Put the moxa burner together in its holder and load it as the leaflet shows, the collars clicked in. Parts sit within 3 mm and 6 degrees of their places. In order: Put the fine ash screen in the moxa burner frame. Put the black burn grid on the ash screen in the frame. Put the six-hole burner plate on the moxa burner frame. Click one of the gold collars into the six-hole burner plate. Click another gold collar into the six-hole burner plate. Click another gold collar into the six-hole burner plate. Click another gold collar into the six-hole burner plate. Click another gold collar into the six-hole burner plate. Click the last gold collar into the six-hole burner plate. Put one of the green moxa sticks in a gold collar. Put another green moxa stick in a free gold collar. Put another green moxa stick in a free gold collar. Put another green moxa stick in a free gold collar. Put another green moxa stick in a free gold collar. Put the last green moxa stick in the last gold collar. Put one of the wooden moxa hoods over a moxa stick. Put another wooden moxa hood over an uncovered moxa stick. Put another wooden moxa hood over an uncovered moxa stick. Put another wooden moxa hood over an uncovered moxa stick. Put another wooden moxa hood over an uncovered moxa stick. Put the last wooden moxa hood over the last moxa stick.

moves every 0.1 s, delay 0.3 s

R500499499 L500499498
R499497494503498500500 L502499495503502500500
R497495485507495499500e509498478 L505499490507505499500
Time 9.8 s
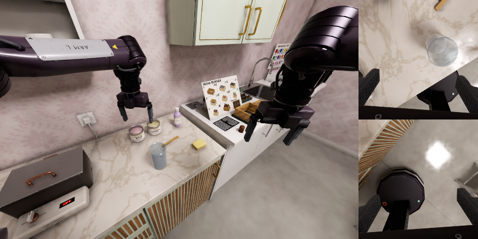C536 R570575318500600500599500486110e598506248 L454584359500600500599500486110e423512289

R495491477511493499500e512497463 L508497484511507498500
R494489472514491499500e516502456 L510496480514509497500
R494490474513491500500e516507460 L511497481513509496500
R495493481510493500500e511507469 L510499486510507497500
R497497491506496500500e506504481 L506500494506504498500
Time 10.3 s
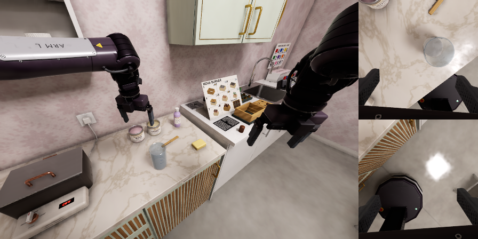C536 R568572311501599513600500495110e602505237 L457583354502599512598501478110e414511284

R499500498e502501493 L503501499
R499500500500500500500
L499500499
hold
hold
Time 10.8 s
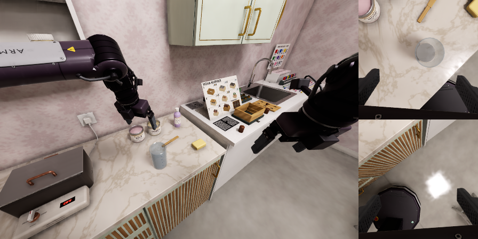C536 R567570305499597526600500504110e608508223 L460583350508597525595500470110e403514278

R500499497
R500499497 L499499498
R500499497 L499499497
R500499497
hold
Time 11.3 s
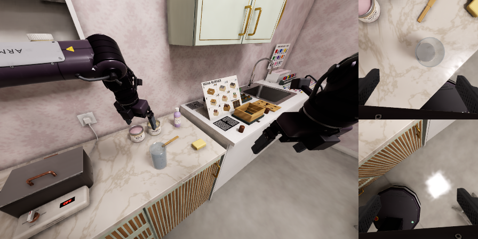C536 R566570305499597526600500504110e608508222 L460583350508597525595500470110e403514278

hold
hold
L500499499 B501499500
B504497500
B509493500
B514488500
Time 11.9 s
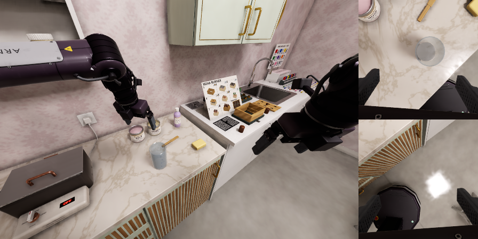C536 R566570304499597526600500504110e608509222 L460582349508597525595500470110e403514277

B520484501
B524480501
B529477500
B533474500
B537471501
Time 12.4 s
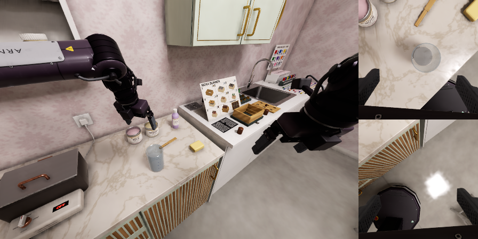C536 R567570305499597526600500504110e609508223 L460582350508597525595500470110e404514278

B540467501
B543465501
B546463501
B549460501
B551458501
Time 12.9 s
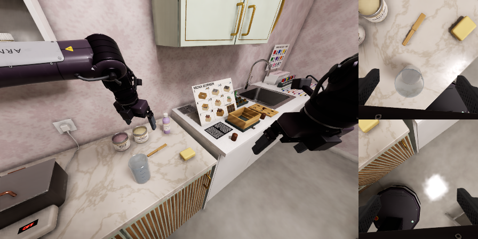C536 R567570304499597526600500504110e609508222 L460582349508597525595500470110e403514278

B552458501
B553457501
B554456501
B554456501
B554457501
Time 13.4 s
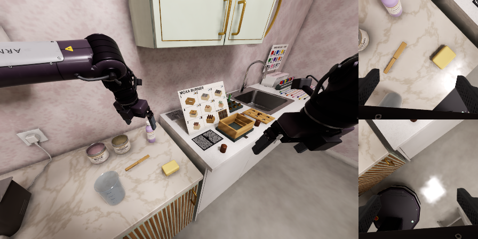C536 R566570304499597526600500504110e608508222 L460582349508597524595500470110e403514277

B554457501
B552458501
B550459501
B548461501
B546463500
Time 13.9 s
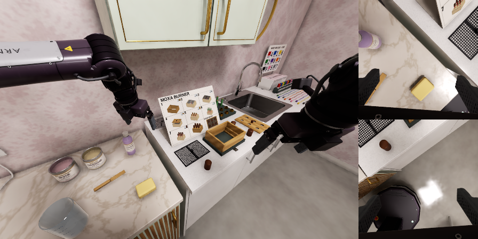C536 R566570304499597526600500504110e610509224 L460582349508597525595500470110e405514280

B543465500
B539468501
B535472501
B531475501
B527478501
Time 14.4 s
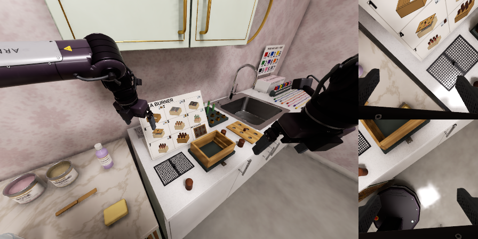C536 R566570304499597526600500504110e608509221 L460582349508597525595500470110e402514277

B523482500
B518486500
B513489500
B508493500
hold
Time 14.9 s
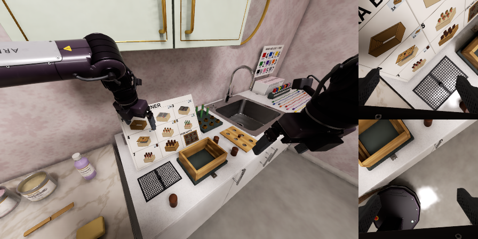C536 R566570304499597526600500504110e607509221 L460582349508597525595500470110e402514277

hold
hold
hold
hold
hold
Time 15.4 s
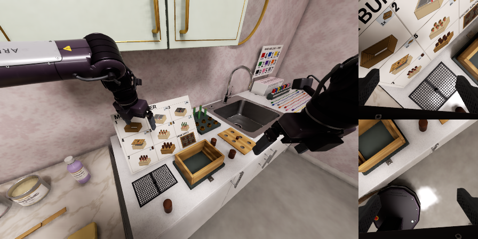C536 R566570304499597526600500504110e607509221 L460582349508597524595500470110e402514276

hold
hold
hold
hold
L489505492501504500460
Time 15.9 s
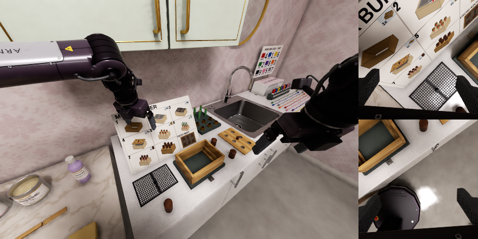C536 R566570304499597526600500504110e608508222 L460583349508597524595500470110e403514277

L477511486502508499460
L467516482503510498460e460531483
L461520482504511498500e457541481
L458522487504512498460e461547480
L459523493503512499460e469547482
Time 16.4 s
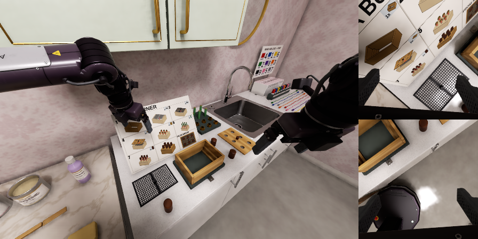C536 R566570304499597526600500504110e607509222 L455585346510596525593500464110e396517274

L460525500503511499460e477546485
L461524508503510499474
L463524517502510499500
L467522524502510498500
L473518532503510498500
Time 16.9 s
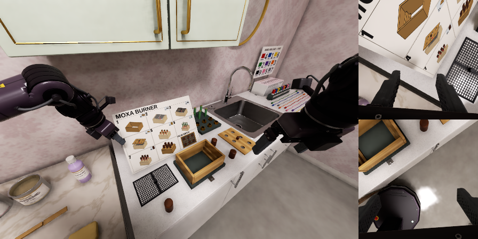C536 R567570304499597526600500504110e608509222 L433597342520594529583500444044e376543263

L479515538503510499500e509496522
L486511544503510499500e515493532
L493509547503510498500e521492539
L498507548503509498500e528491544
L501508547502508498500e534494546
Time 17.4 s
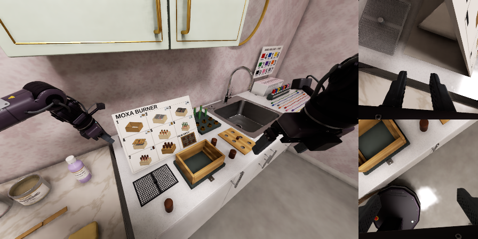C536 R567570304499597526600500504110e608509222 L416609357529592528570499429032e376548266

L504511546503508498500e539501547
L505517542502507498500e543512547
L505520528502505499500e534516534
L506520514502503499500e520515518
L504511504e510509508
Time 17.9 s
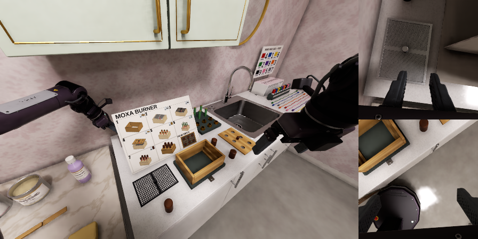C536 R567570304499597526600500504110e608509222 L413615380537589525558499419032e392545289

L502502500e506503504
Le504499502
hold
hold
hold
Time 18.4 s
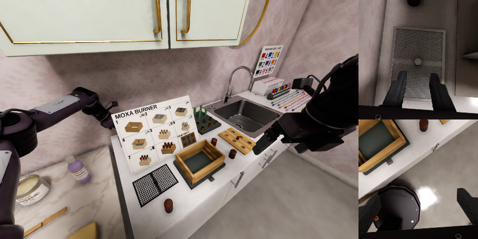C536 R566570304499597526600500504110e608509221 L414624391540588525552500415032e401551298

hold
L502499498
L503499499
hold
hold
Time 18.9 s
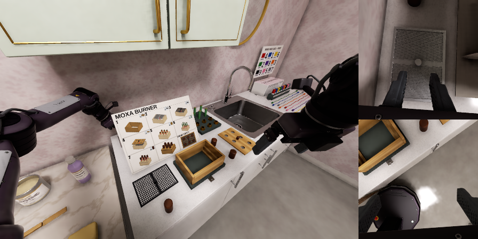C536 R567570304499597526600500504110e608509221 L414624392540588525553500415032e401551298

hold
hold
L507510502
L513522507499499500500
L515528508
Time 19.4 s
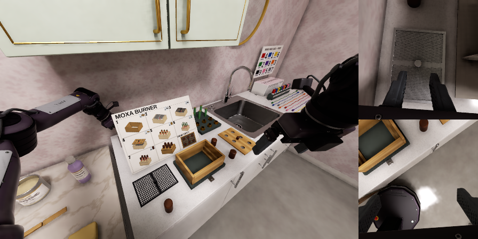C536 R566570304499597526600500504110e608509221 L415624392540588525553500415032e401551298

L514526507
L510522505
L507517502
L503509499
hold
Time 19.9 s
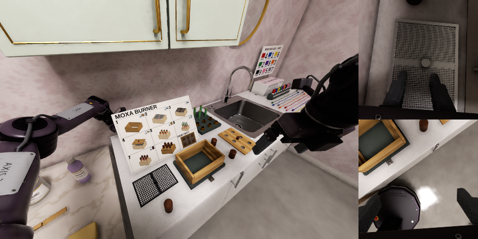C536 R566570304499597526600500504110e608509221 L421637396540588524553499415032e407557302

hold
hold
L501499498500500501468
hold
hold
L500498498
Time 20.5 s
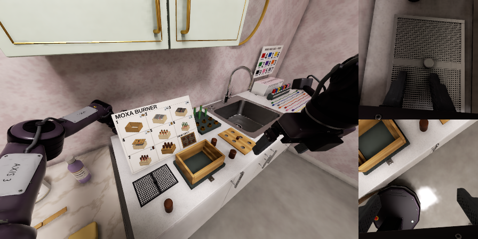C536 R566570304499597526600500504110e608509221 L422640397540588524553499415032e409560304

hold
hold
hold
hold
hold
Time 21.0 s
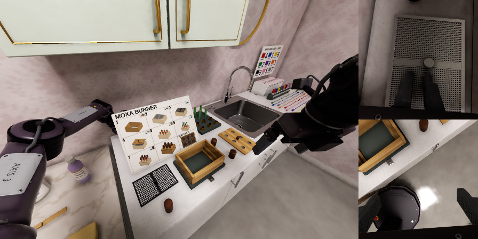C536 R566570304499597526600500504110e608509221 L422640397539589524553500415006e409560304

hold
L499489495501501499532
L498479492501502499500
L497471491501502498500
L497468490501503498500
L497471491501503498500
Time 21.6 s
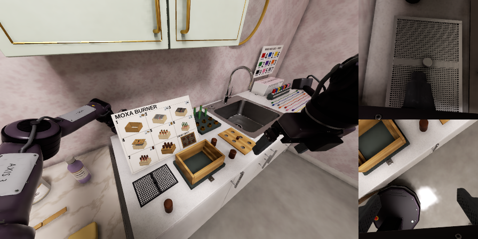C536 R566570304499597526600500504110e608509221 L421637396540588525552500415000e407559303

L499479493501502499500
L500490495
L501497497
hold
hold
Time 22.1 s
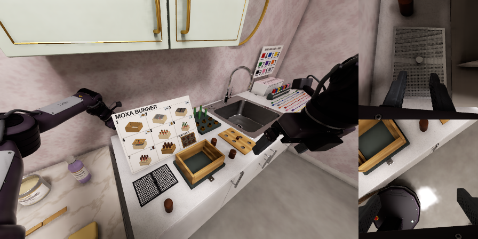C536 R566570304499597526600500504110e608509221 L420624393544587525549500413032e402552299

L509510503
L517522508500501499500
L520527509
L518527508
L514523505
L508517503
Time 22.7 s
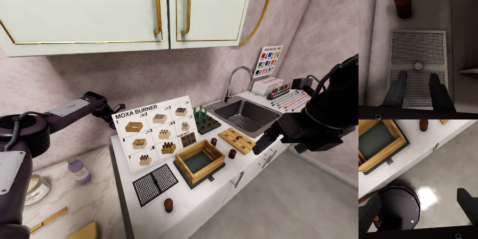C536 R567570304499597526600500504110e608509222 L424629395544586524548500412032e405554301

L503509500
hold
L501499498
hold
L501499498500500500468
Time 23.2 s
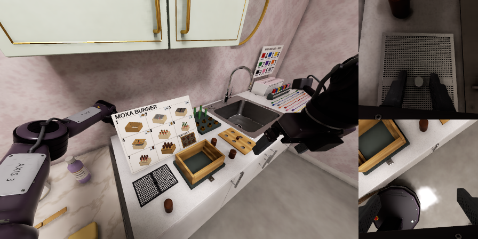C536 R566570304499597526600500504110e608509221 L429640398545586524548499412032e410561304

hold
hold
hold
hold
hold
hold
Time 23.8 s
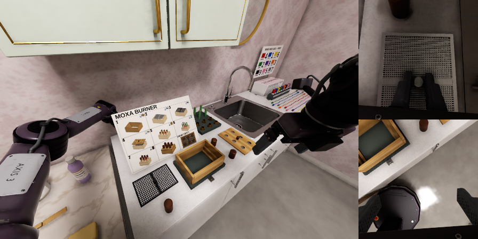C536 R566570304499597526600500504110e608509221 L430640398545586524548499412018e410561304

hold
L500494498
L500487498
L499475497501499500500
L498464495502499498500
L494454493503498496500
L490449490503496494500e477479482
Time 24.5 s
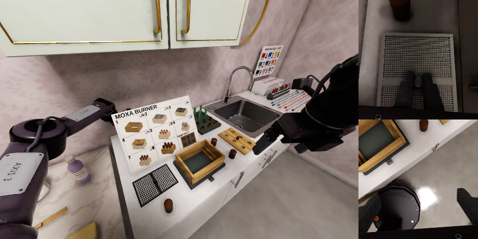C536 R566570304499597526600500504110e608509221 L429637397545586524548500412013e410560304

L488448487504495492500
L487449486505494491500
L486449485506493490500
L486450483507493490500
L486451480508493490500
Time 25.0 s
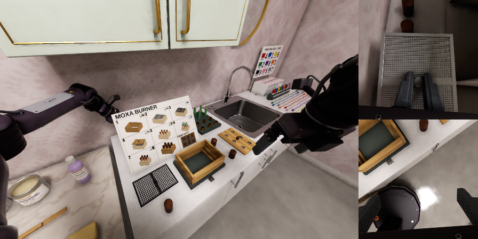C536 R566570304499597526600500504110e608509221 L424611393551579533554500416013e396550294

L488451478509493489500
L491452474509493490500
L495454471508493491500
L504458467507493492500
L514466464505494494500
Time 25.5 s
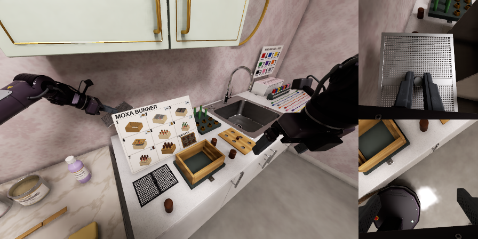C536 R567570304499597526600500504110e608509221 L417587385558564550565500424013e379552273

L527478463
L537490465499500501500
L543500469497501503500
L546507472495502504500
L547512474494503505500
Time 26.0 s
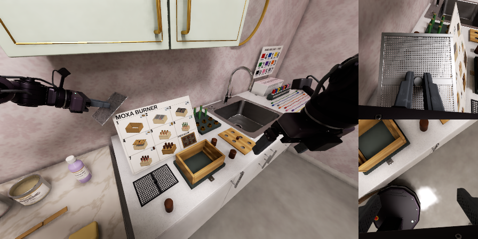C536 R567570304499597526600500504110e609509222 L424567365558551563573500432013e371560254

L547515477494504506500
L547516480494505506500
L548518482494505507500e508482524
L548520484494505507500
L548519486494505507500
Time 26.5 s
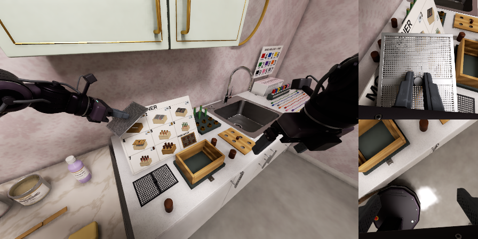C536 R567570304499597526600500504110e608508222 L449573351556562555570500429013e371559255

L548522489494505507500
L548521492495505506500
L548522495495506506500
L547522499495506506500e535481540
L546522503496506505500
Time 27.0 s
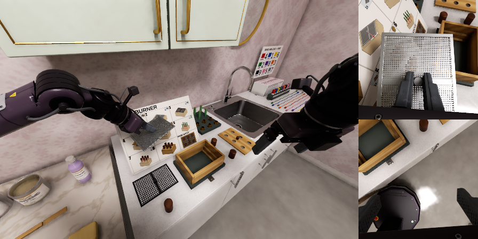C536 R567570304499597526600500504110e608508222 L475585344551575542563500422013e379548272

L545522506497506505500
L543525509497506504500
L541527513498505503500
L536531515499505503500e541504525
L530534515500504502500e535508520
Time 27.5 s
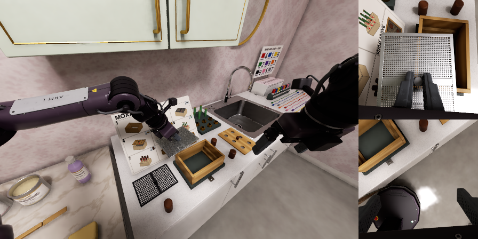C536 R566570304499597526600500504110e608508222 L501598346546584529554500416013e398540293

L518532510500503501500e523512514
L507527505e511513508
L500514502501500499500e503508503
L498503499
hold
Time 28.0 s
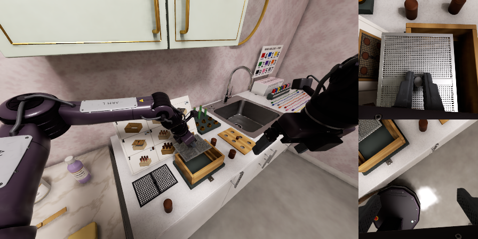C536 R566570304499597526600500504110e607509221 L517616353544587523547500412013e418543305

L499499499
hold
hold
hold
L498499500
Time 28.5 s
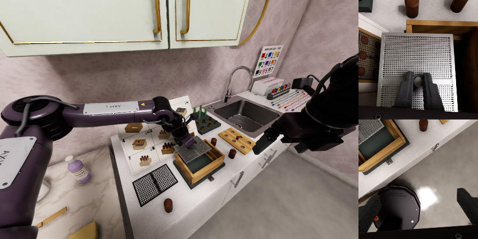C536 R566570304499597526600500504110e608509222 L517618353545586524547500412013e419545306

hold
hold
hold
L505500492
L511500485
L514499482
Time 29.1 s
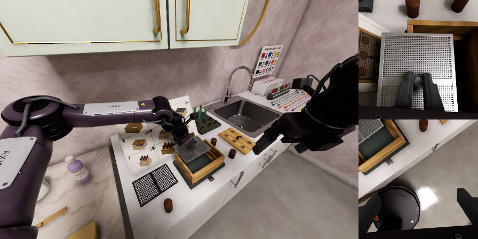C536 R566570304499597526600500504110e608508221 L517618354545586524547500412013e419545306

L513499483
L510500486
L508500490
L505500493
L502501495
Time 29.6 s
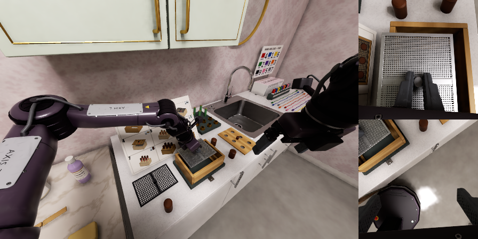C536 R566570304499597526600500504110e608509221 L523619347545586524547500412013e421545307

L500504497
L500508498
L499517499
L499525499e502511503
L499528499e503511503
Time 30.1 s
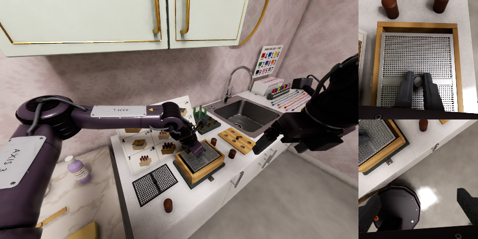C536 R566570304499597526600500504110e608508222 L525620344545586524547500412013e423546308

L499526499
L499520499
L498512499
L498505499
hold
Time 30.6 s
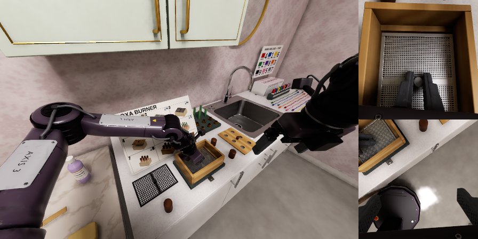C536 R566570304499597526600500504110e608509221 L526633344545586524547500412013e425552310

hold
hold
L499501499500500500519
hold
hold
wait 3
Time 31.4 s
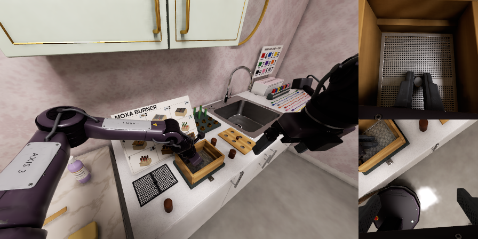C536 R566570304499597526600500504110e608509222 L526637344545586524547500412013e425554310

L499491499
L499477499
L496466497499502501500
L490460493498505503500e495476494
L482463490498508505500
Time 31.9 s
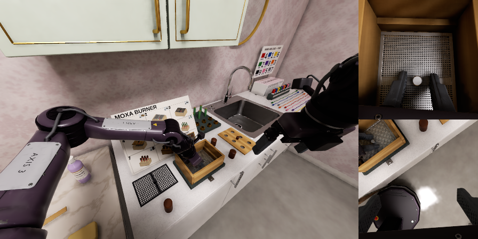C536 R566570304499597526600500504110e608508221 L526636344545586524547500412032e425553310

L475472487497511508500
L469481484496513509500
L466486484497514509500
L462490484497514510500
L457492483498514510500e484485487
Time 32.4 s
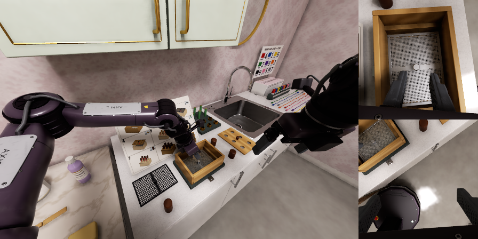C536 R566570304499597526600500504110e608509222 L518618340540590516536500407032e420542306

L454495483498514510500
L452498483499514511500
L453502484499513511500
L455506484499513511500e490488487
L458512485500513512500e494485488
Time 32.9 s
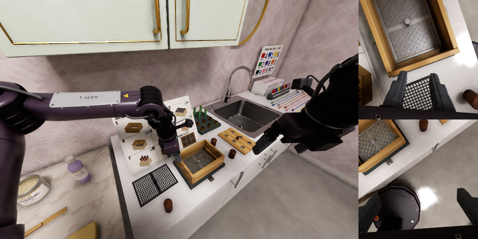C536 R566570304499597526600500504110e608509222 L497612331526596503511500401032e411535299

L461518485501512512500e495493493
L470523488501509509500e497501498
L483524493501505505500
L492519496501503503500
hold
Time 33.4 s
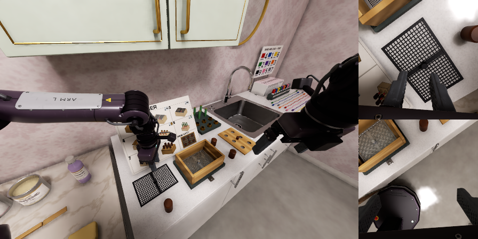C536 R566570304499597526600500504110e608508222 L475616324507600499488500401032e404530293

hold
L500499499
hold
L502506498
L506518498
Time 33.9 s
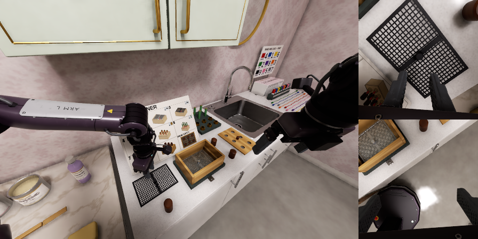C536 R566570304499597526600500504110e608508222 L468625322500600500480500402032e404532293

L508527498500499500500
L509529497
L506525497
L503521497e508507508
L501514498
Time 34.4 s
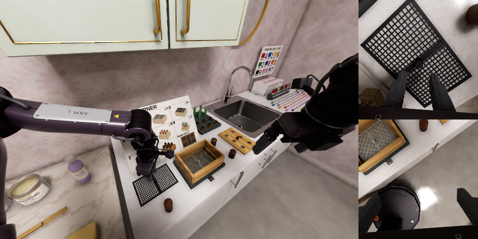C536 R566570304499597526600500504110e608508222 L470630321500600500481500402032e406535297

L500505499
hold
hold
L499500499500500500468
hold
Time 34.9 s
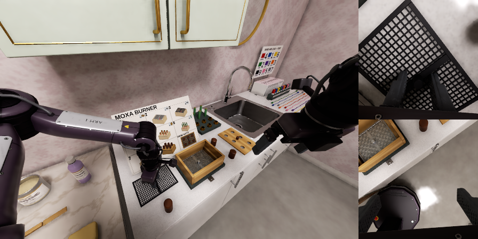C536 R566570304499597526600500504110e608509222 L472642321500600500481500402032e410539300

hold
hold
hold
hold
hold
hold
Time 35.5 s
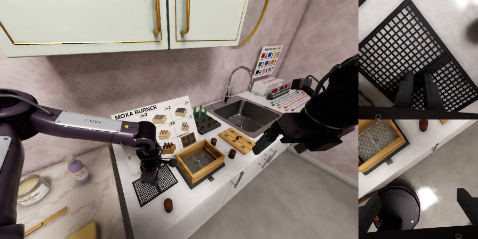C536 R566570304499597526600500504110e608509222 L472642321500600500481500402013e409539300

L500495499
L500488499
L502476500
L504466501
L512458504
L521456507e518478499
L531461511e531477503
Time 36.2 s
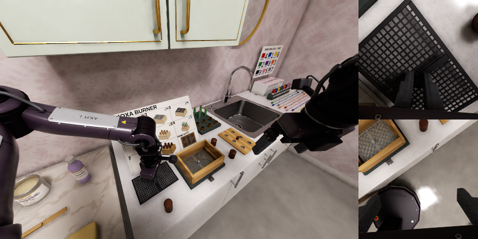C536 R566570304499597526600500504110e608509222 L473635321500600500481500402013e409537299

L538468514500500501500e541475503
L543475515e547480505
L545482516e547489507
L546489516e548497508
L547495516500501499500e550503507
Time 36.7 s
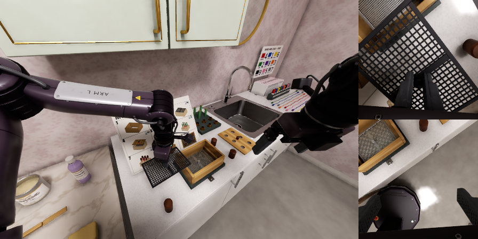C536 R566570304499597526600500504110e608508222 L489614327499600500482500402013e421524298

L546504516500502499500e549509506
L541513514501502499500e545514506
L526521509e529516506
L510524504501501499500e514515507
L500515501
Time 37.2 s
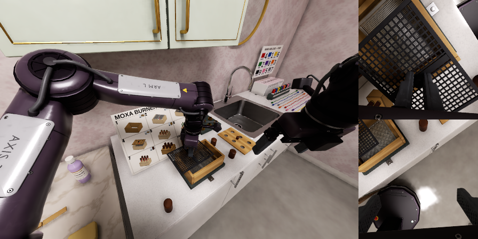C536 R566570304499597526600500504110e607508222 L514612336499600499480499402013e448523301

L498504499
hold
hold
hold
hold
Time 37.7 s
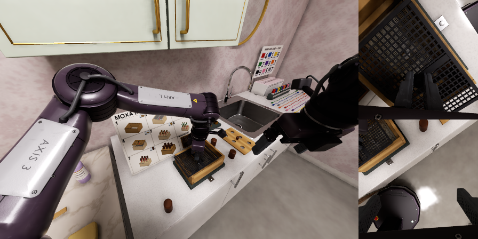C536 R566570304499597526600500504110e608508221 L520620338500600500479500402013e455529304

L503499505
L508500510
L509500510
L507500508500500500500
L504500505
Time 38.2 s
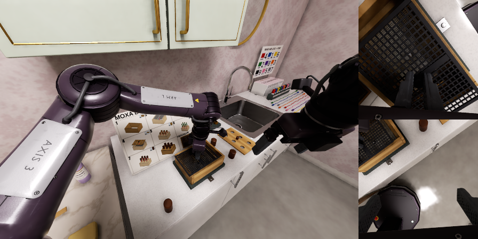C536 R566570304499597526600500504110e608509222 L521620340500600500478500402013e457529304

L501501503
L500504501
L499507499
L498506499
L498503499
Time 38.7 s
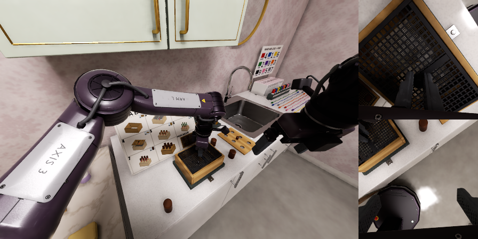C536 R566570304499597526600500504110e607509222 L524621343500600500479500402013e462531303

L499501499
hold
hold
hold
hold
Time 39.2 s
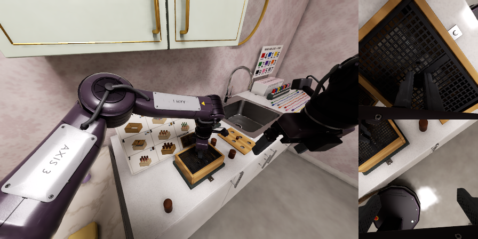C536 R566570304499597526600500504110e607509222 L525624343500600500479500402013e463533304

L498499498
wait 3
L498511499
L498522499
L499520499
L499512499
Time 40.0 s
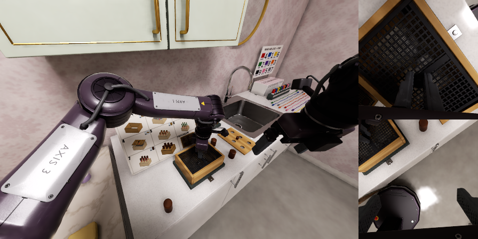C536 R566570304499597526600500504110e607509222 L524625343500600500479500402013e463533304

hold
L499500498
hold
hold
L498500499500500500519
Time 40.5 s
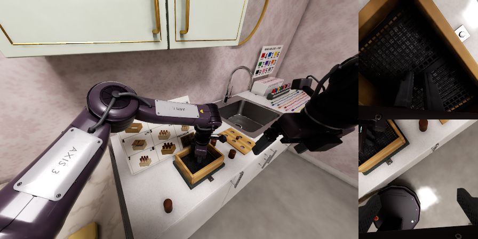C536 R566570304499597526600500504110e607509221 L524633343500600500478500402013e463537306

hold
hold
hold
L499500500
hold
L499497499
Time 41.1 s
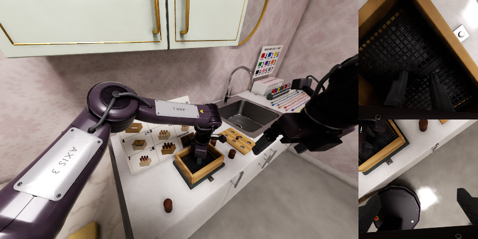C536 R566570304499597526600500504110e607509222 L524633343500600500478500402032e463538306

L499485499
L497471499500499500500
L489461496500496500500e491478493
L480459493500492500500e480476493
L469467490500487499500e468482497
L460479489500483499500e459489499
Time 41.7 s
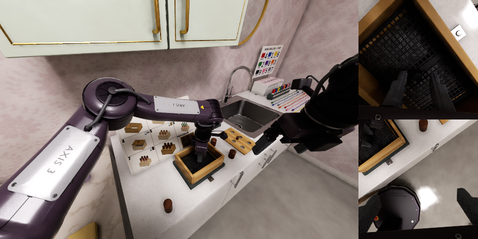C536 R566570304499597526600500504110e607509221 L524626343500600500479500402032e462534305

L456486490499482500500e458488495
L454489491499482500500e460487491
L453488492500481500500e458491490
L451486492500481500500e457494488
L451484493500482500500e462488481
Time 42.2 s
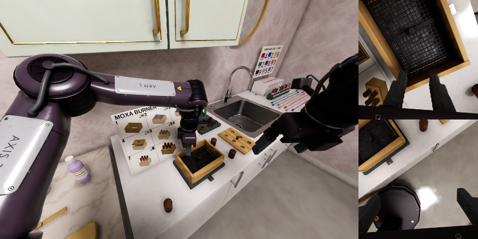C536 R566570304499597526600500504110e608508222 L507611339501600500505500400032e443524302

L451484494500482500500e465489479
L453485494500482500500e466497482
L454489494499482501500e471497481
L455497493499482501500e475496480
L460505493499483501500
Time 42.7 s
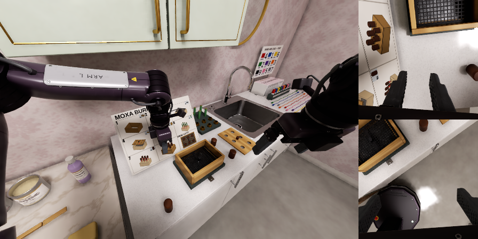C536 R566570304499597526600500504110e608509222 L481603336501600501540500408032e419518293

L472515495500488501500
L485521497500494501500
L494515498
hold
hold
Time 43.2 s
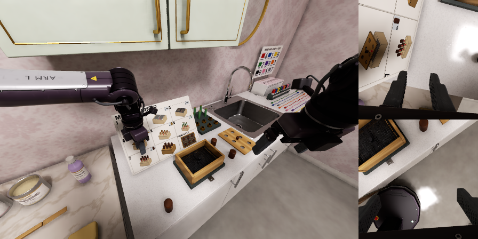C536 R567570304499597526600500504110e608509222 L459604333501600500566500425032e404519284

hold
hold
hold
hold
L501500499
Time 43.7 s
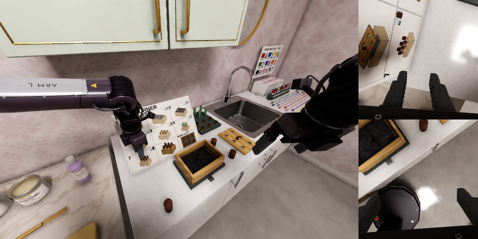C536 R566570304499597526600500504110e608509222 L457608333500600500567500426032e402521285

L501500499
hold
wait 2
R501499499
R503498499501501501500
R506497499501503501500
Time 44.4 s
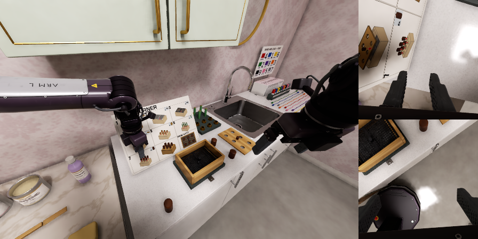C536 R566570304499597526600500504110e608509222 L458608333500600500567500426032e403521285

R509497498501503502500e501502494
R510496498502504503500e503503491
R512495498503505503500e504505490
R514496497503505503500e505507489
R515496497503505504500e506508488
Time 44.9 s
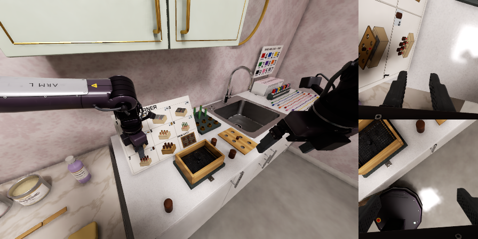C536 R569569304498596527600502501110e609510220 L458608333500600500567500426032e403521285

R516495497503506505500e506509488
R517496497503507506500e507512487
R518497496503507506500e508514486
R518498496503506507500e508515486
R516499496504506508500e509517486
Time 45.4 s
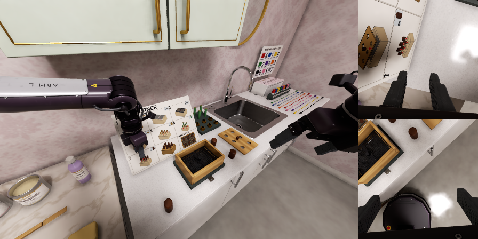C536 R578567303493594533599511490110e612514212 L458608333500600500567500426032e403521285

R515500496504506509500e510520487
R513502496503505509500e510522489
R511504498503505510500e510523491
R508505499503504510500e510524493
R504506500503502510500e510525496
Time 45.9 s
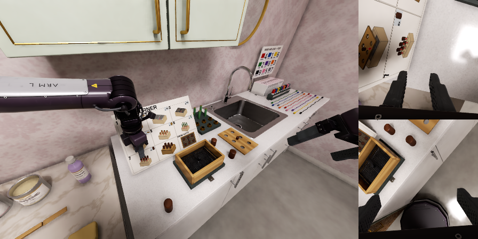C536 R587566302482590541594528480110e618525204 L458608333500600500567500426032e402521285

R501508501503501511500e510528499
R497508503502500511500e511528503
R493509504502499510500e509526507
R488509506502498510500e509527509
R483509508501496509500e510526516
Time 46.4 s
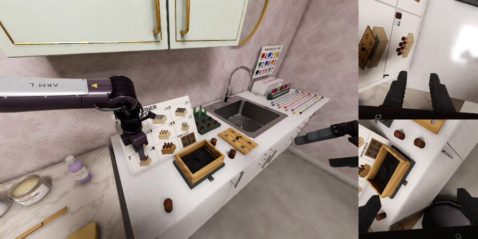C536 R590570302466582547585548477110e623540200 L458608333500600500567500426032e402521285

R480508509501494508500e509523520
R477507509501493507500e508521522
R473506509500493506500e506517526
R471505509500492505500e505514529
R469505508500491503500e504512530
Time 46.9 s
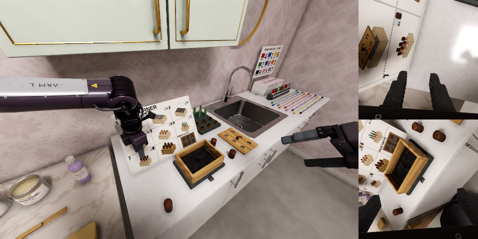C536 R582575307449573546576563485110e628554206 L458608333500600500567500426032e402521285

R468504507500491501500e502506531 Le501499501
R469503506500491499500e501500530
R468503505500490497500e499494533 Le502498501
R470505504499491496500e496490530
R474504503499492494500e495486529
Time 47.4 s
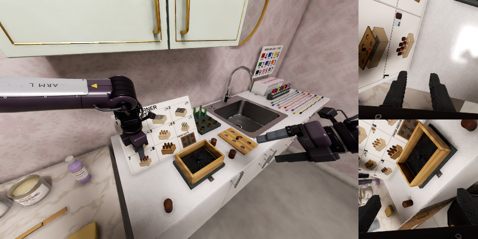C536 R568578312438570537573568495110e630561220 L458608333500600500567500426032e402521285

R478504501499492493500e495485527
R481505500499493492500e493481524
R485506501499494490500e493477521
R490506501500495489500e491475518
R494506501500497489500e491475514
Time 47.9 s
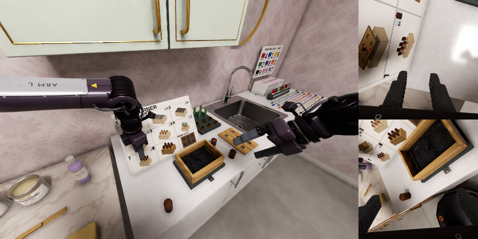C536 R552581315441577524580559508110e629555235 L458608333500600500567500426032e403521284

R498505500500498489500e490474511
R503504500500498488500e489473508
R507503501500499488500e488473506
R509502502501501489500e488474503
R511501502501502489500e488475501
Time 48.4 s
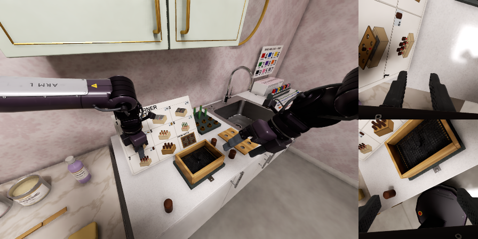C536 R549585316457588519590541514110e625541243 L458608333500600500567500426032e403521284

R514500502501502489500e488477500
R515498502501502490500e488478498
R515497501501503491500e489480497
R516497501501503491500e490482496
R516496501502503492500e490484496
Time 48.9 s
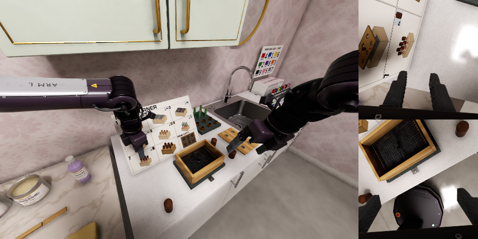C536 R555586317475594521596523513110e619527244 L458608333500600500567500426032e403521284

R514495500502503493500e491486496
R513496500501503494500e492487497
R512496500501503495500e492489498
R510496500501502496500e494492498
R507497499501501497500e495494499
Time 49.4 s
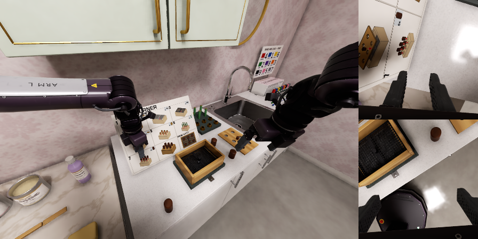C536 R564584318492597524600506507110e614518240 L458608333500600500567500426032e403521284

R505497499500501498500e496496500
R502498498500501499500e497498501
hold
hold
R500500499
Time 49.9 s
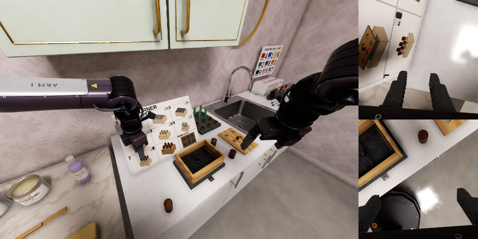C536 R568583319498597525600501504110e611514238 L458608333500600500567500426032e403521285

hold
hold
R500500501
hold
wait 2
R503507510501501500460e501506513
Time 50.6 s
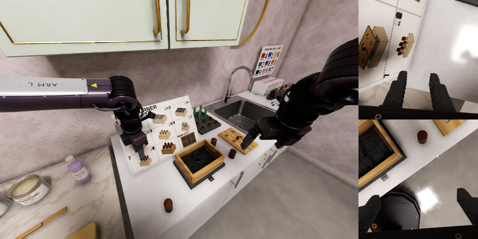C536 R569583319499597525600500504110e611514239 L458608333500600500567500426032e403521284

R506514522502503500460e501509522
R510519532502504500460
R512521539503505500500
R514520541503505500460e494513530
R515517540503506499460e494515530
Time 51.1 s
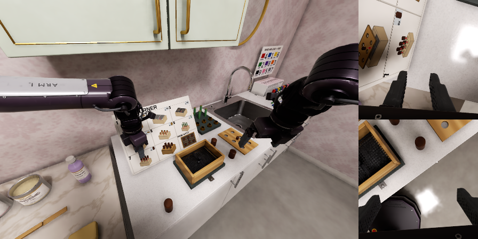C536 R571587326500596527600500501110e611517243 L458608333500600500567500426032e403521285

R517515540504506499460e494517530
R518513542504506500468
R518514542503506500500
R517514542503505499500e485517531
R515517541503505499500
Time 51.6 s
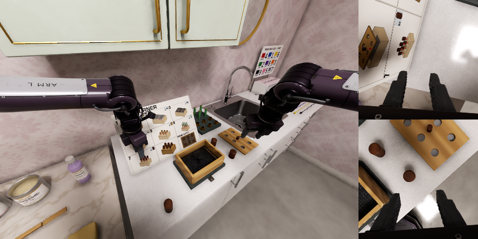C536 R579598349503595531599500490044e608523258 L458608332500600500567500426032e403521284

R514521539502505500500
R512526535502504500500e483526529
R509531528502503499500
R506530517502502499500
R503523507
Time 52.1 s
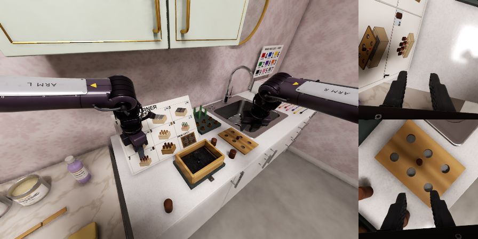C536 R587607370507594533598500481033e600531274 L458608332500600500567500426032e402521284

R501511501
R500502499
hold
hold
R501512507
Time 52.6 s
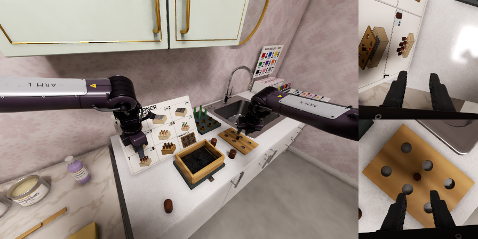C536 R591621379509593535598499478033e596541281 L458608332500600500567500426032e402521284

R503524516500500501500
R503529518
R503526515
R502523509
R501518504
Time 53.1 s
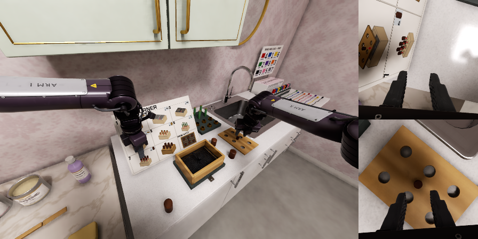C536 R592628384508593535598500478033e593546285 L458608332500600500567500426032e402521284

R501510500
hold
hold
hold
hold
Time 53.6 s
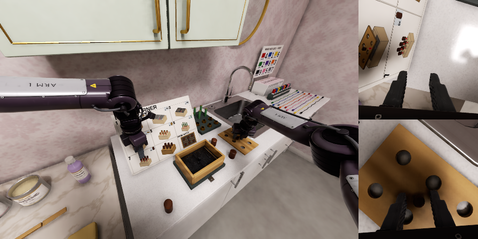C536 R592638388508593535598500478033e587555290 L458608332500600500567500426032e402521284

hold
R500498498
R500498497
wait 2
R500499498
hold
R500499498500500500466
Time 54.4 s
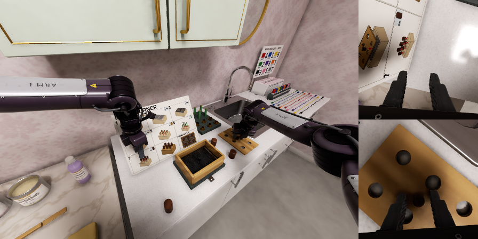C536 R592637388508593535598500478033e587554290 L458608332500600500567500426032e402521284

hold
hold
hold
hold
hold
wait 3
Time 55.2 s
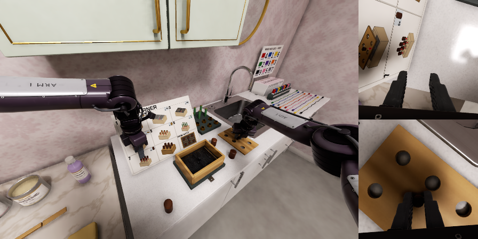C536 R593637388508593535598500478015e587555290 L458608332500600500567500426032e402521284

hold
R499494498
R499488497
R497477497500497500500
R493468496500494500500
R485464495500489500500
R479468493499485500500
R476474492499483500500
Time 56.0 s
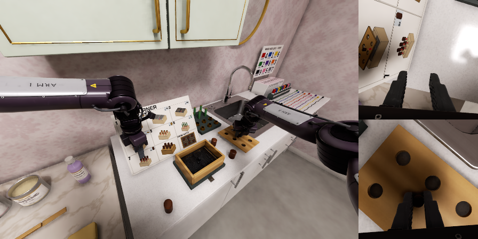C536 R591631388507593535598500481015e588552289 L458608332500600500567500426032e402521283

R476479492499482500500
R476482490499482500500
R476484488500483500500
R475485486500483501500
R474485485500483501500
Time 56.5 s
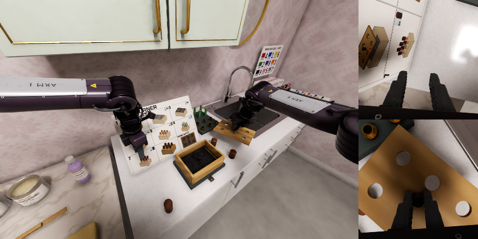C536 R580616385496594534599500512015e589542286 L458608332500600500567500426032e402521284

R474486483500483500500
R474486481501483500500
R473488480501482500500
R474489479500482500500
R474491479500483501500e499491496
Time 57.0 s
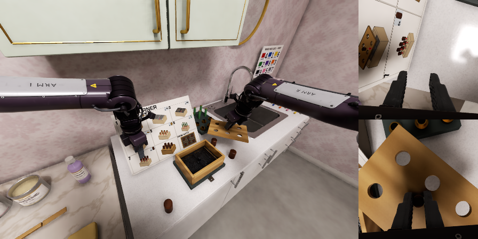C536 R565608377485594531590500544015e592536282 L458608332500600500567500426032e402521284

R475492480500483501500
R476494480500483501500
R477496481500483501500
R478498483501482500500
R479499483501482500500
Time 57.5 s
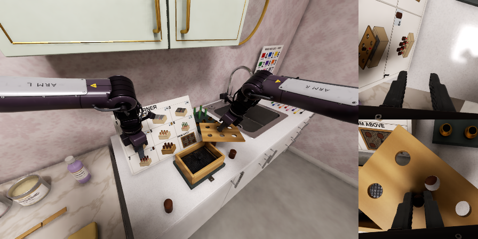C536 R552604368476593526573500569015e595531278 L458608332500600500567500426032e403521284

R480502484500483500500
R481505485500483500500
R481512485500483501500
R482519486500484501500
R489523490500489500500
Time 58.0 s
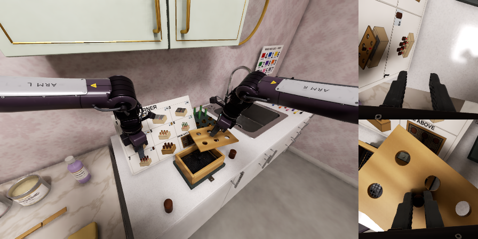C536 R540604359468593517545500589015e594529277 L458608332500600500567500426032e403521284

R495523495500494500500e494508508
R498514497
hold
hold
R495499491
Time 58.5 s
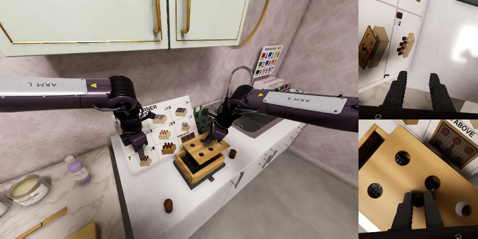C536 R532615354464593508522500598015e592533280 L458608332500600500567500426032e403521284

R489499484
R487499481500500499500
R488499481
R490500484
R492500489
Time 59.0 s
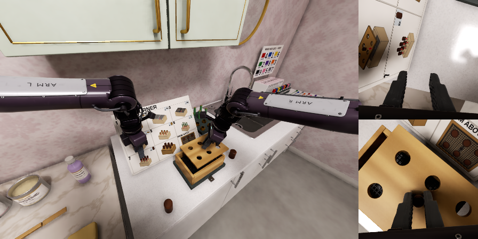C536 R530616350464593508522500598015e593533280 L458608332500600500567500426032e403521284

R495500493
R498500495
R499503497
R500505498
R501506498
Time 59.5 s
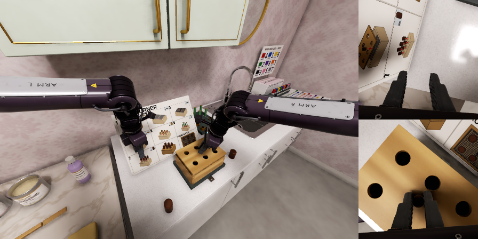C536 R524616344465593508522500598015e595533279 L458608332500600500567500426032e403521284

R501505498
hold
R500500499
hold
hold
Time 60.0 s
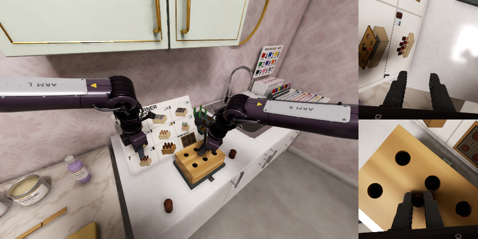C536 R524619343465593508522500598015e595534280 L458608332500600500567500426032e403521284

R500500499500500500519
hold
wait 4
R501494498
R501483498e498491497
R503475497500503500500e499487494
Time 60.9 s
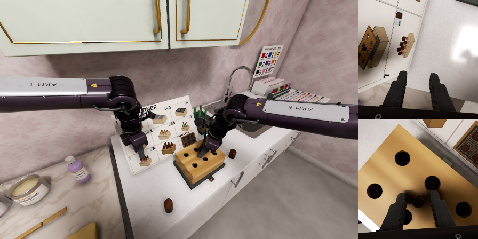C536 R524619343465593508522500598034e595534280 L458608332500600500567500426032e403521284

R508471494500507499500
R514473491499512498500
R517480489499515497500
R518488488499516497500
R519493488498516497500
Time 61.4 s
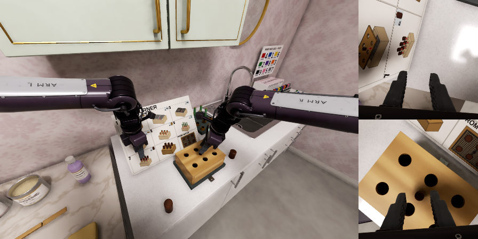C536 R526610342466594510527500596034e596530276 L458608332500600500567500426032e403521284

R518497489498516497500
R517501489498515497500
R515506490498513497500
R511511492499510498500e503501498
R507510495499506499500
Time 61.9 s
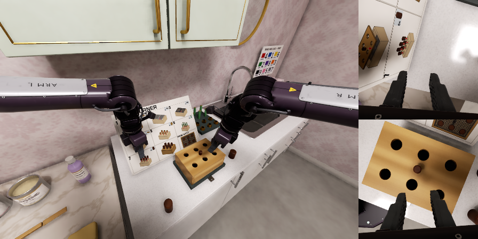C536 R535604337475596516555500584034e603527269 L458608332500600500567500426032e403521284

R502504497500503500500
R500501498500501500500
hold
hold
R500497499 L500497499
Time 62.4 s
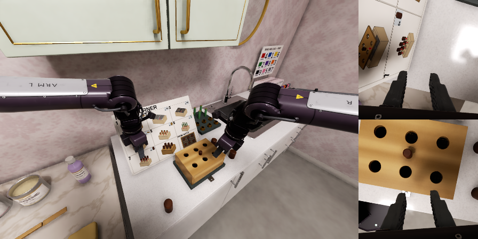C536 R540608334481596518568500573034e605528267 L458608332500600500567500426032e403521284

R500491499e498492502 L500491499e502492502
R500483499e498484502 L500483499e502483502
R500477499e498479502 L500477498e502479502
R500474498e498478501 L500473498e502478501
R500475498e498479501 L501475499e502479501
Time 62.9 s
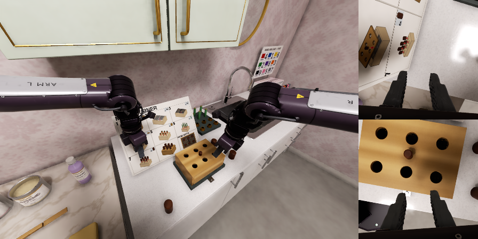C536 R540607333481597517568500573034e605528267 L458607332500600500567500426032e403521284

R501479499e499481502 L501479499e503480502
R501480499e499481502 L500480499e502480502
R500482499e499481503 L500481499e502481502
R500487499e499483504 L500487499e502483504
hold
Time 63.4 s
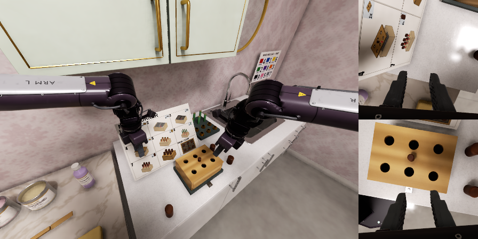C536 R540606334481597518568500573034e605529267 L458606332500600500567500426032e403521284

L500499498
hold
L500498499
R500498498
hold
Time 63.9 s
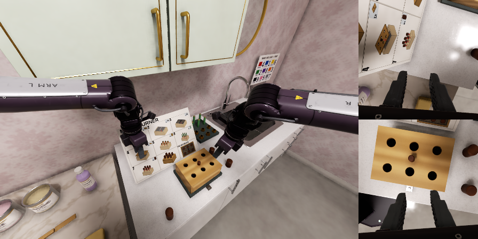C536 R541608333481597517568500573034e605528267 L458608332500600500567500426032e403521284

B501496505
B502489513
B503481523
B504474531
B506467538
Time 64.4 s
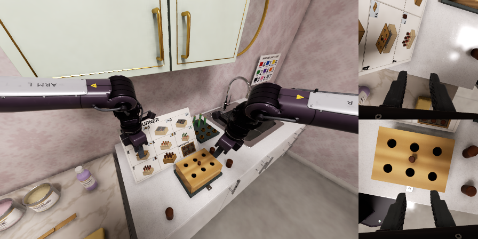C536 R541608333481597518568500573034e606528267 L458608332500600500567500426032e403521284

B507460545
B509455553
B510451559
B511447564
B512443568
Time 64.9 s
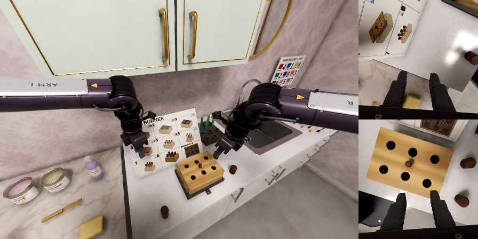C536 R541608334481597518568500573034e604528265 L458608333500600500567500426032e402521287

B513439571
B514437574
B514437576
B514436576
B514436575
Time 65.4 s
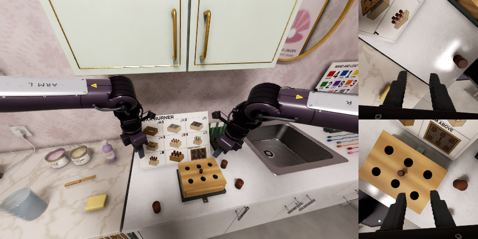C536 R541608334481597518568500573034e603528265 L458608333500600500567500426032e402521287

B514438574
B514441572
B512444568
B511447563
B510451557
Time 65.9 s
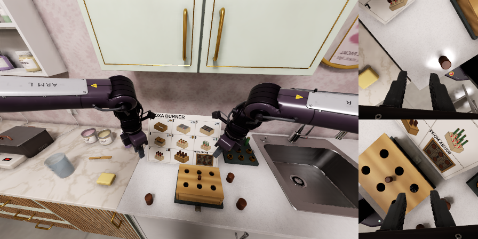C536 R540608334481597518568500573034e603528265 L458608333500600500567500426032e401521287

B509457551
B507463545
B505469537
B504475529
B503482521
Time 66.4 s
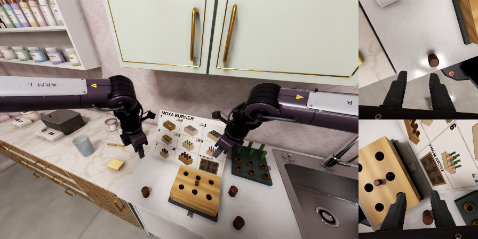C536 R540608334481597518568500573034e603528266 L457608333500600500567500426032e401521286

B502490512
hold
hold
hold
hold
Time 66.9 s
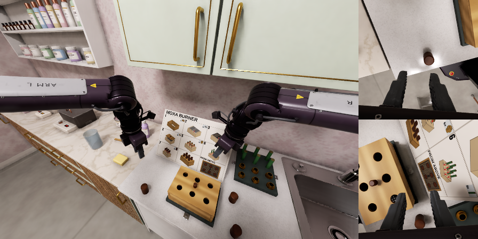C536 R540608333481597518568500573034e604528267 L457608332500600500567500426032e401521284

hold
hold
R513509499499500499497
R525519499499501498500
R534526499499502498500
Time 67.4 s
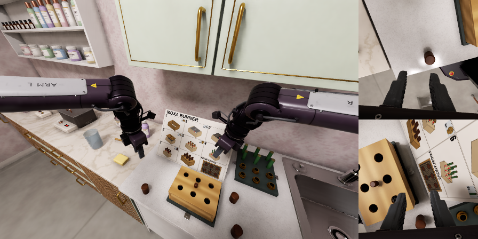C536 R540608333481597518568500573034e605528267 L458608332500600500567500426032e403521284

R540530499498502498500
R543531499497502498500e510512495
R544530500498502497500e509512496
R543528501498502497500e512521497
R543528501498502497500
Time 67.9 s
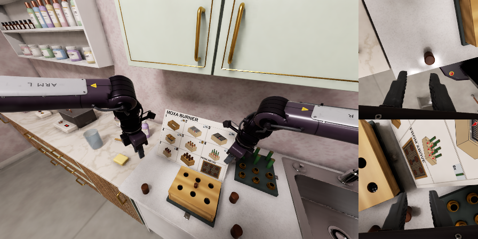C536 R557620334484598515570500572031e610534265 L458608332500600500567500426032e403521284

R540532501498502498500e508523500
R534535501498501498500e505522503
R522533500
R510526500
R503514499
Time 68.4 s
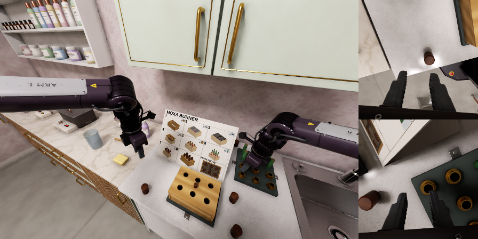C536 R580638335489599511572501569031e616544262 L458608332500600500567500426032e402521284

hold
hold
hold
hold
hold
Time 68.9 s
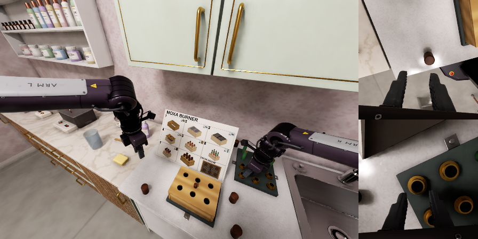C536 R585648335490599510572500569031e617550263 L458608332500600500567500426032e402521284

hold
R499500500
hold
R499499499
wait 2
R496506502500500499500
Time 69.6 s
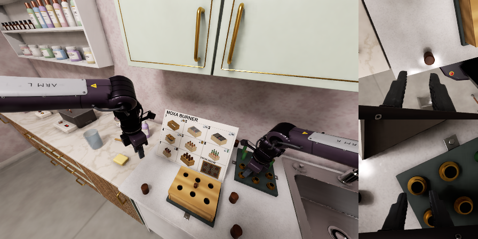C536 R584648335490599510572500569031e617550264 L458608332500600500567500426032e402521284

R493512504
R494514504
R496513502
R498507500
hold
hold
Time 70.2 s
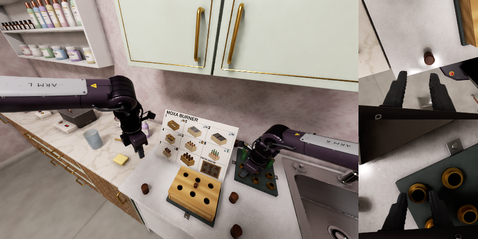C536 R583652337491599510572500569031e615552267 L458608332500600500567500426032e402521284

hold
R499499499500500500469
hold
hold
hold
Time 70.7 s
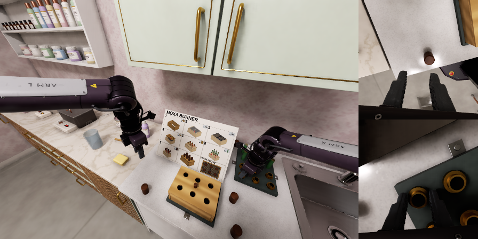C536 R582654337491599510572500569031e615553268 L458608332500600500567500426032e402521284

hold
hold
R500485499
R500472499
R498471498e498485498
R495475498
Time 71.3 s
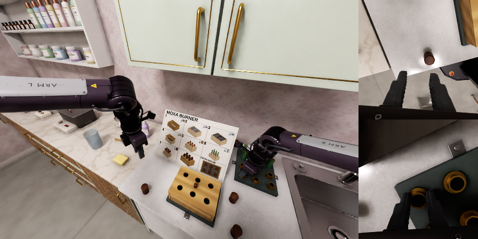C536 R582654337491599510572500569022e614553268 L458608332500600500567500426032e402521284

R485473498
R474470498
R462473497
R454480495
R450487493e482493518
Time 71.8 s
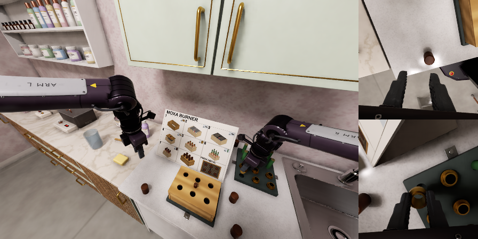C536 R579640337491599510572500569022e615546265 L458608332500600500567500426032e402521284

R449490492e479492519
R450491490e480494518
R450490489500499501500e479495518
R450489490e475495519
R450488491e472495519
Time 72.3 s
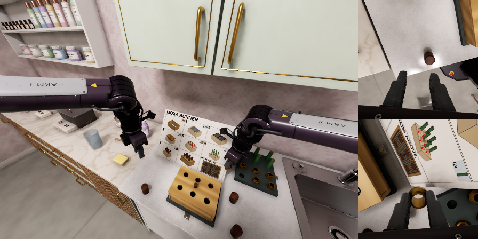C536 R555629335491599510572499569022e607540272 L458608332500600500567500426032e403521284

R450488493e468494519
R450490495e465495519
R451498496e462500519
R456508497500501500500e463505518
R471517498
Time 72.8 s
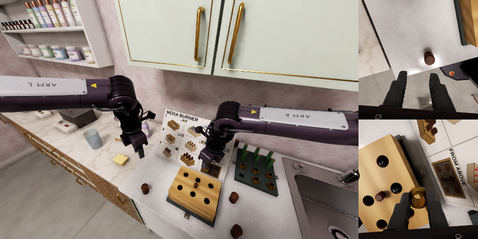C536 R527624330490599510572500570022e593537282 L458608332500600500567500426032e403521284

R488522498
R498517498
R502508498
R502503498
hold
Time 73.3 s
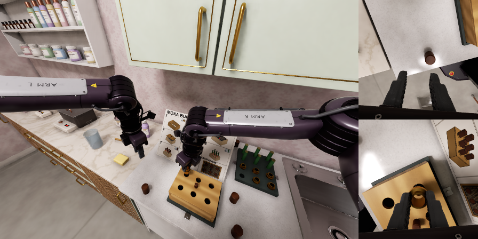C536 R508630329491599510572500569022e578540290 L458608332500600500567500426032e404521284

hold
hold
hold
hold
hold
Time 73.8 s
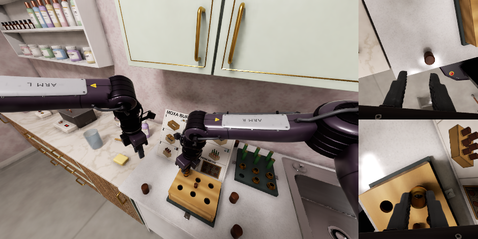C536 R507632329490599510572500569022e578541291 L458608332500600500567500426032e403521284

hold
hold
R502499498
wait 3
R501501499
R501503499501500499500
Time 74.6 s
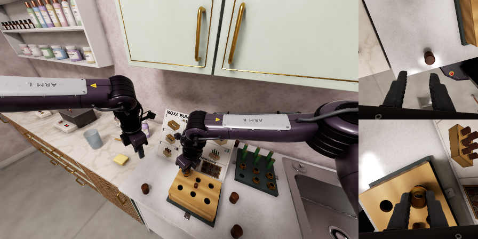C536 R508632329491599510572500569022e578541291 L458608332500600500567500426032e403521284

R501506499
R501508499
R501510499
R501511498
R501507498
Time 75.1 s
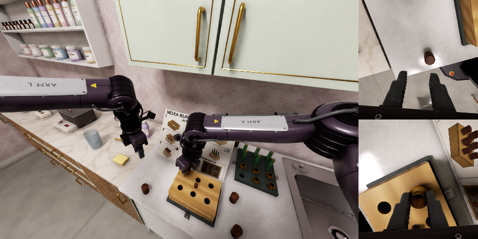C536 R508634329492599511572499569022e578542291 L458608332500600500567500426032e403521284

hold
hold
R501505499
R501509499
R501514499
R501517500
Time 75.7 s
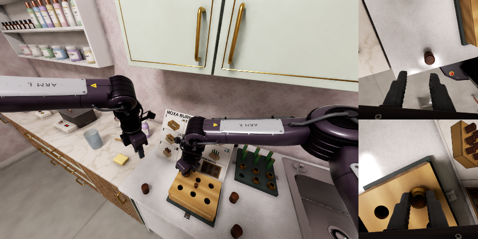C536 R508638329491599511572499569022e577544292 L458608332500600500567500426032e403521284

R501516499499500500500
hold
hold
R501506499e499499500
R502498498
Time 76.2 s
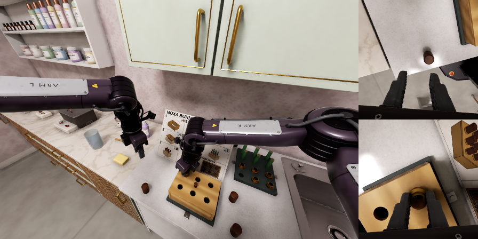C536 R507639331491599511572499569022e577546294 L458608333500600500567500426032e403521286

R501496498
R501496498
hold
hold
hold
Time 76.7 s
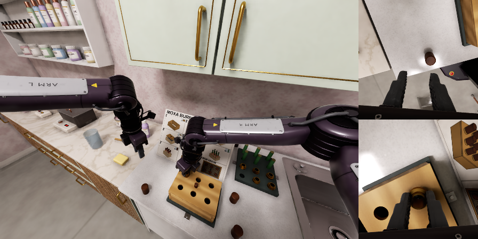C536 R508638329491599510572499569022e577544291 L458608332500600500567500426032e403521283

hold
hold
R501501499
R501502498
R501502498
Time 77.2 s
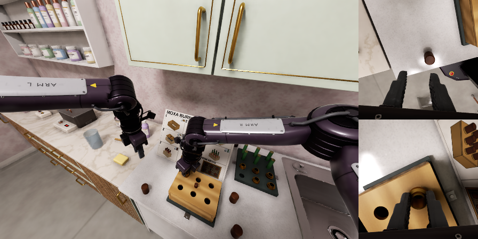C536 R508637329491599511572499569022e577544292 L458608332500600500567500426032e403521284

hold
hold
R501500499501500500510
R501500499501500500509
hold
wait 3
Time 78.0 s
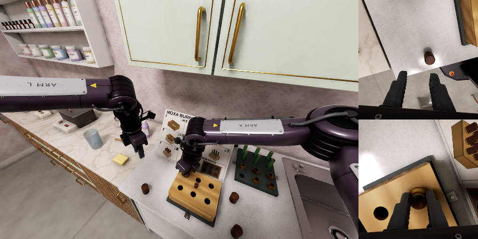C536 R508638329491599510572499569022e577544292 L458608332500600500567500426032e403521284

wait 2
R501499498
R501492499500500500500
R502483499
R508474498500501500500
R517470498499502500500
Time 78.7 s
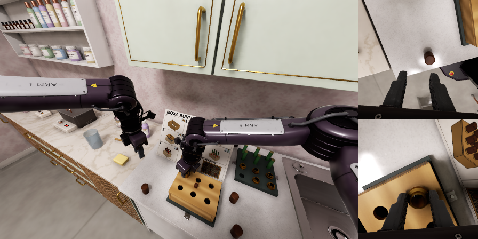C536 R508638329491599511572499569031e577544292 L458608332500600500567500426032e403521284

R532477499499504499500e521488488
R544489499499506499500e527492485
R550499499498507499500
R550505500498507498500
R548509500498508498500
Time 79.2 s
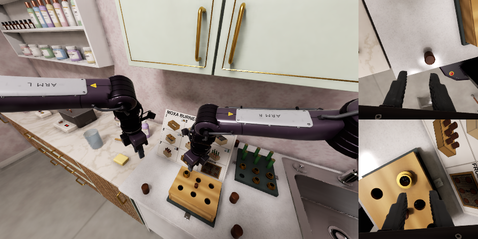C536 R518626329492599510575499566031e584538287 L458608332500600500567500426032e403521284

R548512500498509498500
R548512500498510498500e520506487
R548512501498511499500e518505487
R548510501498510499500
R548509499497510499500
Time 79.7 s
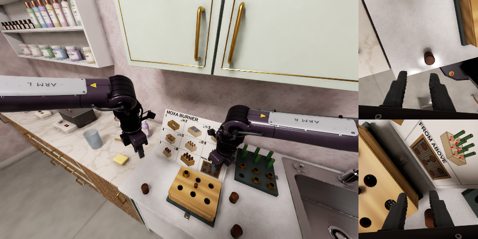C536 R545630330497600507585499553031e600540278 L458608332500600500567500426032e403521284

R548506498498510499500
R548505496498508499500
R548506495498507499500e512503486
R547508495499507499500e510504488
R544512495499506499500e509507490
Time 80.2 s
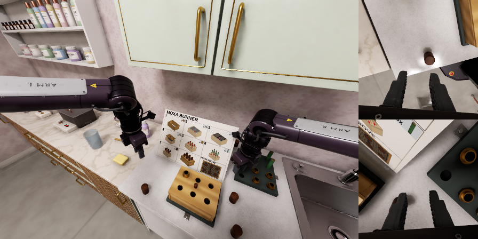C536 R569635330499600503593500537031e611544269 L458608332500600500567500426032e402521284

R540518495499505499500e507508493
R527522496499504499500
R513521498
R504513499
hold
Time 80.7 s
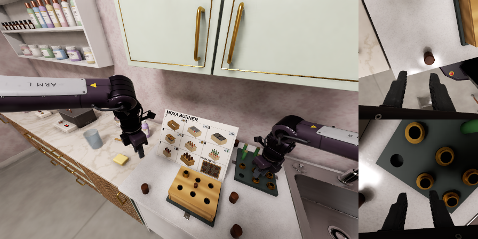C536 R596643328500600500597500525031e617547262 L458607332500600500567500426032e402521284

hold
hold
hold
hold
R499499500
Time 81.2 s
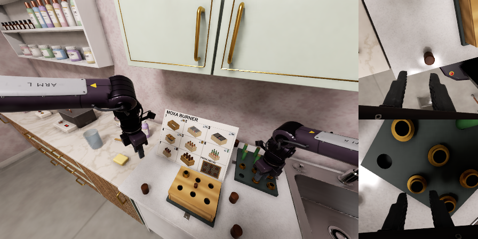C536 R598648328501600500597500524031e618550262 L458608332500600500567500426032e402521284

R498499500
hold
hold
hold
R499507501
R498514504
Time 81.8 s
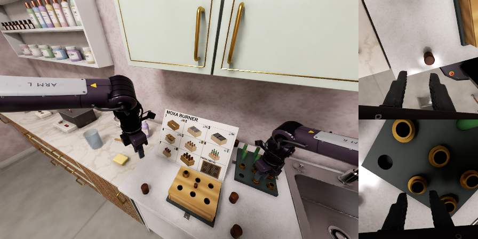C536 R598648328501600500597499524031e618550262 L458608332500600500567500426032e402521284

R498515504
R499512502
R499507500
hold
hold
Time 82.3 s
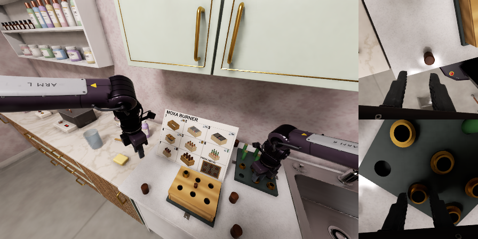C536 R597653329501600500597500524031e616552265 L458608332500600500567500426032e402521284

hold
R500499500500501500469
hold
hold
hold
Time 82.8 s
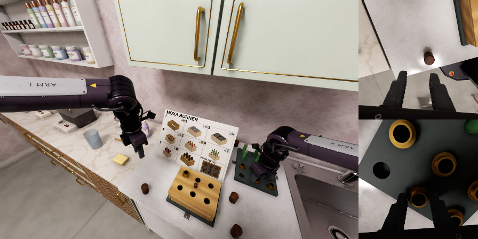C536 R597655330501600500597500524031e616553265 L458608332500600500567500426032e402521284

R499499498
hold
hold
hold
R500484499
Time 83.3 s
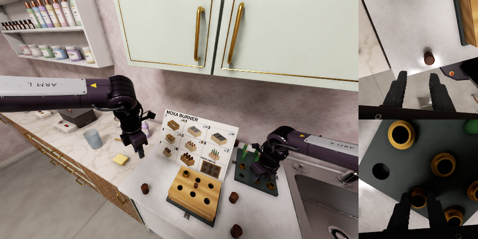C536 R597655330500600500597500523022e616553265 L458608332500600500567500426032e402521284

R500471499
R498471498
R495476497e497489501
R485473498500499500500e496486501
R473470496
R461475494
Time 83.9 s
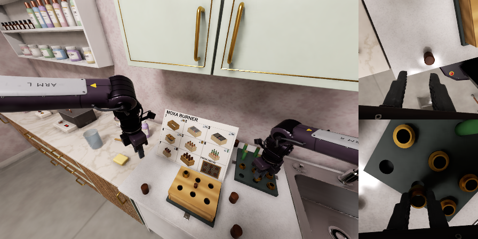C536 R597647330500600500597500523022e617550263 L458608332500600500567500426032e402521284

R452482494499499500500e486490515
R448488495e480484519
R448491496e478485520
R449490497500501500500e478491520
R448488498501501501500e474488520
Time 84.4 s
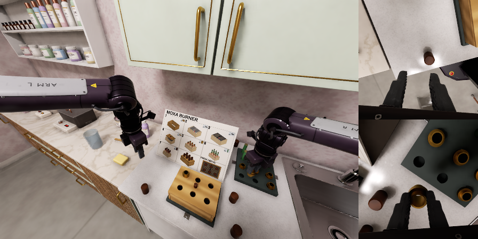C536 R580633328501600500597500525022e614543265 L458608332500600500567500426032e402521284

R449487497e471484518
R450486496e470487518
R450487494e471493518
R449489492e470496518
R451499490e469500518
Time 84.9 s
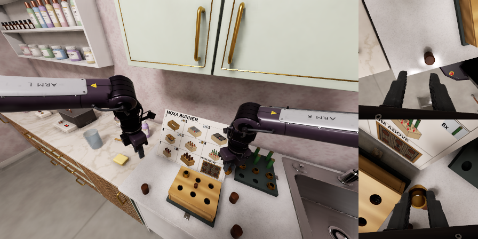C536 R555627327500600500597500524022e601534275 L458608332500600500567500426032e403521284

R456509490
R471518493
R487522497500500500500
R498517498
R502508498
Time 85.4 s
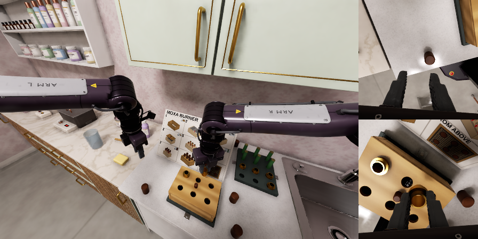C536 R525625323501600500597500524022e585533285 L458608332500600500567500426032e403521284

R502503498
hold
hold
hold
hold
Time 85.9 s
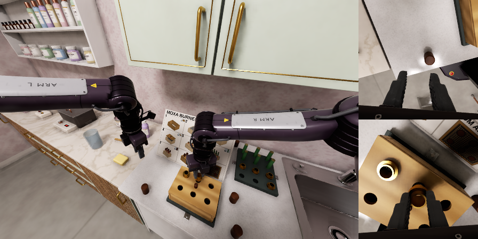C536 R521632322501600500597500524022e582537288 L458608332500600500567500426032e403521284

hold
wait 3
R502499498
hold
hold
hold
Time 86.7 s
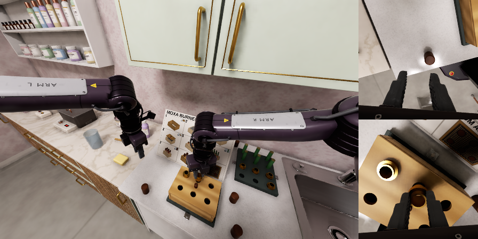C536 R521633322501600500597499524022e582537288 L458608332500600500567500426032e403521284

R501502499500500501500
R501504499
R501506499
R501508499
R501510499
R501511499
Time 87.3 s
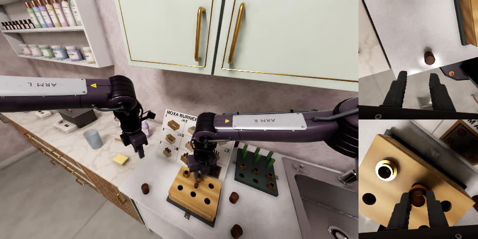C536 R522633322500600500597500524022e583538288 L458608332500600500567500426032e403521284

R501507498
hold
hold
R501505499
R501510499
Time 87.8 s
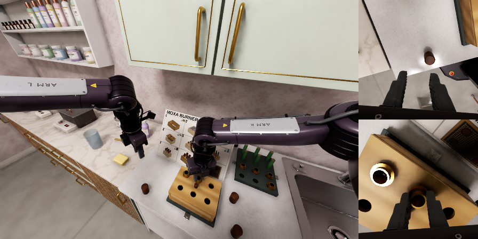C536 R522638322500600500597500524022e582541289 L458608332500600500567500426032e403521284

R501514498e496505503
R501517498
R501518498
hold
hold
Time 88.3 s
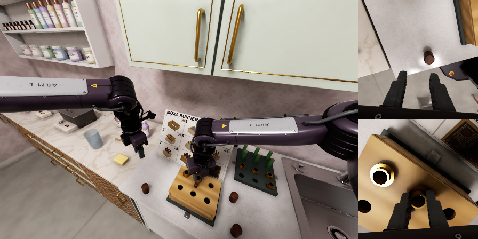C536 R522639324500600501597500524022e582541290 L458608333500600500567500426032e403521285

R501501501500500500500
hold
R500501501
hold
L501499497
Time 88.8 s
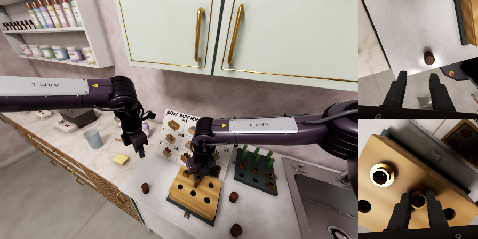C536 R522638324500600500597500524022e582540290 L458608333500600500567500426032e403521285

R500500498
R499498497
R499496496499500501500
R499496496
R500497497500500500500
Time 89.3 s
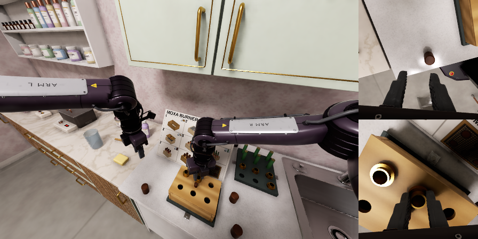C536 R522639323500600500597500524022e581540289 L458608333500600500567500426032e403521284

hold
hold
R500501498
R501503498
R501502498
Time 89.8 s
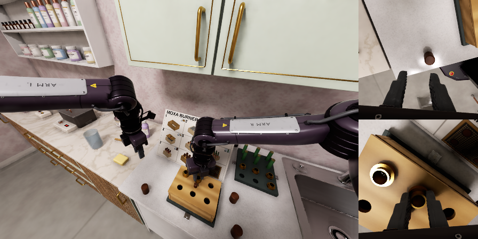C536 R521638322500600500597500524022e582540289 L458608332500600500567500426032e403521284

hold
hold
R501500498500500500510
R501500498500500500509
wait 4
R501496499
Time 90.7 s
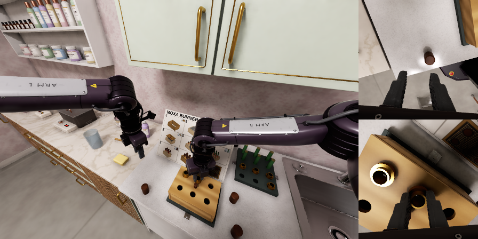C536 R521639322500600500597500524022e582540289 L458608332500600500567500426032e403521284

R501488499
R505479499
R513472499e511484490
R526475499e519485486
R540486499e528493483
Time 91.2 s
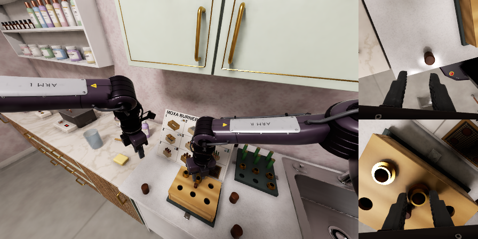C536 R521636322500600500597500524031e582539289 L458608332500600500567500426032e403521284

R548498500e532500481
R550504500e531504481
R550507500501501500500e529505481
R548508500e527505480
R548509499e524507481
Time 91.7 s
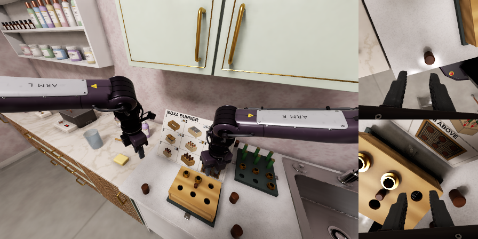C536 R538627323499600500597500524031e595534280 L458608332500600500567500426032e403521284

R548508498e522506480
R548507499
R549507499
R549506498
R548505497
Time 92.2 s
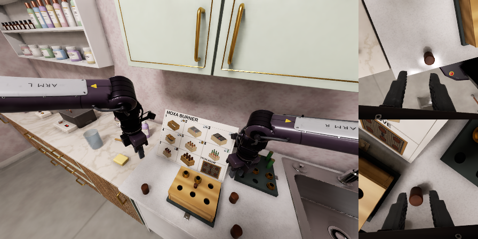C536 R564632323499600501597501523031e610537268 L458608332500600500567500426032e403521284

R548506496e511504484
R548507496
R546511497500500499500
R543518496e507516495
R533522497e506518497
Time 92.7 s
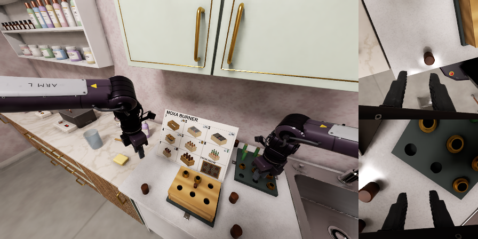C536 R592636322499600501597501523031e619541256 L458608332500600500567500426032e402521284

R519523498e503517502
R508517499e501514504
R502507498
hold
R498498499
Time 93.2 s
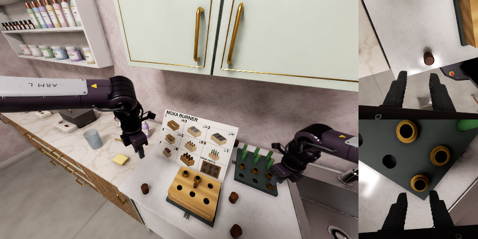C536 R611646321499600500597501524031e623549252 L458608332500600500567500426032e402521284

hold
hold
hold
R498499500
hold
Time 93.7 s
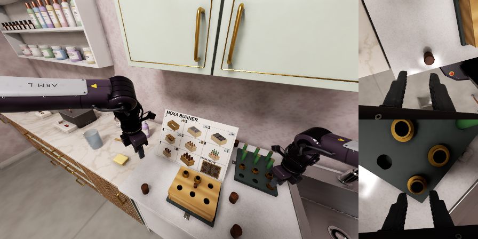C536 R612648321500600501597500524031e623551252 L458608332500600500567500426032e402521284

hold
hold
R498506501499499500500
R498512504
R498514504e496510511
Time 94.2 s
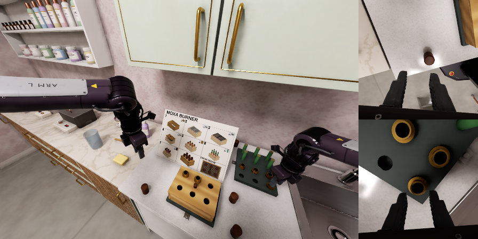C536 R612648321500600501597500523031e623551252 L458608332500600500567500426032e402521284

R498512502e498511507
R499507499
hold
hold
R499499499
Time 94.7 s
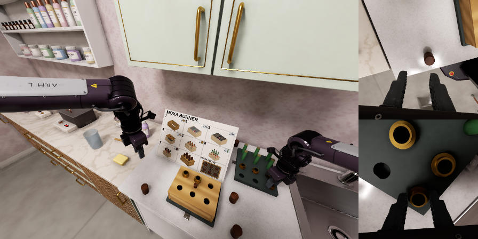C536 R611655322500600499597500524031e622554255 L458608332500600500567500426032e402521284

R499499499500500500469
hold
hold
hold
hold
hold
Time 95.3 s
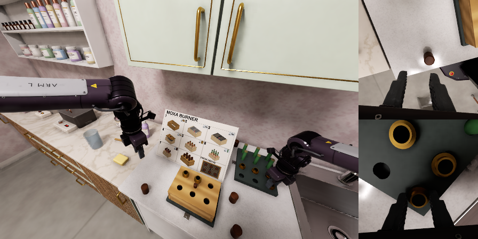C536 R611655323500600500597500524031e622554256 L458608332500600500567500426032e402521284

hold
hold
R499485499
R499471499
R498470499
R495475498
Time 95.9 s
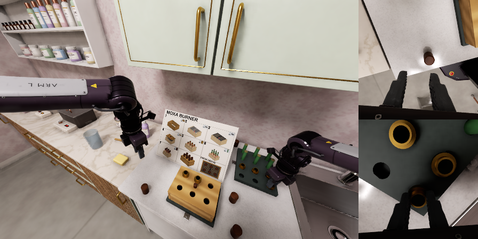C536 R611654322500600499597500524022e622554256 L458608332500600500567500426032e402521284

R484473499
R472469499
R460473497e493486509
R451481495e489481513
R448487493e488484515
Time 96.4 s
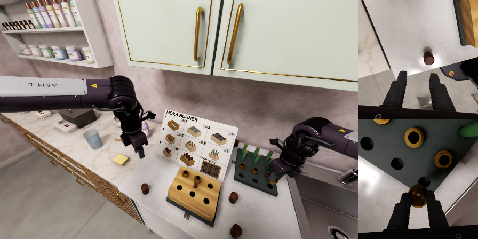C536 R607638323500600500597500524022e623550253 L458608332500600500567500426032e402521284

R448490492e488489516
R448491492e485485517
R449490491501499501500e483485517
R449489490e483488518
R448488492e478485521
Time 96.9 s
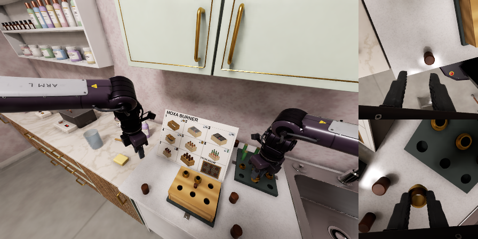C536 R580630320500600500597500524022e618542258 L458608332500600500567500426032e403521284

R449488494e471481523
R449489496e469485524
R450498496499501500500e469495527
R453508497e470502527
R469517498
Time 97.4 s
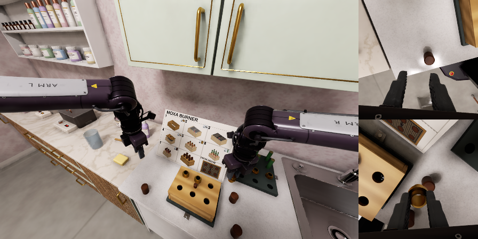C536 R555624317500600501597500525022e607533268 L458608332500600500567500426032e402521284

R487522499
R497517499
R501508498
R502503498
hold
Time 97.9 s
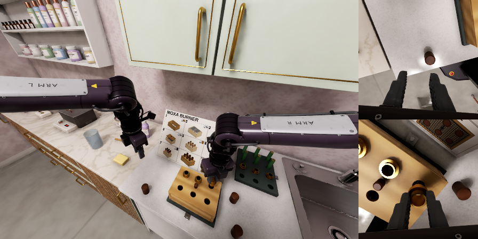C536 R535631316500600499597500524022e595534280 L458608332500600500567500426032e403521284

R500500499
hold
hold
hold
hold
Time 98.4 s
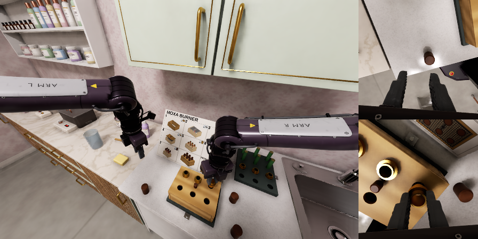C536 R535633316500600500597500524022e594536281 L458608332500600500567500426032e403521284

hold
R501499498
R502499498
hold
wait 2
R500502499
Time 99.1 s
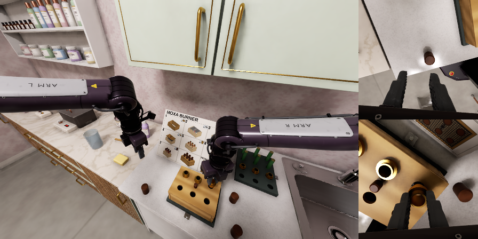C536 R535633315500600500597500524022e595536281 L458608332500600500567500426032e403521284

R499504499
R499506499
R500507499
R501510498
R501511498
R501507499
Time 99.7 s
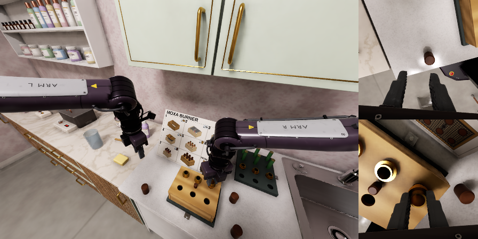C536 R535635316500600500597500524022e594537281 L458608332500600500567500426032e403521284

hold
hold
R500505499
R500509499
R500514498e497505504
R501517498
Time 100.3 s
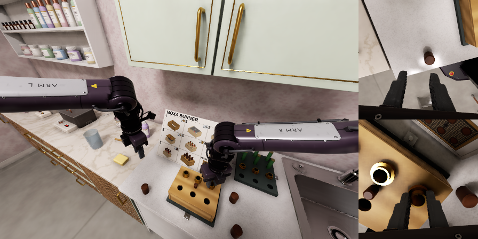C536 R535638316500600500597500524022e594539282 L458608332500600500567500426032e403521284

hold
R501517498
hold
hold
R501511498
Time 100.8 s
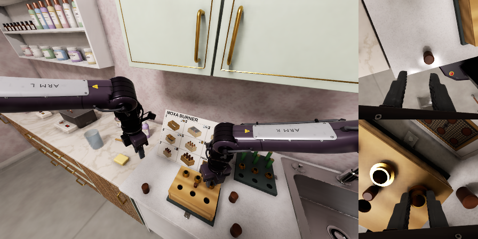C536 R535639317500600501597500524022e594539284 L458608333500600500567500426032e403521286

R501506498
R501501498
R501497498
R500496498
hold
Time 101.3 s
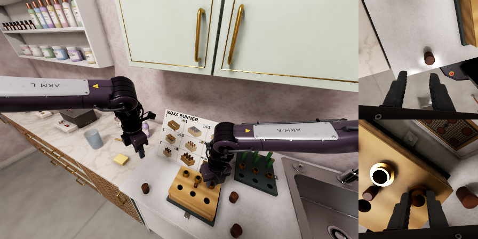C536 R535639316500600500597500524022e594539283 L458608333500600500567500426032e403521285

R500497498
hold
hold
R500501499
R500503499
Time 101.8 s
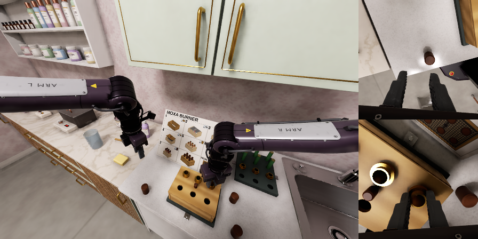C536 R535638315500600500597500524022e594538282 L458608332500600500567500426032e403521284

hold
hold
hold
R501500498500500500510
R501500498500500500509
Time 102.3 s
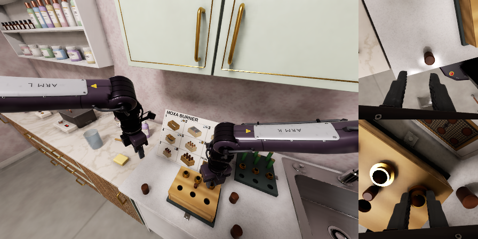C536 R535639316500600500597500524022e594539282 L458608332500600500567500426032e403521284

hold
hold
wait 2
R500495499
R500488499
R505479502
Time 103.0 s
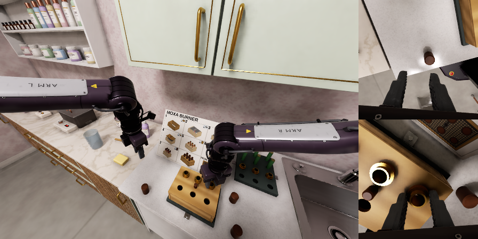C536 R535639315500600500597500524031e594539282 L458608332500600500567500426032e403521284

R515473507501498500500e508485488
R526478514502496501500e513488485
R538493520502494501500e517498486
R545506524503493501500e517505488
R545513525503493501500
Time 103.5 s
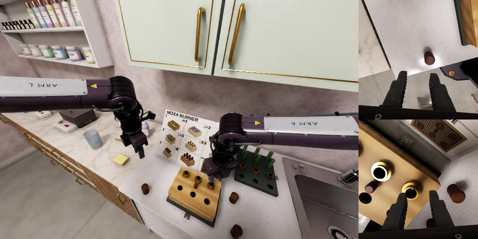C536 R539629318500600501596500526031e596535279 L458608332500600500567500426032e403521284

R544517523503493501500
R543518522504492501500
R543515522504491501500e514518494
R544510523504491501500e513520495
R544509524504491501500e508519499
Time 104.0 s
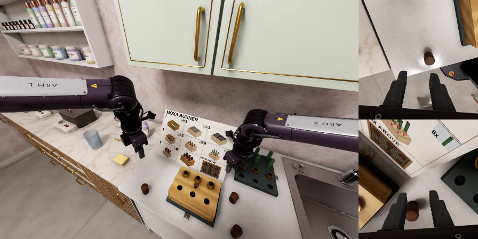C536 R563635331497600505592501539031e605537272 L458608332500600500567500426032e402521284

R542510526503492501500e502514503
R534514521502494501500e498517508
R520520513501496500500e497519509
R508518505501498500500
R501508501
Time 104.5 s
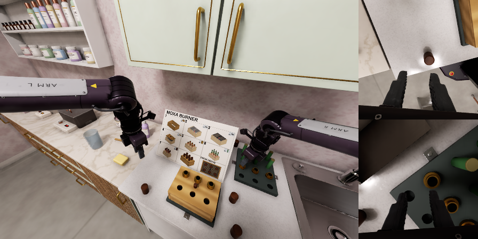C536 R584641344493599510585501552031e611546270 L458608332500600500567500426032e402521284

hold
hold
hold
hold
hold
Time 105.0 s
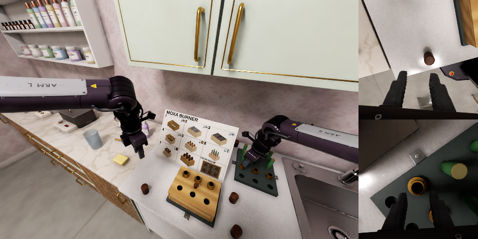C536 R590648348492599511583500556031e611551271 L458608332500600500567500426032e402521284

R498499499
hold
hold
hold
R498507502
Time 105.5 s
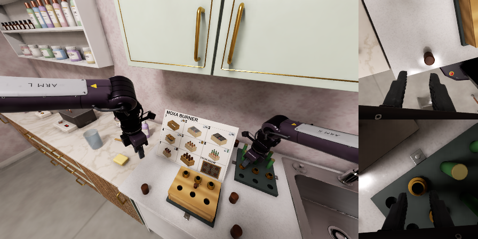C536 R590648348492599511583500556031e611551271 L458608332500600500567500426032e402521284

R496514504
R496515504
R497512502
R498507500
hold
hold
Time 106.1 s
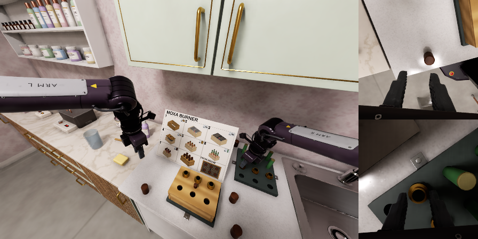C536 R589652350492599511583501556031e609554274 L458608332500600500567500426032e402521284

hold
hold
hold
R500499499500500500469
hold
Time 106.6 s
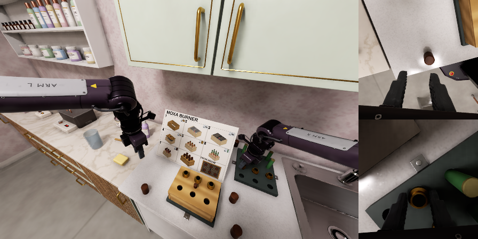C536 R588654350492599511583500556031e609555275 L458608332500600500567500426032e402521284

hold
hold
hold
hold
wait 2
R500485498
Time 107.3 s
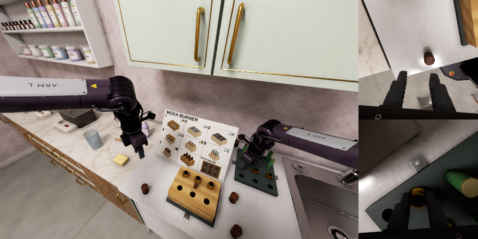C536 R589654350492599511583500556023e609555275 L458608332500600500567500426032e402521284

R499471498
R498470498
R494476495
R485476489e500486496
R475473483
R467475478
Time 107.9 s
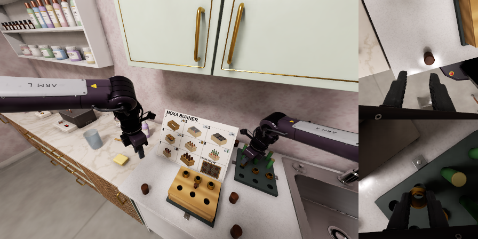C536 R588645350492599512583500556023e610551273 L458608332500600500567500426032e402521284

R461480474500500500500
R459486473
R458489474
R457491474e493494506
R456492474500501500500e490493509
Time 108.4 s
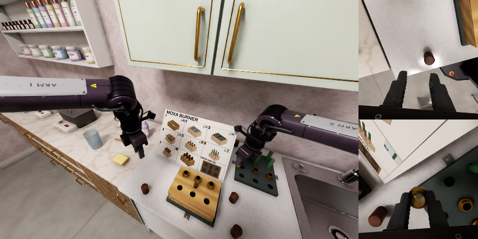C536 R572632339492599512583500556023e612544268 L458608332500600500567500426032e402521284

R455492475e487494512
R455492477e483494515
R454492480e479494518
R453492482499501500500e475492520
R452491484e467484520
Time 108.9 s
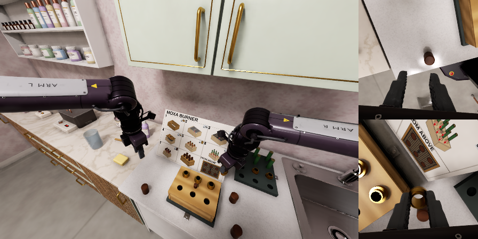C536 R547627326493599512584499555023e609541271 L458608332500600500567500426032e403521284

R451491487e463483519
R451492489e462490519
R452493491500499501500e462496518
R454502492500498501500e462501517
R459512493
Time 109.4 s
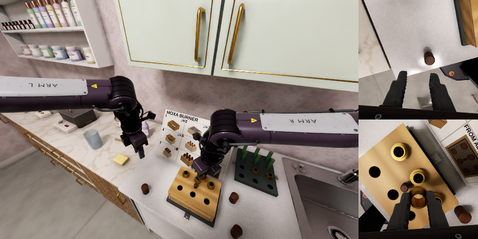C536 R523624318493599511584500554023e593535281 L458608332500600500567500426032e403521284

R474519495
R490522497
R499517499
R502508499
R502503498
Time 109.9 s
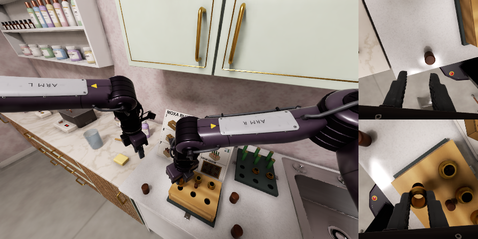C536 R501628315493599511583500555023e575536290 L458608332500600500567500426032e404521284

hold
R500500499
hold
hold
hold
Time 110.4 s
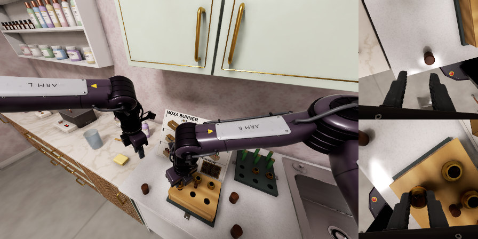C536 R500632314492599511583500555023e573539291 L458608332500600500567500426032e403521284

hold
hold
hold
R502499498
hold
R502499499
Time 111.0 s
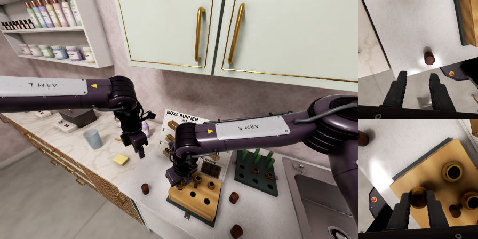C536 R500632315492599511583500555023e573539291 L458608332500600500567500426032e403521284

hold
hold
R501501498
R501503498501500500500
R501505498
R501507498
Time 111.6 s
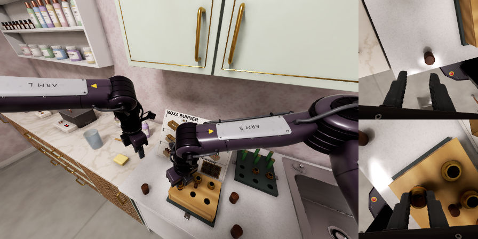C536 R500632315492599511583500555023e574539291 L458608332500600500567500426032e403521284

R501510499
R501511499
R501507498
hold
R501500499
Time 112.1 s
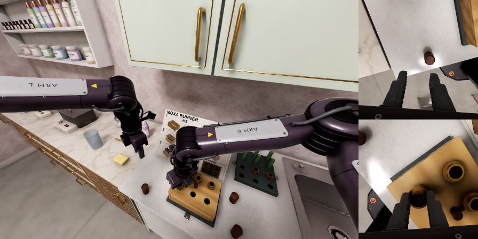C536 R501635314492599512583500555023e574541292 L458608332500600500567500426032e403521284

hold
R501501499
R501505499
R501509499
R501513499e496505502
R501516499
R501516499
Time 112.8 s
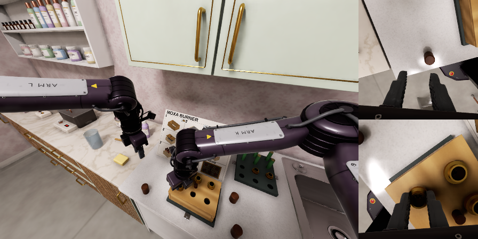C536 R500638315492599512583500555023e573542293 L458608332500600500567500426032e403521284

hold
hold
R501506499
R502497498
R502495498
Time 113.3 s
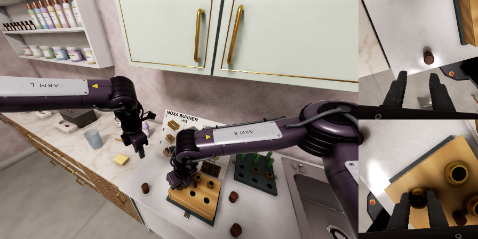C536 R500639316492599513583500555023e572542294 L458608333500600500567500426032e403521286

hold
hold
hold
hold
hold
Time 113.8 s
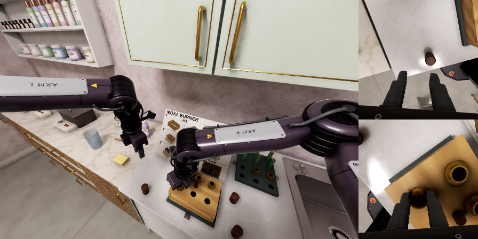C536 R501638314492599511583500555023e574541291 L458608332500600500567500426032e403521283

R500501499
R501503499
R501502499
hold
hold
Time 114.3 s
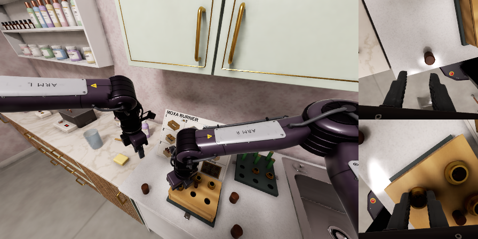C536 R501638314492599512583500555023e573542292 L458608332500600500567500426032e403521284

R501500499501500500510
R501500499501500500508
hold
hold
R500498499
R500491499
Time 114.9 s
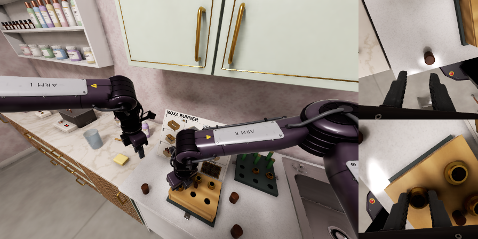C536 R501638314493599512583499555033e573542292 L458608332500600500567500426032e403521284

R502482499
R510474500e512484492
R519470502499501500500
R533478506498502500500
R546490509498502499500
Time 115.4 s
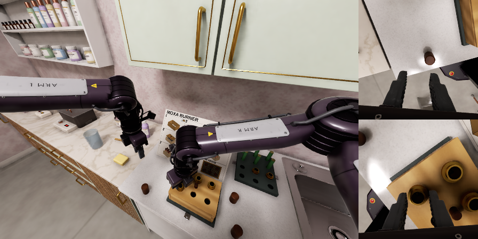C536 R501633314493599512583499555031e574540291 L458608332500600500567500426032e403521284

R551500511499502499500
R551505511499502499500e531502484
R549508511498502499500e527503485
R548509511499502499500e524506486
R549509511499501499500e522507486
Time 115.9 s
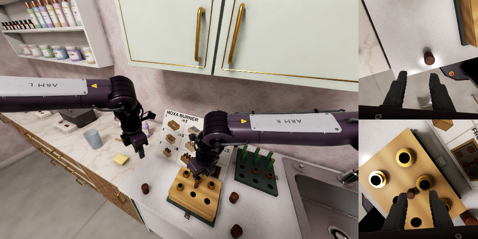C536 R523626320494599510585500552031e589536284 L458608332500600500567500426032e403521284

R549509512498501499500e519506487
R549509512498501499500
R549508513499501498500
R549506512499502498500
R549505512498502499500
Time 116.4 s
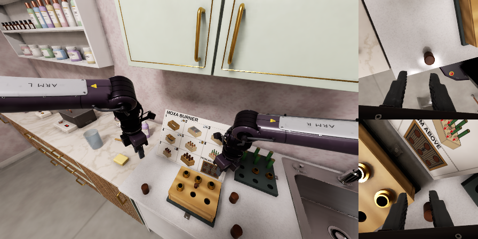C536 R550632327495600507586501550031e604538275 L458608332500600500567500426032e403521284

R549505512498502499500e505502495
R549505511498503498500e502501498
R549505512499504498500e501503500
R548507511499504499500
R547512510499503499500
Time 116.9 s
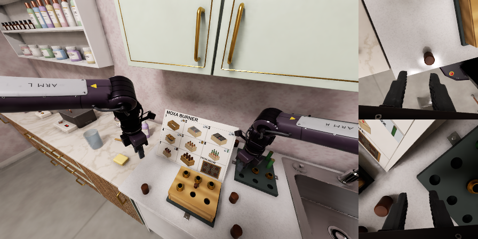C536 R577635334498600503588500547031e610541269 L458608332500600500567500426032e402521284

R542518509498503499500e497517510
R529522506499503499500e496520512
R514522503
R504513500
R500503499500500499500
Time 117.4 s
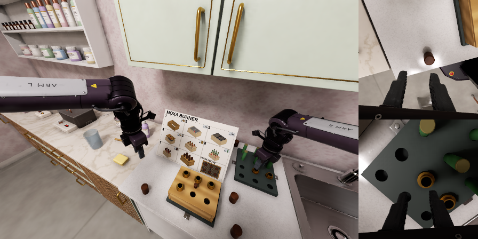C536 R601641340499600500591501542031e611546270 L458608332500600500567500426032e402521284

hold
hold
hold
hold
R499499499
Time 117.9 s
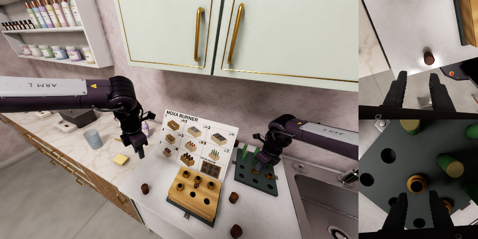C536 R605648341500600500591500541031e611550271 L458608332500600500567500426032e402521284

R498499499
hold
hold
hold
R498507501
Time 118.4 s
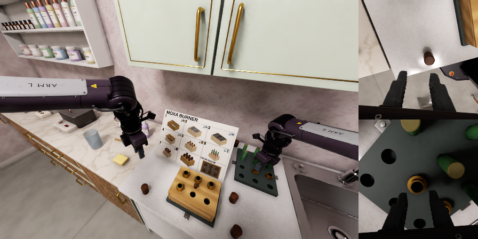C536 R604648341500600500591500541031e611550271 L458608332500600500567500426032e402521284

R497514504e495514508
R497515503e495516508
R498513501
R499507500
R499501499
hold
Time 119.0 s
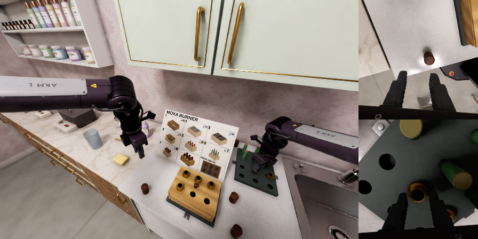C536 R604652342500600500591500541031e610554273 L458608332500600500567500426032e402521284

hold
R500499499500500500469
hold
hold
hold
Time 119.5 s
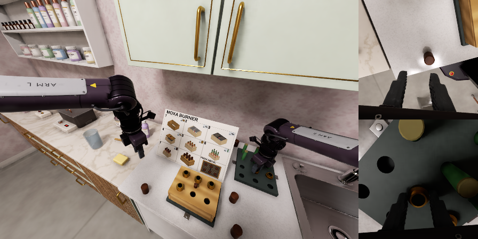C536 R603654343500600500591500541031e609555274 L458607332500600500567500426032e402521284

R499499498
hold
hold
hold
hold
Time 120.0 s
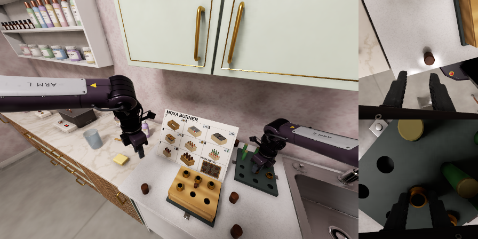C536 R603654343500600500591500541023e609555274 L458608332500600500567500426032e402521284

hold
R499485499
R499471499
R498471498
R495476496
R486474493
R475472489
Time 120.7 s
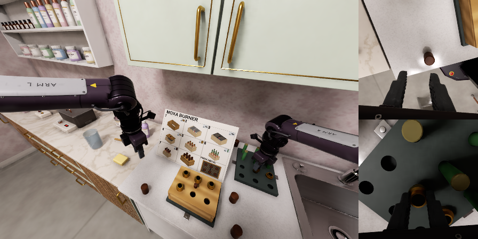C536 R603648343500600500591500541022e610552273 L458608332500600500567500426032e402521284

R464476485
R457482482e495485501
R454488481499499500500e492482503
R453492481e492491506
R452494482e491495508
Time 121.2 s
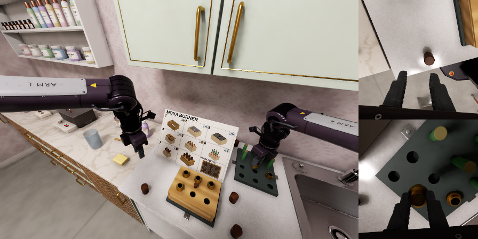C536 R595635340500600500591500541022e611546269 L458608332500600500567500426032e402521284

R453494482e486487509
R453491483e484486510
R453490483501501501500e485492511
R453489483e482489511
R454489482e478485511
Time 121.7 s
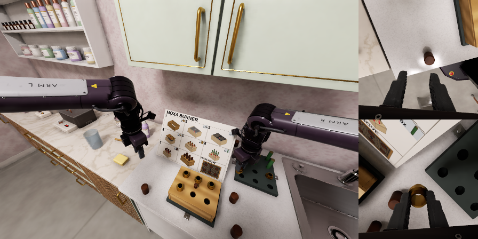C536 R567630329501600499591500542022e607539271 L458608332500600500567500426032e402521284

R454489481e477488512
R454490480e477493513
R455492479e476496514
R456495478e474497515
R457503479
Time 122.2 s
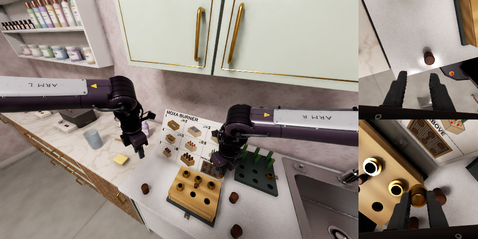C536 R541625320500600500591500541022e597532277 L458608332500600500567500426032e403521284

R461511480
R474518486
R489522493500500500500
R498517497
R501508499
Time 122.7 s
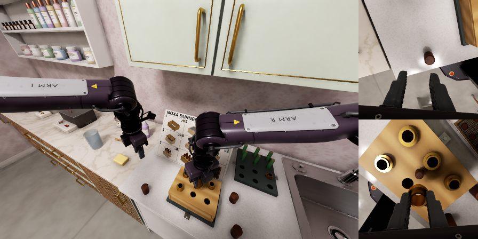C536 R517625309500600500591500541022e583532285 L458608332500600500567500426032e403521284

hold
R501500498
hold
R501500499
hold
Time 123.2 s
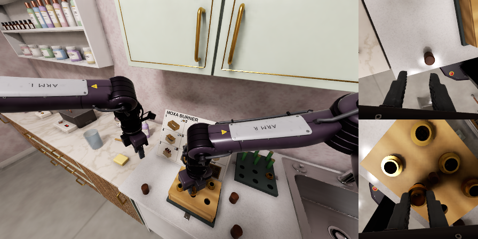C536 R514633307500600500591500541022e580536288 L458608332500600500567500426032e403521284

hold
hold
hold
hold
R502499498
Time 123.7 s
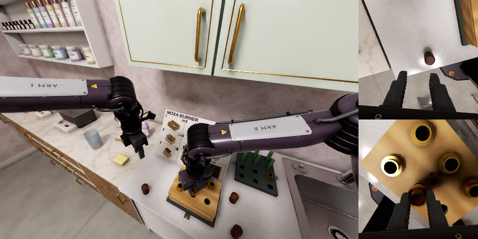C536 R514633307500600500591500541022e580536288 L458608332500600500567500426032e403521284

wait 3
R501502499500500501500
R502504498
R502506498501500501500
R501507498
R500510499e497503502
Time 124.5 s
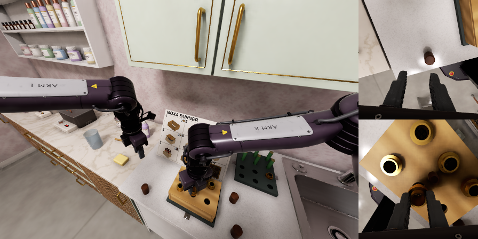C536 R514633307500600500591500541022e581536288 L458608332500600500567500426032e403521284

R501511499
R501506499
hold
hold
R501505499
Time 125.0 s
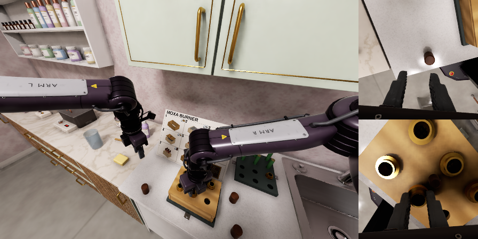C536 R514638307499600501591501541022e580538289 L458608332500600500567500426032e403521284

R501510499
R501514498
R501517498
hold
R501517498
hold
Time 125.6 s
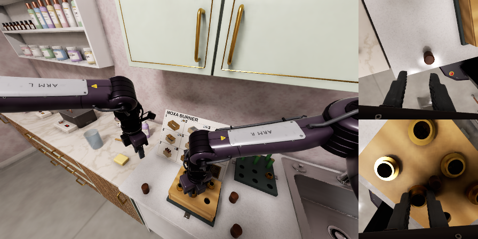C536 R514639308499600502591500540022e580539290 L458608333500600500567500426032e403521285

hold
R501511498
R501506498
R501501498
R501497498
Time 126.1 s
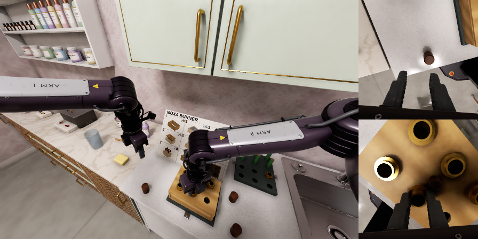C536 R514639309499600502591500540022e580539291 L458608333500600500567500426032e403521286

R501496498
R501496498
hold
hold
hold
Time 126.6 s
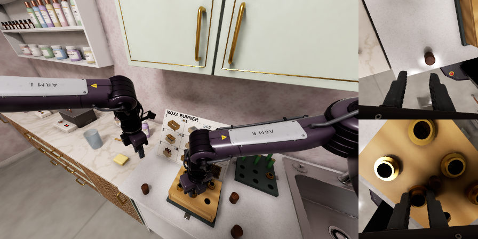C536 R514638307499600500591501541022e581539289 L458608332500600500567500426032e403521284

R501501499
R501503499
hold
R501500498
hold
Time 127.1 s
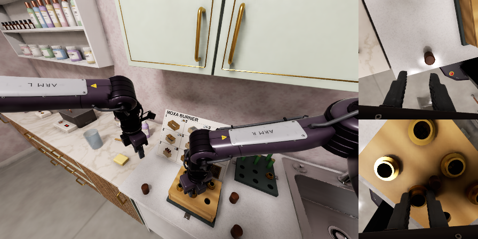C536 R514639307499600500591501541022e581539289 L458608332500600500567500426032e403521284

hold
R501500498500500500510
R501500498500500500509
hold
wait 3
R501495499
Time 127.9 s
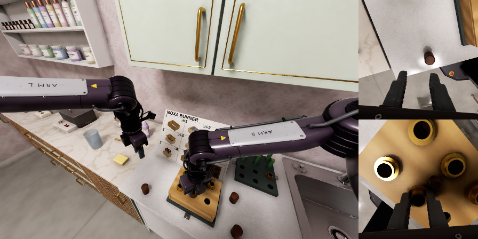C536 R514639307499600501591500541026e580539289 L458608332500600500567500426032e403521284

R501488499
R505478500e506487493
R513470502e513483488
R526473504e523485483
R541484507e531493481
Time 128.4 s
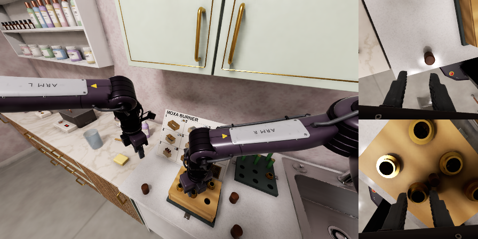C536 R515635307500600501591500541031e581538289 L458608332500600500567500426032e403521284

R549495510e534499480
R551503511e533503480
R550507512e529506481
R549508512501499500500e525507482
R549509511e522508483
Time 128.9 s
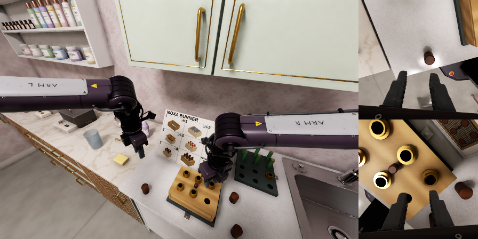C536 R531626311499600501591500541031e595532279 L458608332500600500567500426032e403521284

R549509511500499499500e520508484
R549509512500499499500e515508487
R549508513500499500500e513505487
R549507513500499500500
R549506512500499499500
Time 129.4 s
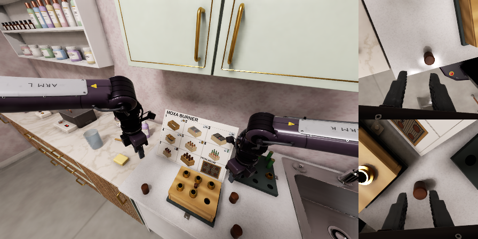C536 R561631319499600501591501542031e609536268 L458608332500600500567500426032e403521284

R549505511
R549504512
R549504512500501499500e504510499
R549505511500502499500
R547510511500502499500
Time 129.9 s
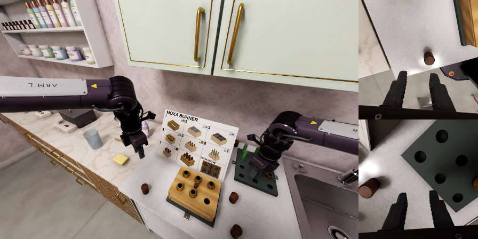C536 R589635326499600500590501544031e616540261 L458608332500600500567500426032e402521284

R545515511500502499500e499516509
R536520508
R522523504
R509518501
R501508499
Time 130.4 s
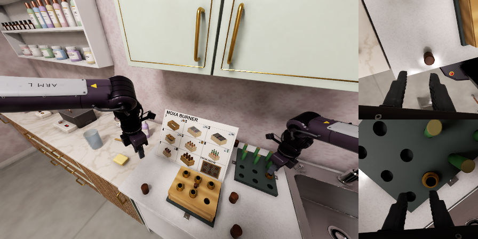C536 R613640332499600500591501541031e617546262 L458608332500600500567500426032e402521284

hold
hold
hold
hold
hold
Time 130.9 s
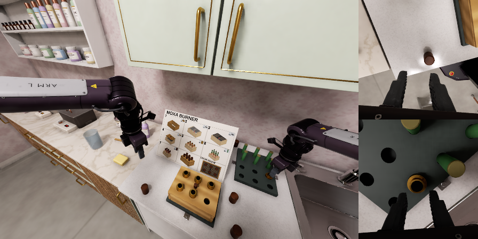C536 R619648333500600500591500541031e617550264 L458608332500600500567500426032e402521284

R498499500500501500500
hold
R498498499
hold
hold
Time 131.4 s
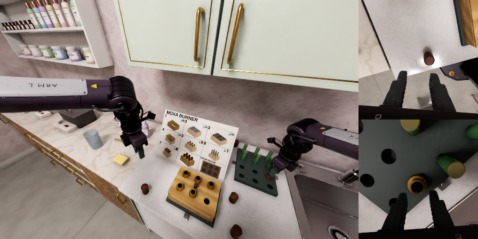C536 R619648334500600500592500540031e617550264 L458608332500600500567500426032e402521284

R498507501
R497514504e496515509
R497515504e497518508
R498513501
R499507500
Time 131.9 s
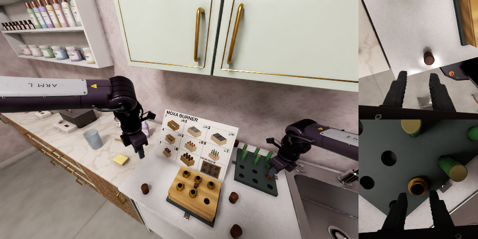C536 R619649334500600500592500540031e616551265 L458608332500600500567500426032e402521284

hold
hold
hold
R499499499500500500469
hold
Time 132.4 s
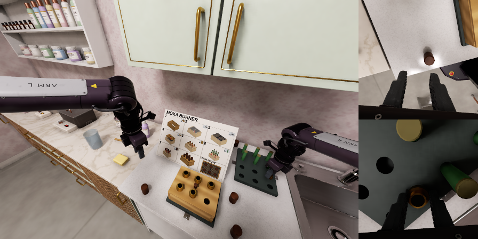C536 R618655336500600500592500540031e616556266 L458608332500600500567500426032e402521284

hold
hold
hold
hold
hold
hold
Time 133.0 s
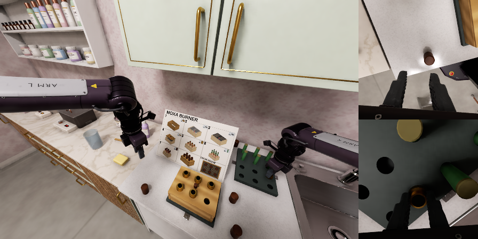C536 R618655336500600500592500540022e615556267 L458608332500600500567500426032e402521284

R499484499
R499471498
R497470498
R494476497
R483475493
R472473489
R462477485
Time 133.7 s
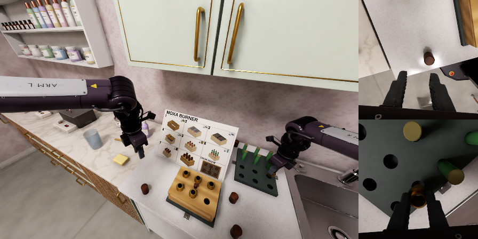C536 R618646336500600500592500540022e616552264 L458608332500600500567500426032e402521284

R456483482499500499500e498487498
R454489482e494484503
R453493482e495490504
R452495481499501501500e494491505
R453495481e492489507
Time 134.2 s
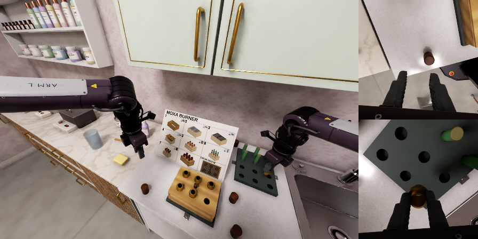C536 R601634330501600500592499540022e618546260 L458608332500600500567500426032e402521284

R454495480e491491509
R454495480e491493510
R453494480e488490512
R453492480501500501500e483485513
R454490481e483487514
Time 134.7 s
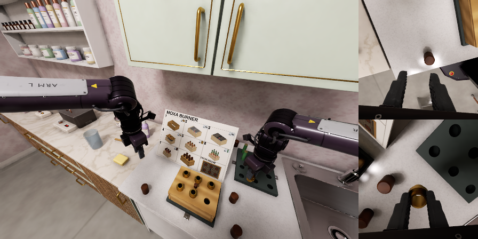C536 R576631320501600499592500539022e615541262 L458608332500600500567500426032e402521284

R455489481e481491516
R455489481e479492518
R455490481e476493519
R455497482500499500500e473496522
R459505483e473500522
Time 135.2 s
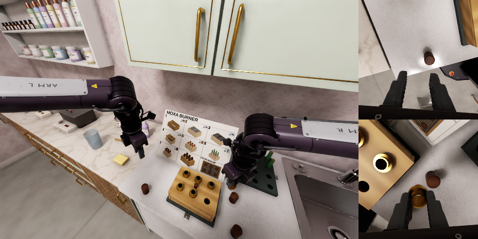C536 R553627311500600500592500539022e607534269 L458608332500600500567500426032e403521284

R473515488500499501500e480505517
R487520494e490511512
R497516498e496510507
R501508499
R502503499
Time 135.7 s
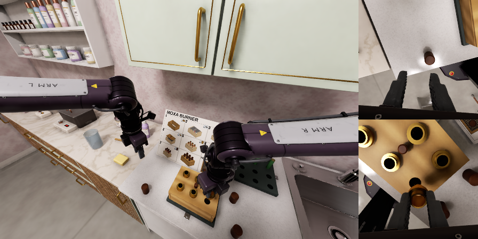C536 R529626301501600500592499540022e594532280 L458608332500600500567500426032e403521284

hold
hold
hold
R501500499
hold
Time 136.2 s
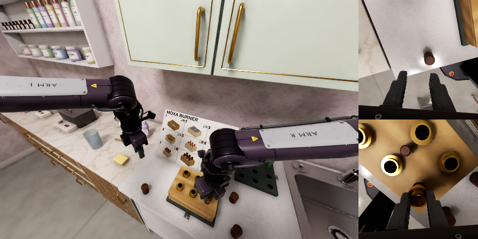C536 R527632301500600500592500540022e593535281 L458608332500600500567500426032e403521284

hold
hold
R501499498
hold
hold
R501500499
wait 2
R501501499
R501504499500500501500
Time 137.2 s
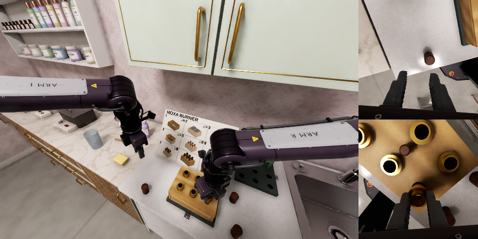C536 R528632301500600500591500540022e593535281 L458608332500600500567500426032e403521284

R501506499
R500507499
R500510499
R500511498
R501507498
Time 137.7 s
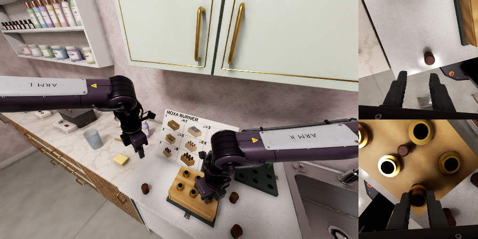C536 R528635301499600500592501540022e594536281 L458608332500600500567500426032e403521284

R501502499
hold
hold
R501505499
R501509499
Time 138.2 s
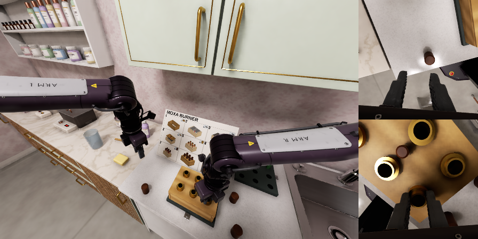C536 R528638301499600500591501540022e594539283 L458608332500600500567500426032e403521284

R501514499
R501517499
R501517498
hold
hold
hold
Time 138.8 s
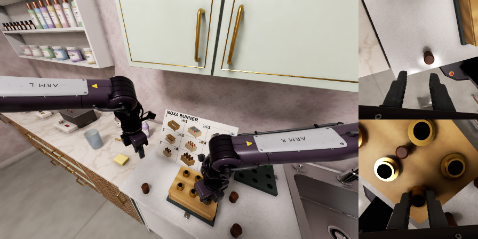C536 R528639302500600501592500540022e593540285 L458608333500600500567500426032e403521286

R501511498
R501506498
R501501498
R501496498
hold
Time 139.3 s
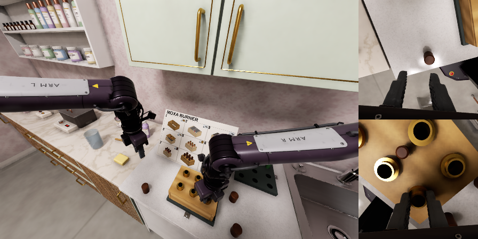C536 R528639302500600501592500540022e593539284 L458608333500600500567500426032e403521286

hold
hold
hold
R501498499
hold
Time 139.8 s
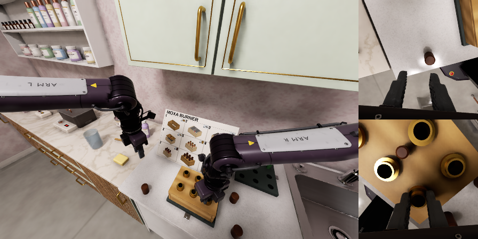C536 R528638301499600500592501540022e594539282 L458608332500600500567500426032e403521284

R501500499
R501502499e498498501
hold
hold
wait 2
R500500499500500500510
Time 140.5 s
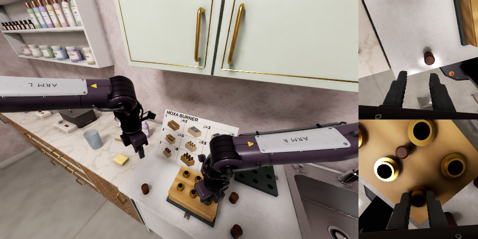C536 R528639301499600500591501540022e593539283 L458608332500600500567500426032e403521284

hold
hold
hold
R501496498
R501489498
R503479501
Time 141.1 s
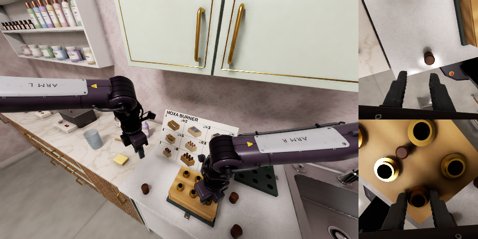C536 R528639301499600501592500540032e593539283 L458608332500600500567500426032e403521284

R509469507
R518468516501500501500
R529477526502500501500
R537488533e515496485
R540497536502500500500e512500489
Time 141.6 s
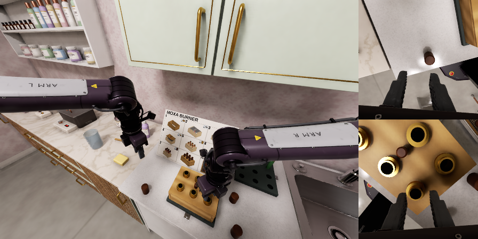C536 R529630303499600500591501540032e596535279 L458608332500600500567500426032e403521284

R540501536503500501500e511504492
R540504535503500501500
R540506534503500500500
R540506533503500500500
R541505533503500501500
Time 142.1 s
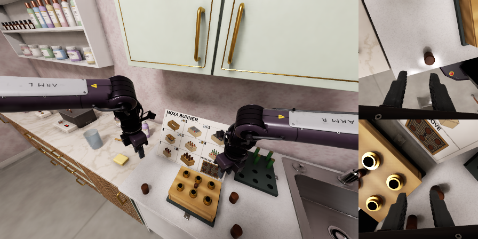C536 R549624321497600504591501540032e604533271 L458608332500600500567500426032e403521284

R542503532e499503503
R541500532503500500500e495501506
R541498533503500500500
R540500533503500500500
R540504533503500500500e490515516
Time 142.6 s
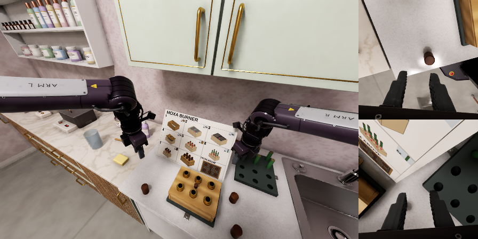C536 R569627338496600508591501541032e607537270 L458608332500600500567500426032e402521284

R534510527e489520518
R522518517501501500500e491521515
R511517509e495519510
R504509502501500500500
hold
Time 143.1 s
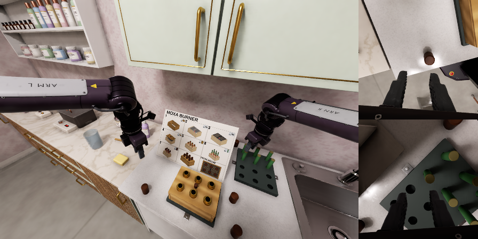C536 R594629358495599512591500541032e604542276 L458608332500600500567500426032e402521284

hold
hold
hold
hold
R498500498
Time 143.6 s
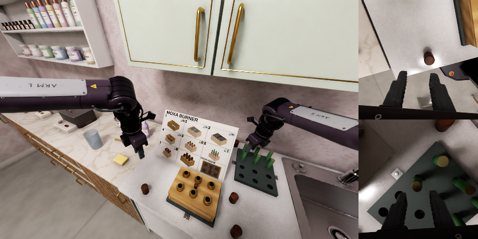C536 R597634360495599513591500541032e603547278 L458608332500600500567500426032e402521284

R498499498
hold
hold
hold
R498507502
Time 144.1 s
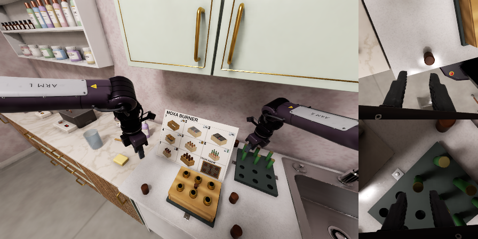C536 R596634360495599513591500541032e603547278 L458608332500600500567500426032e402521284

R497514505
R497516505
R497514503
R498513500
R499512499
R500507499
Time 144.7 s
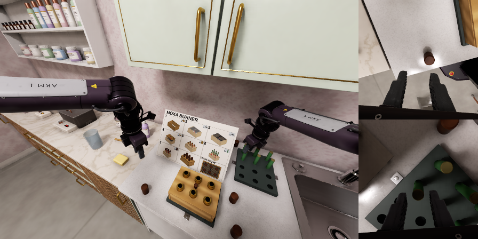C536 R596638362494599513591500541032e601550281 L458608332500600500567500426032e402521284

hold
hold
hold
hold
hold
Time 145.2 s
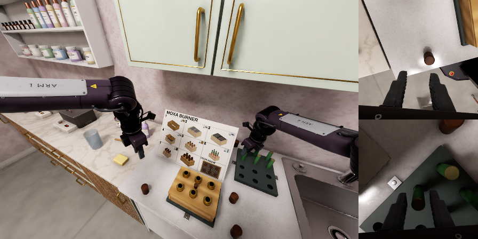C536 R595645363495599513591500541032e600553282 L458608332500600500567500426032e402521284

R500498497
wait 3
R499499499500500500468
hold
hold
R500500498
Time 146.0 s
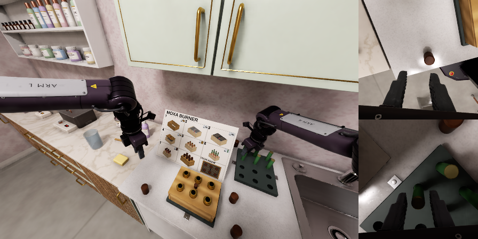C536 R595644363495599513591500541032e601553281 L458608332500600500567500426032e402521284

hold
R500499498
hold
hold
hold
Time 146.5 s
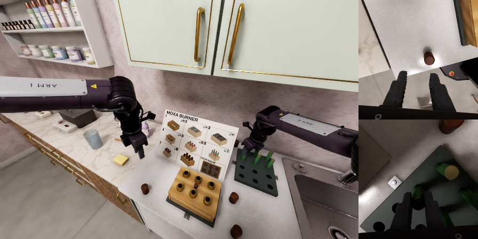C536 R595644363494599513591500541016e600553281 L458608332500600500567500426032e402521284

hold
R500483498
R499469498
R496471495
R492480490
R485484482e508489490
R477484474e512487485
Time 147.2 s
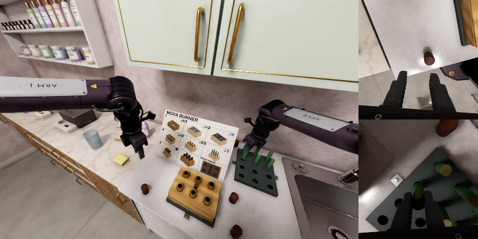C536 R595636363494599513591500541016e601550280 L458608332500600500567500426032e402521284

R470486468
R466487465
R465489463
R464491464
R463492465e504495493
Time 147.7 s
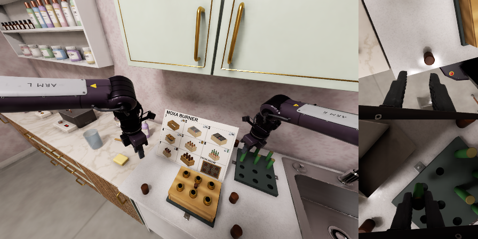C536 R583627351495599513591499540016e608543272 L458608332500600500567500426032e402521284

R462492465e501494496
R462491466e498493499
R461491467e493486502
R460490468499500500500e488484506
R459488471e484485510
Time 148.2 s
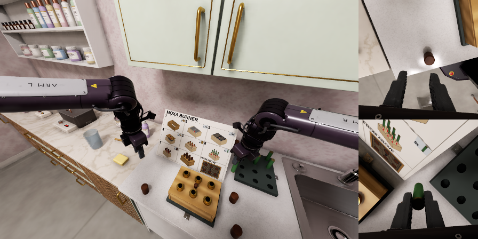C536 R565623333495599513591499540016e612540266 L458608332500600500567500426032e402521284

R457486477498501500500e476479513
R455483483498501500500e470477516
R455482492498500500500e466483519
R455481502e463487520
R456481513
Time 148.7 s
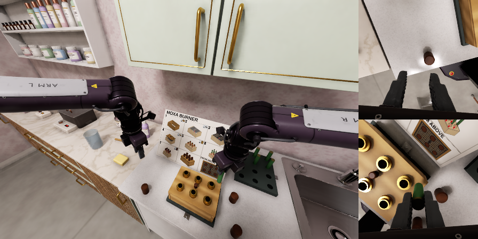C536 R540616317496599512592499539016e605531269 L458608332500600500567500426032e403521284

R458485520
R461497524502499501500
R467509524503499501500
R480519516
R493523506e491510509
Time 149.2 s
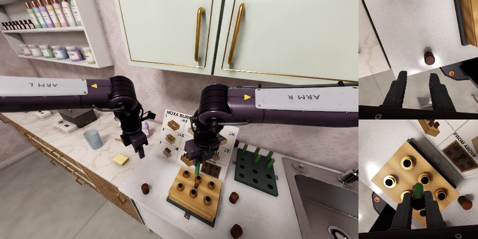C536 R518608321496599510592500539016e585524280 L458608332500600500567500426032e403521284

R500516500
R502506499
R502502498
hold
hold
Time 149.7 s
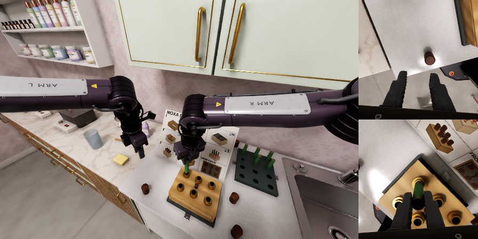C536 R508616329495599512592500540016e575528286 L458608332500600500567500426032e403521284

hold
hold
hold
R502499499
R502499499
hold
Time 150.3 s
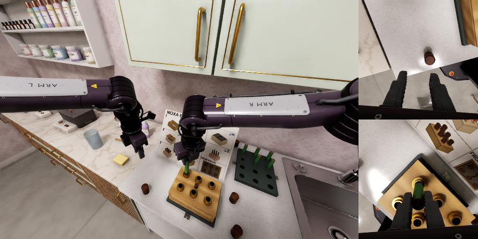C536 R508617329495599512592500540016e575528286 L458608332500600500567500426032e403521284

hold
R501502498501500501500
R501504498
R502506499
R501508499
R501516499
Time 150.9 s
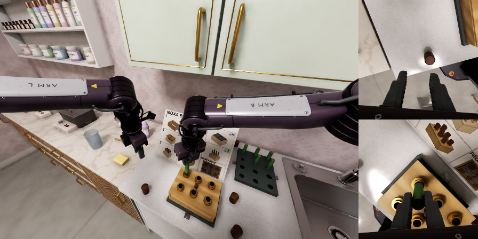C536 R508618329494599513592500540016e576528286 L458608332500600500567500426032e403521284

R501525499
R501527499
R501526498e495512506
R501520498
R501513498
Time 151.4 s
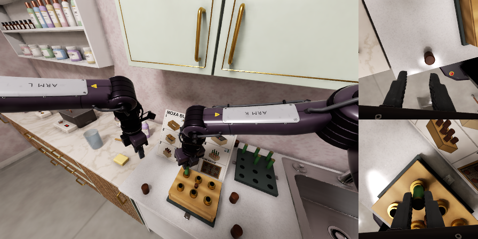C536 R508627329494599513592500540016e576533288 L458608332500600500567500426032e403521284

R501506498
hold
hold
R501500499500500500516
hold
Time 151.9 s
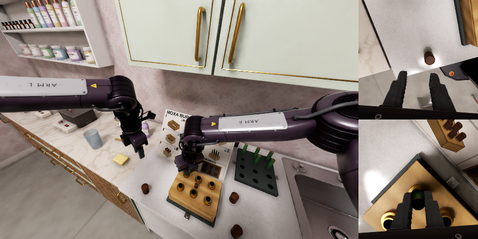C536 R508635329494599513592500540016e575537290 L458608332500600500567500426032e403521284

hold
hold
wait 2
R501497498
R501487498
R502476499
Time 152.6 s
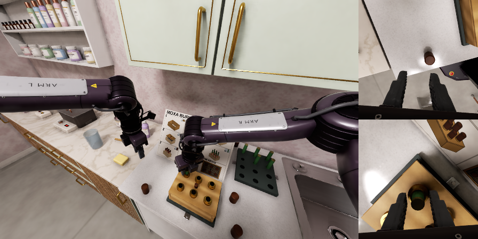C536 R508635329494599513592500540032e575537290 L458608332500600500567500426032e403521284

R511468500
R522467501
R536477502500499500500e526487484
R546489502e531493483
R550498502e533500483
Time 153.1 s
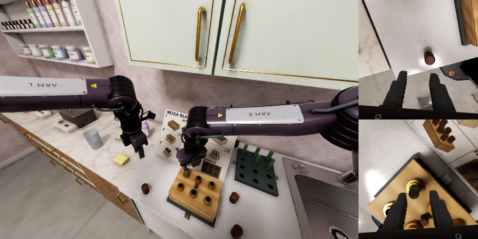C536 R512624329494599514592500540032e578533288 L458608332500600500567500426032e403521284

R550504502e532504483
R549507501501500500500e530506482
R549507501e529507481
R549507502e526508482
R549506504e522507483
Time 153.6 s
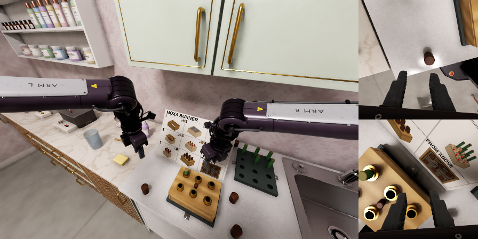C536 R536621331494599513591500541032e594530278 L458608332500600500567500426032e403521284

R549505506e518507485
R548504509e514507488
R547503512500501500500e511511492
R546502515e509513496
R546501516
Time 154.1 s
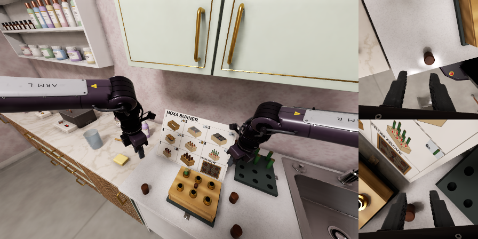C536 R564625334493599514591500541032e609534267 L458608332500600500567500426032e402521284

R546501517500500499500
R545502519
R543503519e495510512
R543506519500500499500
R540510518
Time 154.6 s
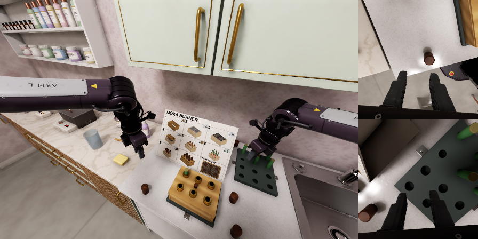C536 R590626343493599514591500541032e614539263 L458608332500600500567500426032e402521284

R529514513
R517516508e493517515
R507510503500501499500e496514509
R501502499
hold
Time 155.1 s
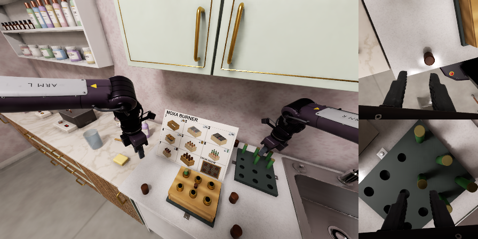C536 R610632353494599513591500541032e611544269 L458608332500600500567500426032e402521284

hold
hold
hold
R498500499
R497500499
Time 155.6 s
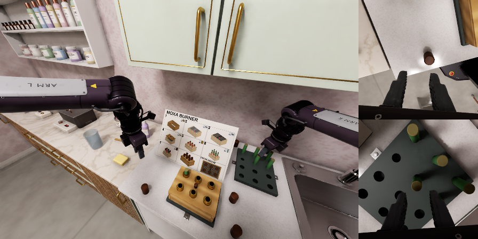C536 R611634353495599513592500540032e611547271 L458608332500600500567500426032e402521284

hold
hold
hold
R498506502
R496513505
R496515505
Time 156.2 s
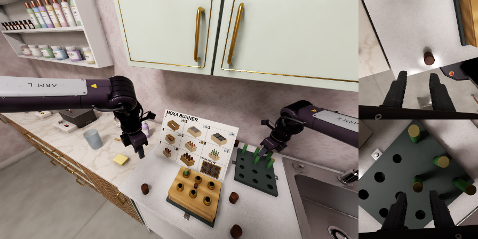C536 R611634353495599513592500540032e610547271 L458608332500600500567500426032e402521284

R497515503
R498514501
R499512499
R499506498
hold
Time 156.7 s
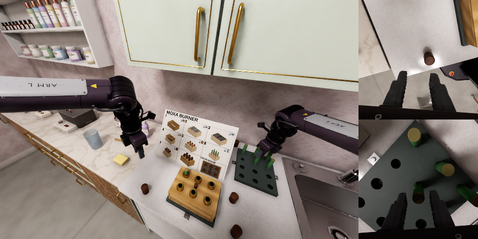C536 R610640356495599513592500540032e608551274 L458608332500600500567500426032e402521284

hold
R500499499
hold
R499499499500500500468
hold
hold
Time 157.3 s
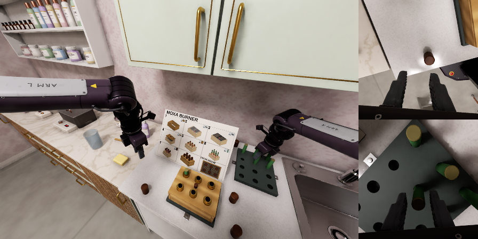C536 R610644356495599513592500540032e608553275 L458608332500600500567500426032e402521284

hold
hold
hold
hold
hold
hold
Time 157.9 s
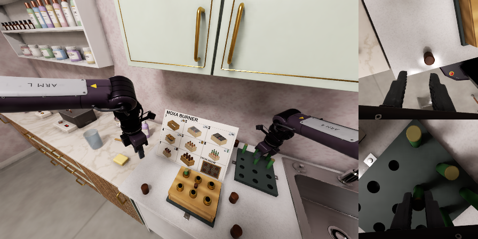C536 R609644356495599513592500540016e608553275 L458608332500600500567500426032e402521284

hold
R499483498
R499469498
R495471495
R488480491
R477483486e504489492
R466484480500500501500e507488488
R458486476
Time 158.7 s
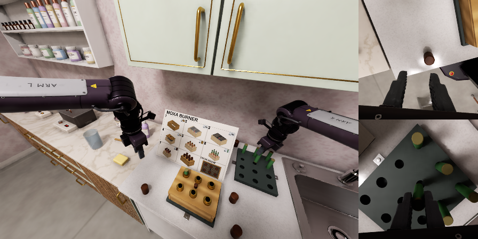C536 R608634355495599513592500540016e609548273 L458608332500600500567500426032e402521284

R454488474
R453490474500500500500
R452490475
R452492475500499501500
R452493476e494494505
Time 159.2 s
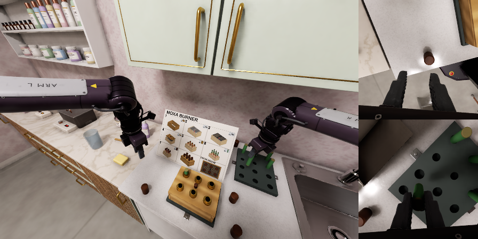C536 R587627344494599514592500540016e614544265 L458608332500600500567500426032e402521284

R451492478e490492510
R450490480500499500500e485487513
R450489482500498500500e479482515
R450486484499498500500e476483517
R451481487e472480517
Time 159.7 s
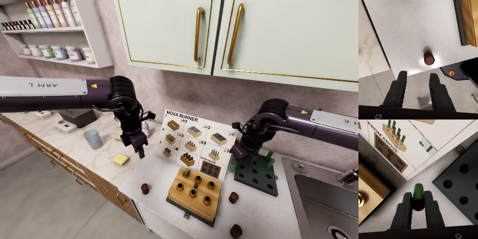C536 R560622332494599514591500541016e613541266 L458608332500600500567500426032e402521284

R452479489e469477515
R452482489499501500500e467482516
R454489490499502500500e467489517
R468504494
R484517497
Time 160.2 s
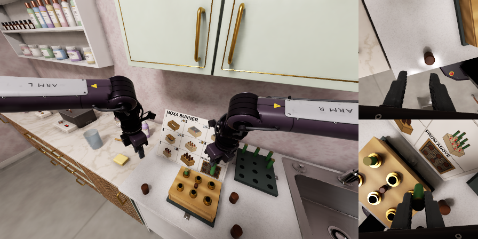C536 R533613325494599513591500542016e599530274 L458608332500600500567500426032e403521284

R495515498
R501507498
hold
hold
hold
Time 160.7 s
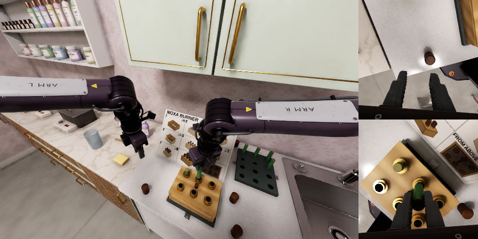C536 R521617323494599513591500541016e589529280 L458608332500600500567500426032e403521284

hold
hold
hold
R502500499
hold
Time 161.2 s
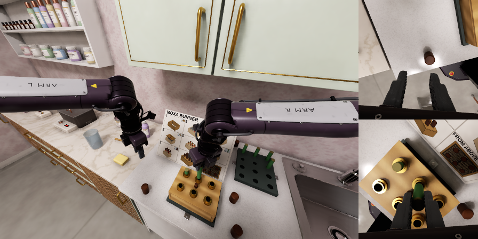C536 R521617323494599513591500541016e589529281 L458608332500600500567500426032e403521284

hold
R501499498
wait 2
R501501499
R500504499
R500506499
R501509499501500500500
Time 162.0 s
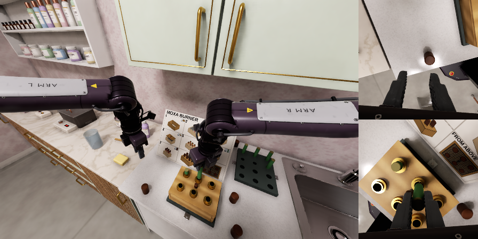C536 R522617323494599513591500541016e589529281 L458608332500600500567500426032e403521284

R501516499
R501523499
R501527499500500501500
R501526499e497512507
R500520499
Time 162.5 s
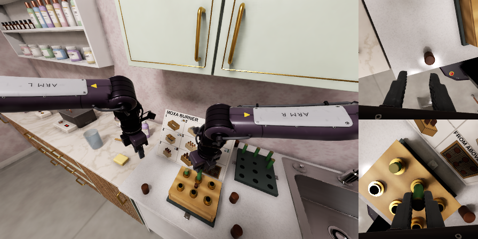C536 R522622323495599513591499541016e589532282 L458608332500600500567500426032e403521284

R500513498
R501506498
hold
hold
hold
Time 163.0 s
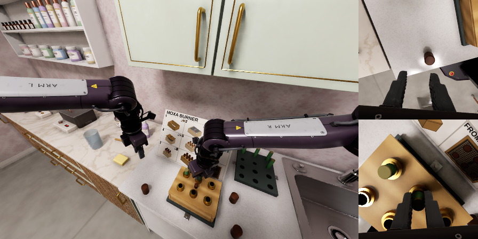C536 R522635323494599513591500541016e588538285 L458608332500600500567500426032e403521284

R501501499500500500516
hold
hold
hold
R500499499
hold
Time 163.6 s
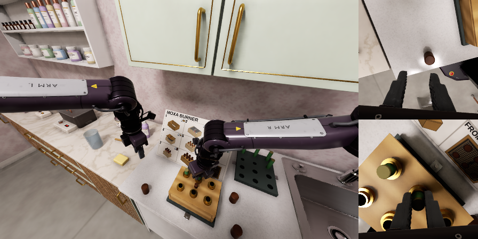C536 R522635323494599513591500541025e589538285 L458608332500600500567500426032e403521284

R500492498
R500481498
R506471500
R515464502
R527468503e517485482
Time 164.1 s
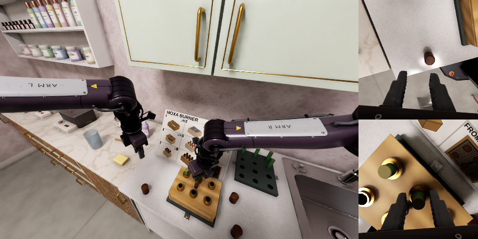C536 R521633323494599513591500541032e589538285 L458608332500600500567500426032e403521284

R540479505499501500500e522491480
R548491507e525499480
R551499507
R550503507
R549506507500500499500
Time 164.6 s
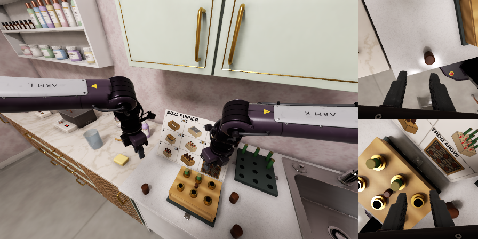C536 R535619325494599513592500540032e597531276 L458608332500600500567500426032e403521284

R549508507500499499500
R549509507e516507484
R548509507501499500500e513505485
R548508508501498500500
R548508508
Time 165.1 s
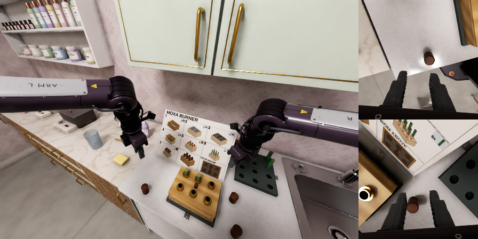C536 R563622330494599512591501541032e611535265 L458608332500600500567500426032e402521284

R548507509501499500500
R548505511e506512497
R548502512e503510501
R547500513500501499500
R547499514
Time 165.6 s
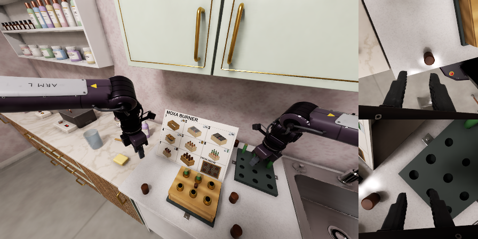C536 R590626335493599513590501544032e618539257 L458608332500600500567500426032e402521284

R546501514500501499500
R545505515500502499500
R536511512500502499500
R522517507
R510515503500501499500
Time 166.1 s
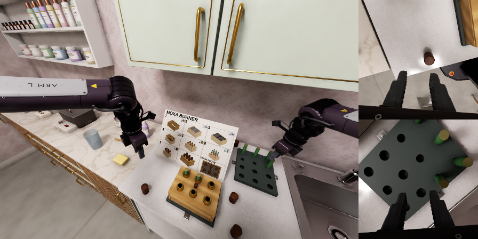C536 R617628343493599513591501542032e617543260 L458608332500600500567500426032e402521284

R503507500
hold
hold
hold
hold
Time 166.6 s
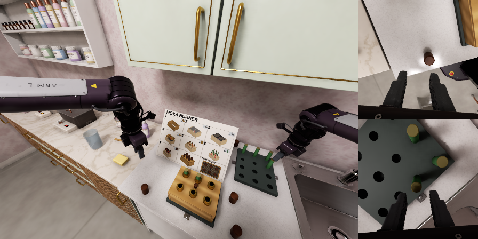C536 R626634346494599512591500541032e614547265 L458608332500600500567500426032e402521284

hold
R497498498
R497498498
hold
hold
hold
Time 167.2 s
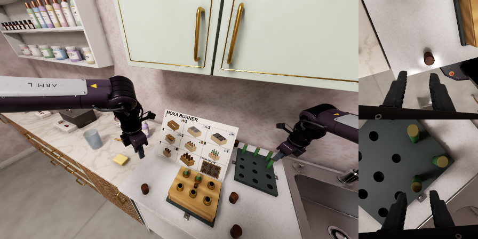C536 R625634346495599513591500541032e615547265 L458608332500600500567500426032e402521284

R497506502
R496513505e494513512
R496516505e496518510
R497515503
R498514501
R498511500
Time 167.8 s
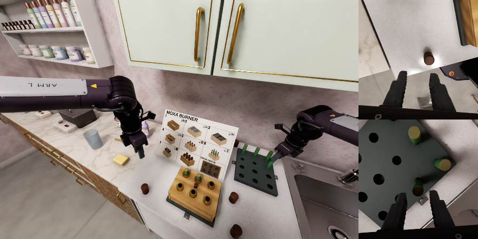C536 R625637348495599513591500541032e614549267 L458608332500600500567500426032e402521284

R498506499
hold
hold
R499499498500500500468
hold
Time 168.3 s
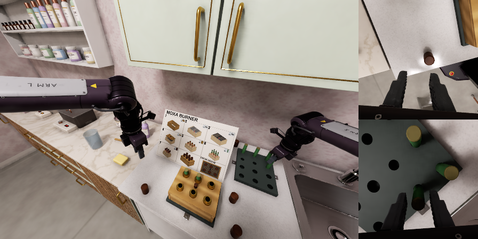C536 R624644349495599512591500541032e613554269 L458608332500600500567500426032e402521284

hold
hold
hold
hold
hold
hold
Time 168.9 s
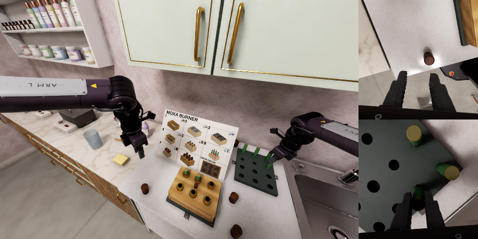C536 R624644349494599512591500541016e613554269 L458608332500600500567500426032e402521284

R499482499
R499468499
R495470496
R489478492
R478483487
R466486481
R457489477e509494484
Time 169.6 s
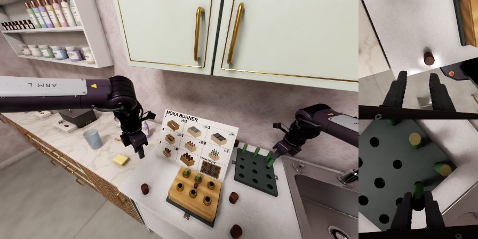C536 R623635349494599513591500541016e614550267 L458608332500600500567500426032e402521284

R453491476500499501500e507495487
R452492477e505497490
R452491479500499501500e502498495
R451490481501499501500e500496498
R451488482e497495503
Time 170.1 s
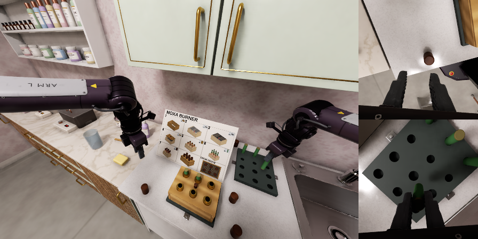C536 R605628339495599513591500541016e620546258 L458608332500600500567500426032e402521284

R451486483e493488507
R451486483501499501500e490485509
R451485484e489486511
R451486484e484481514
R451487485499501500500e480479518
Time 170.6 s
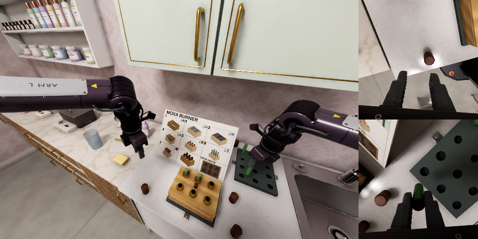C536 R581623330494599514591500542016e619543256 L458608332500600500567500426032e402521284

R452488485e478484521
R451490484498501500500e474482521
R453494485e470480520
R464502488499501500500e476489517
R478510492e484500515
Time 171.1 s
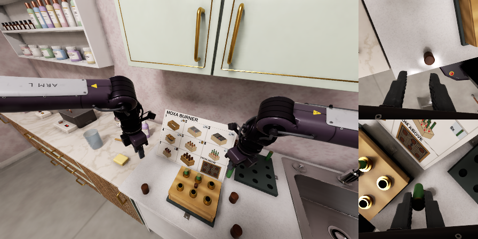C536 R554615322494599515591499542016e611533264 L458608332500600500567500426032e403521284

R490510496
R499505498
hold
hold
hold
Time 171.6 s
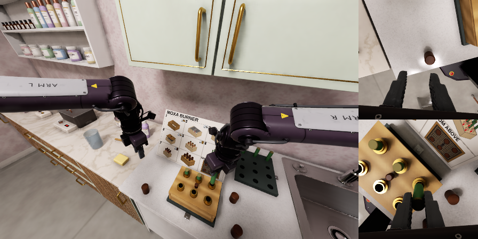C536 R535616316495599513592500540016e601528272 L458608332500600500567500426032e403521284

hold
hold
hold
R501500499
R501500499
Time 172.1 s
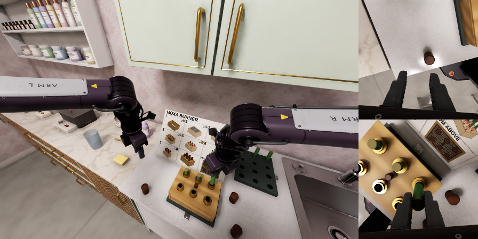C536 R535617316494599513592500540016e601529272 L458608332500600500567500426032e403521284

R501500499
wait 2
R501501499
R501504499
R500506499
R500508498
R500516498
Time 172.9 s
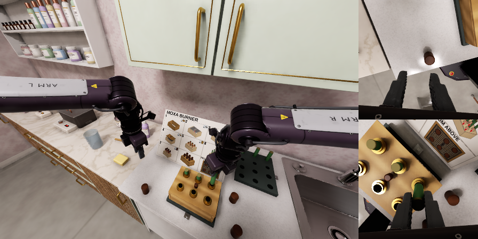C536 R535618316494599513592500540016e601529272 L458608332500600500567500426032e403521284

R500524499
R501528499
R501526499e498511508
R501520499e497508506
R500513498e498506504
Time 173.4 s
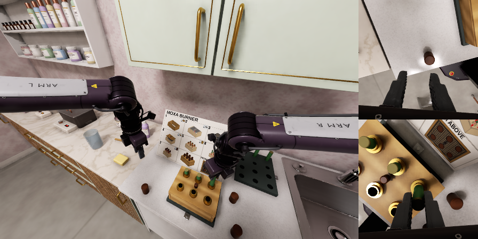C536 R535626316494599513592500540016e601533275 L458608332500600500567500426032e403521284

R500506498
hold
hold
hold
R500500499500500500516
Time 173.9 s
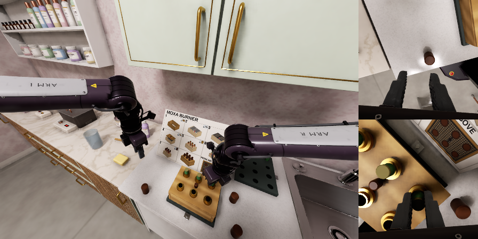C536 R535635316494599513592500540016e600536277 L458608332500600500567500426032e403521284

hold
hold
hold
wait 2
R500493499
R500481499
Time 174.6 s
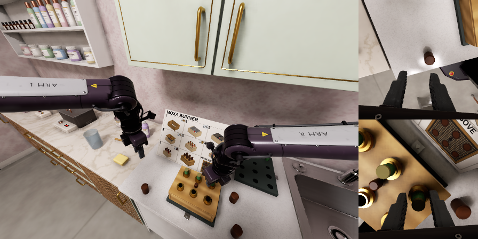C536 R535635316494599513592500540032e600536277 L458608332500600500567500426032e403521284

R505470501501500501500
R514464505502500501500
R526471511503500501500
R538488518504500501500e520500479
R544502523504501502500e521507481
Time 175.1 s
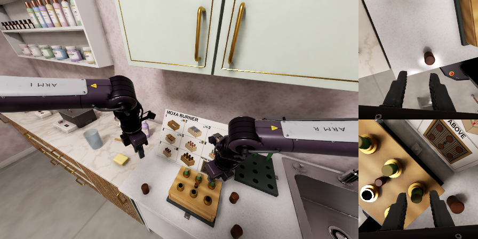C536 R537626317494599514592500540032e602534274 L458608332500600500567500426032e403521284

R544510526505501503500e521514483
R543513527506501502500e517515486
R541511530506502502500e513514490
R539507532506502502500e508511495
R538504534505502501500e503507500
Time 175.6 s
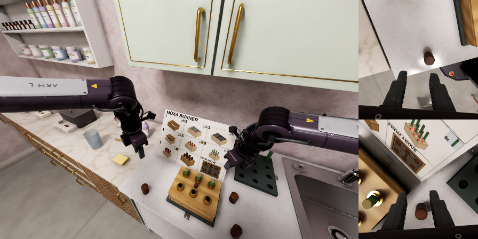C536 R555623328490597521592501540032e613535263 L458608333500600500567500426032e403521284

R537500536504501501500e499505505
R537497536504499501500e497508509
R537497536503499501500e495511513
R536497536503499501500
R535500535
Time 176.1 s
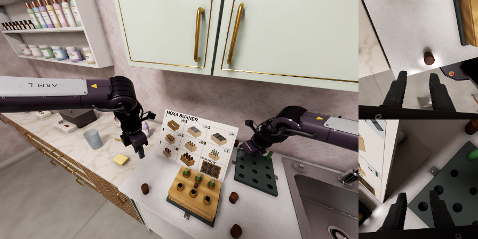C536 R577627347488595530593500537032e617541260 L458608332500600500567500426032e402521284

R535505535502499500500
R528512529502499500500
R518518518501499500500
R509516508
hold
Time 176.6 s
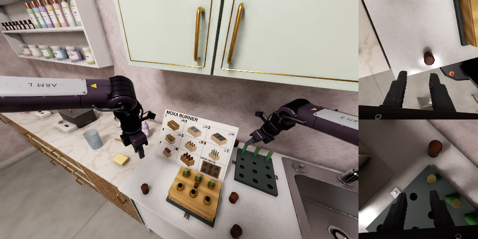C536 R600628369485593534592501540032e611545269 L458608332500600500567500426032e402521284

hold
R499498498
hold
R498504502
R495510506
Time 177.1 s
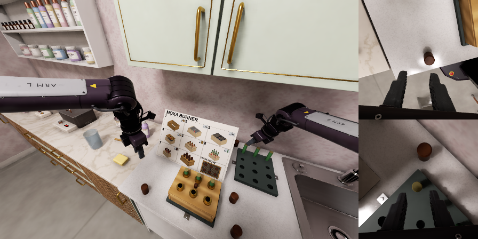C536 R603633372485593534591500540032e608549274 L458608332500600500567500426032e402521284

R494514508
R496515506501500500500
R497514504
R498513502
R498509500
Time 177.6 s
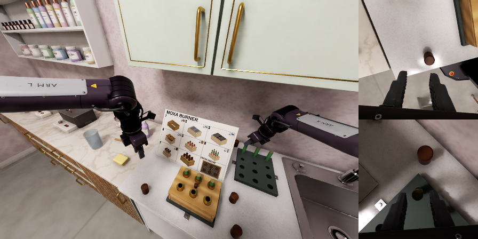C536 R602638375485593534591500540032e605552277 L458608332500600500567500426032e402521284

R499504499
hold
R499499498
hold
R499499498500500500468
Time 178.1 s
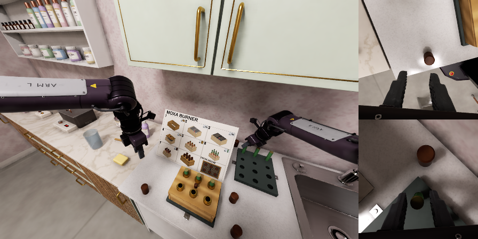C536 R601644377485593535591500540032e604556279 L458608332500600500567500426032e402521284

hold
hold
hold
hold
hold
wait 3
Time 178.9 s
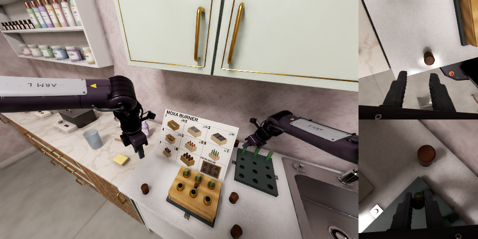C536 R601644377484593534591500541016e604556279 L458608332500600500567500426032e402521284

hold
hold
hold
R499498498
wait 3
R499483498e496491502
R499468497e498482499
R497469494
R492478489
R484481480
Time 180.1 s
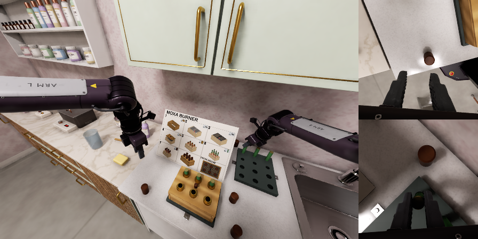C536 R601641377484593535591500541016e604554278 L458608332500600500567500426032e402521284

R476481472
R471481466
R468483463500499500500
R467485462e512492480
R466487462e509492483
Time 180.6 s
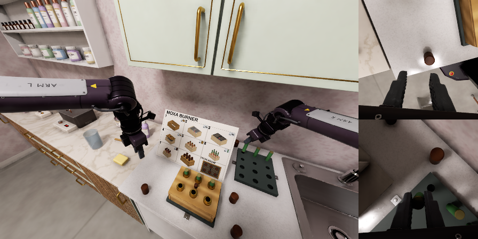C536 R595628369485592535592500540016e611546270 L458608332500600500567500426032e402521284

R466488463e507495486
R466489463500499500500e506497488
R465489464e503495491
R464488464499499501500
R463487465499498501500
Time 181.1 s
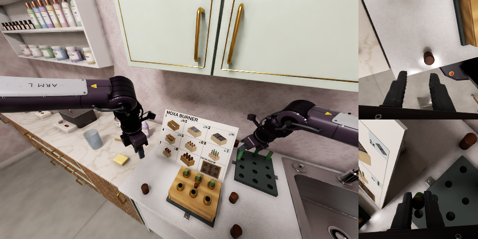C536 R576620349485592535591499541016e618542258 L458608332500600500567500426032e402521284

R462487467
R462486468499498500500
R460485470499497500500
R459483474499497500500e485482513
R458482477499496500500e480479516
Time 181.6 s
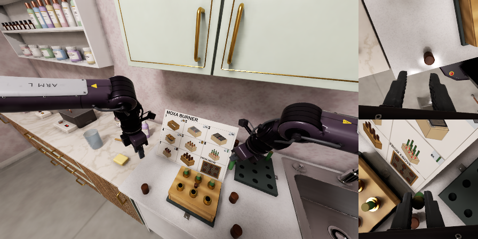C536 R557613330484592535590500543016e620539254 L458608332500600500567500426032e402521284

R455481481499496500500e476479520
R454482485499495500500e472480522
R453483491500495500500e468481523
R451486495500496500500e464483524
R451494497500497501500e462488525
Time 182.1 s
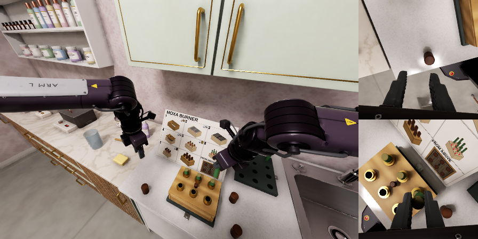C536 R534604317482593533588500548016e611530261 L458608333500600500567500426032e403521285

R453505499501497501500
R464522500
R476535500501498501500
R489536500e487515517
R498529499
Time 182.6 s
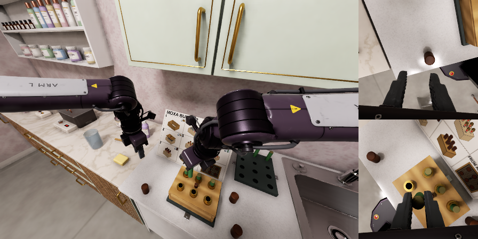C536 R507600315480593531584500554016e591521274 L458608333500600500567500426032e403521284

R502517498
R502507498
hold
hold
hold
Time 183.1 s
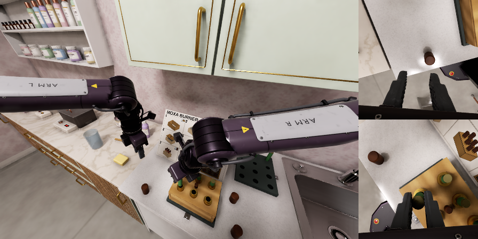C536 R500616315479593531583500556016e584527282 L458608332500600500567500426032e403521284

hold
hold
hold
R502499499
hold
R502500499
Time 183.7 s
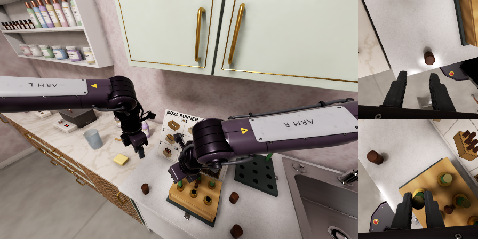C536 R500617315479593531583500556016e584528283 L458608332500600500567500426032e403521284

hold
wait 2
R501501498
R501503498501500501500
R501506499
R501509499
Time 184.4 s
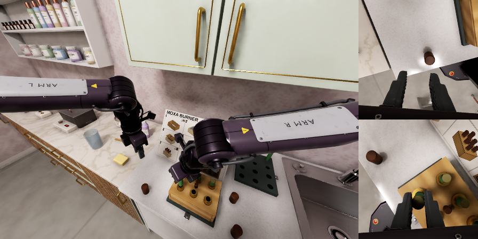C536 R501617315479593531583500556016e584528282 L458608332500600500567500426032e403521284

R500516498
R500523499
R501527499e495513508
R501526499e494511507
R501520498e496511506
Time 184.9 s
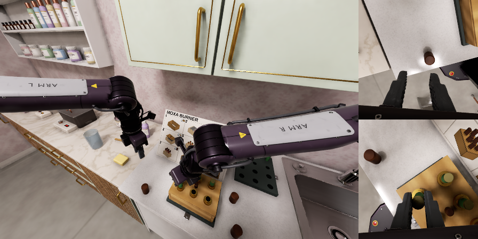C536 R501622315478592532583500556016e584531284 L458608332500600500567500426032e403521284

R501513498
R501506498
hold
hold
hold
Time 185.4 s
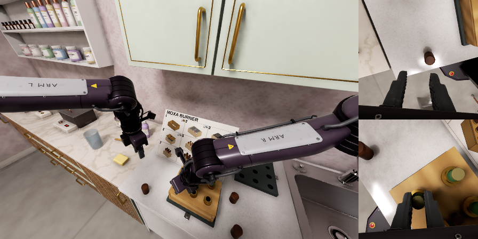C536 R501634315478592532583500556016e582537288 L458608332500600500567500426032e403521284

R501500499500500500516
hold
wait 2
R500497499
R500487498
R503476499
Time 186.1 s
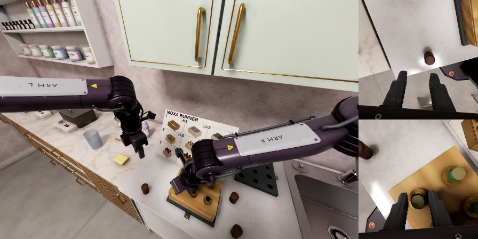C536 R501635315478592532583500556032e582537288 L458608332500600500567500426032e403521284

R514469501500502500500
R526469504499505499500
R540479507498507499500e530490479
R550491510498508499500e535498477
R553499512499508499500e535505477
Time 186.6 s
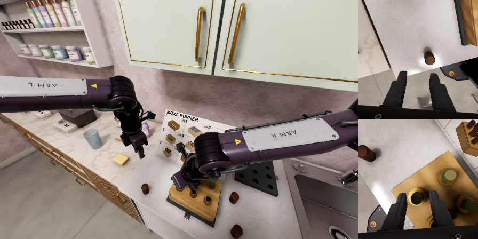C536 R503626315479592532584500555032e586533284 L458608332500600500567500426032e403521284

R552503513499508499500e531508478
R551504514498508499500e527509479
R550504515498508499500e525510480
R550503517499507499500e520509482
R550503518498507499500e516509485
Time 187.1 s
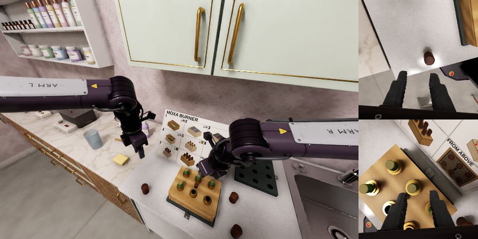C536 R526621321484593532590500544032e604532272 L458608332500600500567500426032e403521284

R549503520498507499500e512508488
R548503521499507499500e508505491
R547501522499506499500
R547500523499506499500
R546500524499505499500
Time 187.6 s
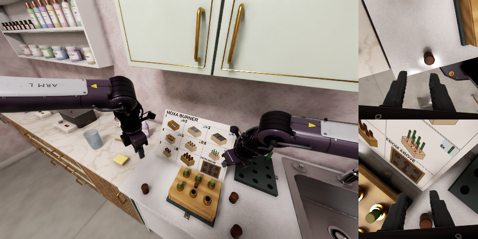C536 R556623332490595530596500529032e615537261 L458608332500600500567500426032e402521284

R546500525499505499500
R545500525499505499500
R545500525499505500500
R545501525499505500500
R544503525499505499500
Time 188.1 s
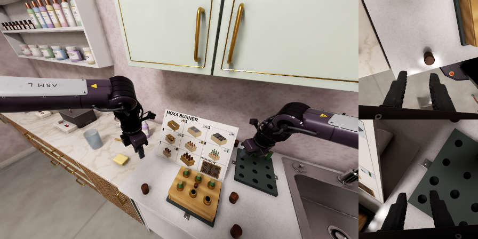C536 R580624344494596529598500520032e617540259 L458608332500600500567500426032e402521284

R543507525499505499500
R540511524500504499500e484519527
R528517517500503499500
R516521508
R507512502
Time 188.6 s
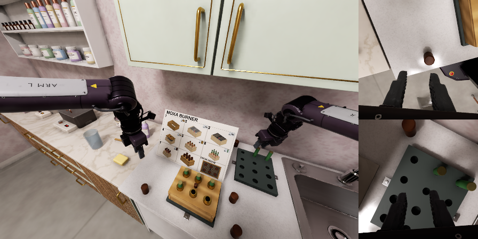C536 R605626359497596526599500511032e612543268 L458608332500600500567500426032e402521284

R501502499
hold
hold
hold
R499500499
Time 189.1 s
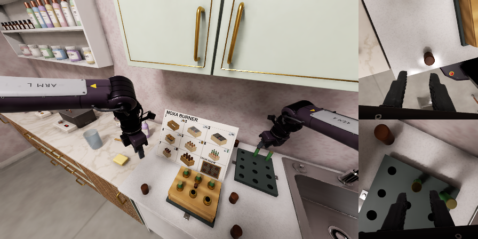C536 R617634365498597526600500507032e608550273 L458608332500600500567500426032e402521284

R498500499
R497500499
hold
hold
R499499498
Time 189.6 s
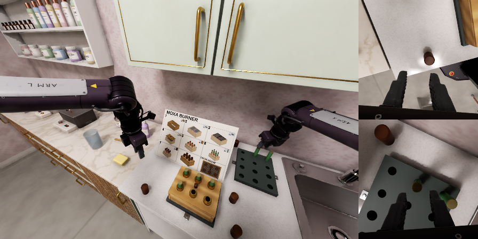C536 R617634366499597526600500507032e608550274 L458608332500600500567500426032e402521284

hold
R499502500
R499508504
R499513507
R498515507
R499515503
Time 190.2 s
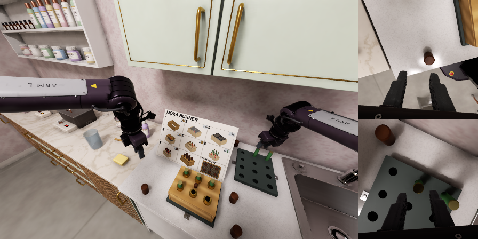C536 R616635366498597526600500507032e608550274 L458608332500600500567500426032e402521284

R499513501
R500510500
R499505499
hold
hold
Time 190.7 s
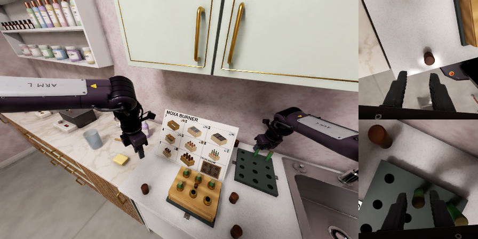C536 R616643369498597526600500507032e604555278 L458608332500600500567500426032e402521284

R499499498
R499499498500500500468
hold
hold
hold
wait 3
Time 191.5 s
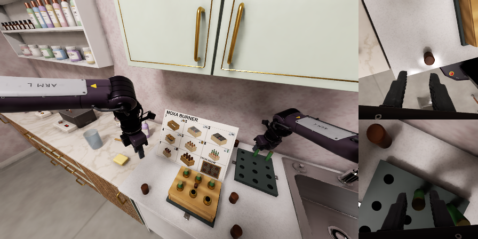C536 R616644370498597526600500507032e604556279 L458608332500600500567500426032e402521284

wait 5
R500498497
hold
hold
hold
R499483498
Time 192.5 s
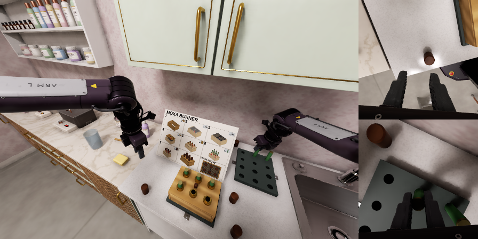C536 R616644369498597526600500507016e604556279 L458608332500600500567500426032e402521284

R498468497
R495471493
R490481489
R481486481500498500500e511489487
R473486474500496500500e516488480
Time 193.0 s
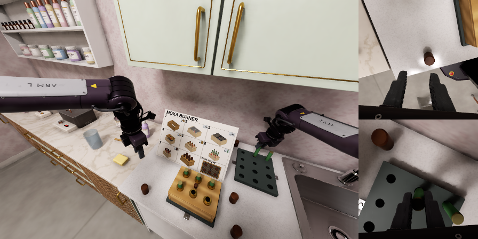C536 R616639369498596526600500507016e605553277 L458608332500600500567500426032e402521284

R468487468500496501500e517490477
R464487466500496501500
R462489465500495500500
R462490466499495500500
R462491468499495501500
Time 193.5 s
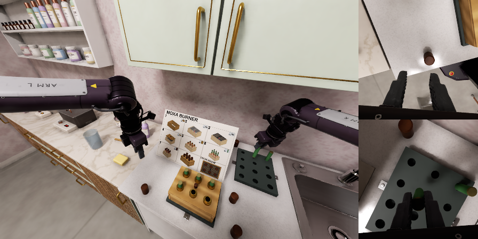C536 R605629358497596527599500511016e614546266 L458608332500600500567500426032e402521284

R460491468499495501500
R460490469499494500500e502494494
R459488470499494500500e498491499
R458488471499494500500e496492503
R457488474499493500500e494493507
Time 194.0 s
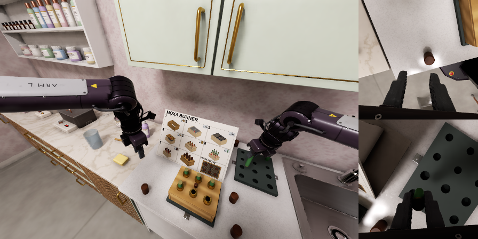C536 R584623341495596526598500520016e620545257 L458608332500600500567500426032e402521284

R456487477499493500500e490489511
R456486478498493500500
R455485480498492500500
R454484482499492500500
R454484483500493500500e478483518
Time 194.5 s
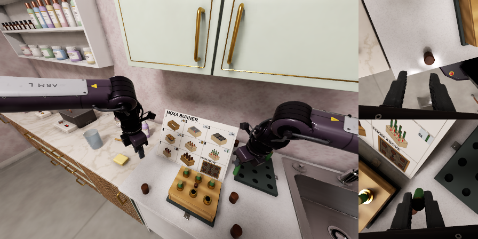C536 R561617326492597524595500532016e618540258 L458608332500600500567500426032e402521284

R454485482500492501500e475476514
R454488482500492501500e473477514
R455492482501493501500e473486517
R457502483501494501500e473494520
R462513484501494501500e474500521
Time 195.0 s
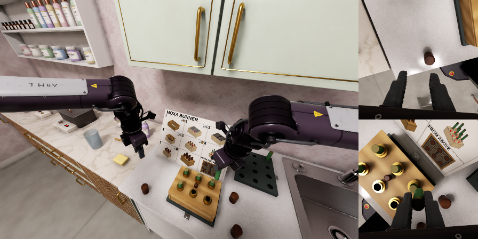C536 R535608316489597521589500546016e607530266 L458608332500600500567500426032e403521284

R475521490
R490523495
R499516498500499501500e500514509
R502506498
R502501498
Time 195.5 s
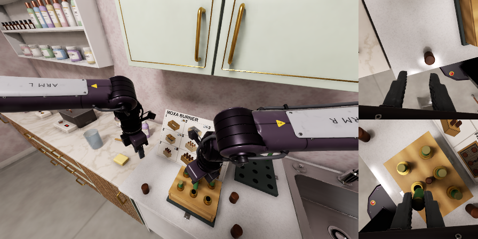C536 R514612309486597522583499555016e594527277 L458608333500600500567500426032e403521284

hold
hold
hold
hold
hold
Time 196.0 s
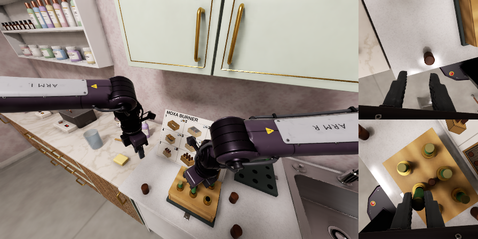C536 R514617308485597521583500556016e593530279 L458608332500600500567500426032e403521284

R501499499
R502500500
hold
hold
hold
R500501498
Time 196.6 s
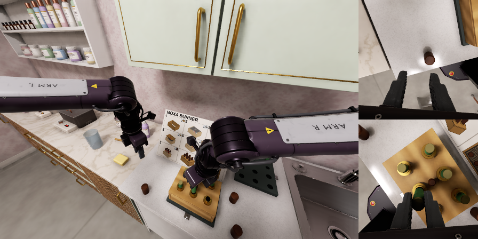C536 R514617309485597521583500556016e594530279 L458608332500600500567500426032e403521284

R501503498501500501500
R501506498
R501509498
R501516499
R500524499
R500527499
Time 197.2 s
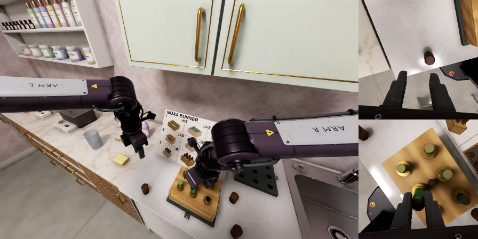C536 R514619309485596522583501556016e594531279 L458608332500600500567500426032e403521284

R501526498
R501520498e497509505
R501513498
R501506499
hold
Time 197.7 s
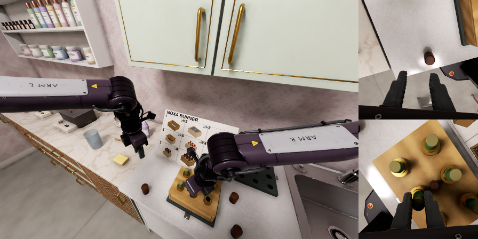C536 R514631308485596522583500556016e593538283 L458608332500600500567500426032e403521284

hold
hold
R500500499500500500516
hold
hold
hold
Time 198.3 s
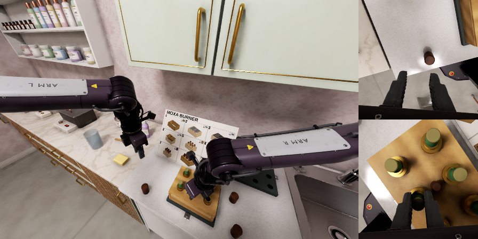C536 R514635309485596522583501556016e592539284 L458608333500600500567500426032e403521284

hold
hold
R501493498
R501481499
R506471501500501500500
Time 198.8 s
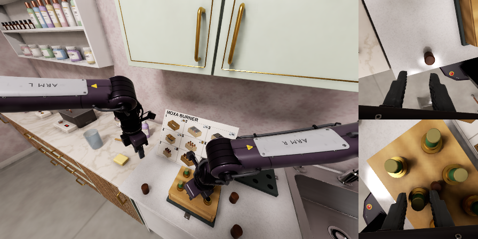C536 R514635308485596522583500556032e592540284 L458608332500600500567500426032e403521284

R517465506500503500500
R530470511500505500500
R542481516500506500500e529496474
R549492519500507500500e529502474
R550498520500507500500e528508476
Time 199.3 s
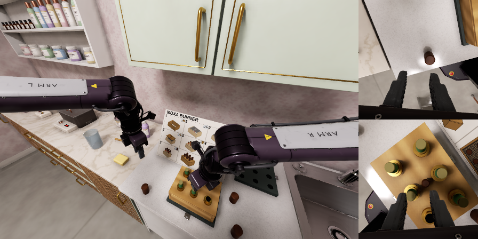C536 R519622311485596523585500553032e597535279 L458608332500600500567500426032e403521284

R550502521501507500500e522510479
R549505521501507499500
R548506521500506499500
R548507521500506500500
R548508521500506500500
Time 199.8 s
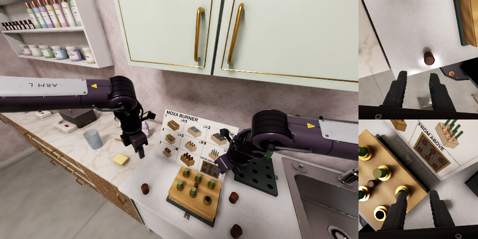C536 R545620322488596525591501542032e612536265 L458608332500600500567500426032e402521284

R548508521500506499500e505505494
R547507521500506499500e503504497
R547505522500505499500e502504499
R548504521500505499500e500503502
R548501520500506500500e499502503
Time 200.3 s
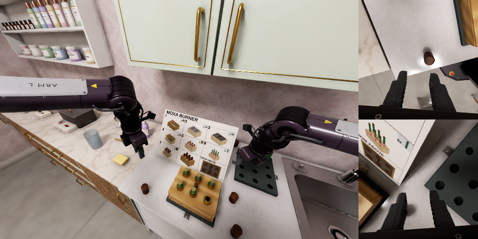C536 R572624334491596525595500531032e619542257 L458608332500600500567500426032e402521284

R548500519500506500500
R549498520500506499500
R549497519500507499500
R549497519501507499500
R548501518501506500500
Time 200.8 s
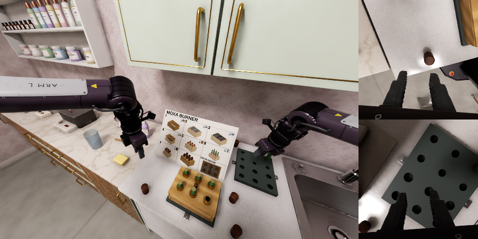C536 R600626346494597525598501521032e620544257 L458608332500600500567500426032e402521284

R547506517500506500500
R538514513500505499500
R523520508501504499500
R511518503
hold
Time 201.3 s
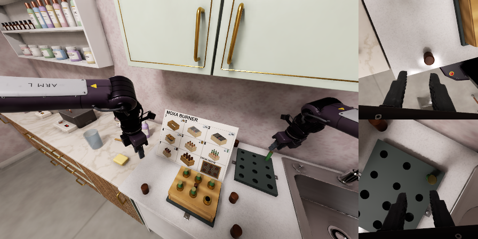C536 R627628357497597525600501509032e615546265 L458608332500600500567500426032e402521284

R499500498
hold
hold
hold
hold
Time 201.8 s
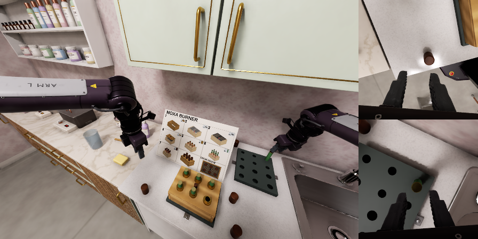C536 R631634358498597526600500507032e613551268 L458608332500600500567500426032e402521284

R497499499
R497498498
hold
hold
hold
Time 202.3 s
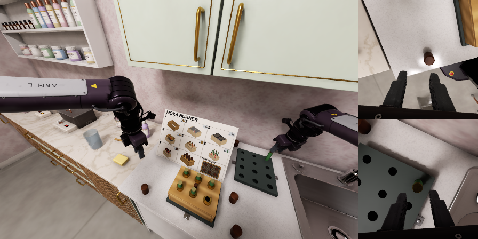C536 R631634359498597526600500507032e613551268 L458608332500600500567500426032e402521284

R498506503
R498513508
R498516507
R498515505
R499513502
R499512500
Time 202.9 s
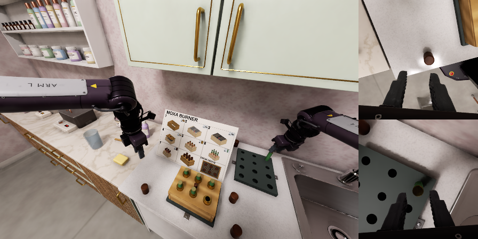C536 R631637361498597526600500507032e612553271 L458608332500600500567500426032e402521284

R499507499
hold
hold
hold
hold
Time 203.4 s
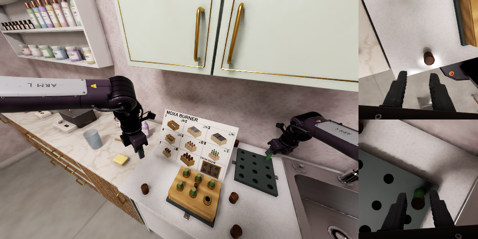C536 R631644362498597526600500507032e609557274 L458608332500600500567500426032e402521284

R499498498
hold
R499498497
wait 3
R498499499500500500468
hold
R499499498
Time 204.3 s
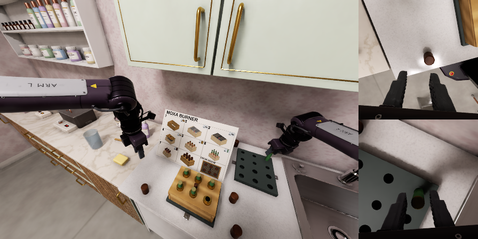C536 R631644362498597526600500507032e610557273 L458608332500600500567500426032e402521284

hold
hold
hold
hold
hold
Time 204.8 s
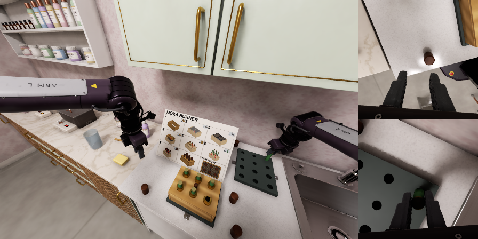C536 R631644362498597526600500507017e610557273 L458608332500600500567500426032e402521284

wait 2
R498483498
R498468498
R495470496500498500500
R489480492500496500500
R477484486500492500500
R467485479500487500500
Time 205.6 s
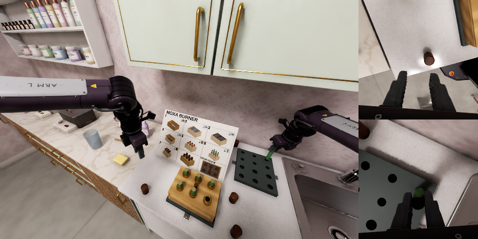C536 R630635362498596526600500507016e610553272 L458608332500600500567500426032e402521284

R459486474500484500500e513488478
R455489472500482501500
R453491471500482501500
R454492471499482500500
R454492472499482500500
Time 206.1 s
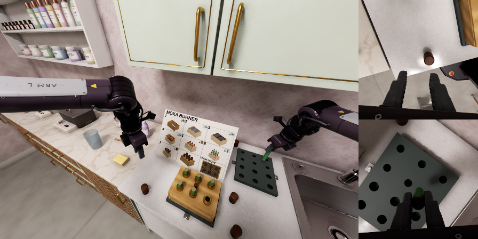C536 R614627353493596526596499529016e617547262 L458608332500600500567500426032e402521284

R454492471499483500500e502495493
R454492471499483500500e501494495
R454491470499483500500e499494498
R454490470499483500500
R454489471499483500500
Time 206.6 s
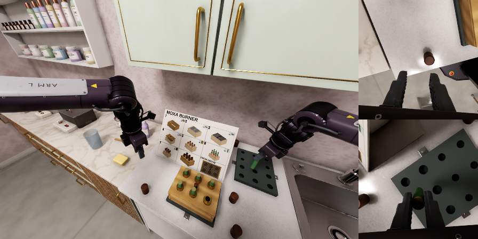C536 R589623337485597521581499559016e622545252 L458608332500600500567500426032e402521284

R454488472499483500500
R455488473499483500500
R455488473499483500500
R454487473499483501500e490487512
R454487473500482501500e488486513
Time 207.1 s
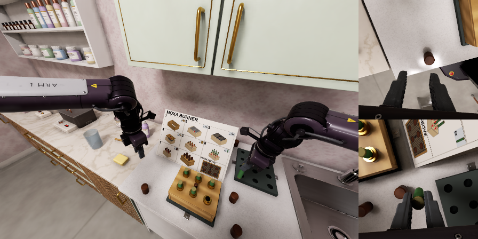C536 R566618323481597515560499580016e621542252 L458608332500600500567500426032e402521284

R454488473500482501500e487488515
R454492474500482501500e484489518
R457498476500483502500e483491519
R469508481500488502500
R482515489500493501500
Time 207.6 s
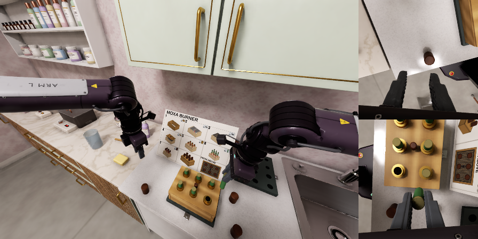C536 R541612309476597508530500595016e616535258 L458608332500600500567500426032e403521284

R492513495
R499506498
hold
R501500499500500500500
hold
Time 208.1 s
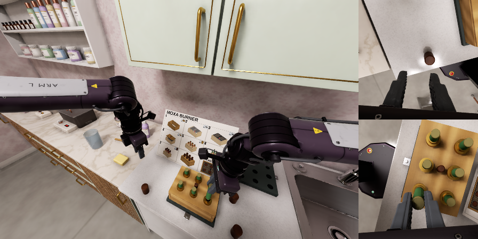C536 R527616301474597502511500599016e610534265 L458608332500600500567500426032e403521284

hold
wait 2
R501500499
hold
R501500499
hold
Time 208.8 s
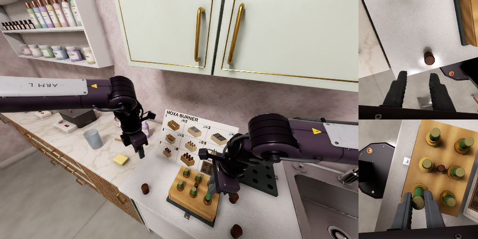C536 R527617301474597502511500599016e610535266 L458608332500600500567500426032e403521284

hold
R500501498
R500504498501500501500
R501506498
R501508498
R500516499
R500524499
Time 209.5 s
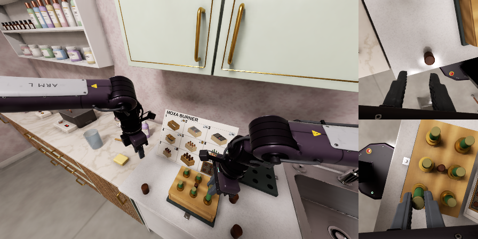C536 R527618301473596503511500599016e611535265 L458608332500600500567500426032e403521284

R500527499
R500526499
R500520499e498506506
R500513498
R500506498
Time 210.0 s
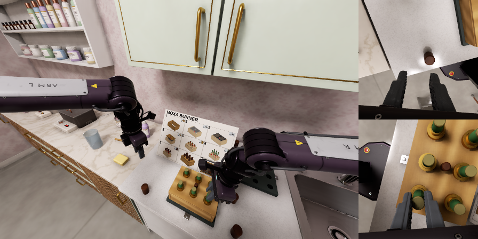C536 R527628301473596503511500599016e611541268 L458608333500600500567500426032e403521284

hold
hold
hold
R501500499500500500529
hold
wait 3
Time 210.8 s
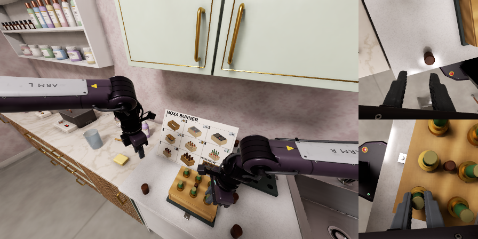C536 R527635301473596503511500599016e610543270 L458608332500600500567500426032e403521284

hold
R499493499
R499481499
R501469499500503501500
R503461499500508502500
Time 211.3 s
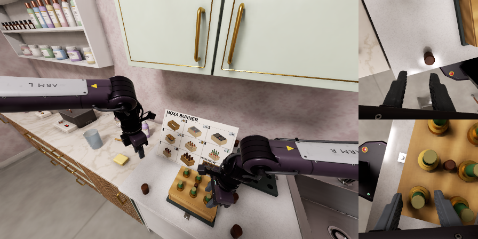C536 R527635301473596503511500599045e610543270 L458608332500600500567500426032e403521284

R505461499500512502500
R507467500500515503500e509491481
R509474502501517504500
R511479503502517504500
R515483505502517504500
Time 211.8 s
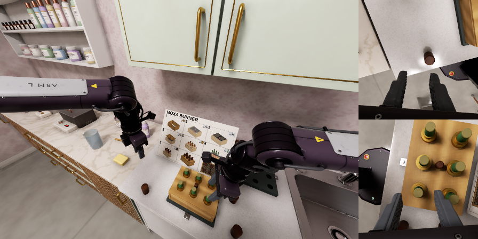C536 R528618301471596507522500598045e614538263 L458608332500600500567500426032e403521284

R518486506502517504500
R522489508503517504500
R526493511503516505500
R531498515504516505500
R535502519504517504500
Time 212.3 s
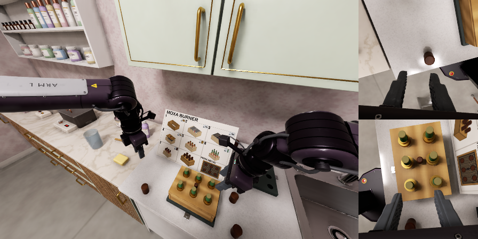C536 R536607304468593520552500585045e621539251 L458608333500600500567500426032e403521284

R537505524504517504500
R538507529505516504500
R538510534505516503500e504509490
R535511537505515502500e502505498
R532511539505515502500e498502508
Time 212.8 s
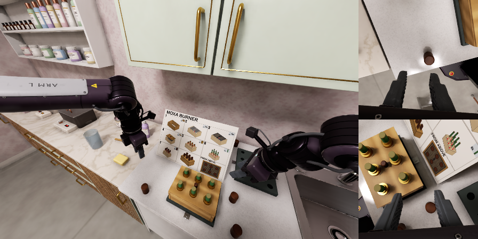C536 R551606312469589534574500567045e628549237 L458608333500600500567500426032e402521285

R529512541504514502500
R527511543504514501500
R525512544504514500500
R523512545504513500500
R521513545504513500500e489496531
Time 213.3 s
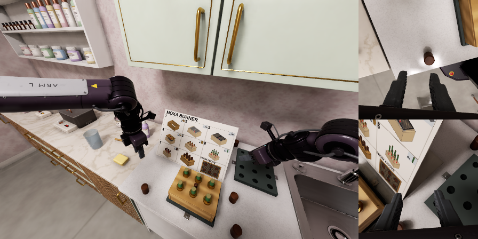C536 R571613333476583550591501542045e628552237 L458608333500600500567500426032e402521285

R520514545503513500500e486497535
R519515545503512500500e484501536
R517519544503512500500e482505536
R516521543503512500500e479509538
R514525540503511500500e477514538
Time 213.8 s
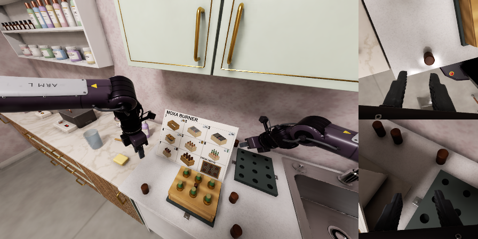C536 R587621360491580560599500515045e624551251 L458608332500600500567500426032e402521284

R512531535502510500500e475518536
R508532527502507500500e477518529
R503529515502504500500
R499520506
R497508501
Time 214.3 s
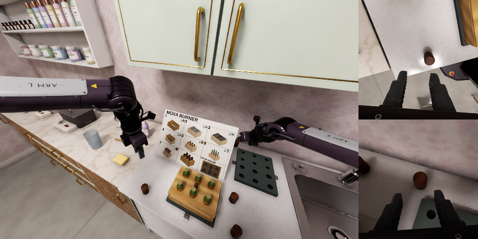C536 R597636383505578563600500493045e613557270 L458608332500600500567500426032e402521284

hold
hold
hold
hold
hold
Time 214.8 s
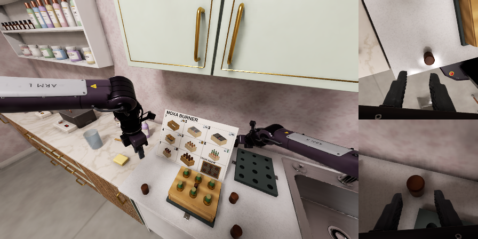C536 R598645387507577564599500489045e609562274 L458608332500600500567500426032e402521284

R499498499
hold
hold
hold
R499506509
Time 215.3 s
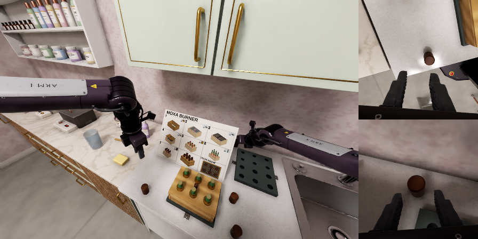C536 R598645388507577564599500489045e609562274 L458608332500600500567500426032e402521284

R499512518
R499516517
R500515512
R500515507
R500513504
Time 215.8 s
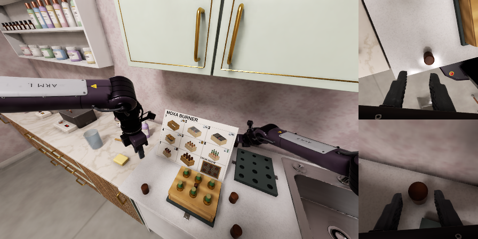C536 R598649393507577564599500489045e605565278 L458608332500600500567500426032e402521284

R500508502
R500501500
hold
hold
hold
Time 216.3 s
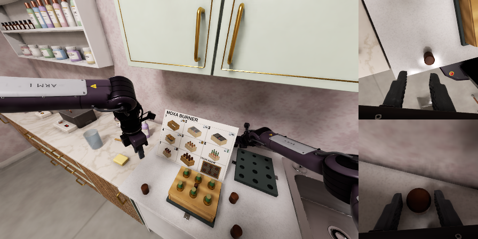C536 R598656397507577564599500489045e599571283 L458608332500600500567500426032e402521284

hold
hold
R500499497
hold
R500498498
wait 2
R500499498500500500460
R500499498500500500460
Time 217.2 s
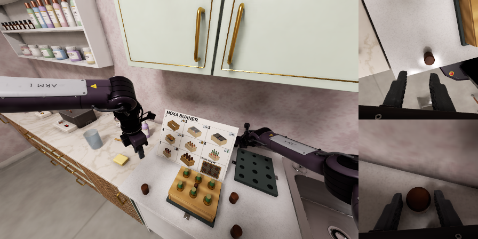C536 R598656397507577564599500489045e599571283 L458608332500600500567500426032e402521284

R500499498500500500460
R500499499500500500460
hold
hold
hold
hold
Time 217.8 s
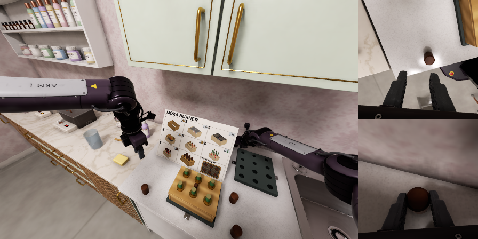C536 R599656397507577564599500489031e599571283 L458608332500600500567500426032e402521284

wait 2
R499494498
R499487497
R500476495e505486497
R500467490e510479495
R498467475
R495472461499499500500
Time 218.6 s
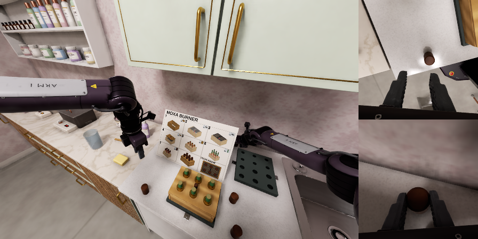C536 R598653396507577564599500489031e600569282 L458608332500600500567500426032e402521284

R492477453
R489481451499498500500e525487468
R486482451498497500500e520488471
R482482453498496500500e517491471
R478482455498496501500e514493473
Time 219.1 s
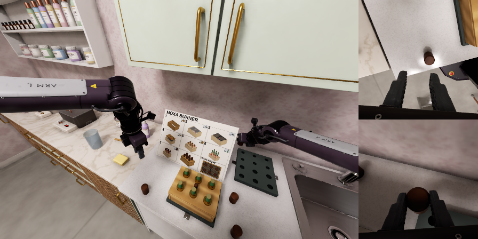C536 R596638381507577564600500490031e614558269 L458608332500600500567500426032e402521284

R475481457498496500500
R470481459498495500500
R466482462498494500500
R461483466498493500500
R457484471498493500500
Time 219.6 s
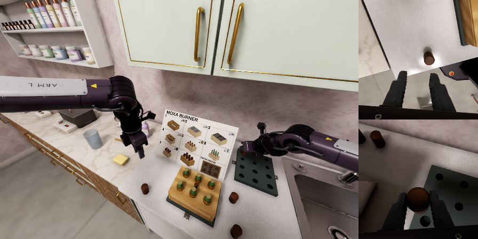C536 R586627356502578562600500497031e624553252 L458608332500600500567500426032e402521284

R453486476498492500500e492487514
R451487480498492500500e488484521
R449488483498492500500e484484526
R447490486499491500500
R447492488499491500500
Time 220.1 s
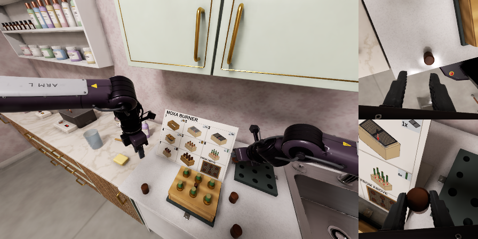C536 R564618339494580560600500510031e624549250 L458608333500600500567500426032e402521285

R447493490499492500500
R447496492499492500500e468487534
R447499494499491500500e464489533
R447504496499491500500e464493531
R451510496499492500500
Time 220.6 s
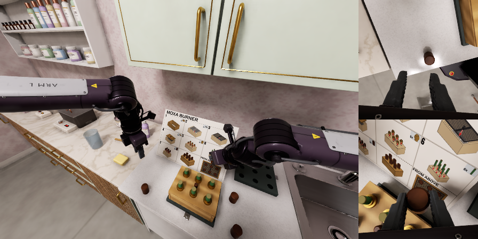C536 R535613332485582556597500525031e613541266 L458608332500600500567500426032e403521284

R465516497500494500500
R481519498500497500500
R494518498
R501515498
R502512498
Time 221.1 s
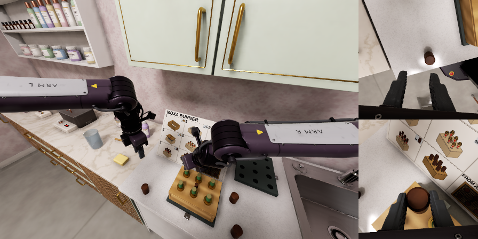C536 R509618331478583552592500539031e595539282 L458608332500600500567500426032e403521284

R501511498
R500507499
R500504499
R501502499
hold
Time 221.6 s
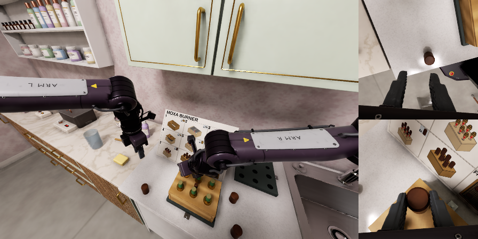C536 R507626330478583551592500540031e592544285 L458608332500600500567500426032e403521284

hold
hold
hold
hold
R501500499
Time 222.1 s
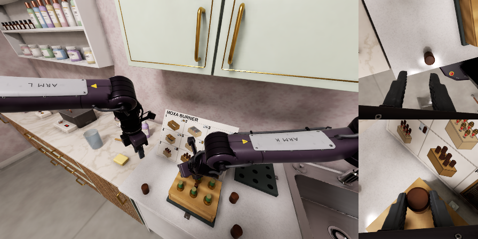C536 R507628331478583551592500540031e593545285 L458608332500600500567500426032e403521284

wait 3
R500502500
R500504500
R501503498
R502501496
R502501496
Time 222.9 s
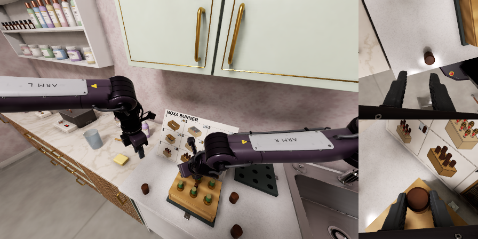C536 R507629331478583551592500540031e593545285 L458608332500600500567500426032e403521284

R501502497502500501500e502500499
R501505498506500503500
R501506498509500504500
R502504498506500503500
hold
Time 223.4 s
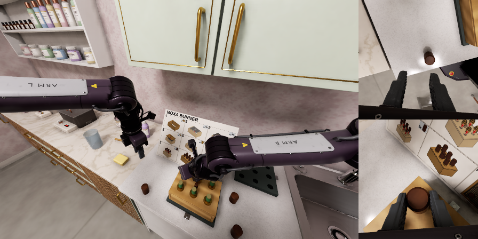C536 R508630330477581554592500540031e593546285 L458608332500600500567500426032e403521284

hold
hold
R500500499500500500513
hold
hold
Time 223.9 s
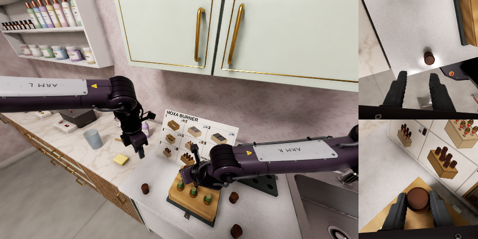C536 R508632330474576559592500540031e596549284 L458608332500600500567500426032e403521284

hold
hold
hold
R501492498
R501480498
R506471496499500499500
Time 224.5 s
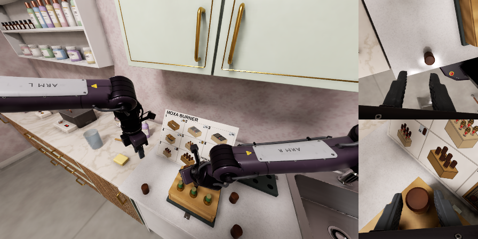C536 R508632330474576559592500540044e596549284 L458608332500600500567500426032e403521284

R517469491496499498500e513479484
R530478485492499496500
R541494481489499495500
R547507481487499494500
R550512483487499494500e525504474
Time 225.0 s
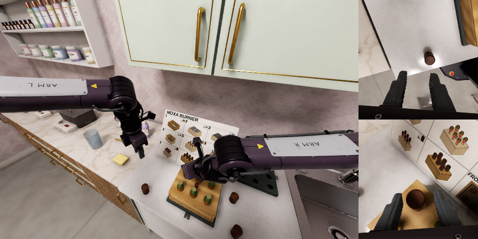C536 R512621328475578557591500541044e600542280 L458608332500600500567500426032e403521284

R549513485487500494500e523504475
R548515485487501494500e518506479
R546518483487501494500e513506483
R543522482488501494500
R539526481489501494500
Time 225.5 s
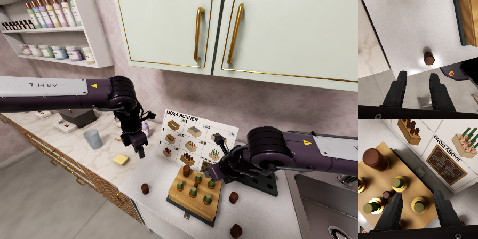C536 R536623319483591537591500542044e614542265 L458608332500600500567500426032e402521284

R535532482490501495500
R526532485492500496500
R515528491495500498500
R506520496
R501508498500500499500
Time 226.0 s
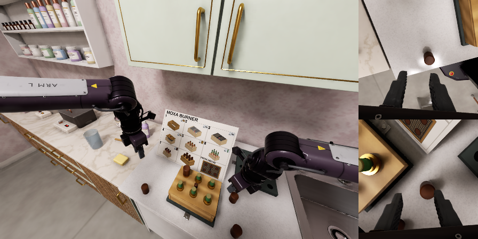C536 R559637310493599516591500540044e621548257 L458608333500600500567500426032e403521284

hold
hold
R500499499
R499504501
R497511506e494500511
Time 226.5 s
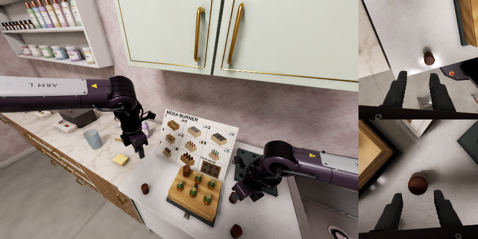C536 R563646308495599511591500541044e621551257 L458608332500600500567500426032e402521284

R497515507
R498515505
R498516502
R499515501
R500510499
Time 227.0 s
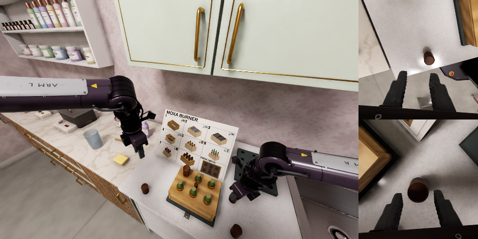C536 R562650310495599511591500541044e619552261 L458608333500600500567500426032e403521284

R499504499
hold
R500499499
hold
R500499499500500500460
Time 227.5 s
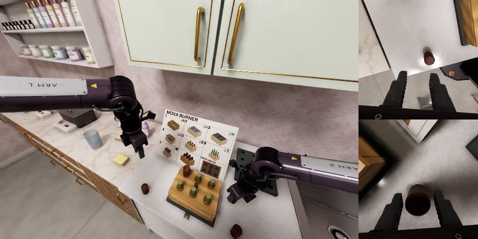C536 R562657311495599511591500541044e618555263 L458608332500600500567500426032e402521284

R500499499500500500460
R500499499500500500460
hold
R499499499500500500461
hold
R500500499
hold
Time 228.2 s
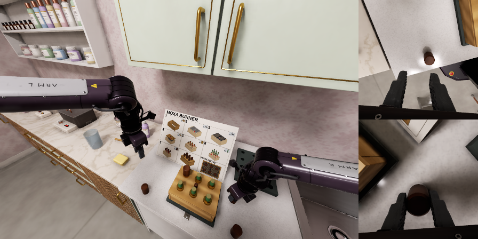C536 R562657311495599511591500541032e618555263 L458608332500600500567500426032e403521284

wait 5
R499500499
hold
hold
R499495499
R499489499
R498478500
R496469500e498486499
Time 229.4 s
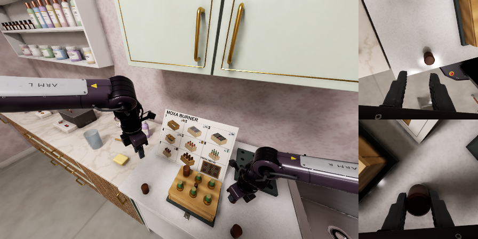C536 R562657311495599511591500541032e618555263 L458608332500600500567500426032e402521284

R489462501501500500500e496482501
R482459503e494483505
R476460504501500501500e488481510
R471462504502500501500
R467464503503500501500
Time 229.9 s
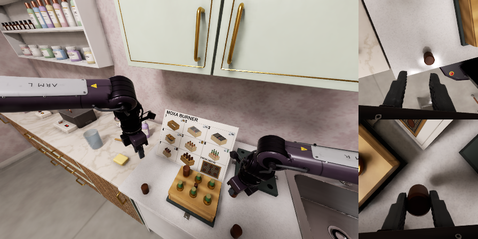C536 R558641312495599512591500541032e618549262 L458608332500600500567500426032e402521284

R464467503504500502500
R462472507503500502500
R459479511503500502500
R458488515e468489525
R461497515502500501500e466493524
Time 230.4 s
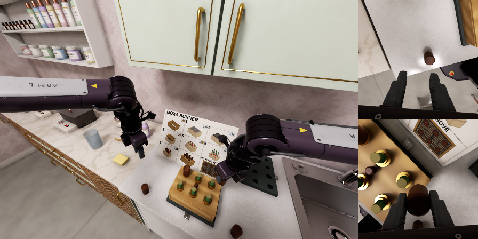C536 R541622315493598518591500540032e611539267 L458608332500600500567500426032e403521284

R473509510e477502519
R487518504e488509513
R498519500e496510507
R502515499
R502512499
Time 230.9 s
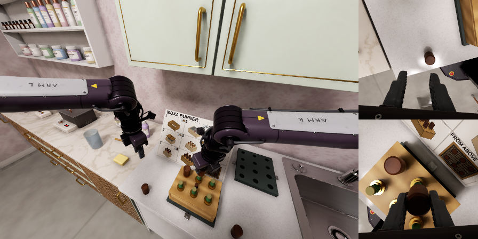C536 R522620322491598520592500540032e596535280 L458608332500600500567500426032e403521284

R500510499
R500507498
R500504499
R501502499
hold
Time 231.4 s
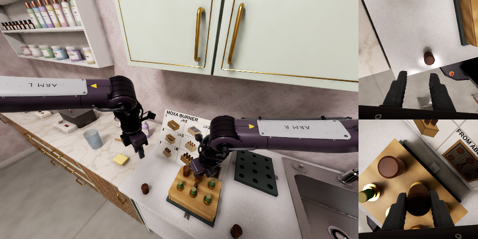C536 R522628322491597520592500540032e594539282 L458608332500600500567500426032e403521284

R501500498
hold
hold
R500502498
R501504498501500500500
R500503500
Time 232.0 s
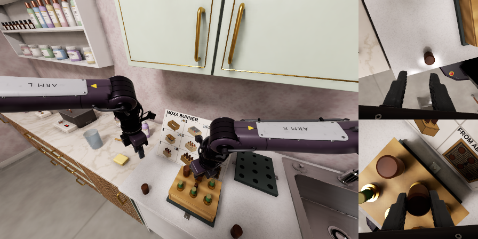C536 R522629322491597521592500540032e594540283 L458608332500600500567500426032e403521284

R499500502
R500500501
R500502500500500500500
R500505499495500498500
R500506499491500496500
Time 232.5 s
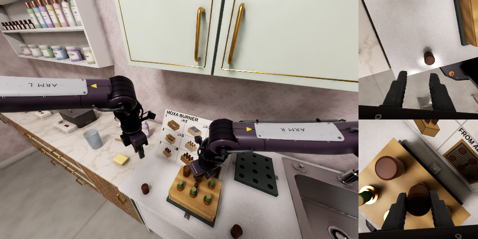C536 R522630322491597521591500540032e594541283 L458608332500600500567500426032e403521284

R500504500493500497500
R500501499
hold
hold
hold
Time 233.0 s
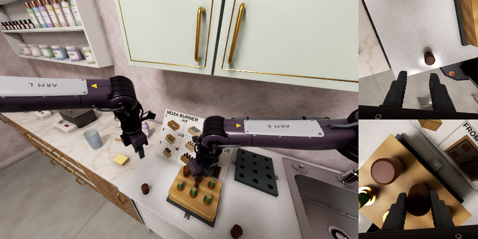C536 R522633323495599511591500540032e590541286 L458608332500600500567500426032e403521284

hold
R502500499
hold
hold
hold
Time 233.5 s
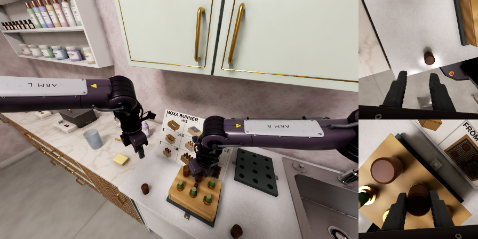C536 R521633323495599512591500541032e589541286 L458608332500600500567500426032e403521284

R501500498500500500513 L501499498500500500513
hold
hold
hold
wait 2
R501492499 L500505496
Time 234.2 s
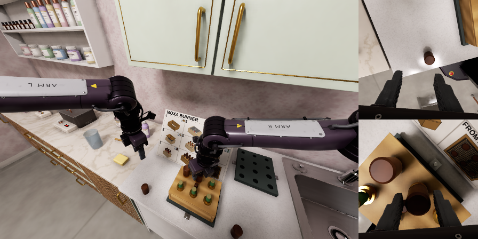C536 R522633322495599512591500540043e590542286 L458608332500600500567500426045e403521284

R501480499 L500516491
R506470499500501500500e504484492 L500527486500499500500
R516464499e508474484 L500535482500498500500
R530471499499502499500e516476479 L500539480
R543488498498503499500e524491478 L500540480501499500500e492526511
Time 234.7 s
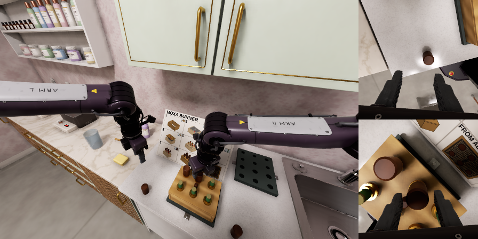C536 R522627322495599512591500540045e590540285 L458613330500600500567500426045e402522284

R552502499498503500500e529503479 L501541482e491532512
R554508500498504499500 L501541484e495531512
R553509501498504499500 L501536488500500500500e498525510
R552507501498504499500 L499528493e499522508
R552504500497504499500 L499517496e499516505
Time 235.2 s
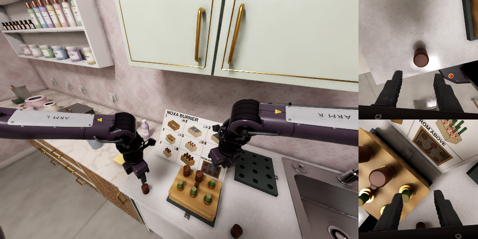C536 R543620323496599510593500536045e602532274 L457636320500600500569500428045e397535289

R552502501497503499500 L500507498
R552501501497502498500
R552501501498501498500 L500499499
R551506501498500499500e508504490
R549512500498500499500e505504494
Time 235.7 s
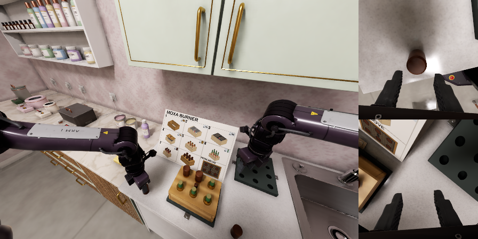C536 R572622324498600504596501529045e614537262 L457647318500600500569500428045e396544292

R538518500498500499500
R522523499
R509519499
R502508499500500499500
hold
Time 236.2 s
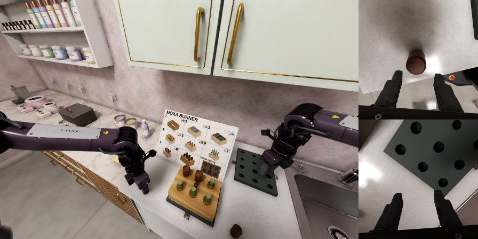C536 R597629324499600500596501529045e619540256 L457647318500600500569500428045e396545292

hold
hold
hold
hold
R498499499
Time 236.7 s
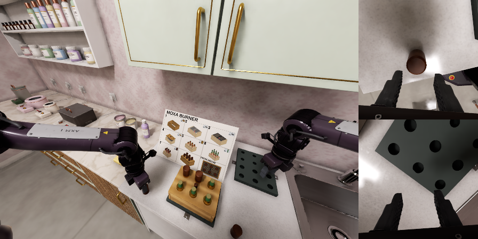C536 R598633324500600500596500529045e619542256 L457647318500600500569500428045e396544292

hold
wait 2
L502507503
L504514507
L503516506e506513509
L501515503e502517506
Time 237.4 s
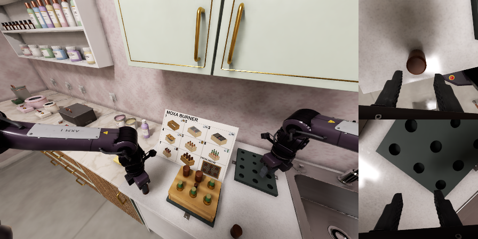C536 R598633325500600500596500529045e619542257 L457647318500600500569500428045e396544292

L500515500500499499500
L499513498
L499507499
L500502499
L500500499
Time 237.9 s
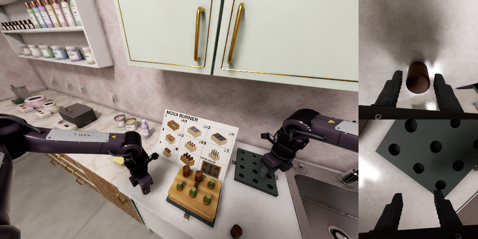C536 R598633324500600500596500529045e619542256 L458656320500600499570499428045e398551295

hold
L499499499500500500460
R499499499 L499499499500500500460
L499499499500500500460
hold
L500500499500500500465
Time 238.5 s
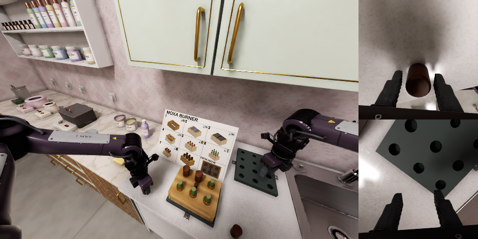C536 R598633324500600500596500529045e619542256 L458657321500600500570500428045e398552296

hold
hold
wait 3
L500495499
L500488499
L502478498
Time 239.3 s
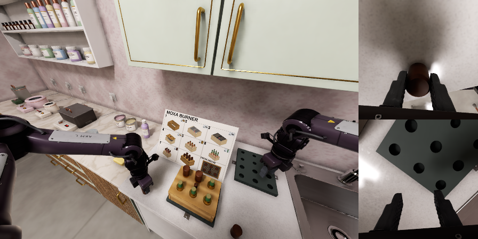C536 R598633325500600500596500529045e619542257 L458657321500600500570500428032e398552296

L506470497
L515465496501500500500
L524463494e514481506
L532466492501501499500e521479509
L538470491
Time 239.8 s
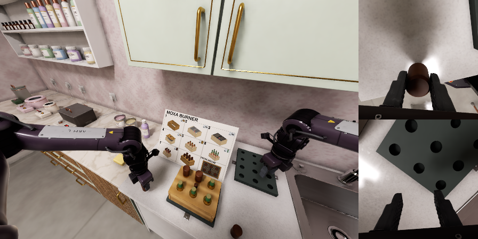C536 R598633325500600500596500529045e619542256 L461646320501600500570500428032e397548294

L541473490501500498500e529481511
L541475488501500498500e531478509
L540476486502500498500e531480507
L539477486502500498500e531484507
L540477487502500498500e531487506
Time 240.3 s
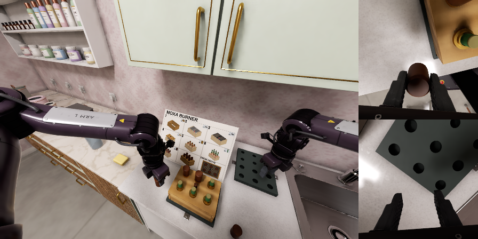C536 R598633325500600500596500529045e619542256 L480629316502600502569500428032e408538299

L541479488502500497500e533489505
L542486489
L540494491501500498500
L527508494
L511518497
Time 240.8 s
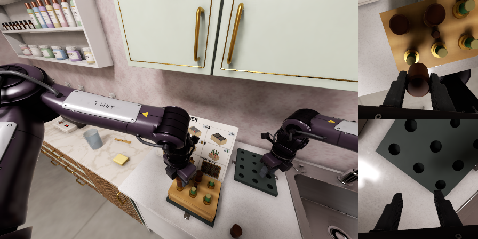C536 R598633325500600500596500529045e619542257 L503617309506600506569501428032e426528302

L501515499
L498506499501500499500
L498501499
hold
hold
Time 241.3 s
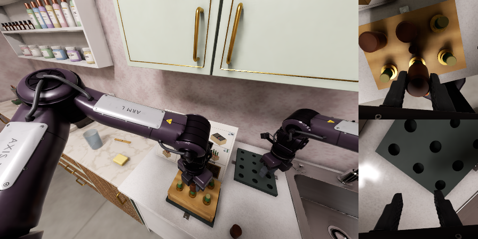C536 R597633325500600500596500529045e618542256 L513622307507600507569500428032e438531305

hold
L498502499
L497505499499500499500
L497510499
L498515499e503506503
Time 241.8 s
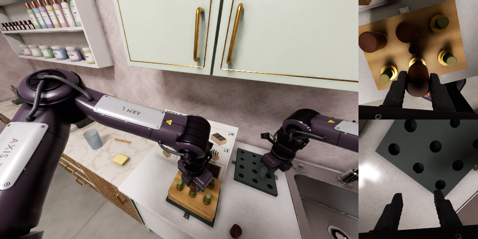C536 R598633325500600500596500529045e619542257 L514623307507599508569500428032e438531305

L499513499
L499506499
L499502499
L499501498
hold
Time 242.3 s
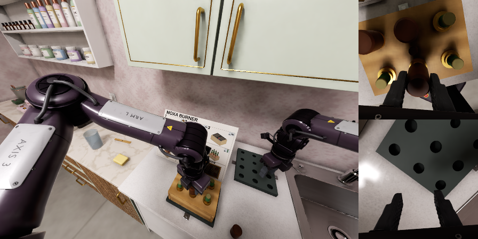C536 R598633325500600500596500529045e619542256 L513629307508599507569499428032e438533307

hold
hold
L498503499
L498506499
L500504501
L502500502
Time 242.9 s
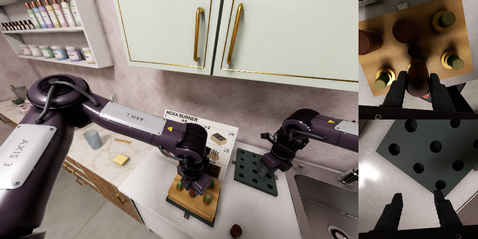C536 R598633325500600500596500529045e619542257 L513630307508599507569499428032e438534307

L501500501
L500502500500500501500
L500505500496500504500
L500506499493500506500
L499504499495500505500
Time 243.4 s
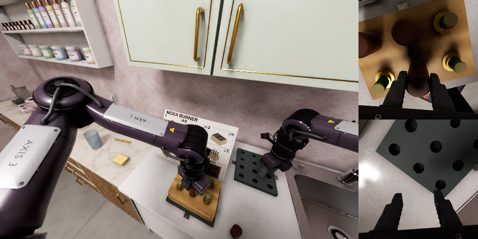C536 R598633325500600500596500529045e619542257 L514632308507600506569499428032e440535307

hold
hold
hold
L498501499500500500513
hold
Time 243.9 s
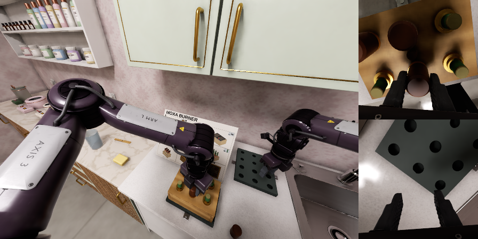C536 R597633325500600500596500529045e618542257 L514633308500600499569500428032e444536308

hold
hold
hold
hold
L499497498
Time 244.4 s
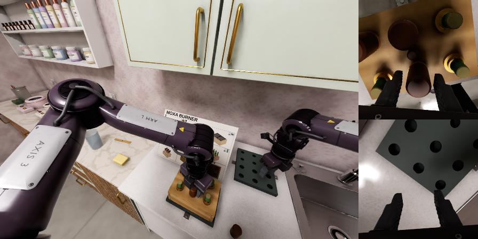C536 R598633325500600500596500529045e619542257 L514634308500600499569499428045e445536308

L498486499
L500475498
L509470492502503498500e502484493
L519473484504506495500e507485493
L529486477506508493500e515492496
L536501473507510492500
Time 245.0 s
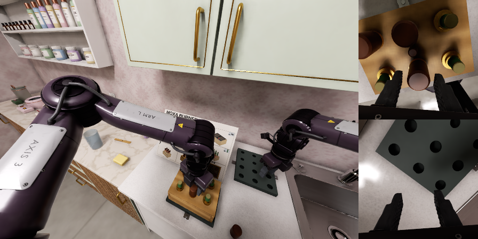C536 R598633324500600500596500529045e619542256 L514630308500600499569499428045e443534307

L537511471507511491500
L535516471507510490500
L532521471506510490500
L529526472505510491500e528515500
L526530475504508491500e527517499
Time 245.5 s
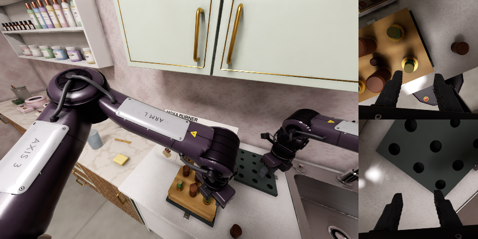C536 R598633325500600500596500529045e618542257 L531624296514599509557500418045e453531305

L522532478504506492500
L513530486503504495500
L505525493501502497500
L501514497
hold
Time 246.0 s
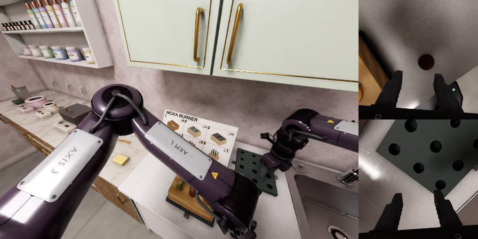C536 R597633325500600500596500529045e618542257 L547639281532594515542500409045e468540305

hold
hold
L505507502501501500500e502511502
L511514505e505523503
L510516504e506523502
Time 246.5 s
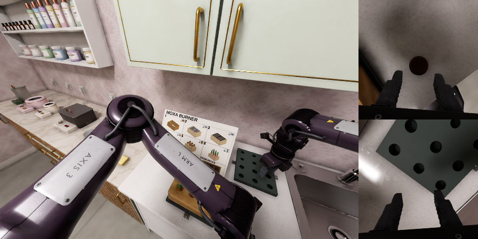C536 R597633325500600500596500529045e618542257 L549646280534593515541500409045e471544305

L507515503e503521502
L503515501e502521502
L501514500e502517501
L500508499e502509500
Le501503500
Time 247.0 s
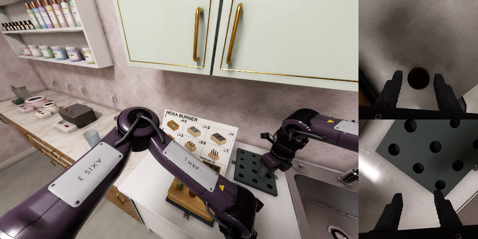C536 R597633325500600500596500529045e618542257 L553652282534593515540500408045e473554306

hold
hold
L499500500500500500460
L499499500500500500460
L499499499500500500460
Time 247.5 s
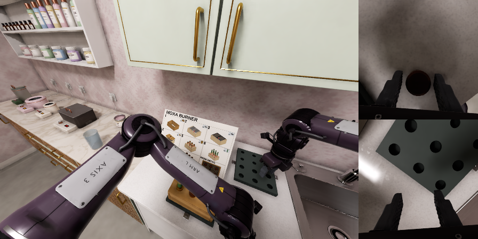C536 R597633325500600500596500529045e618542257 L554656282534593515540500408045e474558306

hold
hold
L499499499500500500467
hold
hold
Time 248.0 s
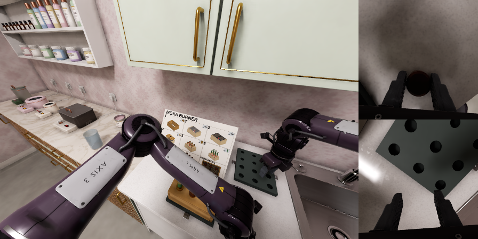C536 R597633325500600500596500529045e618542257 L554656282534593515540500408032e474558306

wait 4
L498495499
L498488499
L496477500
L493467502
L485459506
L477456509499500501500e472472504
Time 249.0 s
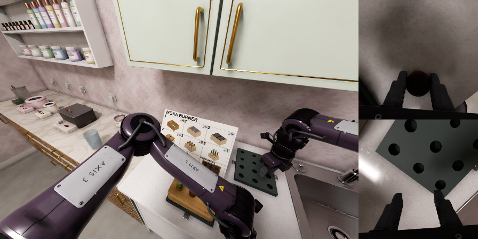C536 R597633325500600500596500529045e618542257 L554654282534593515540500408031e473557306

L470459513499500502500
L466462515499500502500
L462467517499500502500
L459472520499500503500
L458478522499500503500
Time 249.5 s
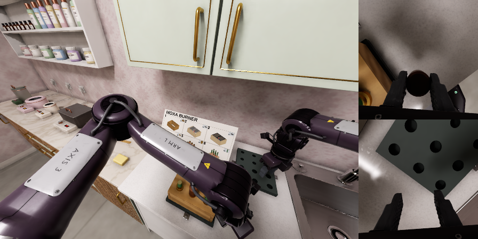C536 R597633325500600500596500529045e618542257 L546635286533593515540500408031e459544309

L457483524499500502500e450493493
L456486527499500502500e450495490
L457489529499499503500e454501490
L459494531499499503500e460504489
L462501530499500502500e467505488
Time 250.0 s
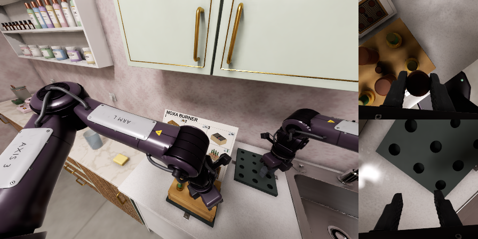C536 R598633325500600500596500529045e619542257 L525619297530595513540500408031e433537308

L474512521499500502500
L487521510
L496521503
L499516499
L500512498
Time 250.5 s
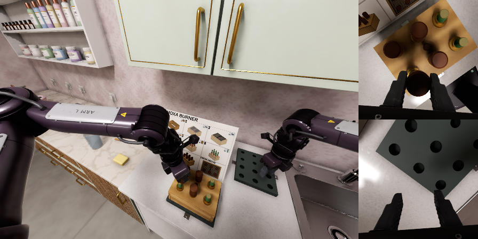C536 R598633325500600500596500529045e619542257 L504617314526596511540500408031e413539302

L499510498
L499508499
L499504499
L499501499
L499501499
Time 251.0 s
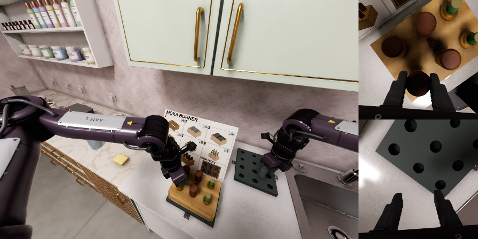C536 R598633325500600500596500529045e619542256 L502626315525596511540500409031e413544303

hold
hold
hold
L499502498
L499504498
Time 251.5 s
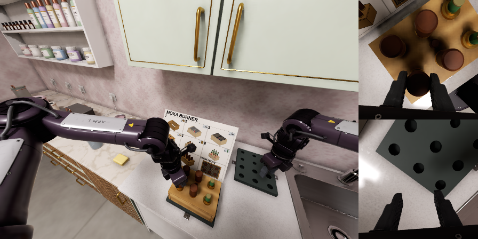C536 R598633325500600500596500529045e619542256 L502629315525596511540500409031e413545304

L498503498
L497501498
L497501498
L498503498501500499500
L498506499503500494500
L498509499504500491500
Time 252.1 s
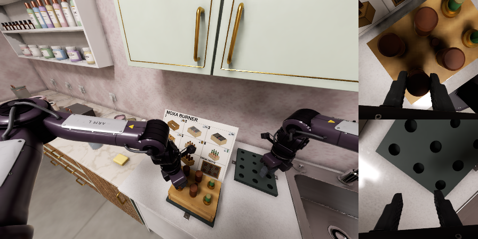C536 R598633325500600500596500529045e619542256 L502630315525596511540500409031e413546304

L498509499502500494500
hold
hold
L500508500499500501500
hold
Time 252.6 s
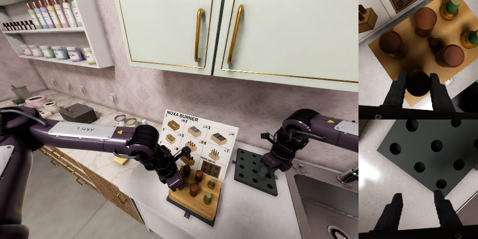C536 R598633325500600500596500529045e620542258 L502631315535592516540501408031e406550302

hold
L499501499
L499495499e502495500
L499494498e503493500
L499495497
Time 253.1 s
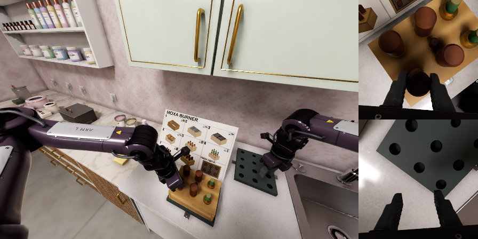C536 R598633325500600500596500529045e619542258 L502631315535592516540501408031e405550302

hold
hold
hold
L499499500
hold
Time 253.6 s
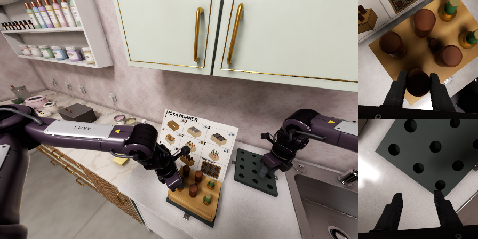C536 R598633324500600500596500529045e619542256 L501629314534593515540500408031e405548300

hold
hold
hold
hold
hold
hold
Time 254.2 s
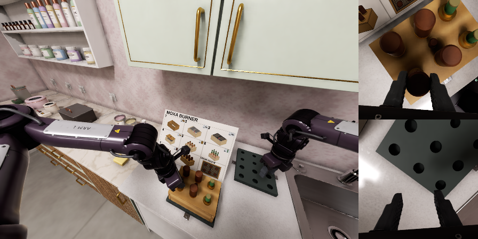C536 R598633325500600500596500529045e619542257 L501629314535593515540500408031e405548300

L500501500498500503500
L502501500497500506500
L503501501497500507500
L503502501496500507500
L502502500
L500503499
L496502497
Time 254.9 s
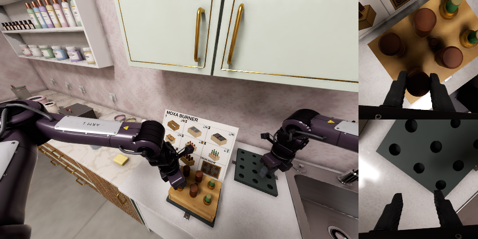C536 R598633325500600500596500529045e619542257 L502629315529595512540500408031e411546303

L495500497500500500500
L497501498
L499503499
L499505499502500495500
L498506499504500491500
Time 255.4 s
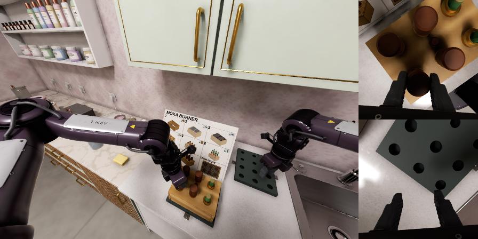C536 R598633325500600500596500529045e619542256 L502631315524596510540499408031e414546304

L497504498504500493500
L498501499
L499501499
hold
L500501499500500500514
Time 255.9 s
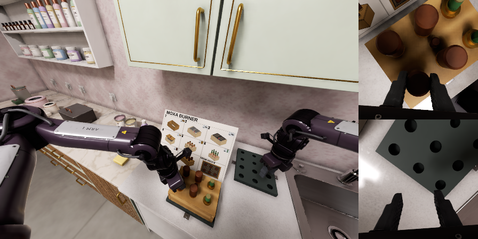C536 R598633325500600500596500529045e619542257 L502633315533593514540500408031e407550302

hold
hold
hold
hold
hold
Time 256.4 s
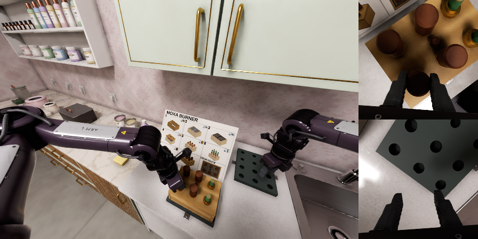C536 R598633325500600500596500529045e619542257 L502633315533593514540500408031e407550302

L499497499
L499486499
L497474499
L486467503500498499500e484485486
L473467508501495498500
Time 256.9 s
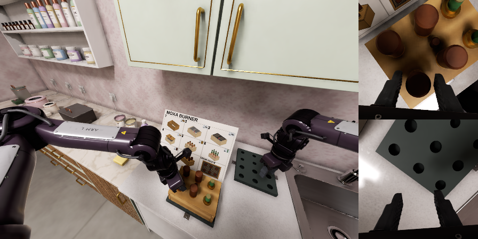C536 R598633325500600500596500529045e619542256 L502632314533593514540499408045e407550302

L461477513502492497500
L452488517502490496500
L449494520503489495500
L451495523503489495500
L453495524503489496500e473513463
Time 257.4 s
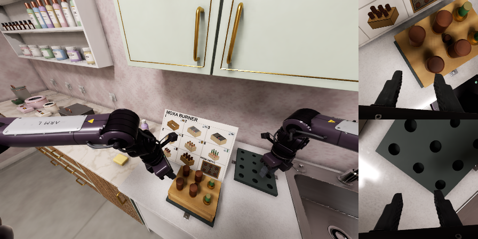C536 R598633325500600500596500529045e619542257 L489617320535592519548500412045e395545292

L456495524504490497500
L467505518503492498500
L480514511501495499500
L491511505
L498504501501499500500
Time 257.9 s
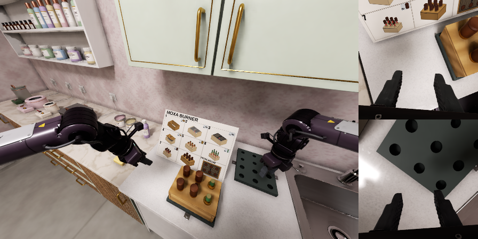C536 R598633325500600500596500529045e619542257 L463615333537587532565500424045e377554270

hold
hold
hold
hold
L501499499
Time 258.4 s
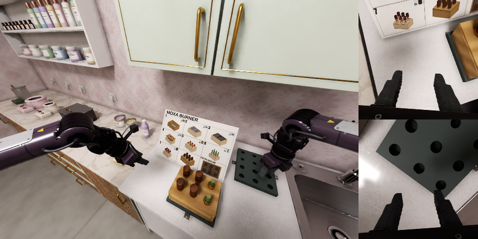C536 R598633325500600500596500529045e619542257 L460619335537587534567500426045e375557266

hold
L501499499
hold
L500499499
hold
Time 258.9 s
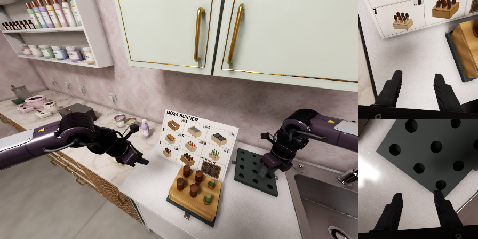C536 R598633325500600500596500529045e619542257 L460619335537587534567500426045e375557267

B500500498
B499502493
B498504487
B497507480
B496509473
B496511466
B495512460
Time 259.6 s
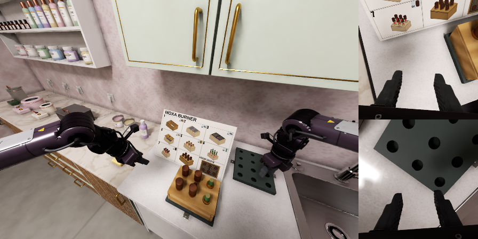C536 R598633325500600500596500529045e619542256 L460619335537587534567500426045e375557267

B494514454
B494516448
B493518443
B492520439
B492521434
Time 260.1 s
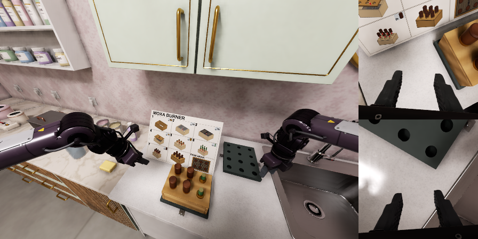C536 R598633325500600500596500529045e619542257 L460619335537587534567500426045e375557267

B492522430
B492524426
B491525423
B491525421
B491525420
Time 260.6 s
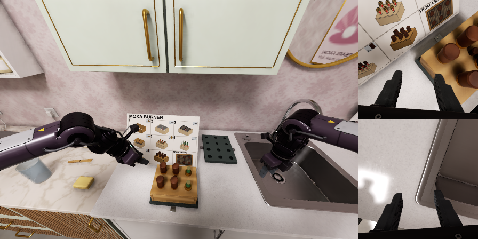C536 R598633325500600500596500529045e619542257 L460619335537587534567500426045e375557267

B491526418
B490526418
B490526418
B491526419
B491526420
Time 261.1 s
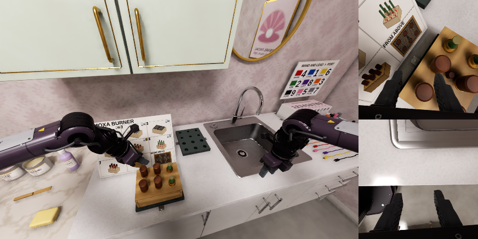C536 R598633325500600500596500529045e619542257 L460619335537587534567500426045e375557267

B491525421
B491524424
B492523427
B492522430
B492521434
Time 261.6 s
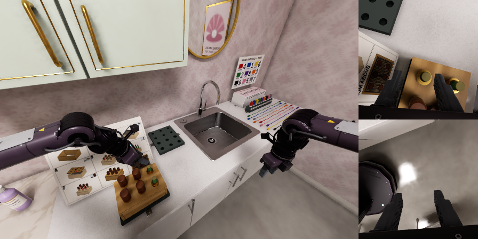C536 R598633325500600500596500529045e619542253 L460619335537587534567500426045e375557270

B492520439
B493518444
B494516449
B495514455
B495512461
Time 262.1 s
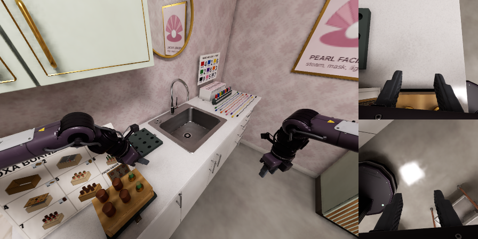C536 R598633325500600500596500529045e619542257 L460619335537587534567500426045e375557267

B496510468
B497508474
B497506481
B498504488
B499502494
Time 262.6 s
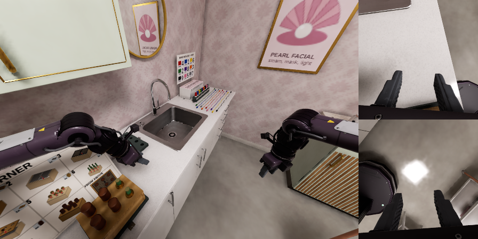C536 R598633325500600500596500529045e619542257 L460619335537587534567500426045e375557267

hold
hold
hold
hold
L491501511500498500500
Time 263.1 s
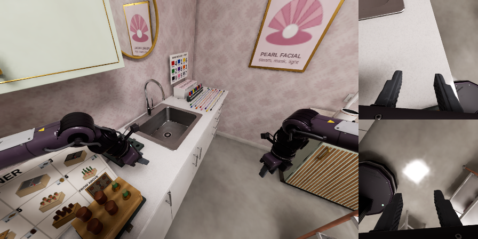C536 R598633325500600500596500529045e619542257 L460619335537587534567500426045e375557267

L483503525499495501500
L476506534498493502500
L472507539498492502500
L470507541498491502500
L470507540499490502500
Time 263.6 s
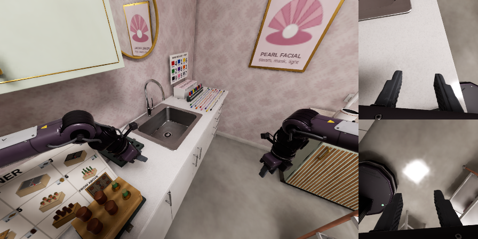C536 R598633325500600500596500529045e619542257 L458620339536587534569500428045e376557269

L469507539499490502500
L468507538498490502500e514494521
L468507538498490502500e516492522
L467507538498490502500e518496524
L465509535497489502500
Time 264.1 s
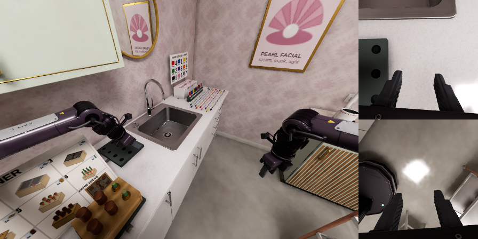C536 R598633325500600500596500529045e619542256 L442624361527589536580500440045e380556276

L464510533497489502500
L462511530497488502500
L459511527497487502500
L456512521496486502500
L453513513495485502500
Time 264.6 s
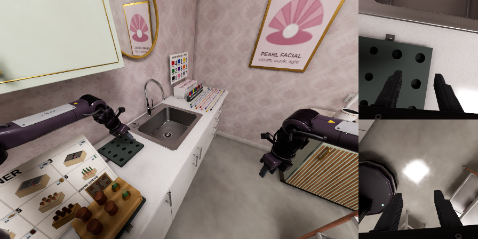C536 R598633324500600500596500529045e619542256 L421630384516592535591500459045e390554288

L451513503496485501500
L451511493496485501500
L452508482496486501500e507506505
L455505474497487501500e491502494
L457502468498488501500
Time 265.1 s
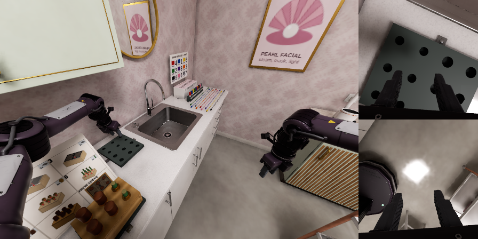C536 R598633324500600500596500529045e619542256 L396637394505595529599500484045e403558300

L460501465499490500500
L462499463500491500500
L464497463500491500500
L466496462500492500500
L467496462500493500500
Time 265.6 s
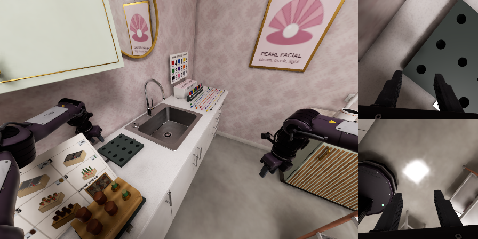C536 R598633324500600500596500529045e620542256 L371640382498597524600500508045e395559293

L467496461501493500500
L467498460501493500500
L468502460501494501500
L471507463501495501500
L480513473501496500500
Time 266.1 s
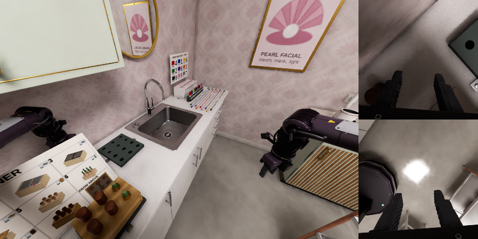C536 R598633324500600500596500529045e620542256 L351639361494597525597500523045e379559274

L489517484501498500500
L496512493
hold
hold
hold
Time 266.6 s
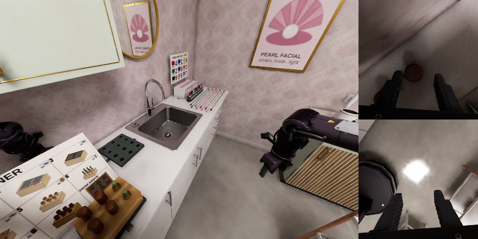C536 R598633325500600500596500529045e620542257 L338645346492596526595500531045e373562261

hold
hold
L499506500500499500500
L498514501
L498516501
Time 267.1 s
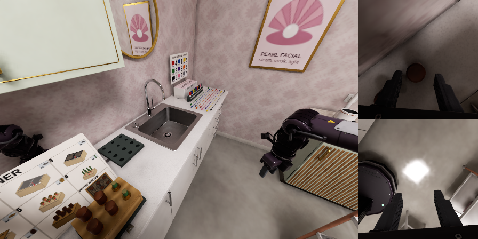C536 R598633325500600500596500529045e620542257 L337646345491596526595500531045e373562260

L498515501
L499514500
L501511500e503500509
L501506499e503498507
hold
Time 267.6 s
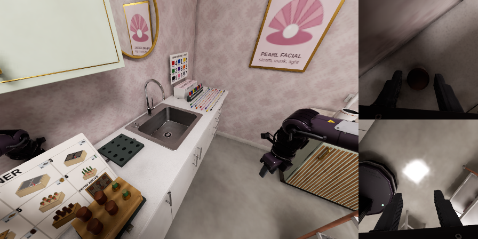C536 R598633325500600500596500529045e620542257 L336653346491596526595500532045e374564264

L501499499
hold
hold
hold
L502498498
hold
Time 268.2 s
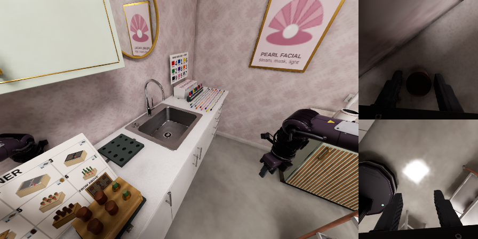C536 R598633325500600500596500529045e620542257 L336657346491596526595500532045e375564265

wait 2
L501498499500500500460
L501499499500500500460
L501499499501500501460
hold
L501498498500500500462
hold
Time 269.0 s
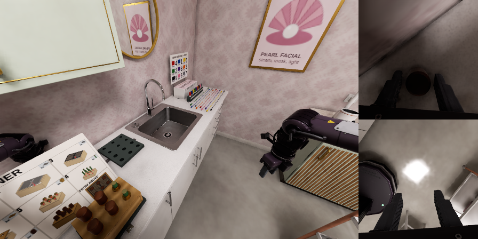C536 R598633325500600500596500529045e620542257 L336657346491596526595500532045e375564265

hold
hold
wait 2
L501494498
L502488500
L508481507499501500500
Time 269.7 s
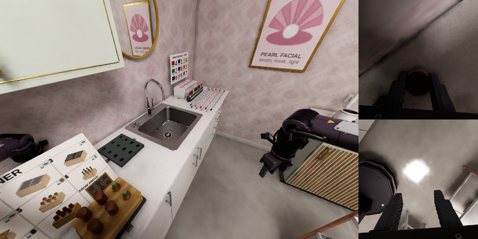C536 R598633325500600500596500529045e620542257 L336657346491596526595500532031e375564265

L517477514498502499500
L527480524496504499500
L535487532495505499500
L539493535495506499500
L540497534496506499500
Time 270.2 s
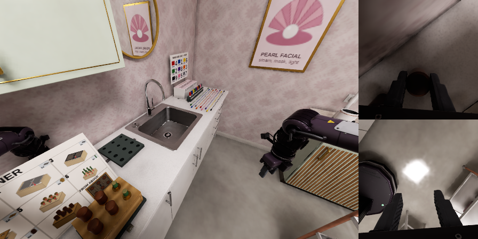C536 R598633325500600500596500529045e620542257 L340650350492596525595500531031e375562267

L540498533497506499500
L540499531497507500500
L541500529497507500500e547507542
L543501528497507500500e555511540
L545500528499508500500
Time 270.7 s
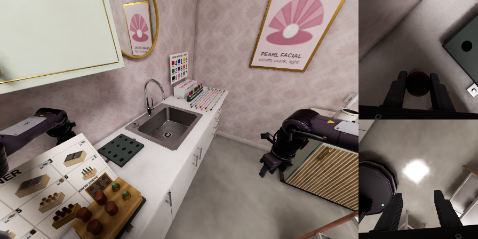C536 R598633324500600500596500529045e620542256 L360647368497598517598500520031e389561288

L548499525500508500500
L548499519501508500500
L548500512503509500500
L542499503505508500500
L535495496506507499500
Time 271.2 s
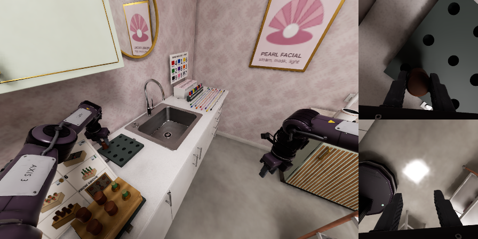C536 R598633324500600500596500529045e619542256 L383647385499599513600500505031e414566306

L531492493507507499500
L531492488507508499500e470504481
L533491482508508498500e468510476
L532489477509508498500e469510472
L530485470511509498500e467505466
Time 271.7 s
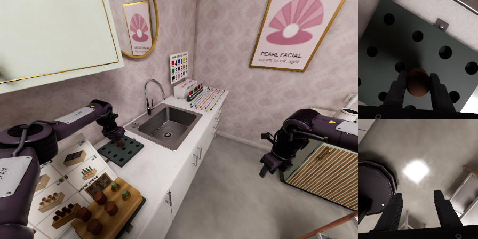C536 R598633324500600500596500529045e620542256 L406646389501597522600501490031e403561300

L528484461511510497500
L525483455510510496500
L521481454508509496500
L517482453505510497500
L514482452503510498500
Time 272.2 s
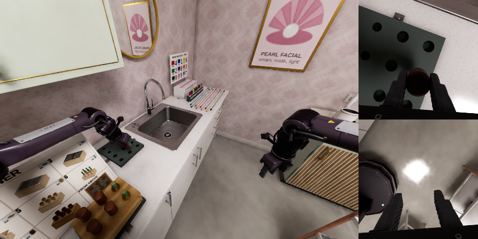C536 R598633324500600500596500529045e619542256 L422639374509591539597501474031e383564281

L510482451501510499500
L507481449499511500500
L504481448497511501500
L501481448495511502500
L499483448493512503500
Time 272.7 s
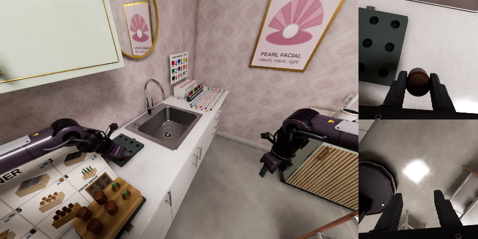C536 R598633325500600500596500529045e619542257 L431628349521586546591501458031e372563257

L497488450492511504500
L496497462493509504500
L496506475495506503500
L498508487497503501500
L500505495
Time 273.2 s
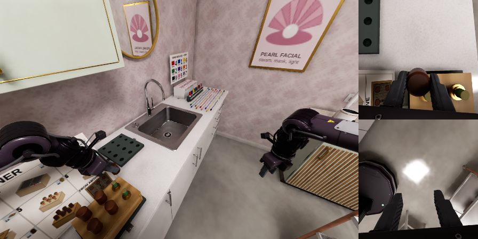C536 R598633325500600500596500529045e619542257 L431619322524591534580501440031e369562240

hold
hold
hold
L502501496
L503504494501500499500
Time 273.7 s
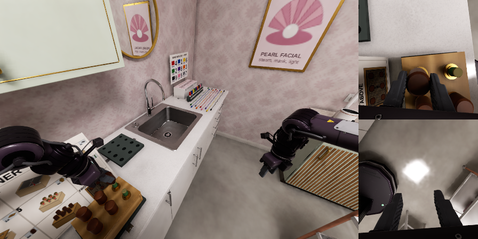C536 R598633325500600500596500529045e619542257 L430622315524593529576500435031e369561236

L502511496e499502497
L501515498e500503501
L500512499
L500507499
L500503499
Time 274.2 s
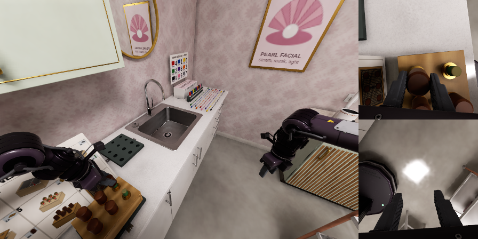C536 R598633325500600500596500529045e619542257 L431625314525592529576500435031e369562235

hold
hold
hold
hold
hold
L500500499
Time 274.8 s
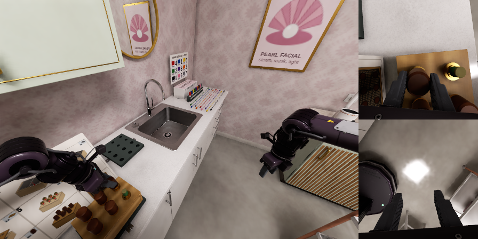C536 R598633325500600500596500529045e619542257 L431628314525592529576500435031e369562234

L499500499
hold
L500499499
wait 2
L501502499
L501505499501500500500
L502503500
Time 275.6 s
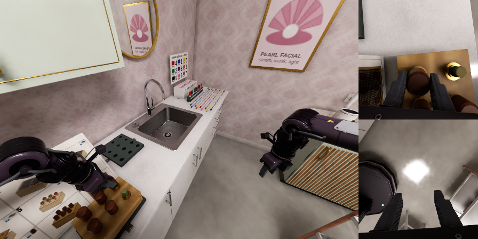C536 R598633325500600500596500529045e619542257 L431629314525592529576500435031e369562234

L503501501
L502501501
L501502500499500501500
L501505500496500504500
L501507500493500506500
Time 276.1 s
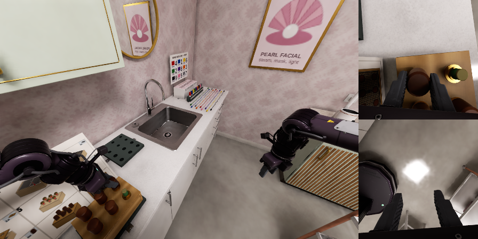C536 R598633325500600500596500529045e619542257 L431630315525592530576501435031e369562235

L500504500495500505500
hold
L500499498500500500500
hold
L500500498500500500513
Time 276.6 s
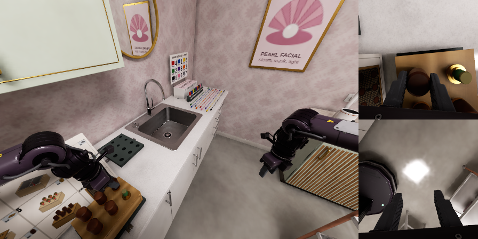C536 R598633325500600500596500529045e619542257 L431633315518596523576501435031e369562244

L500500499
hold
hold
hold
hold
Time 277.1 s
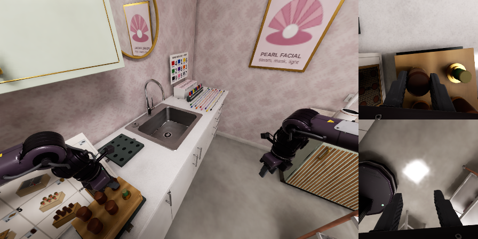C536 R598633325500600500596500529045e619542257 L432633315518596523576501435032e369562245

L500497499
L500486499
L500475501
L501471513500499500500
L502473528500498499500
L501483541501497499500
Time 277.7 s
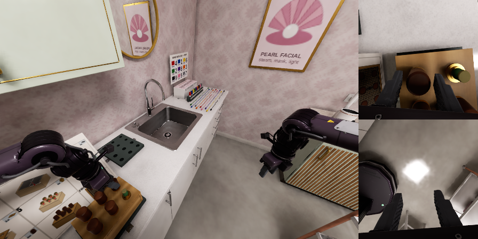C536 R598633325500600500596500529045e619542257 L432630315518596523576501435044e370562245

L500493549501496499500
L498500551501496500500
L497504550502496500500e514498535
L496507548502496499500e515498532
L494508548502496499500e517500532
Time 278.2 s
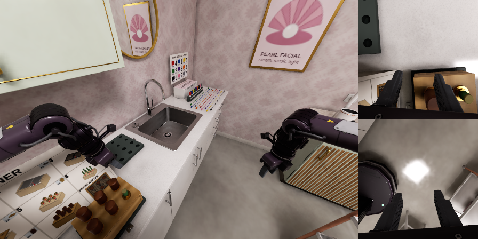C536 R598633325500600500596500529045e619542257 L432619332518595524579500439044e372561260

L492510548501495500500e518501532
L490511549501495500500e520500532
L486511548502495500500
L482512546502495500500
L476514541501495501500
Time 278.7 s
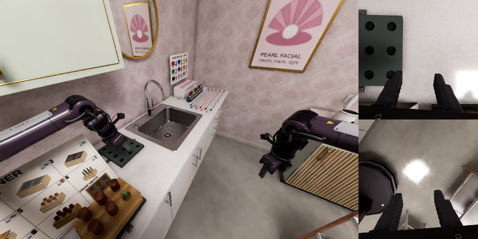C536 R598634325500600500596500529045e619542257 L429624360518595527584500445044e381562278

L471514537501494501500
L464514531500493501500
L457515523500493501500
L452513512500492501500
L448511500500492501500
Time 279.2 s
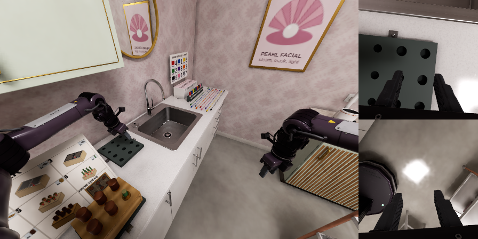C536 R598633324500600500596500529045e619542256 L418631385515594529589500454044e393562292

L449507489500491501500
L450505480500490501500
L454503474500490500500
L457501470499491500500
L460499467499491500500e478497477
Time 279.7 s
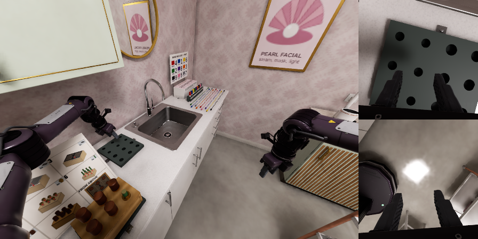C536 R598633324500600500596500529045e619542256 L393638390510595529595500467044e398564296

L462499464500490500500
L464498462500490500500
L465497461499490500500
L466497460499490500500
L468498460500490500500
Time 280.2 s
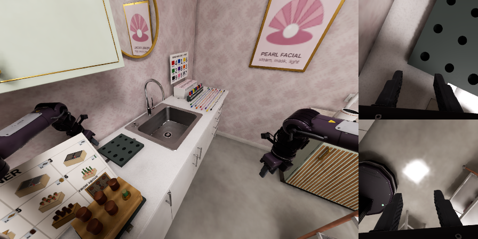C536 R598633324500600500596500529045e620542256 L368638374504595530599500486044e384564282

L469498459500490500500
L469499459500491500500
L469500458500491500500
L470501458500490500500
L471505458500491500500
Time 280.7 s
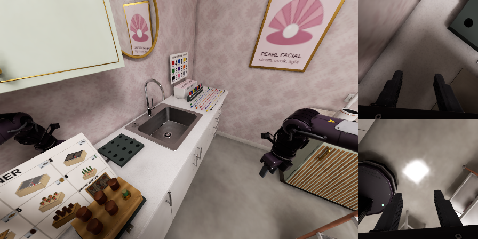C536 R598633325500600500596500529045e620542256 L349638353499596530600500505044e374563262

L474510460500491500500
L481515470500493500500
L489516482500496500500
L496510491
L500502497
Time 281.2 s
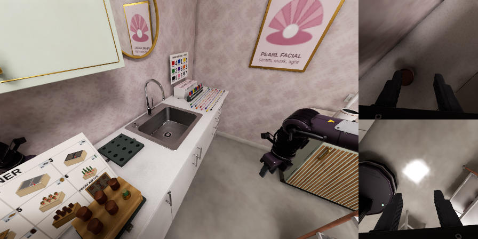C536 R598633325500600500596500529045e620542257 L332641331493596529597500523044e370562245

hold
hold
hold
hold
L499507504
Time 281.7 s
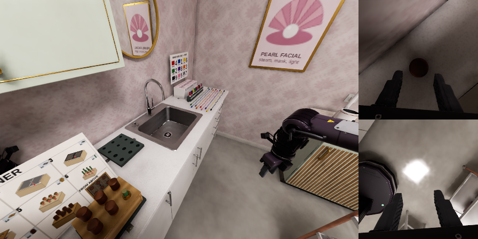C536 R598633325500600500596500529045e620542257 L329646326492596529596500526044e370562242

L499514509
L499516509
L499515505500500501500
L500514502
L501512500
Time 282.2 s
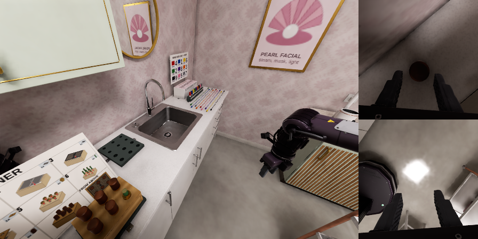C536 R598633325500600500596500529045e620542257 L329649328493596528596500526044e370562246

L501507499
hold
hold
hold
hold
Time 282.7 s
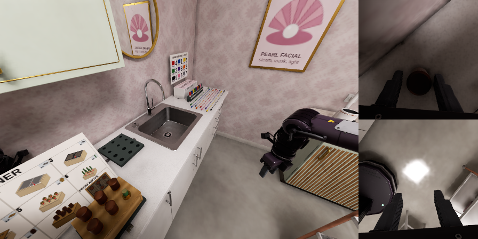C536 R598633325500600500596500529045e620542257 L328656330492596528596500526044e371564250

L501498499
hold
L501498499
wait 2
L501499499500500500460
L501499499500500500460
L501499499500500500460
hold
L501498499500500500467
hold
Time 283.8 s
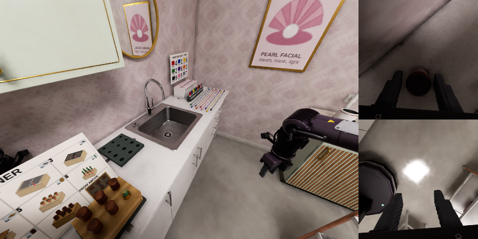C536 R598633325500600500596500529045e620542257 L328656330492596528596500526039e371564250

L501499499
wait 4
L501494499
L502488500500501500500
L507479506500502500500
L513474514500504500500
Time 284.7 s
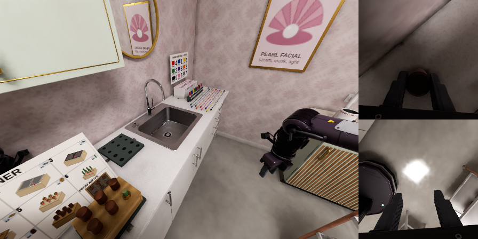C536 R598633325500600500596500529045e620542257 L328656330492596528596500526032e371564250

L521475525500506500500
L528480534500509500500
L532486539500510500500
L534490539500510500500e509499532
L535492538501510500500
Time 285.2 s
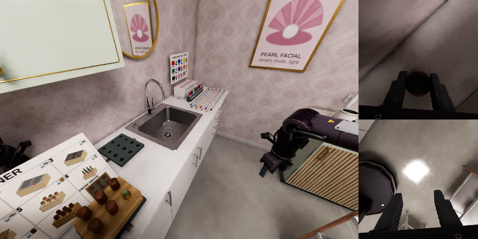C536 R598633325500600500596500529045e620542257 L334646337494596529598500520032e371563252

L535492538501510500500
L536495536500511501500
L537495536501511501500
L538495536501510500500
L539495535501510500500
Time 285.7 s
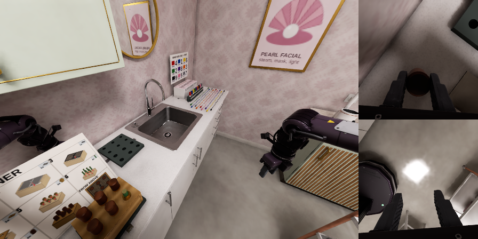C536 R598633325500600500596500529045e620542257 L352641359500596530600500501032e376564268

L541495533501510500500
L542495530501510500500
L544495527501510500500
L546494524501510500500
L548492519501510500500
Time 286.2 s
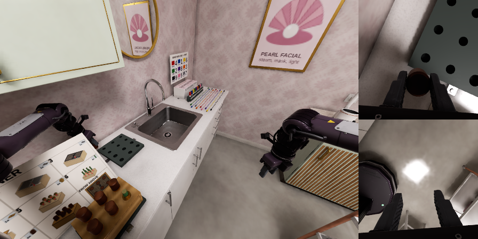C536 R598633324500600500596500529045e620542256 L373639379506595530598500481032e388564286

L550491512501510499500e517493514
L551489503502510499500e504494503
L551488493502510499500
L547487481501511499500
L542486473501512499500
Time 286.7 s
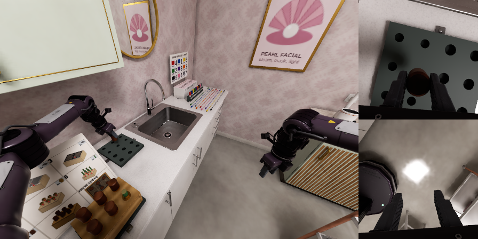C536 R598633324500600500596500529045e619542256 L396637391511595530593500464032e399562297

L537485466501512499500
L533486460501512499500
L527486456500512499500
L523486453500513498500
L520486451500513498500
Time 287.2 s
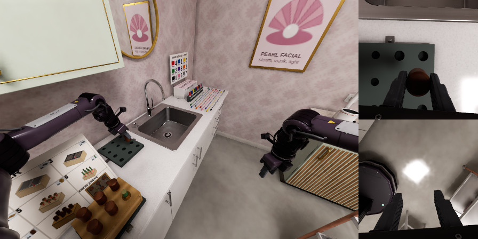C536 R598633324500600500596500529045e619542256 L423629382519594529582501443032e390562290

L517487450500513499500e485497476
L514488449500513499500e487495475
L513489448500514499500
L512489448500514499500
L511490448499514499500
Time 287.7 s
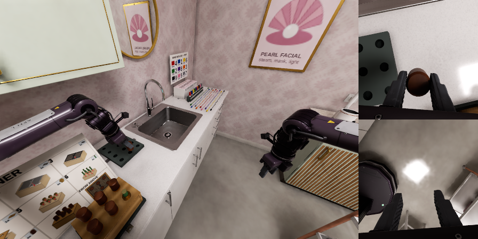C536 R598633324500600500596500529045e619542256 L436622357527593525566501425032e379561275

L510492447499514499500
L509494447500514498500
L507499447500514498500
L506504449499513499500
L505511463499509499500
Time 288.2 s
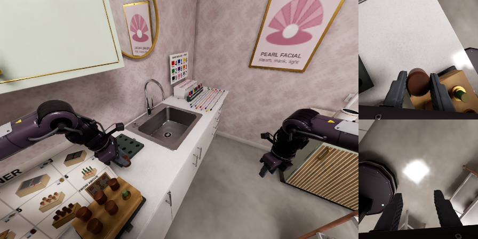C536 R598633325500600500596500529045e619542257 L442616328534592518545501411032e372561259

L503518479499505499500
L500518491
L499515497500501500500
L500513499
L500511499
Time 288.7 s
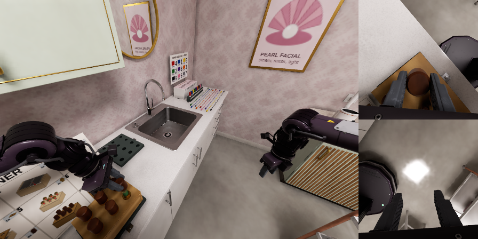C536 R598633325500600500596500529045e619542258 L445619308538592511527501404032e369562245

L500507498
L500503498
L500501499
L500501500
hold
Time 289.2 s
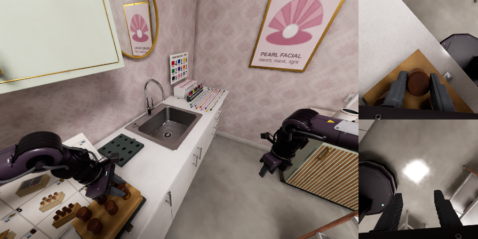C536 R598633325500600500596500529045e619542257 L445628306538592510526500403032e369562244

hold
hold
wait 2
L499500498
hold
hold
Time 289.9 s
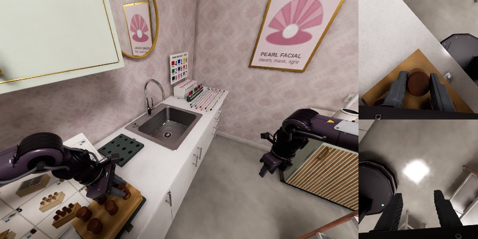C536 R598633325500600500596500529045e619542257 L445628306538592510526500403032e369562244

hold
L500503499
L500506499499500500500
L502504499
L503500500
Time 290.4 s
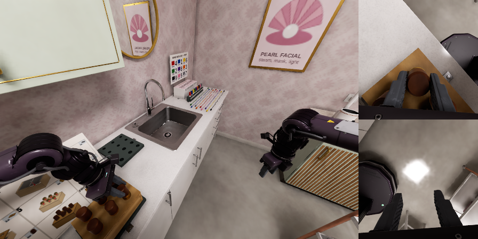C536 R598633325500600500596500529045e619542257 L445629306538592510526500403032e369562243

L502500499
L501502499500500501500
L501505499499500505500
L501506499498500509500
L501504500499500507500
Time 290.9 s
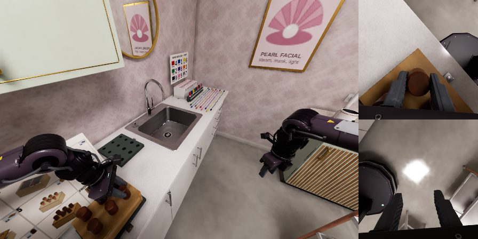C536 R598633325500600500596500529045e619542257 L446631306538592509526499403032e370562245

hold
hold
L499500499500500500500
hold
hold
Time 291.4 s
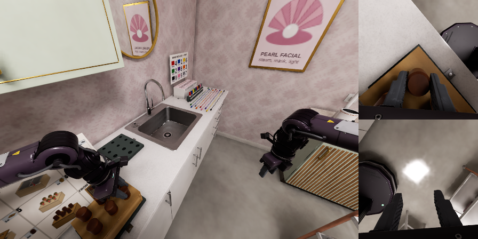C536 R598633325500600500596500529045e619542257 L446633306529595507526500403032e370562253

L500500499500500500513
hold
hold
hold
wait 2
L500498499
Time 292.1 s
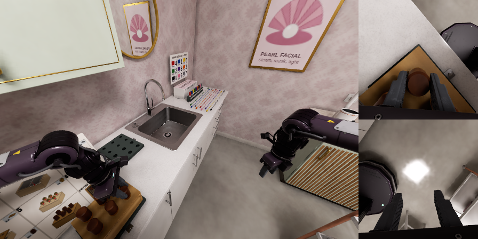C536 R598633325500600500596500529045e619542257 L446633306529595507526499403032e371562253

L500487498
L501475498
L509469498
L519469497
L529474497
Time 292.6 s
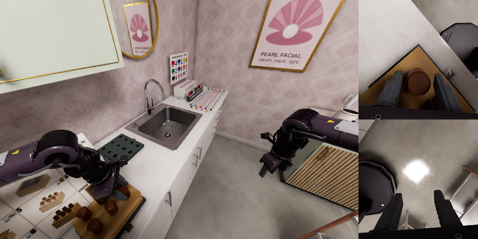C536 R598633325500600500596500529045e619542257 L446630306529595507526499403045e371562253

L534478499e514489538
L533479506e517486540
L529479513501501500500e518482536
L521482514e515482526
L513487511e511485516
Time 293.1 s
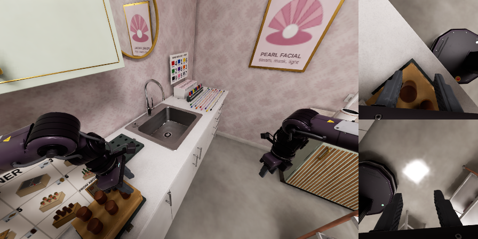C536 R598633325500600500596500529045e619542257 L458616306529595507526500403045e374559265

L506493505500499499500
L501498501
L499500499500500500500
hold
hold
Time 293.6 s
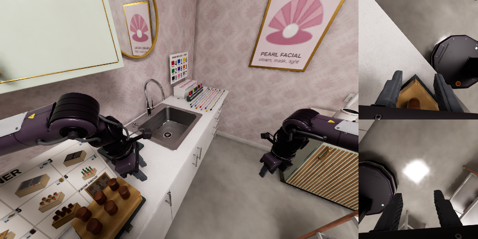C536 R598633325500600500596500529045e619542257 L468607312529595508526500403045e381551277

hold
hold
hold
hold
hold
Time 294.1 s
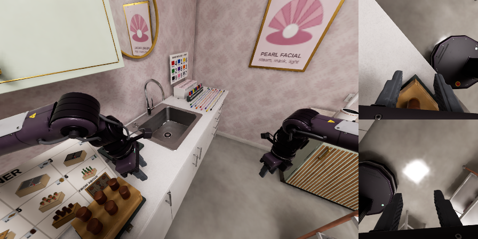C536 R598633325500600500596500529045e619542257 L468607312529595508526500403045e381551277

hold
hold
hold
hold
hold
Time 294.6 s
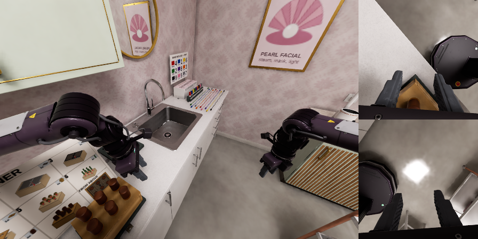C536 R598633325500600500596500529045e619542257 L468608312529595508526500403045e381551277

done
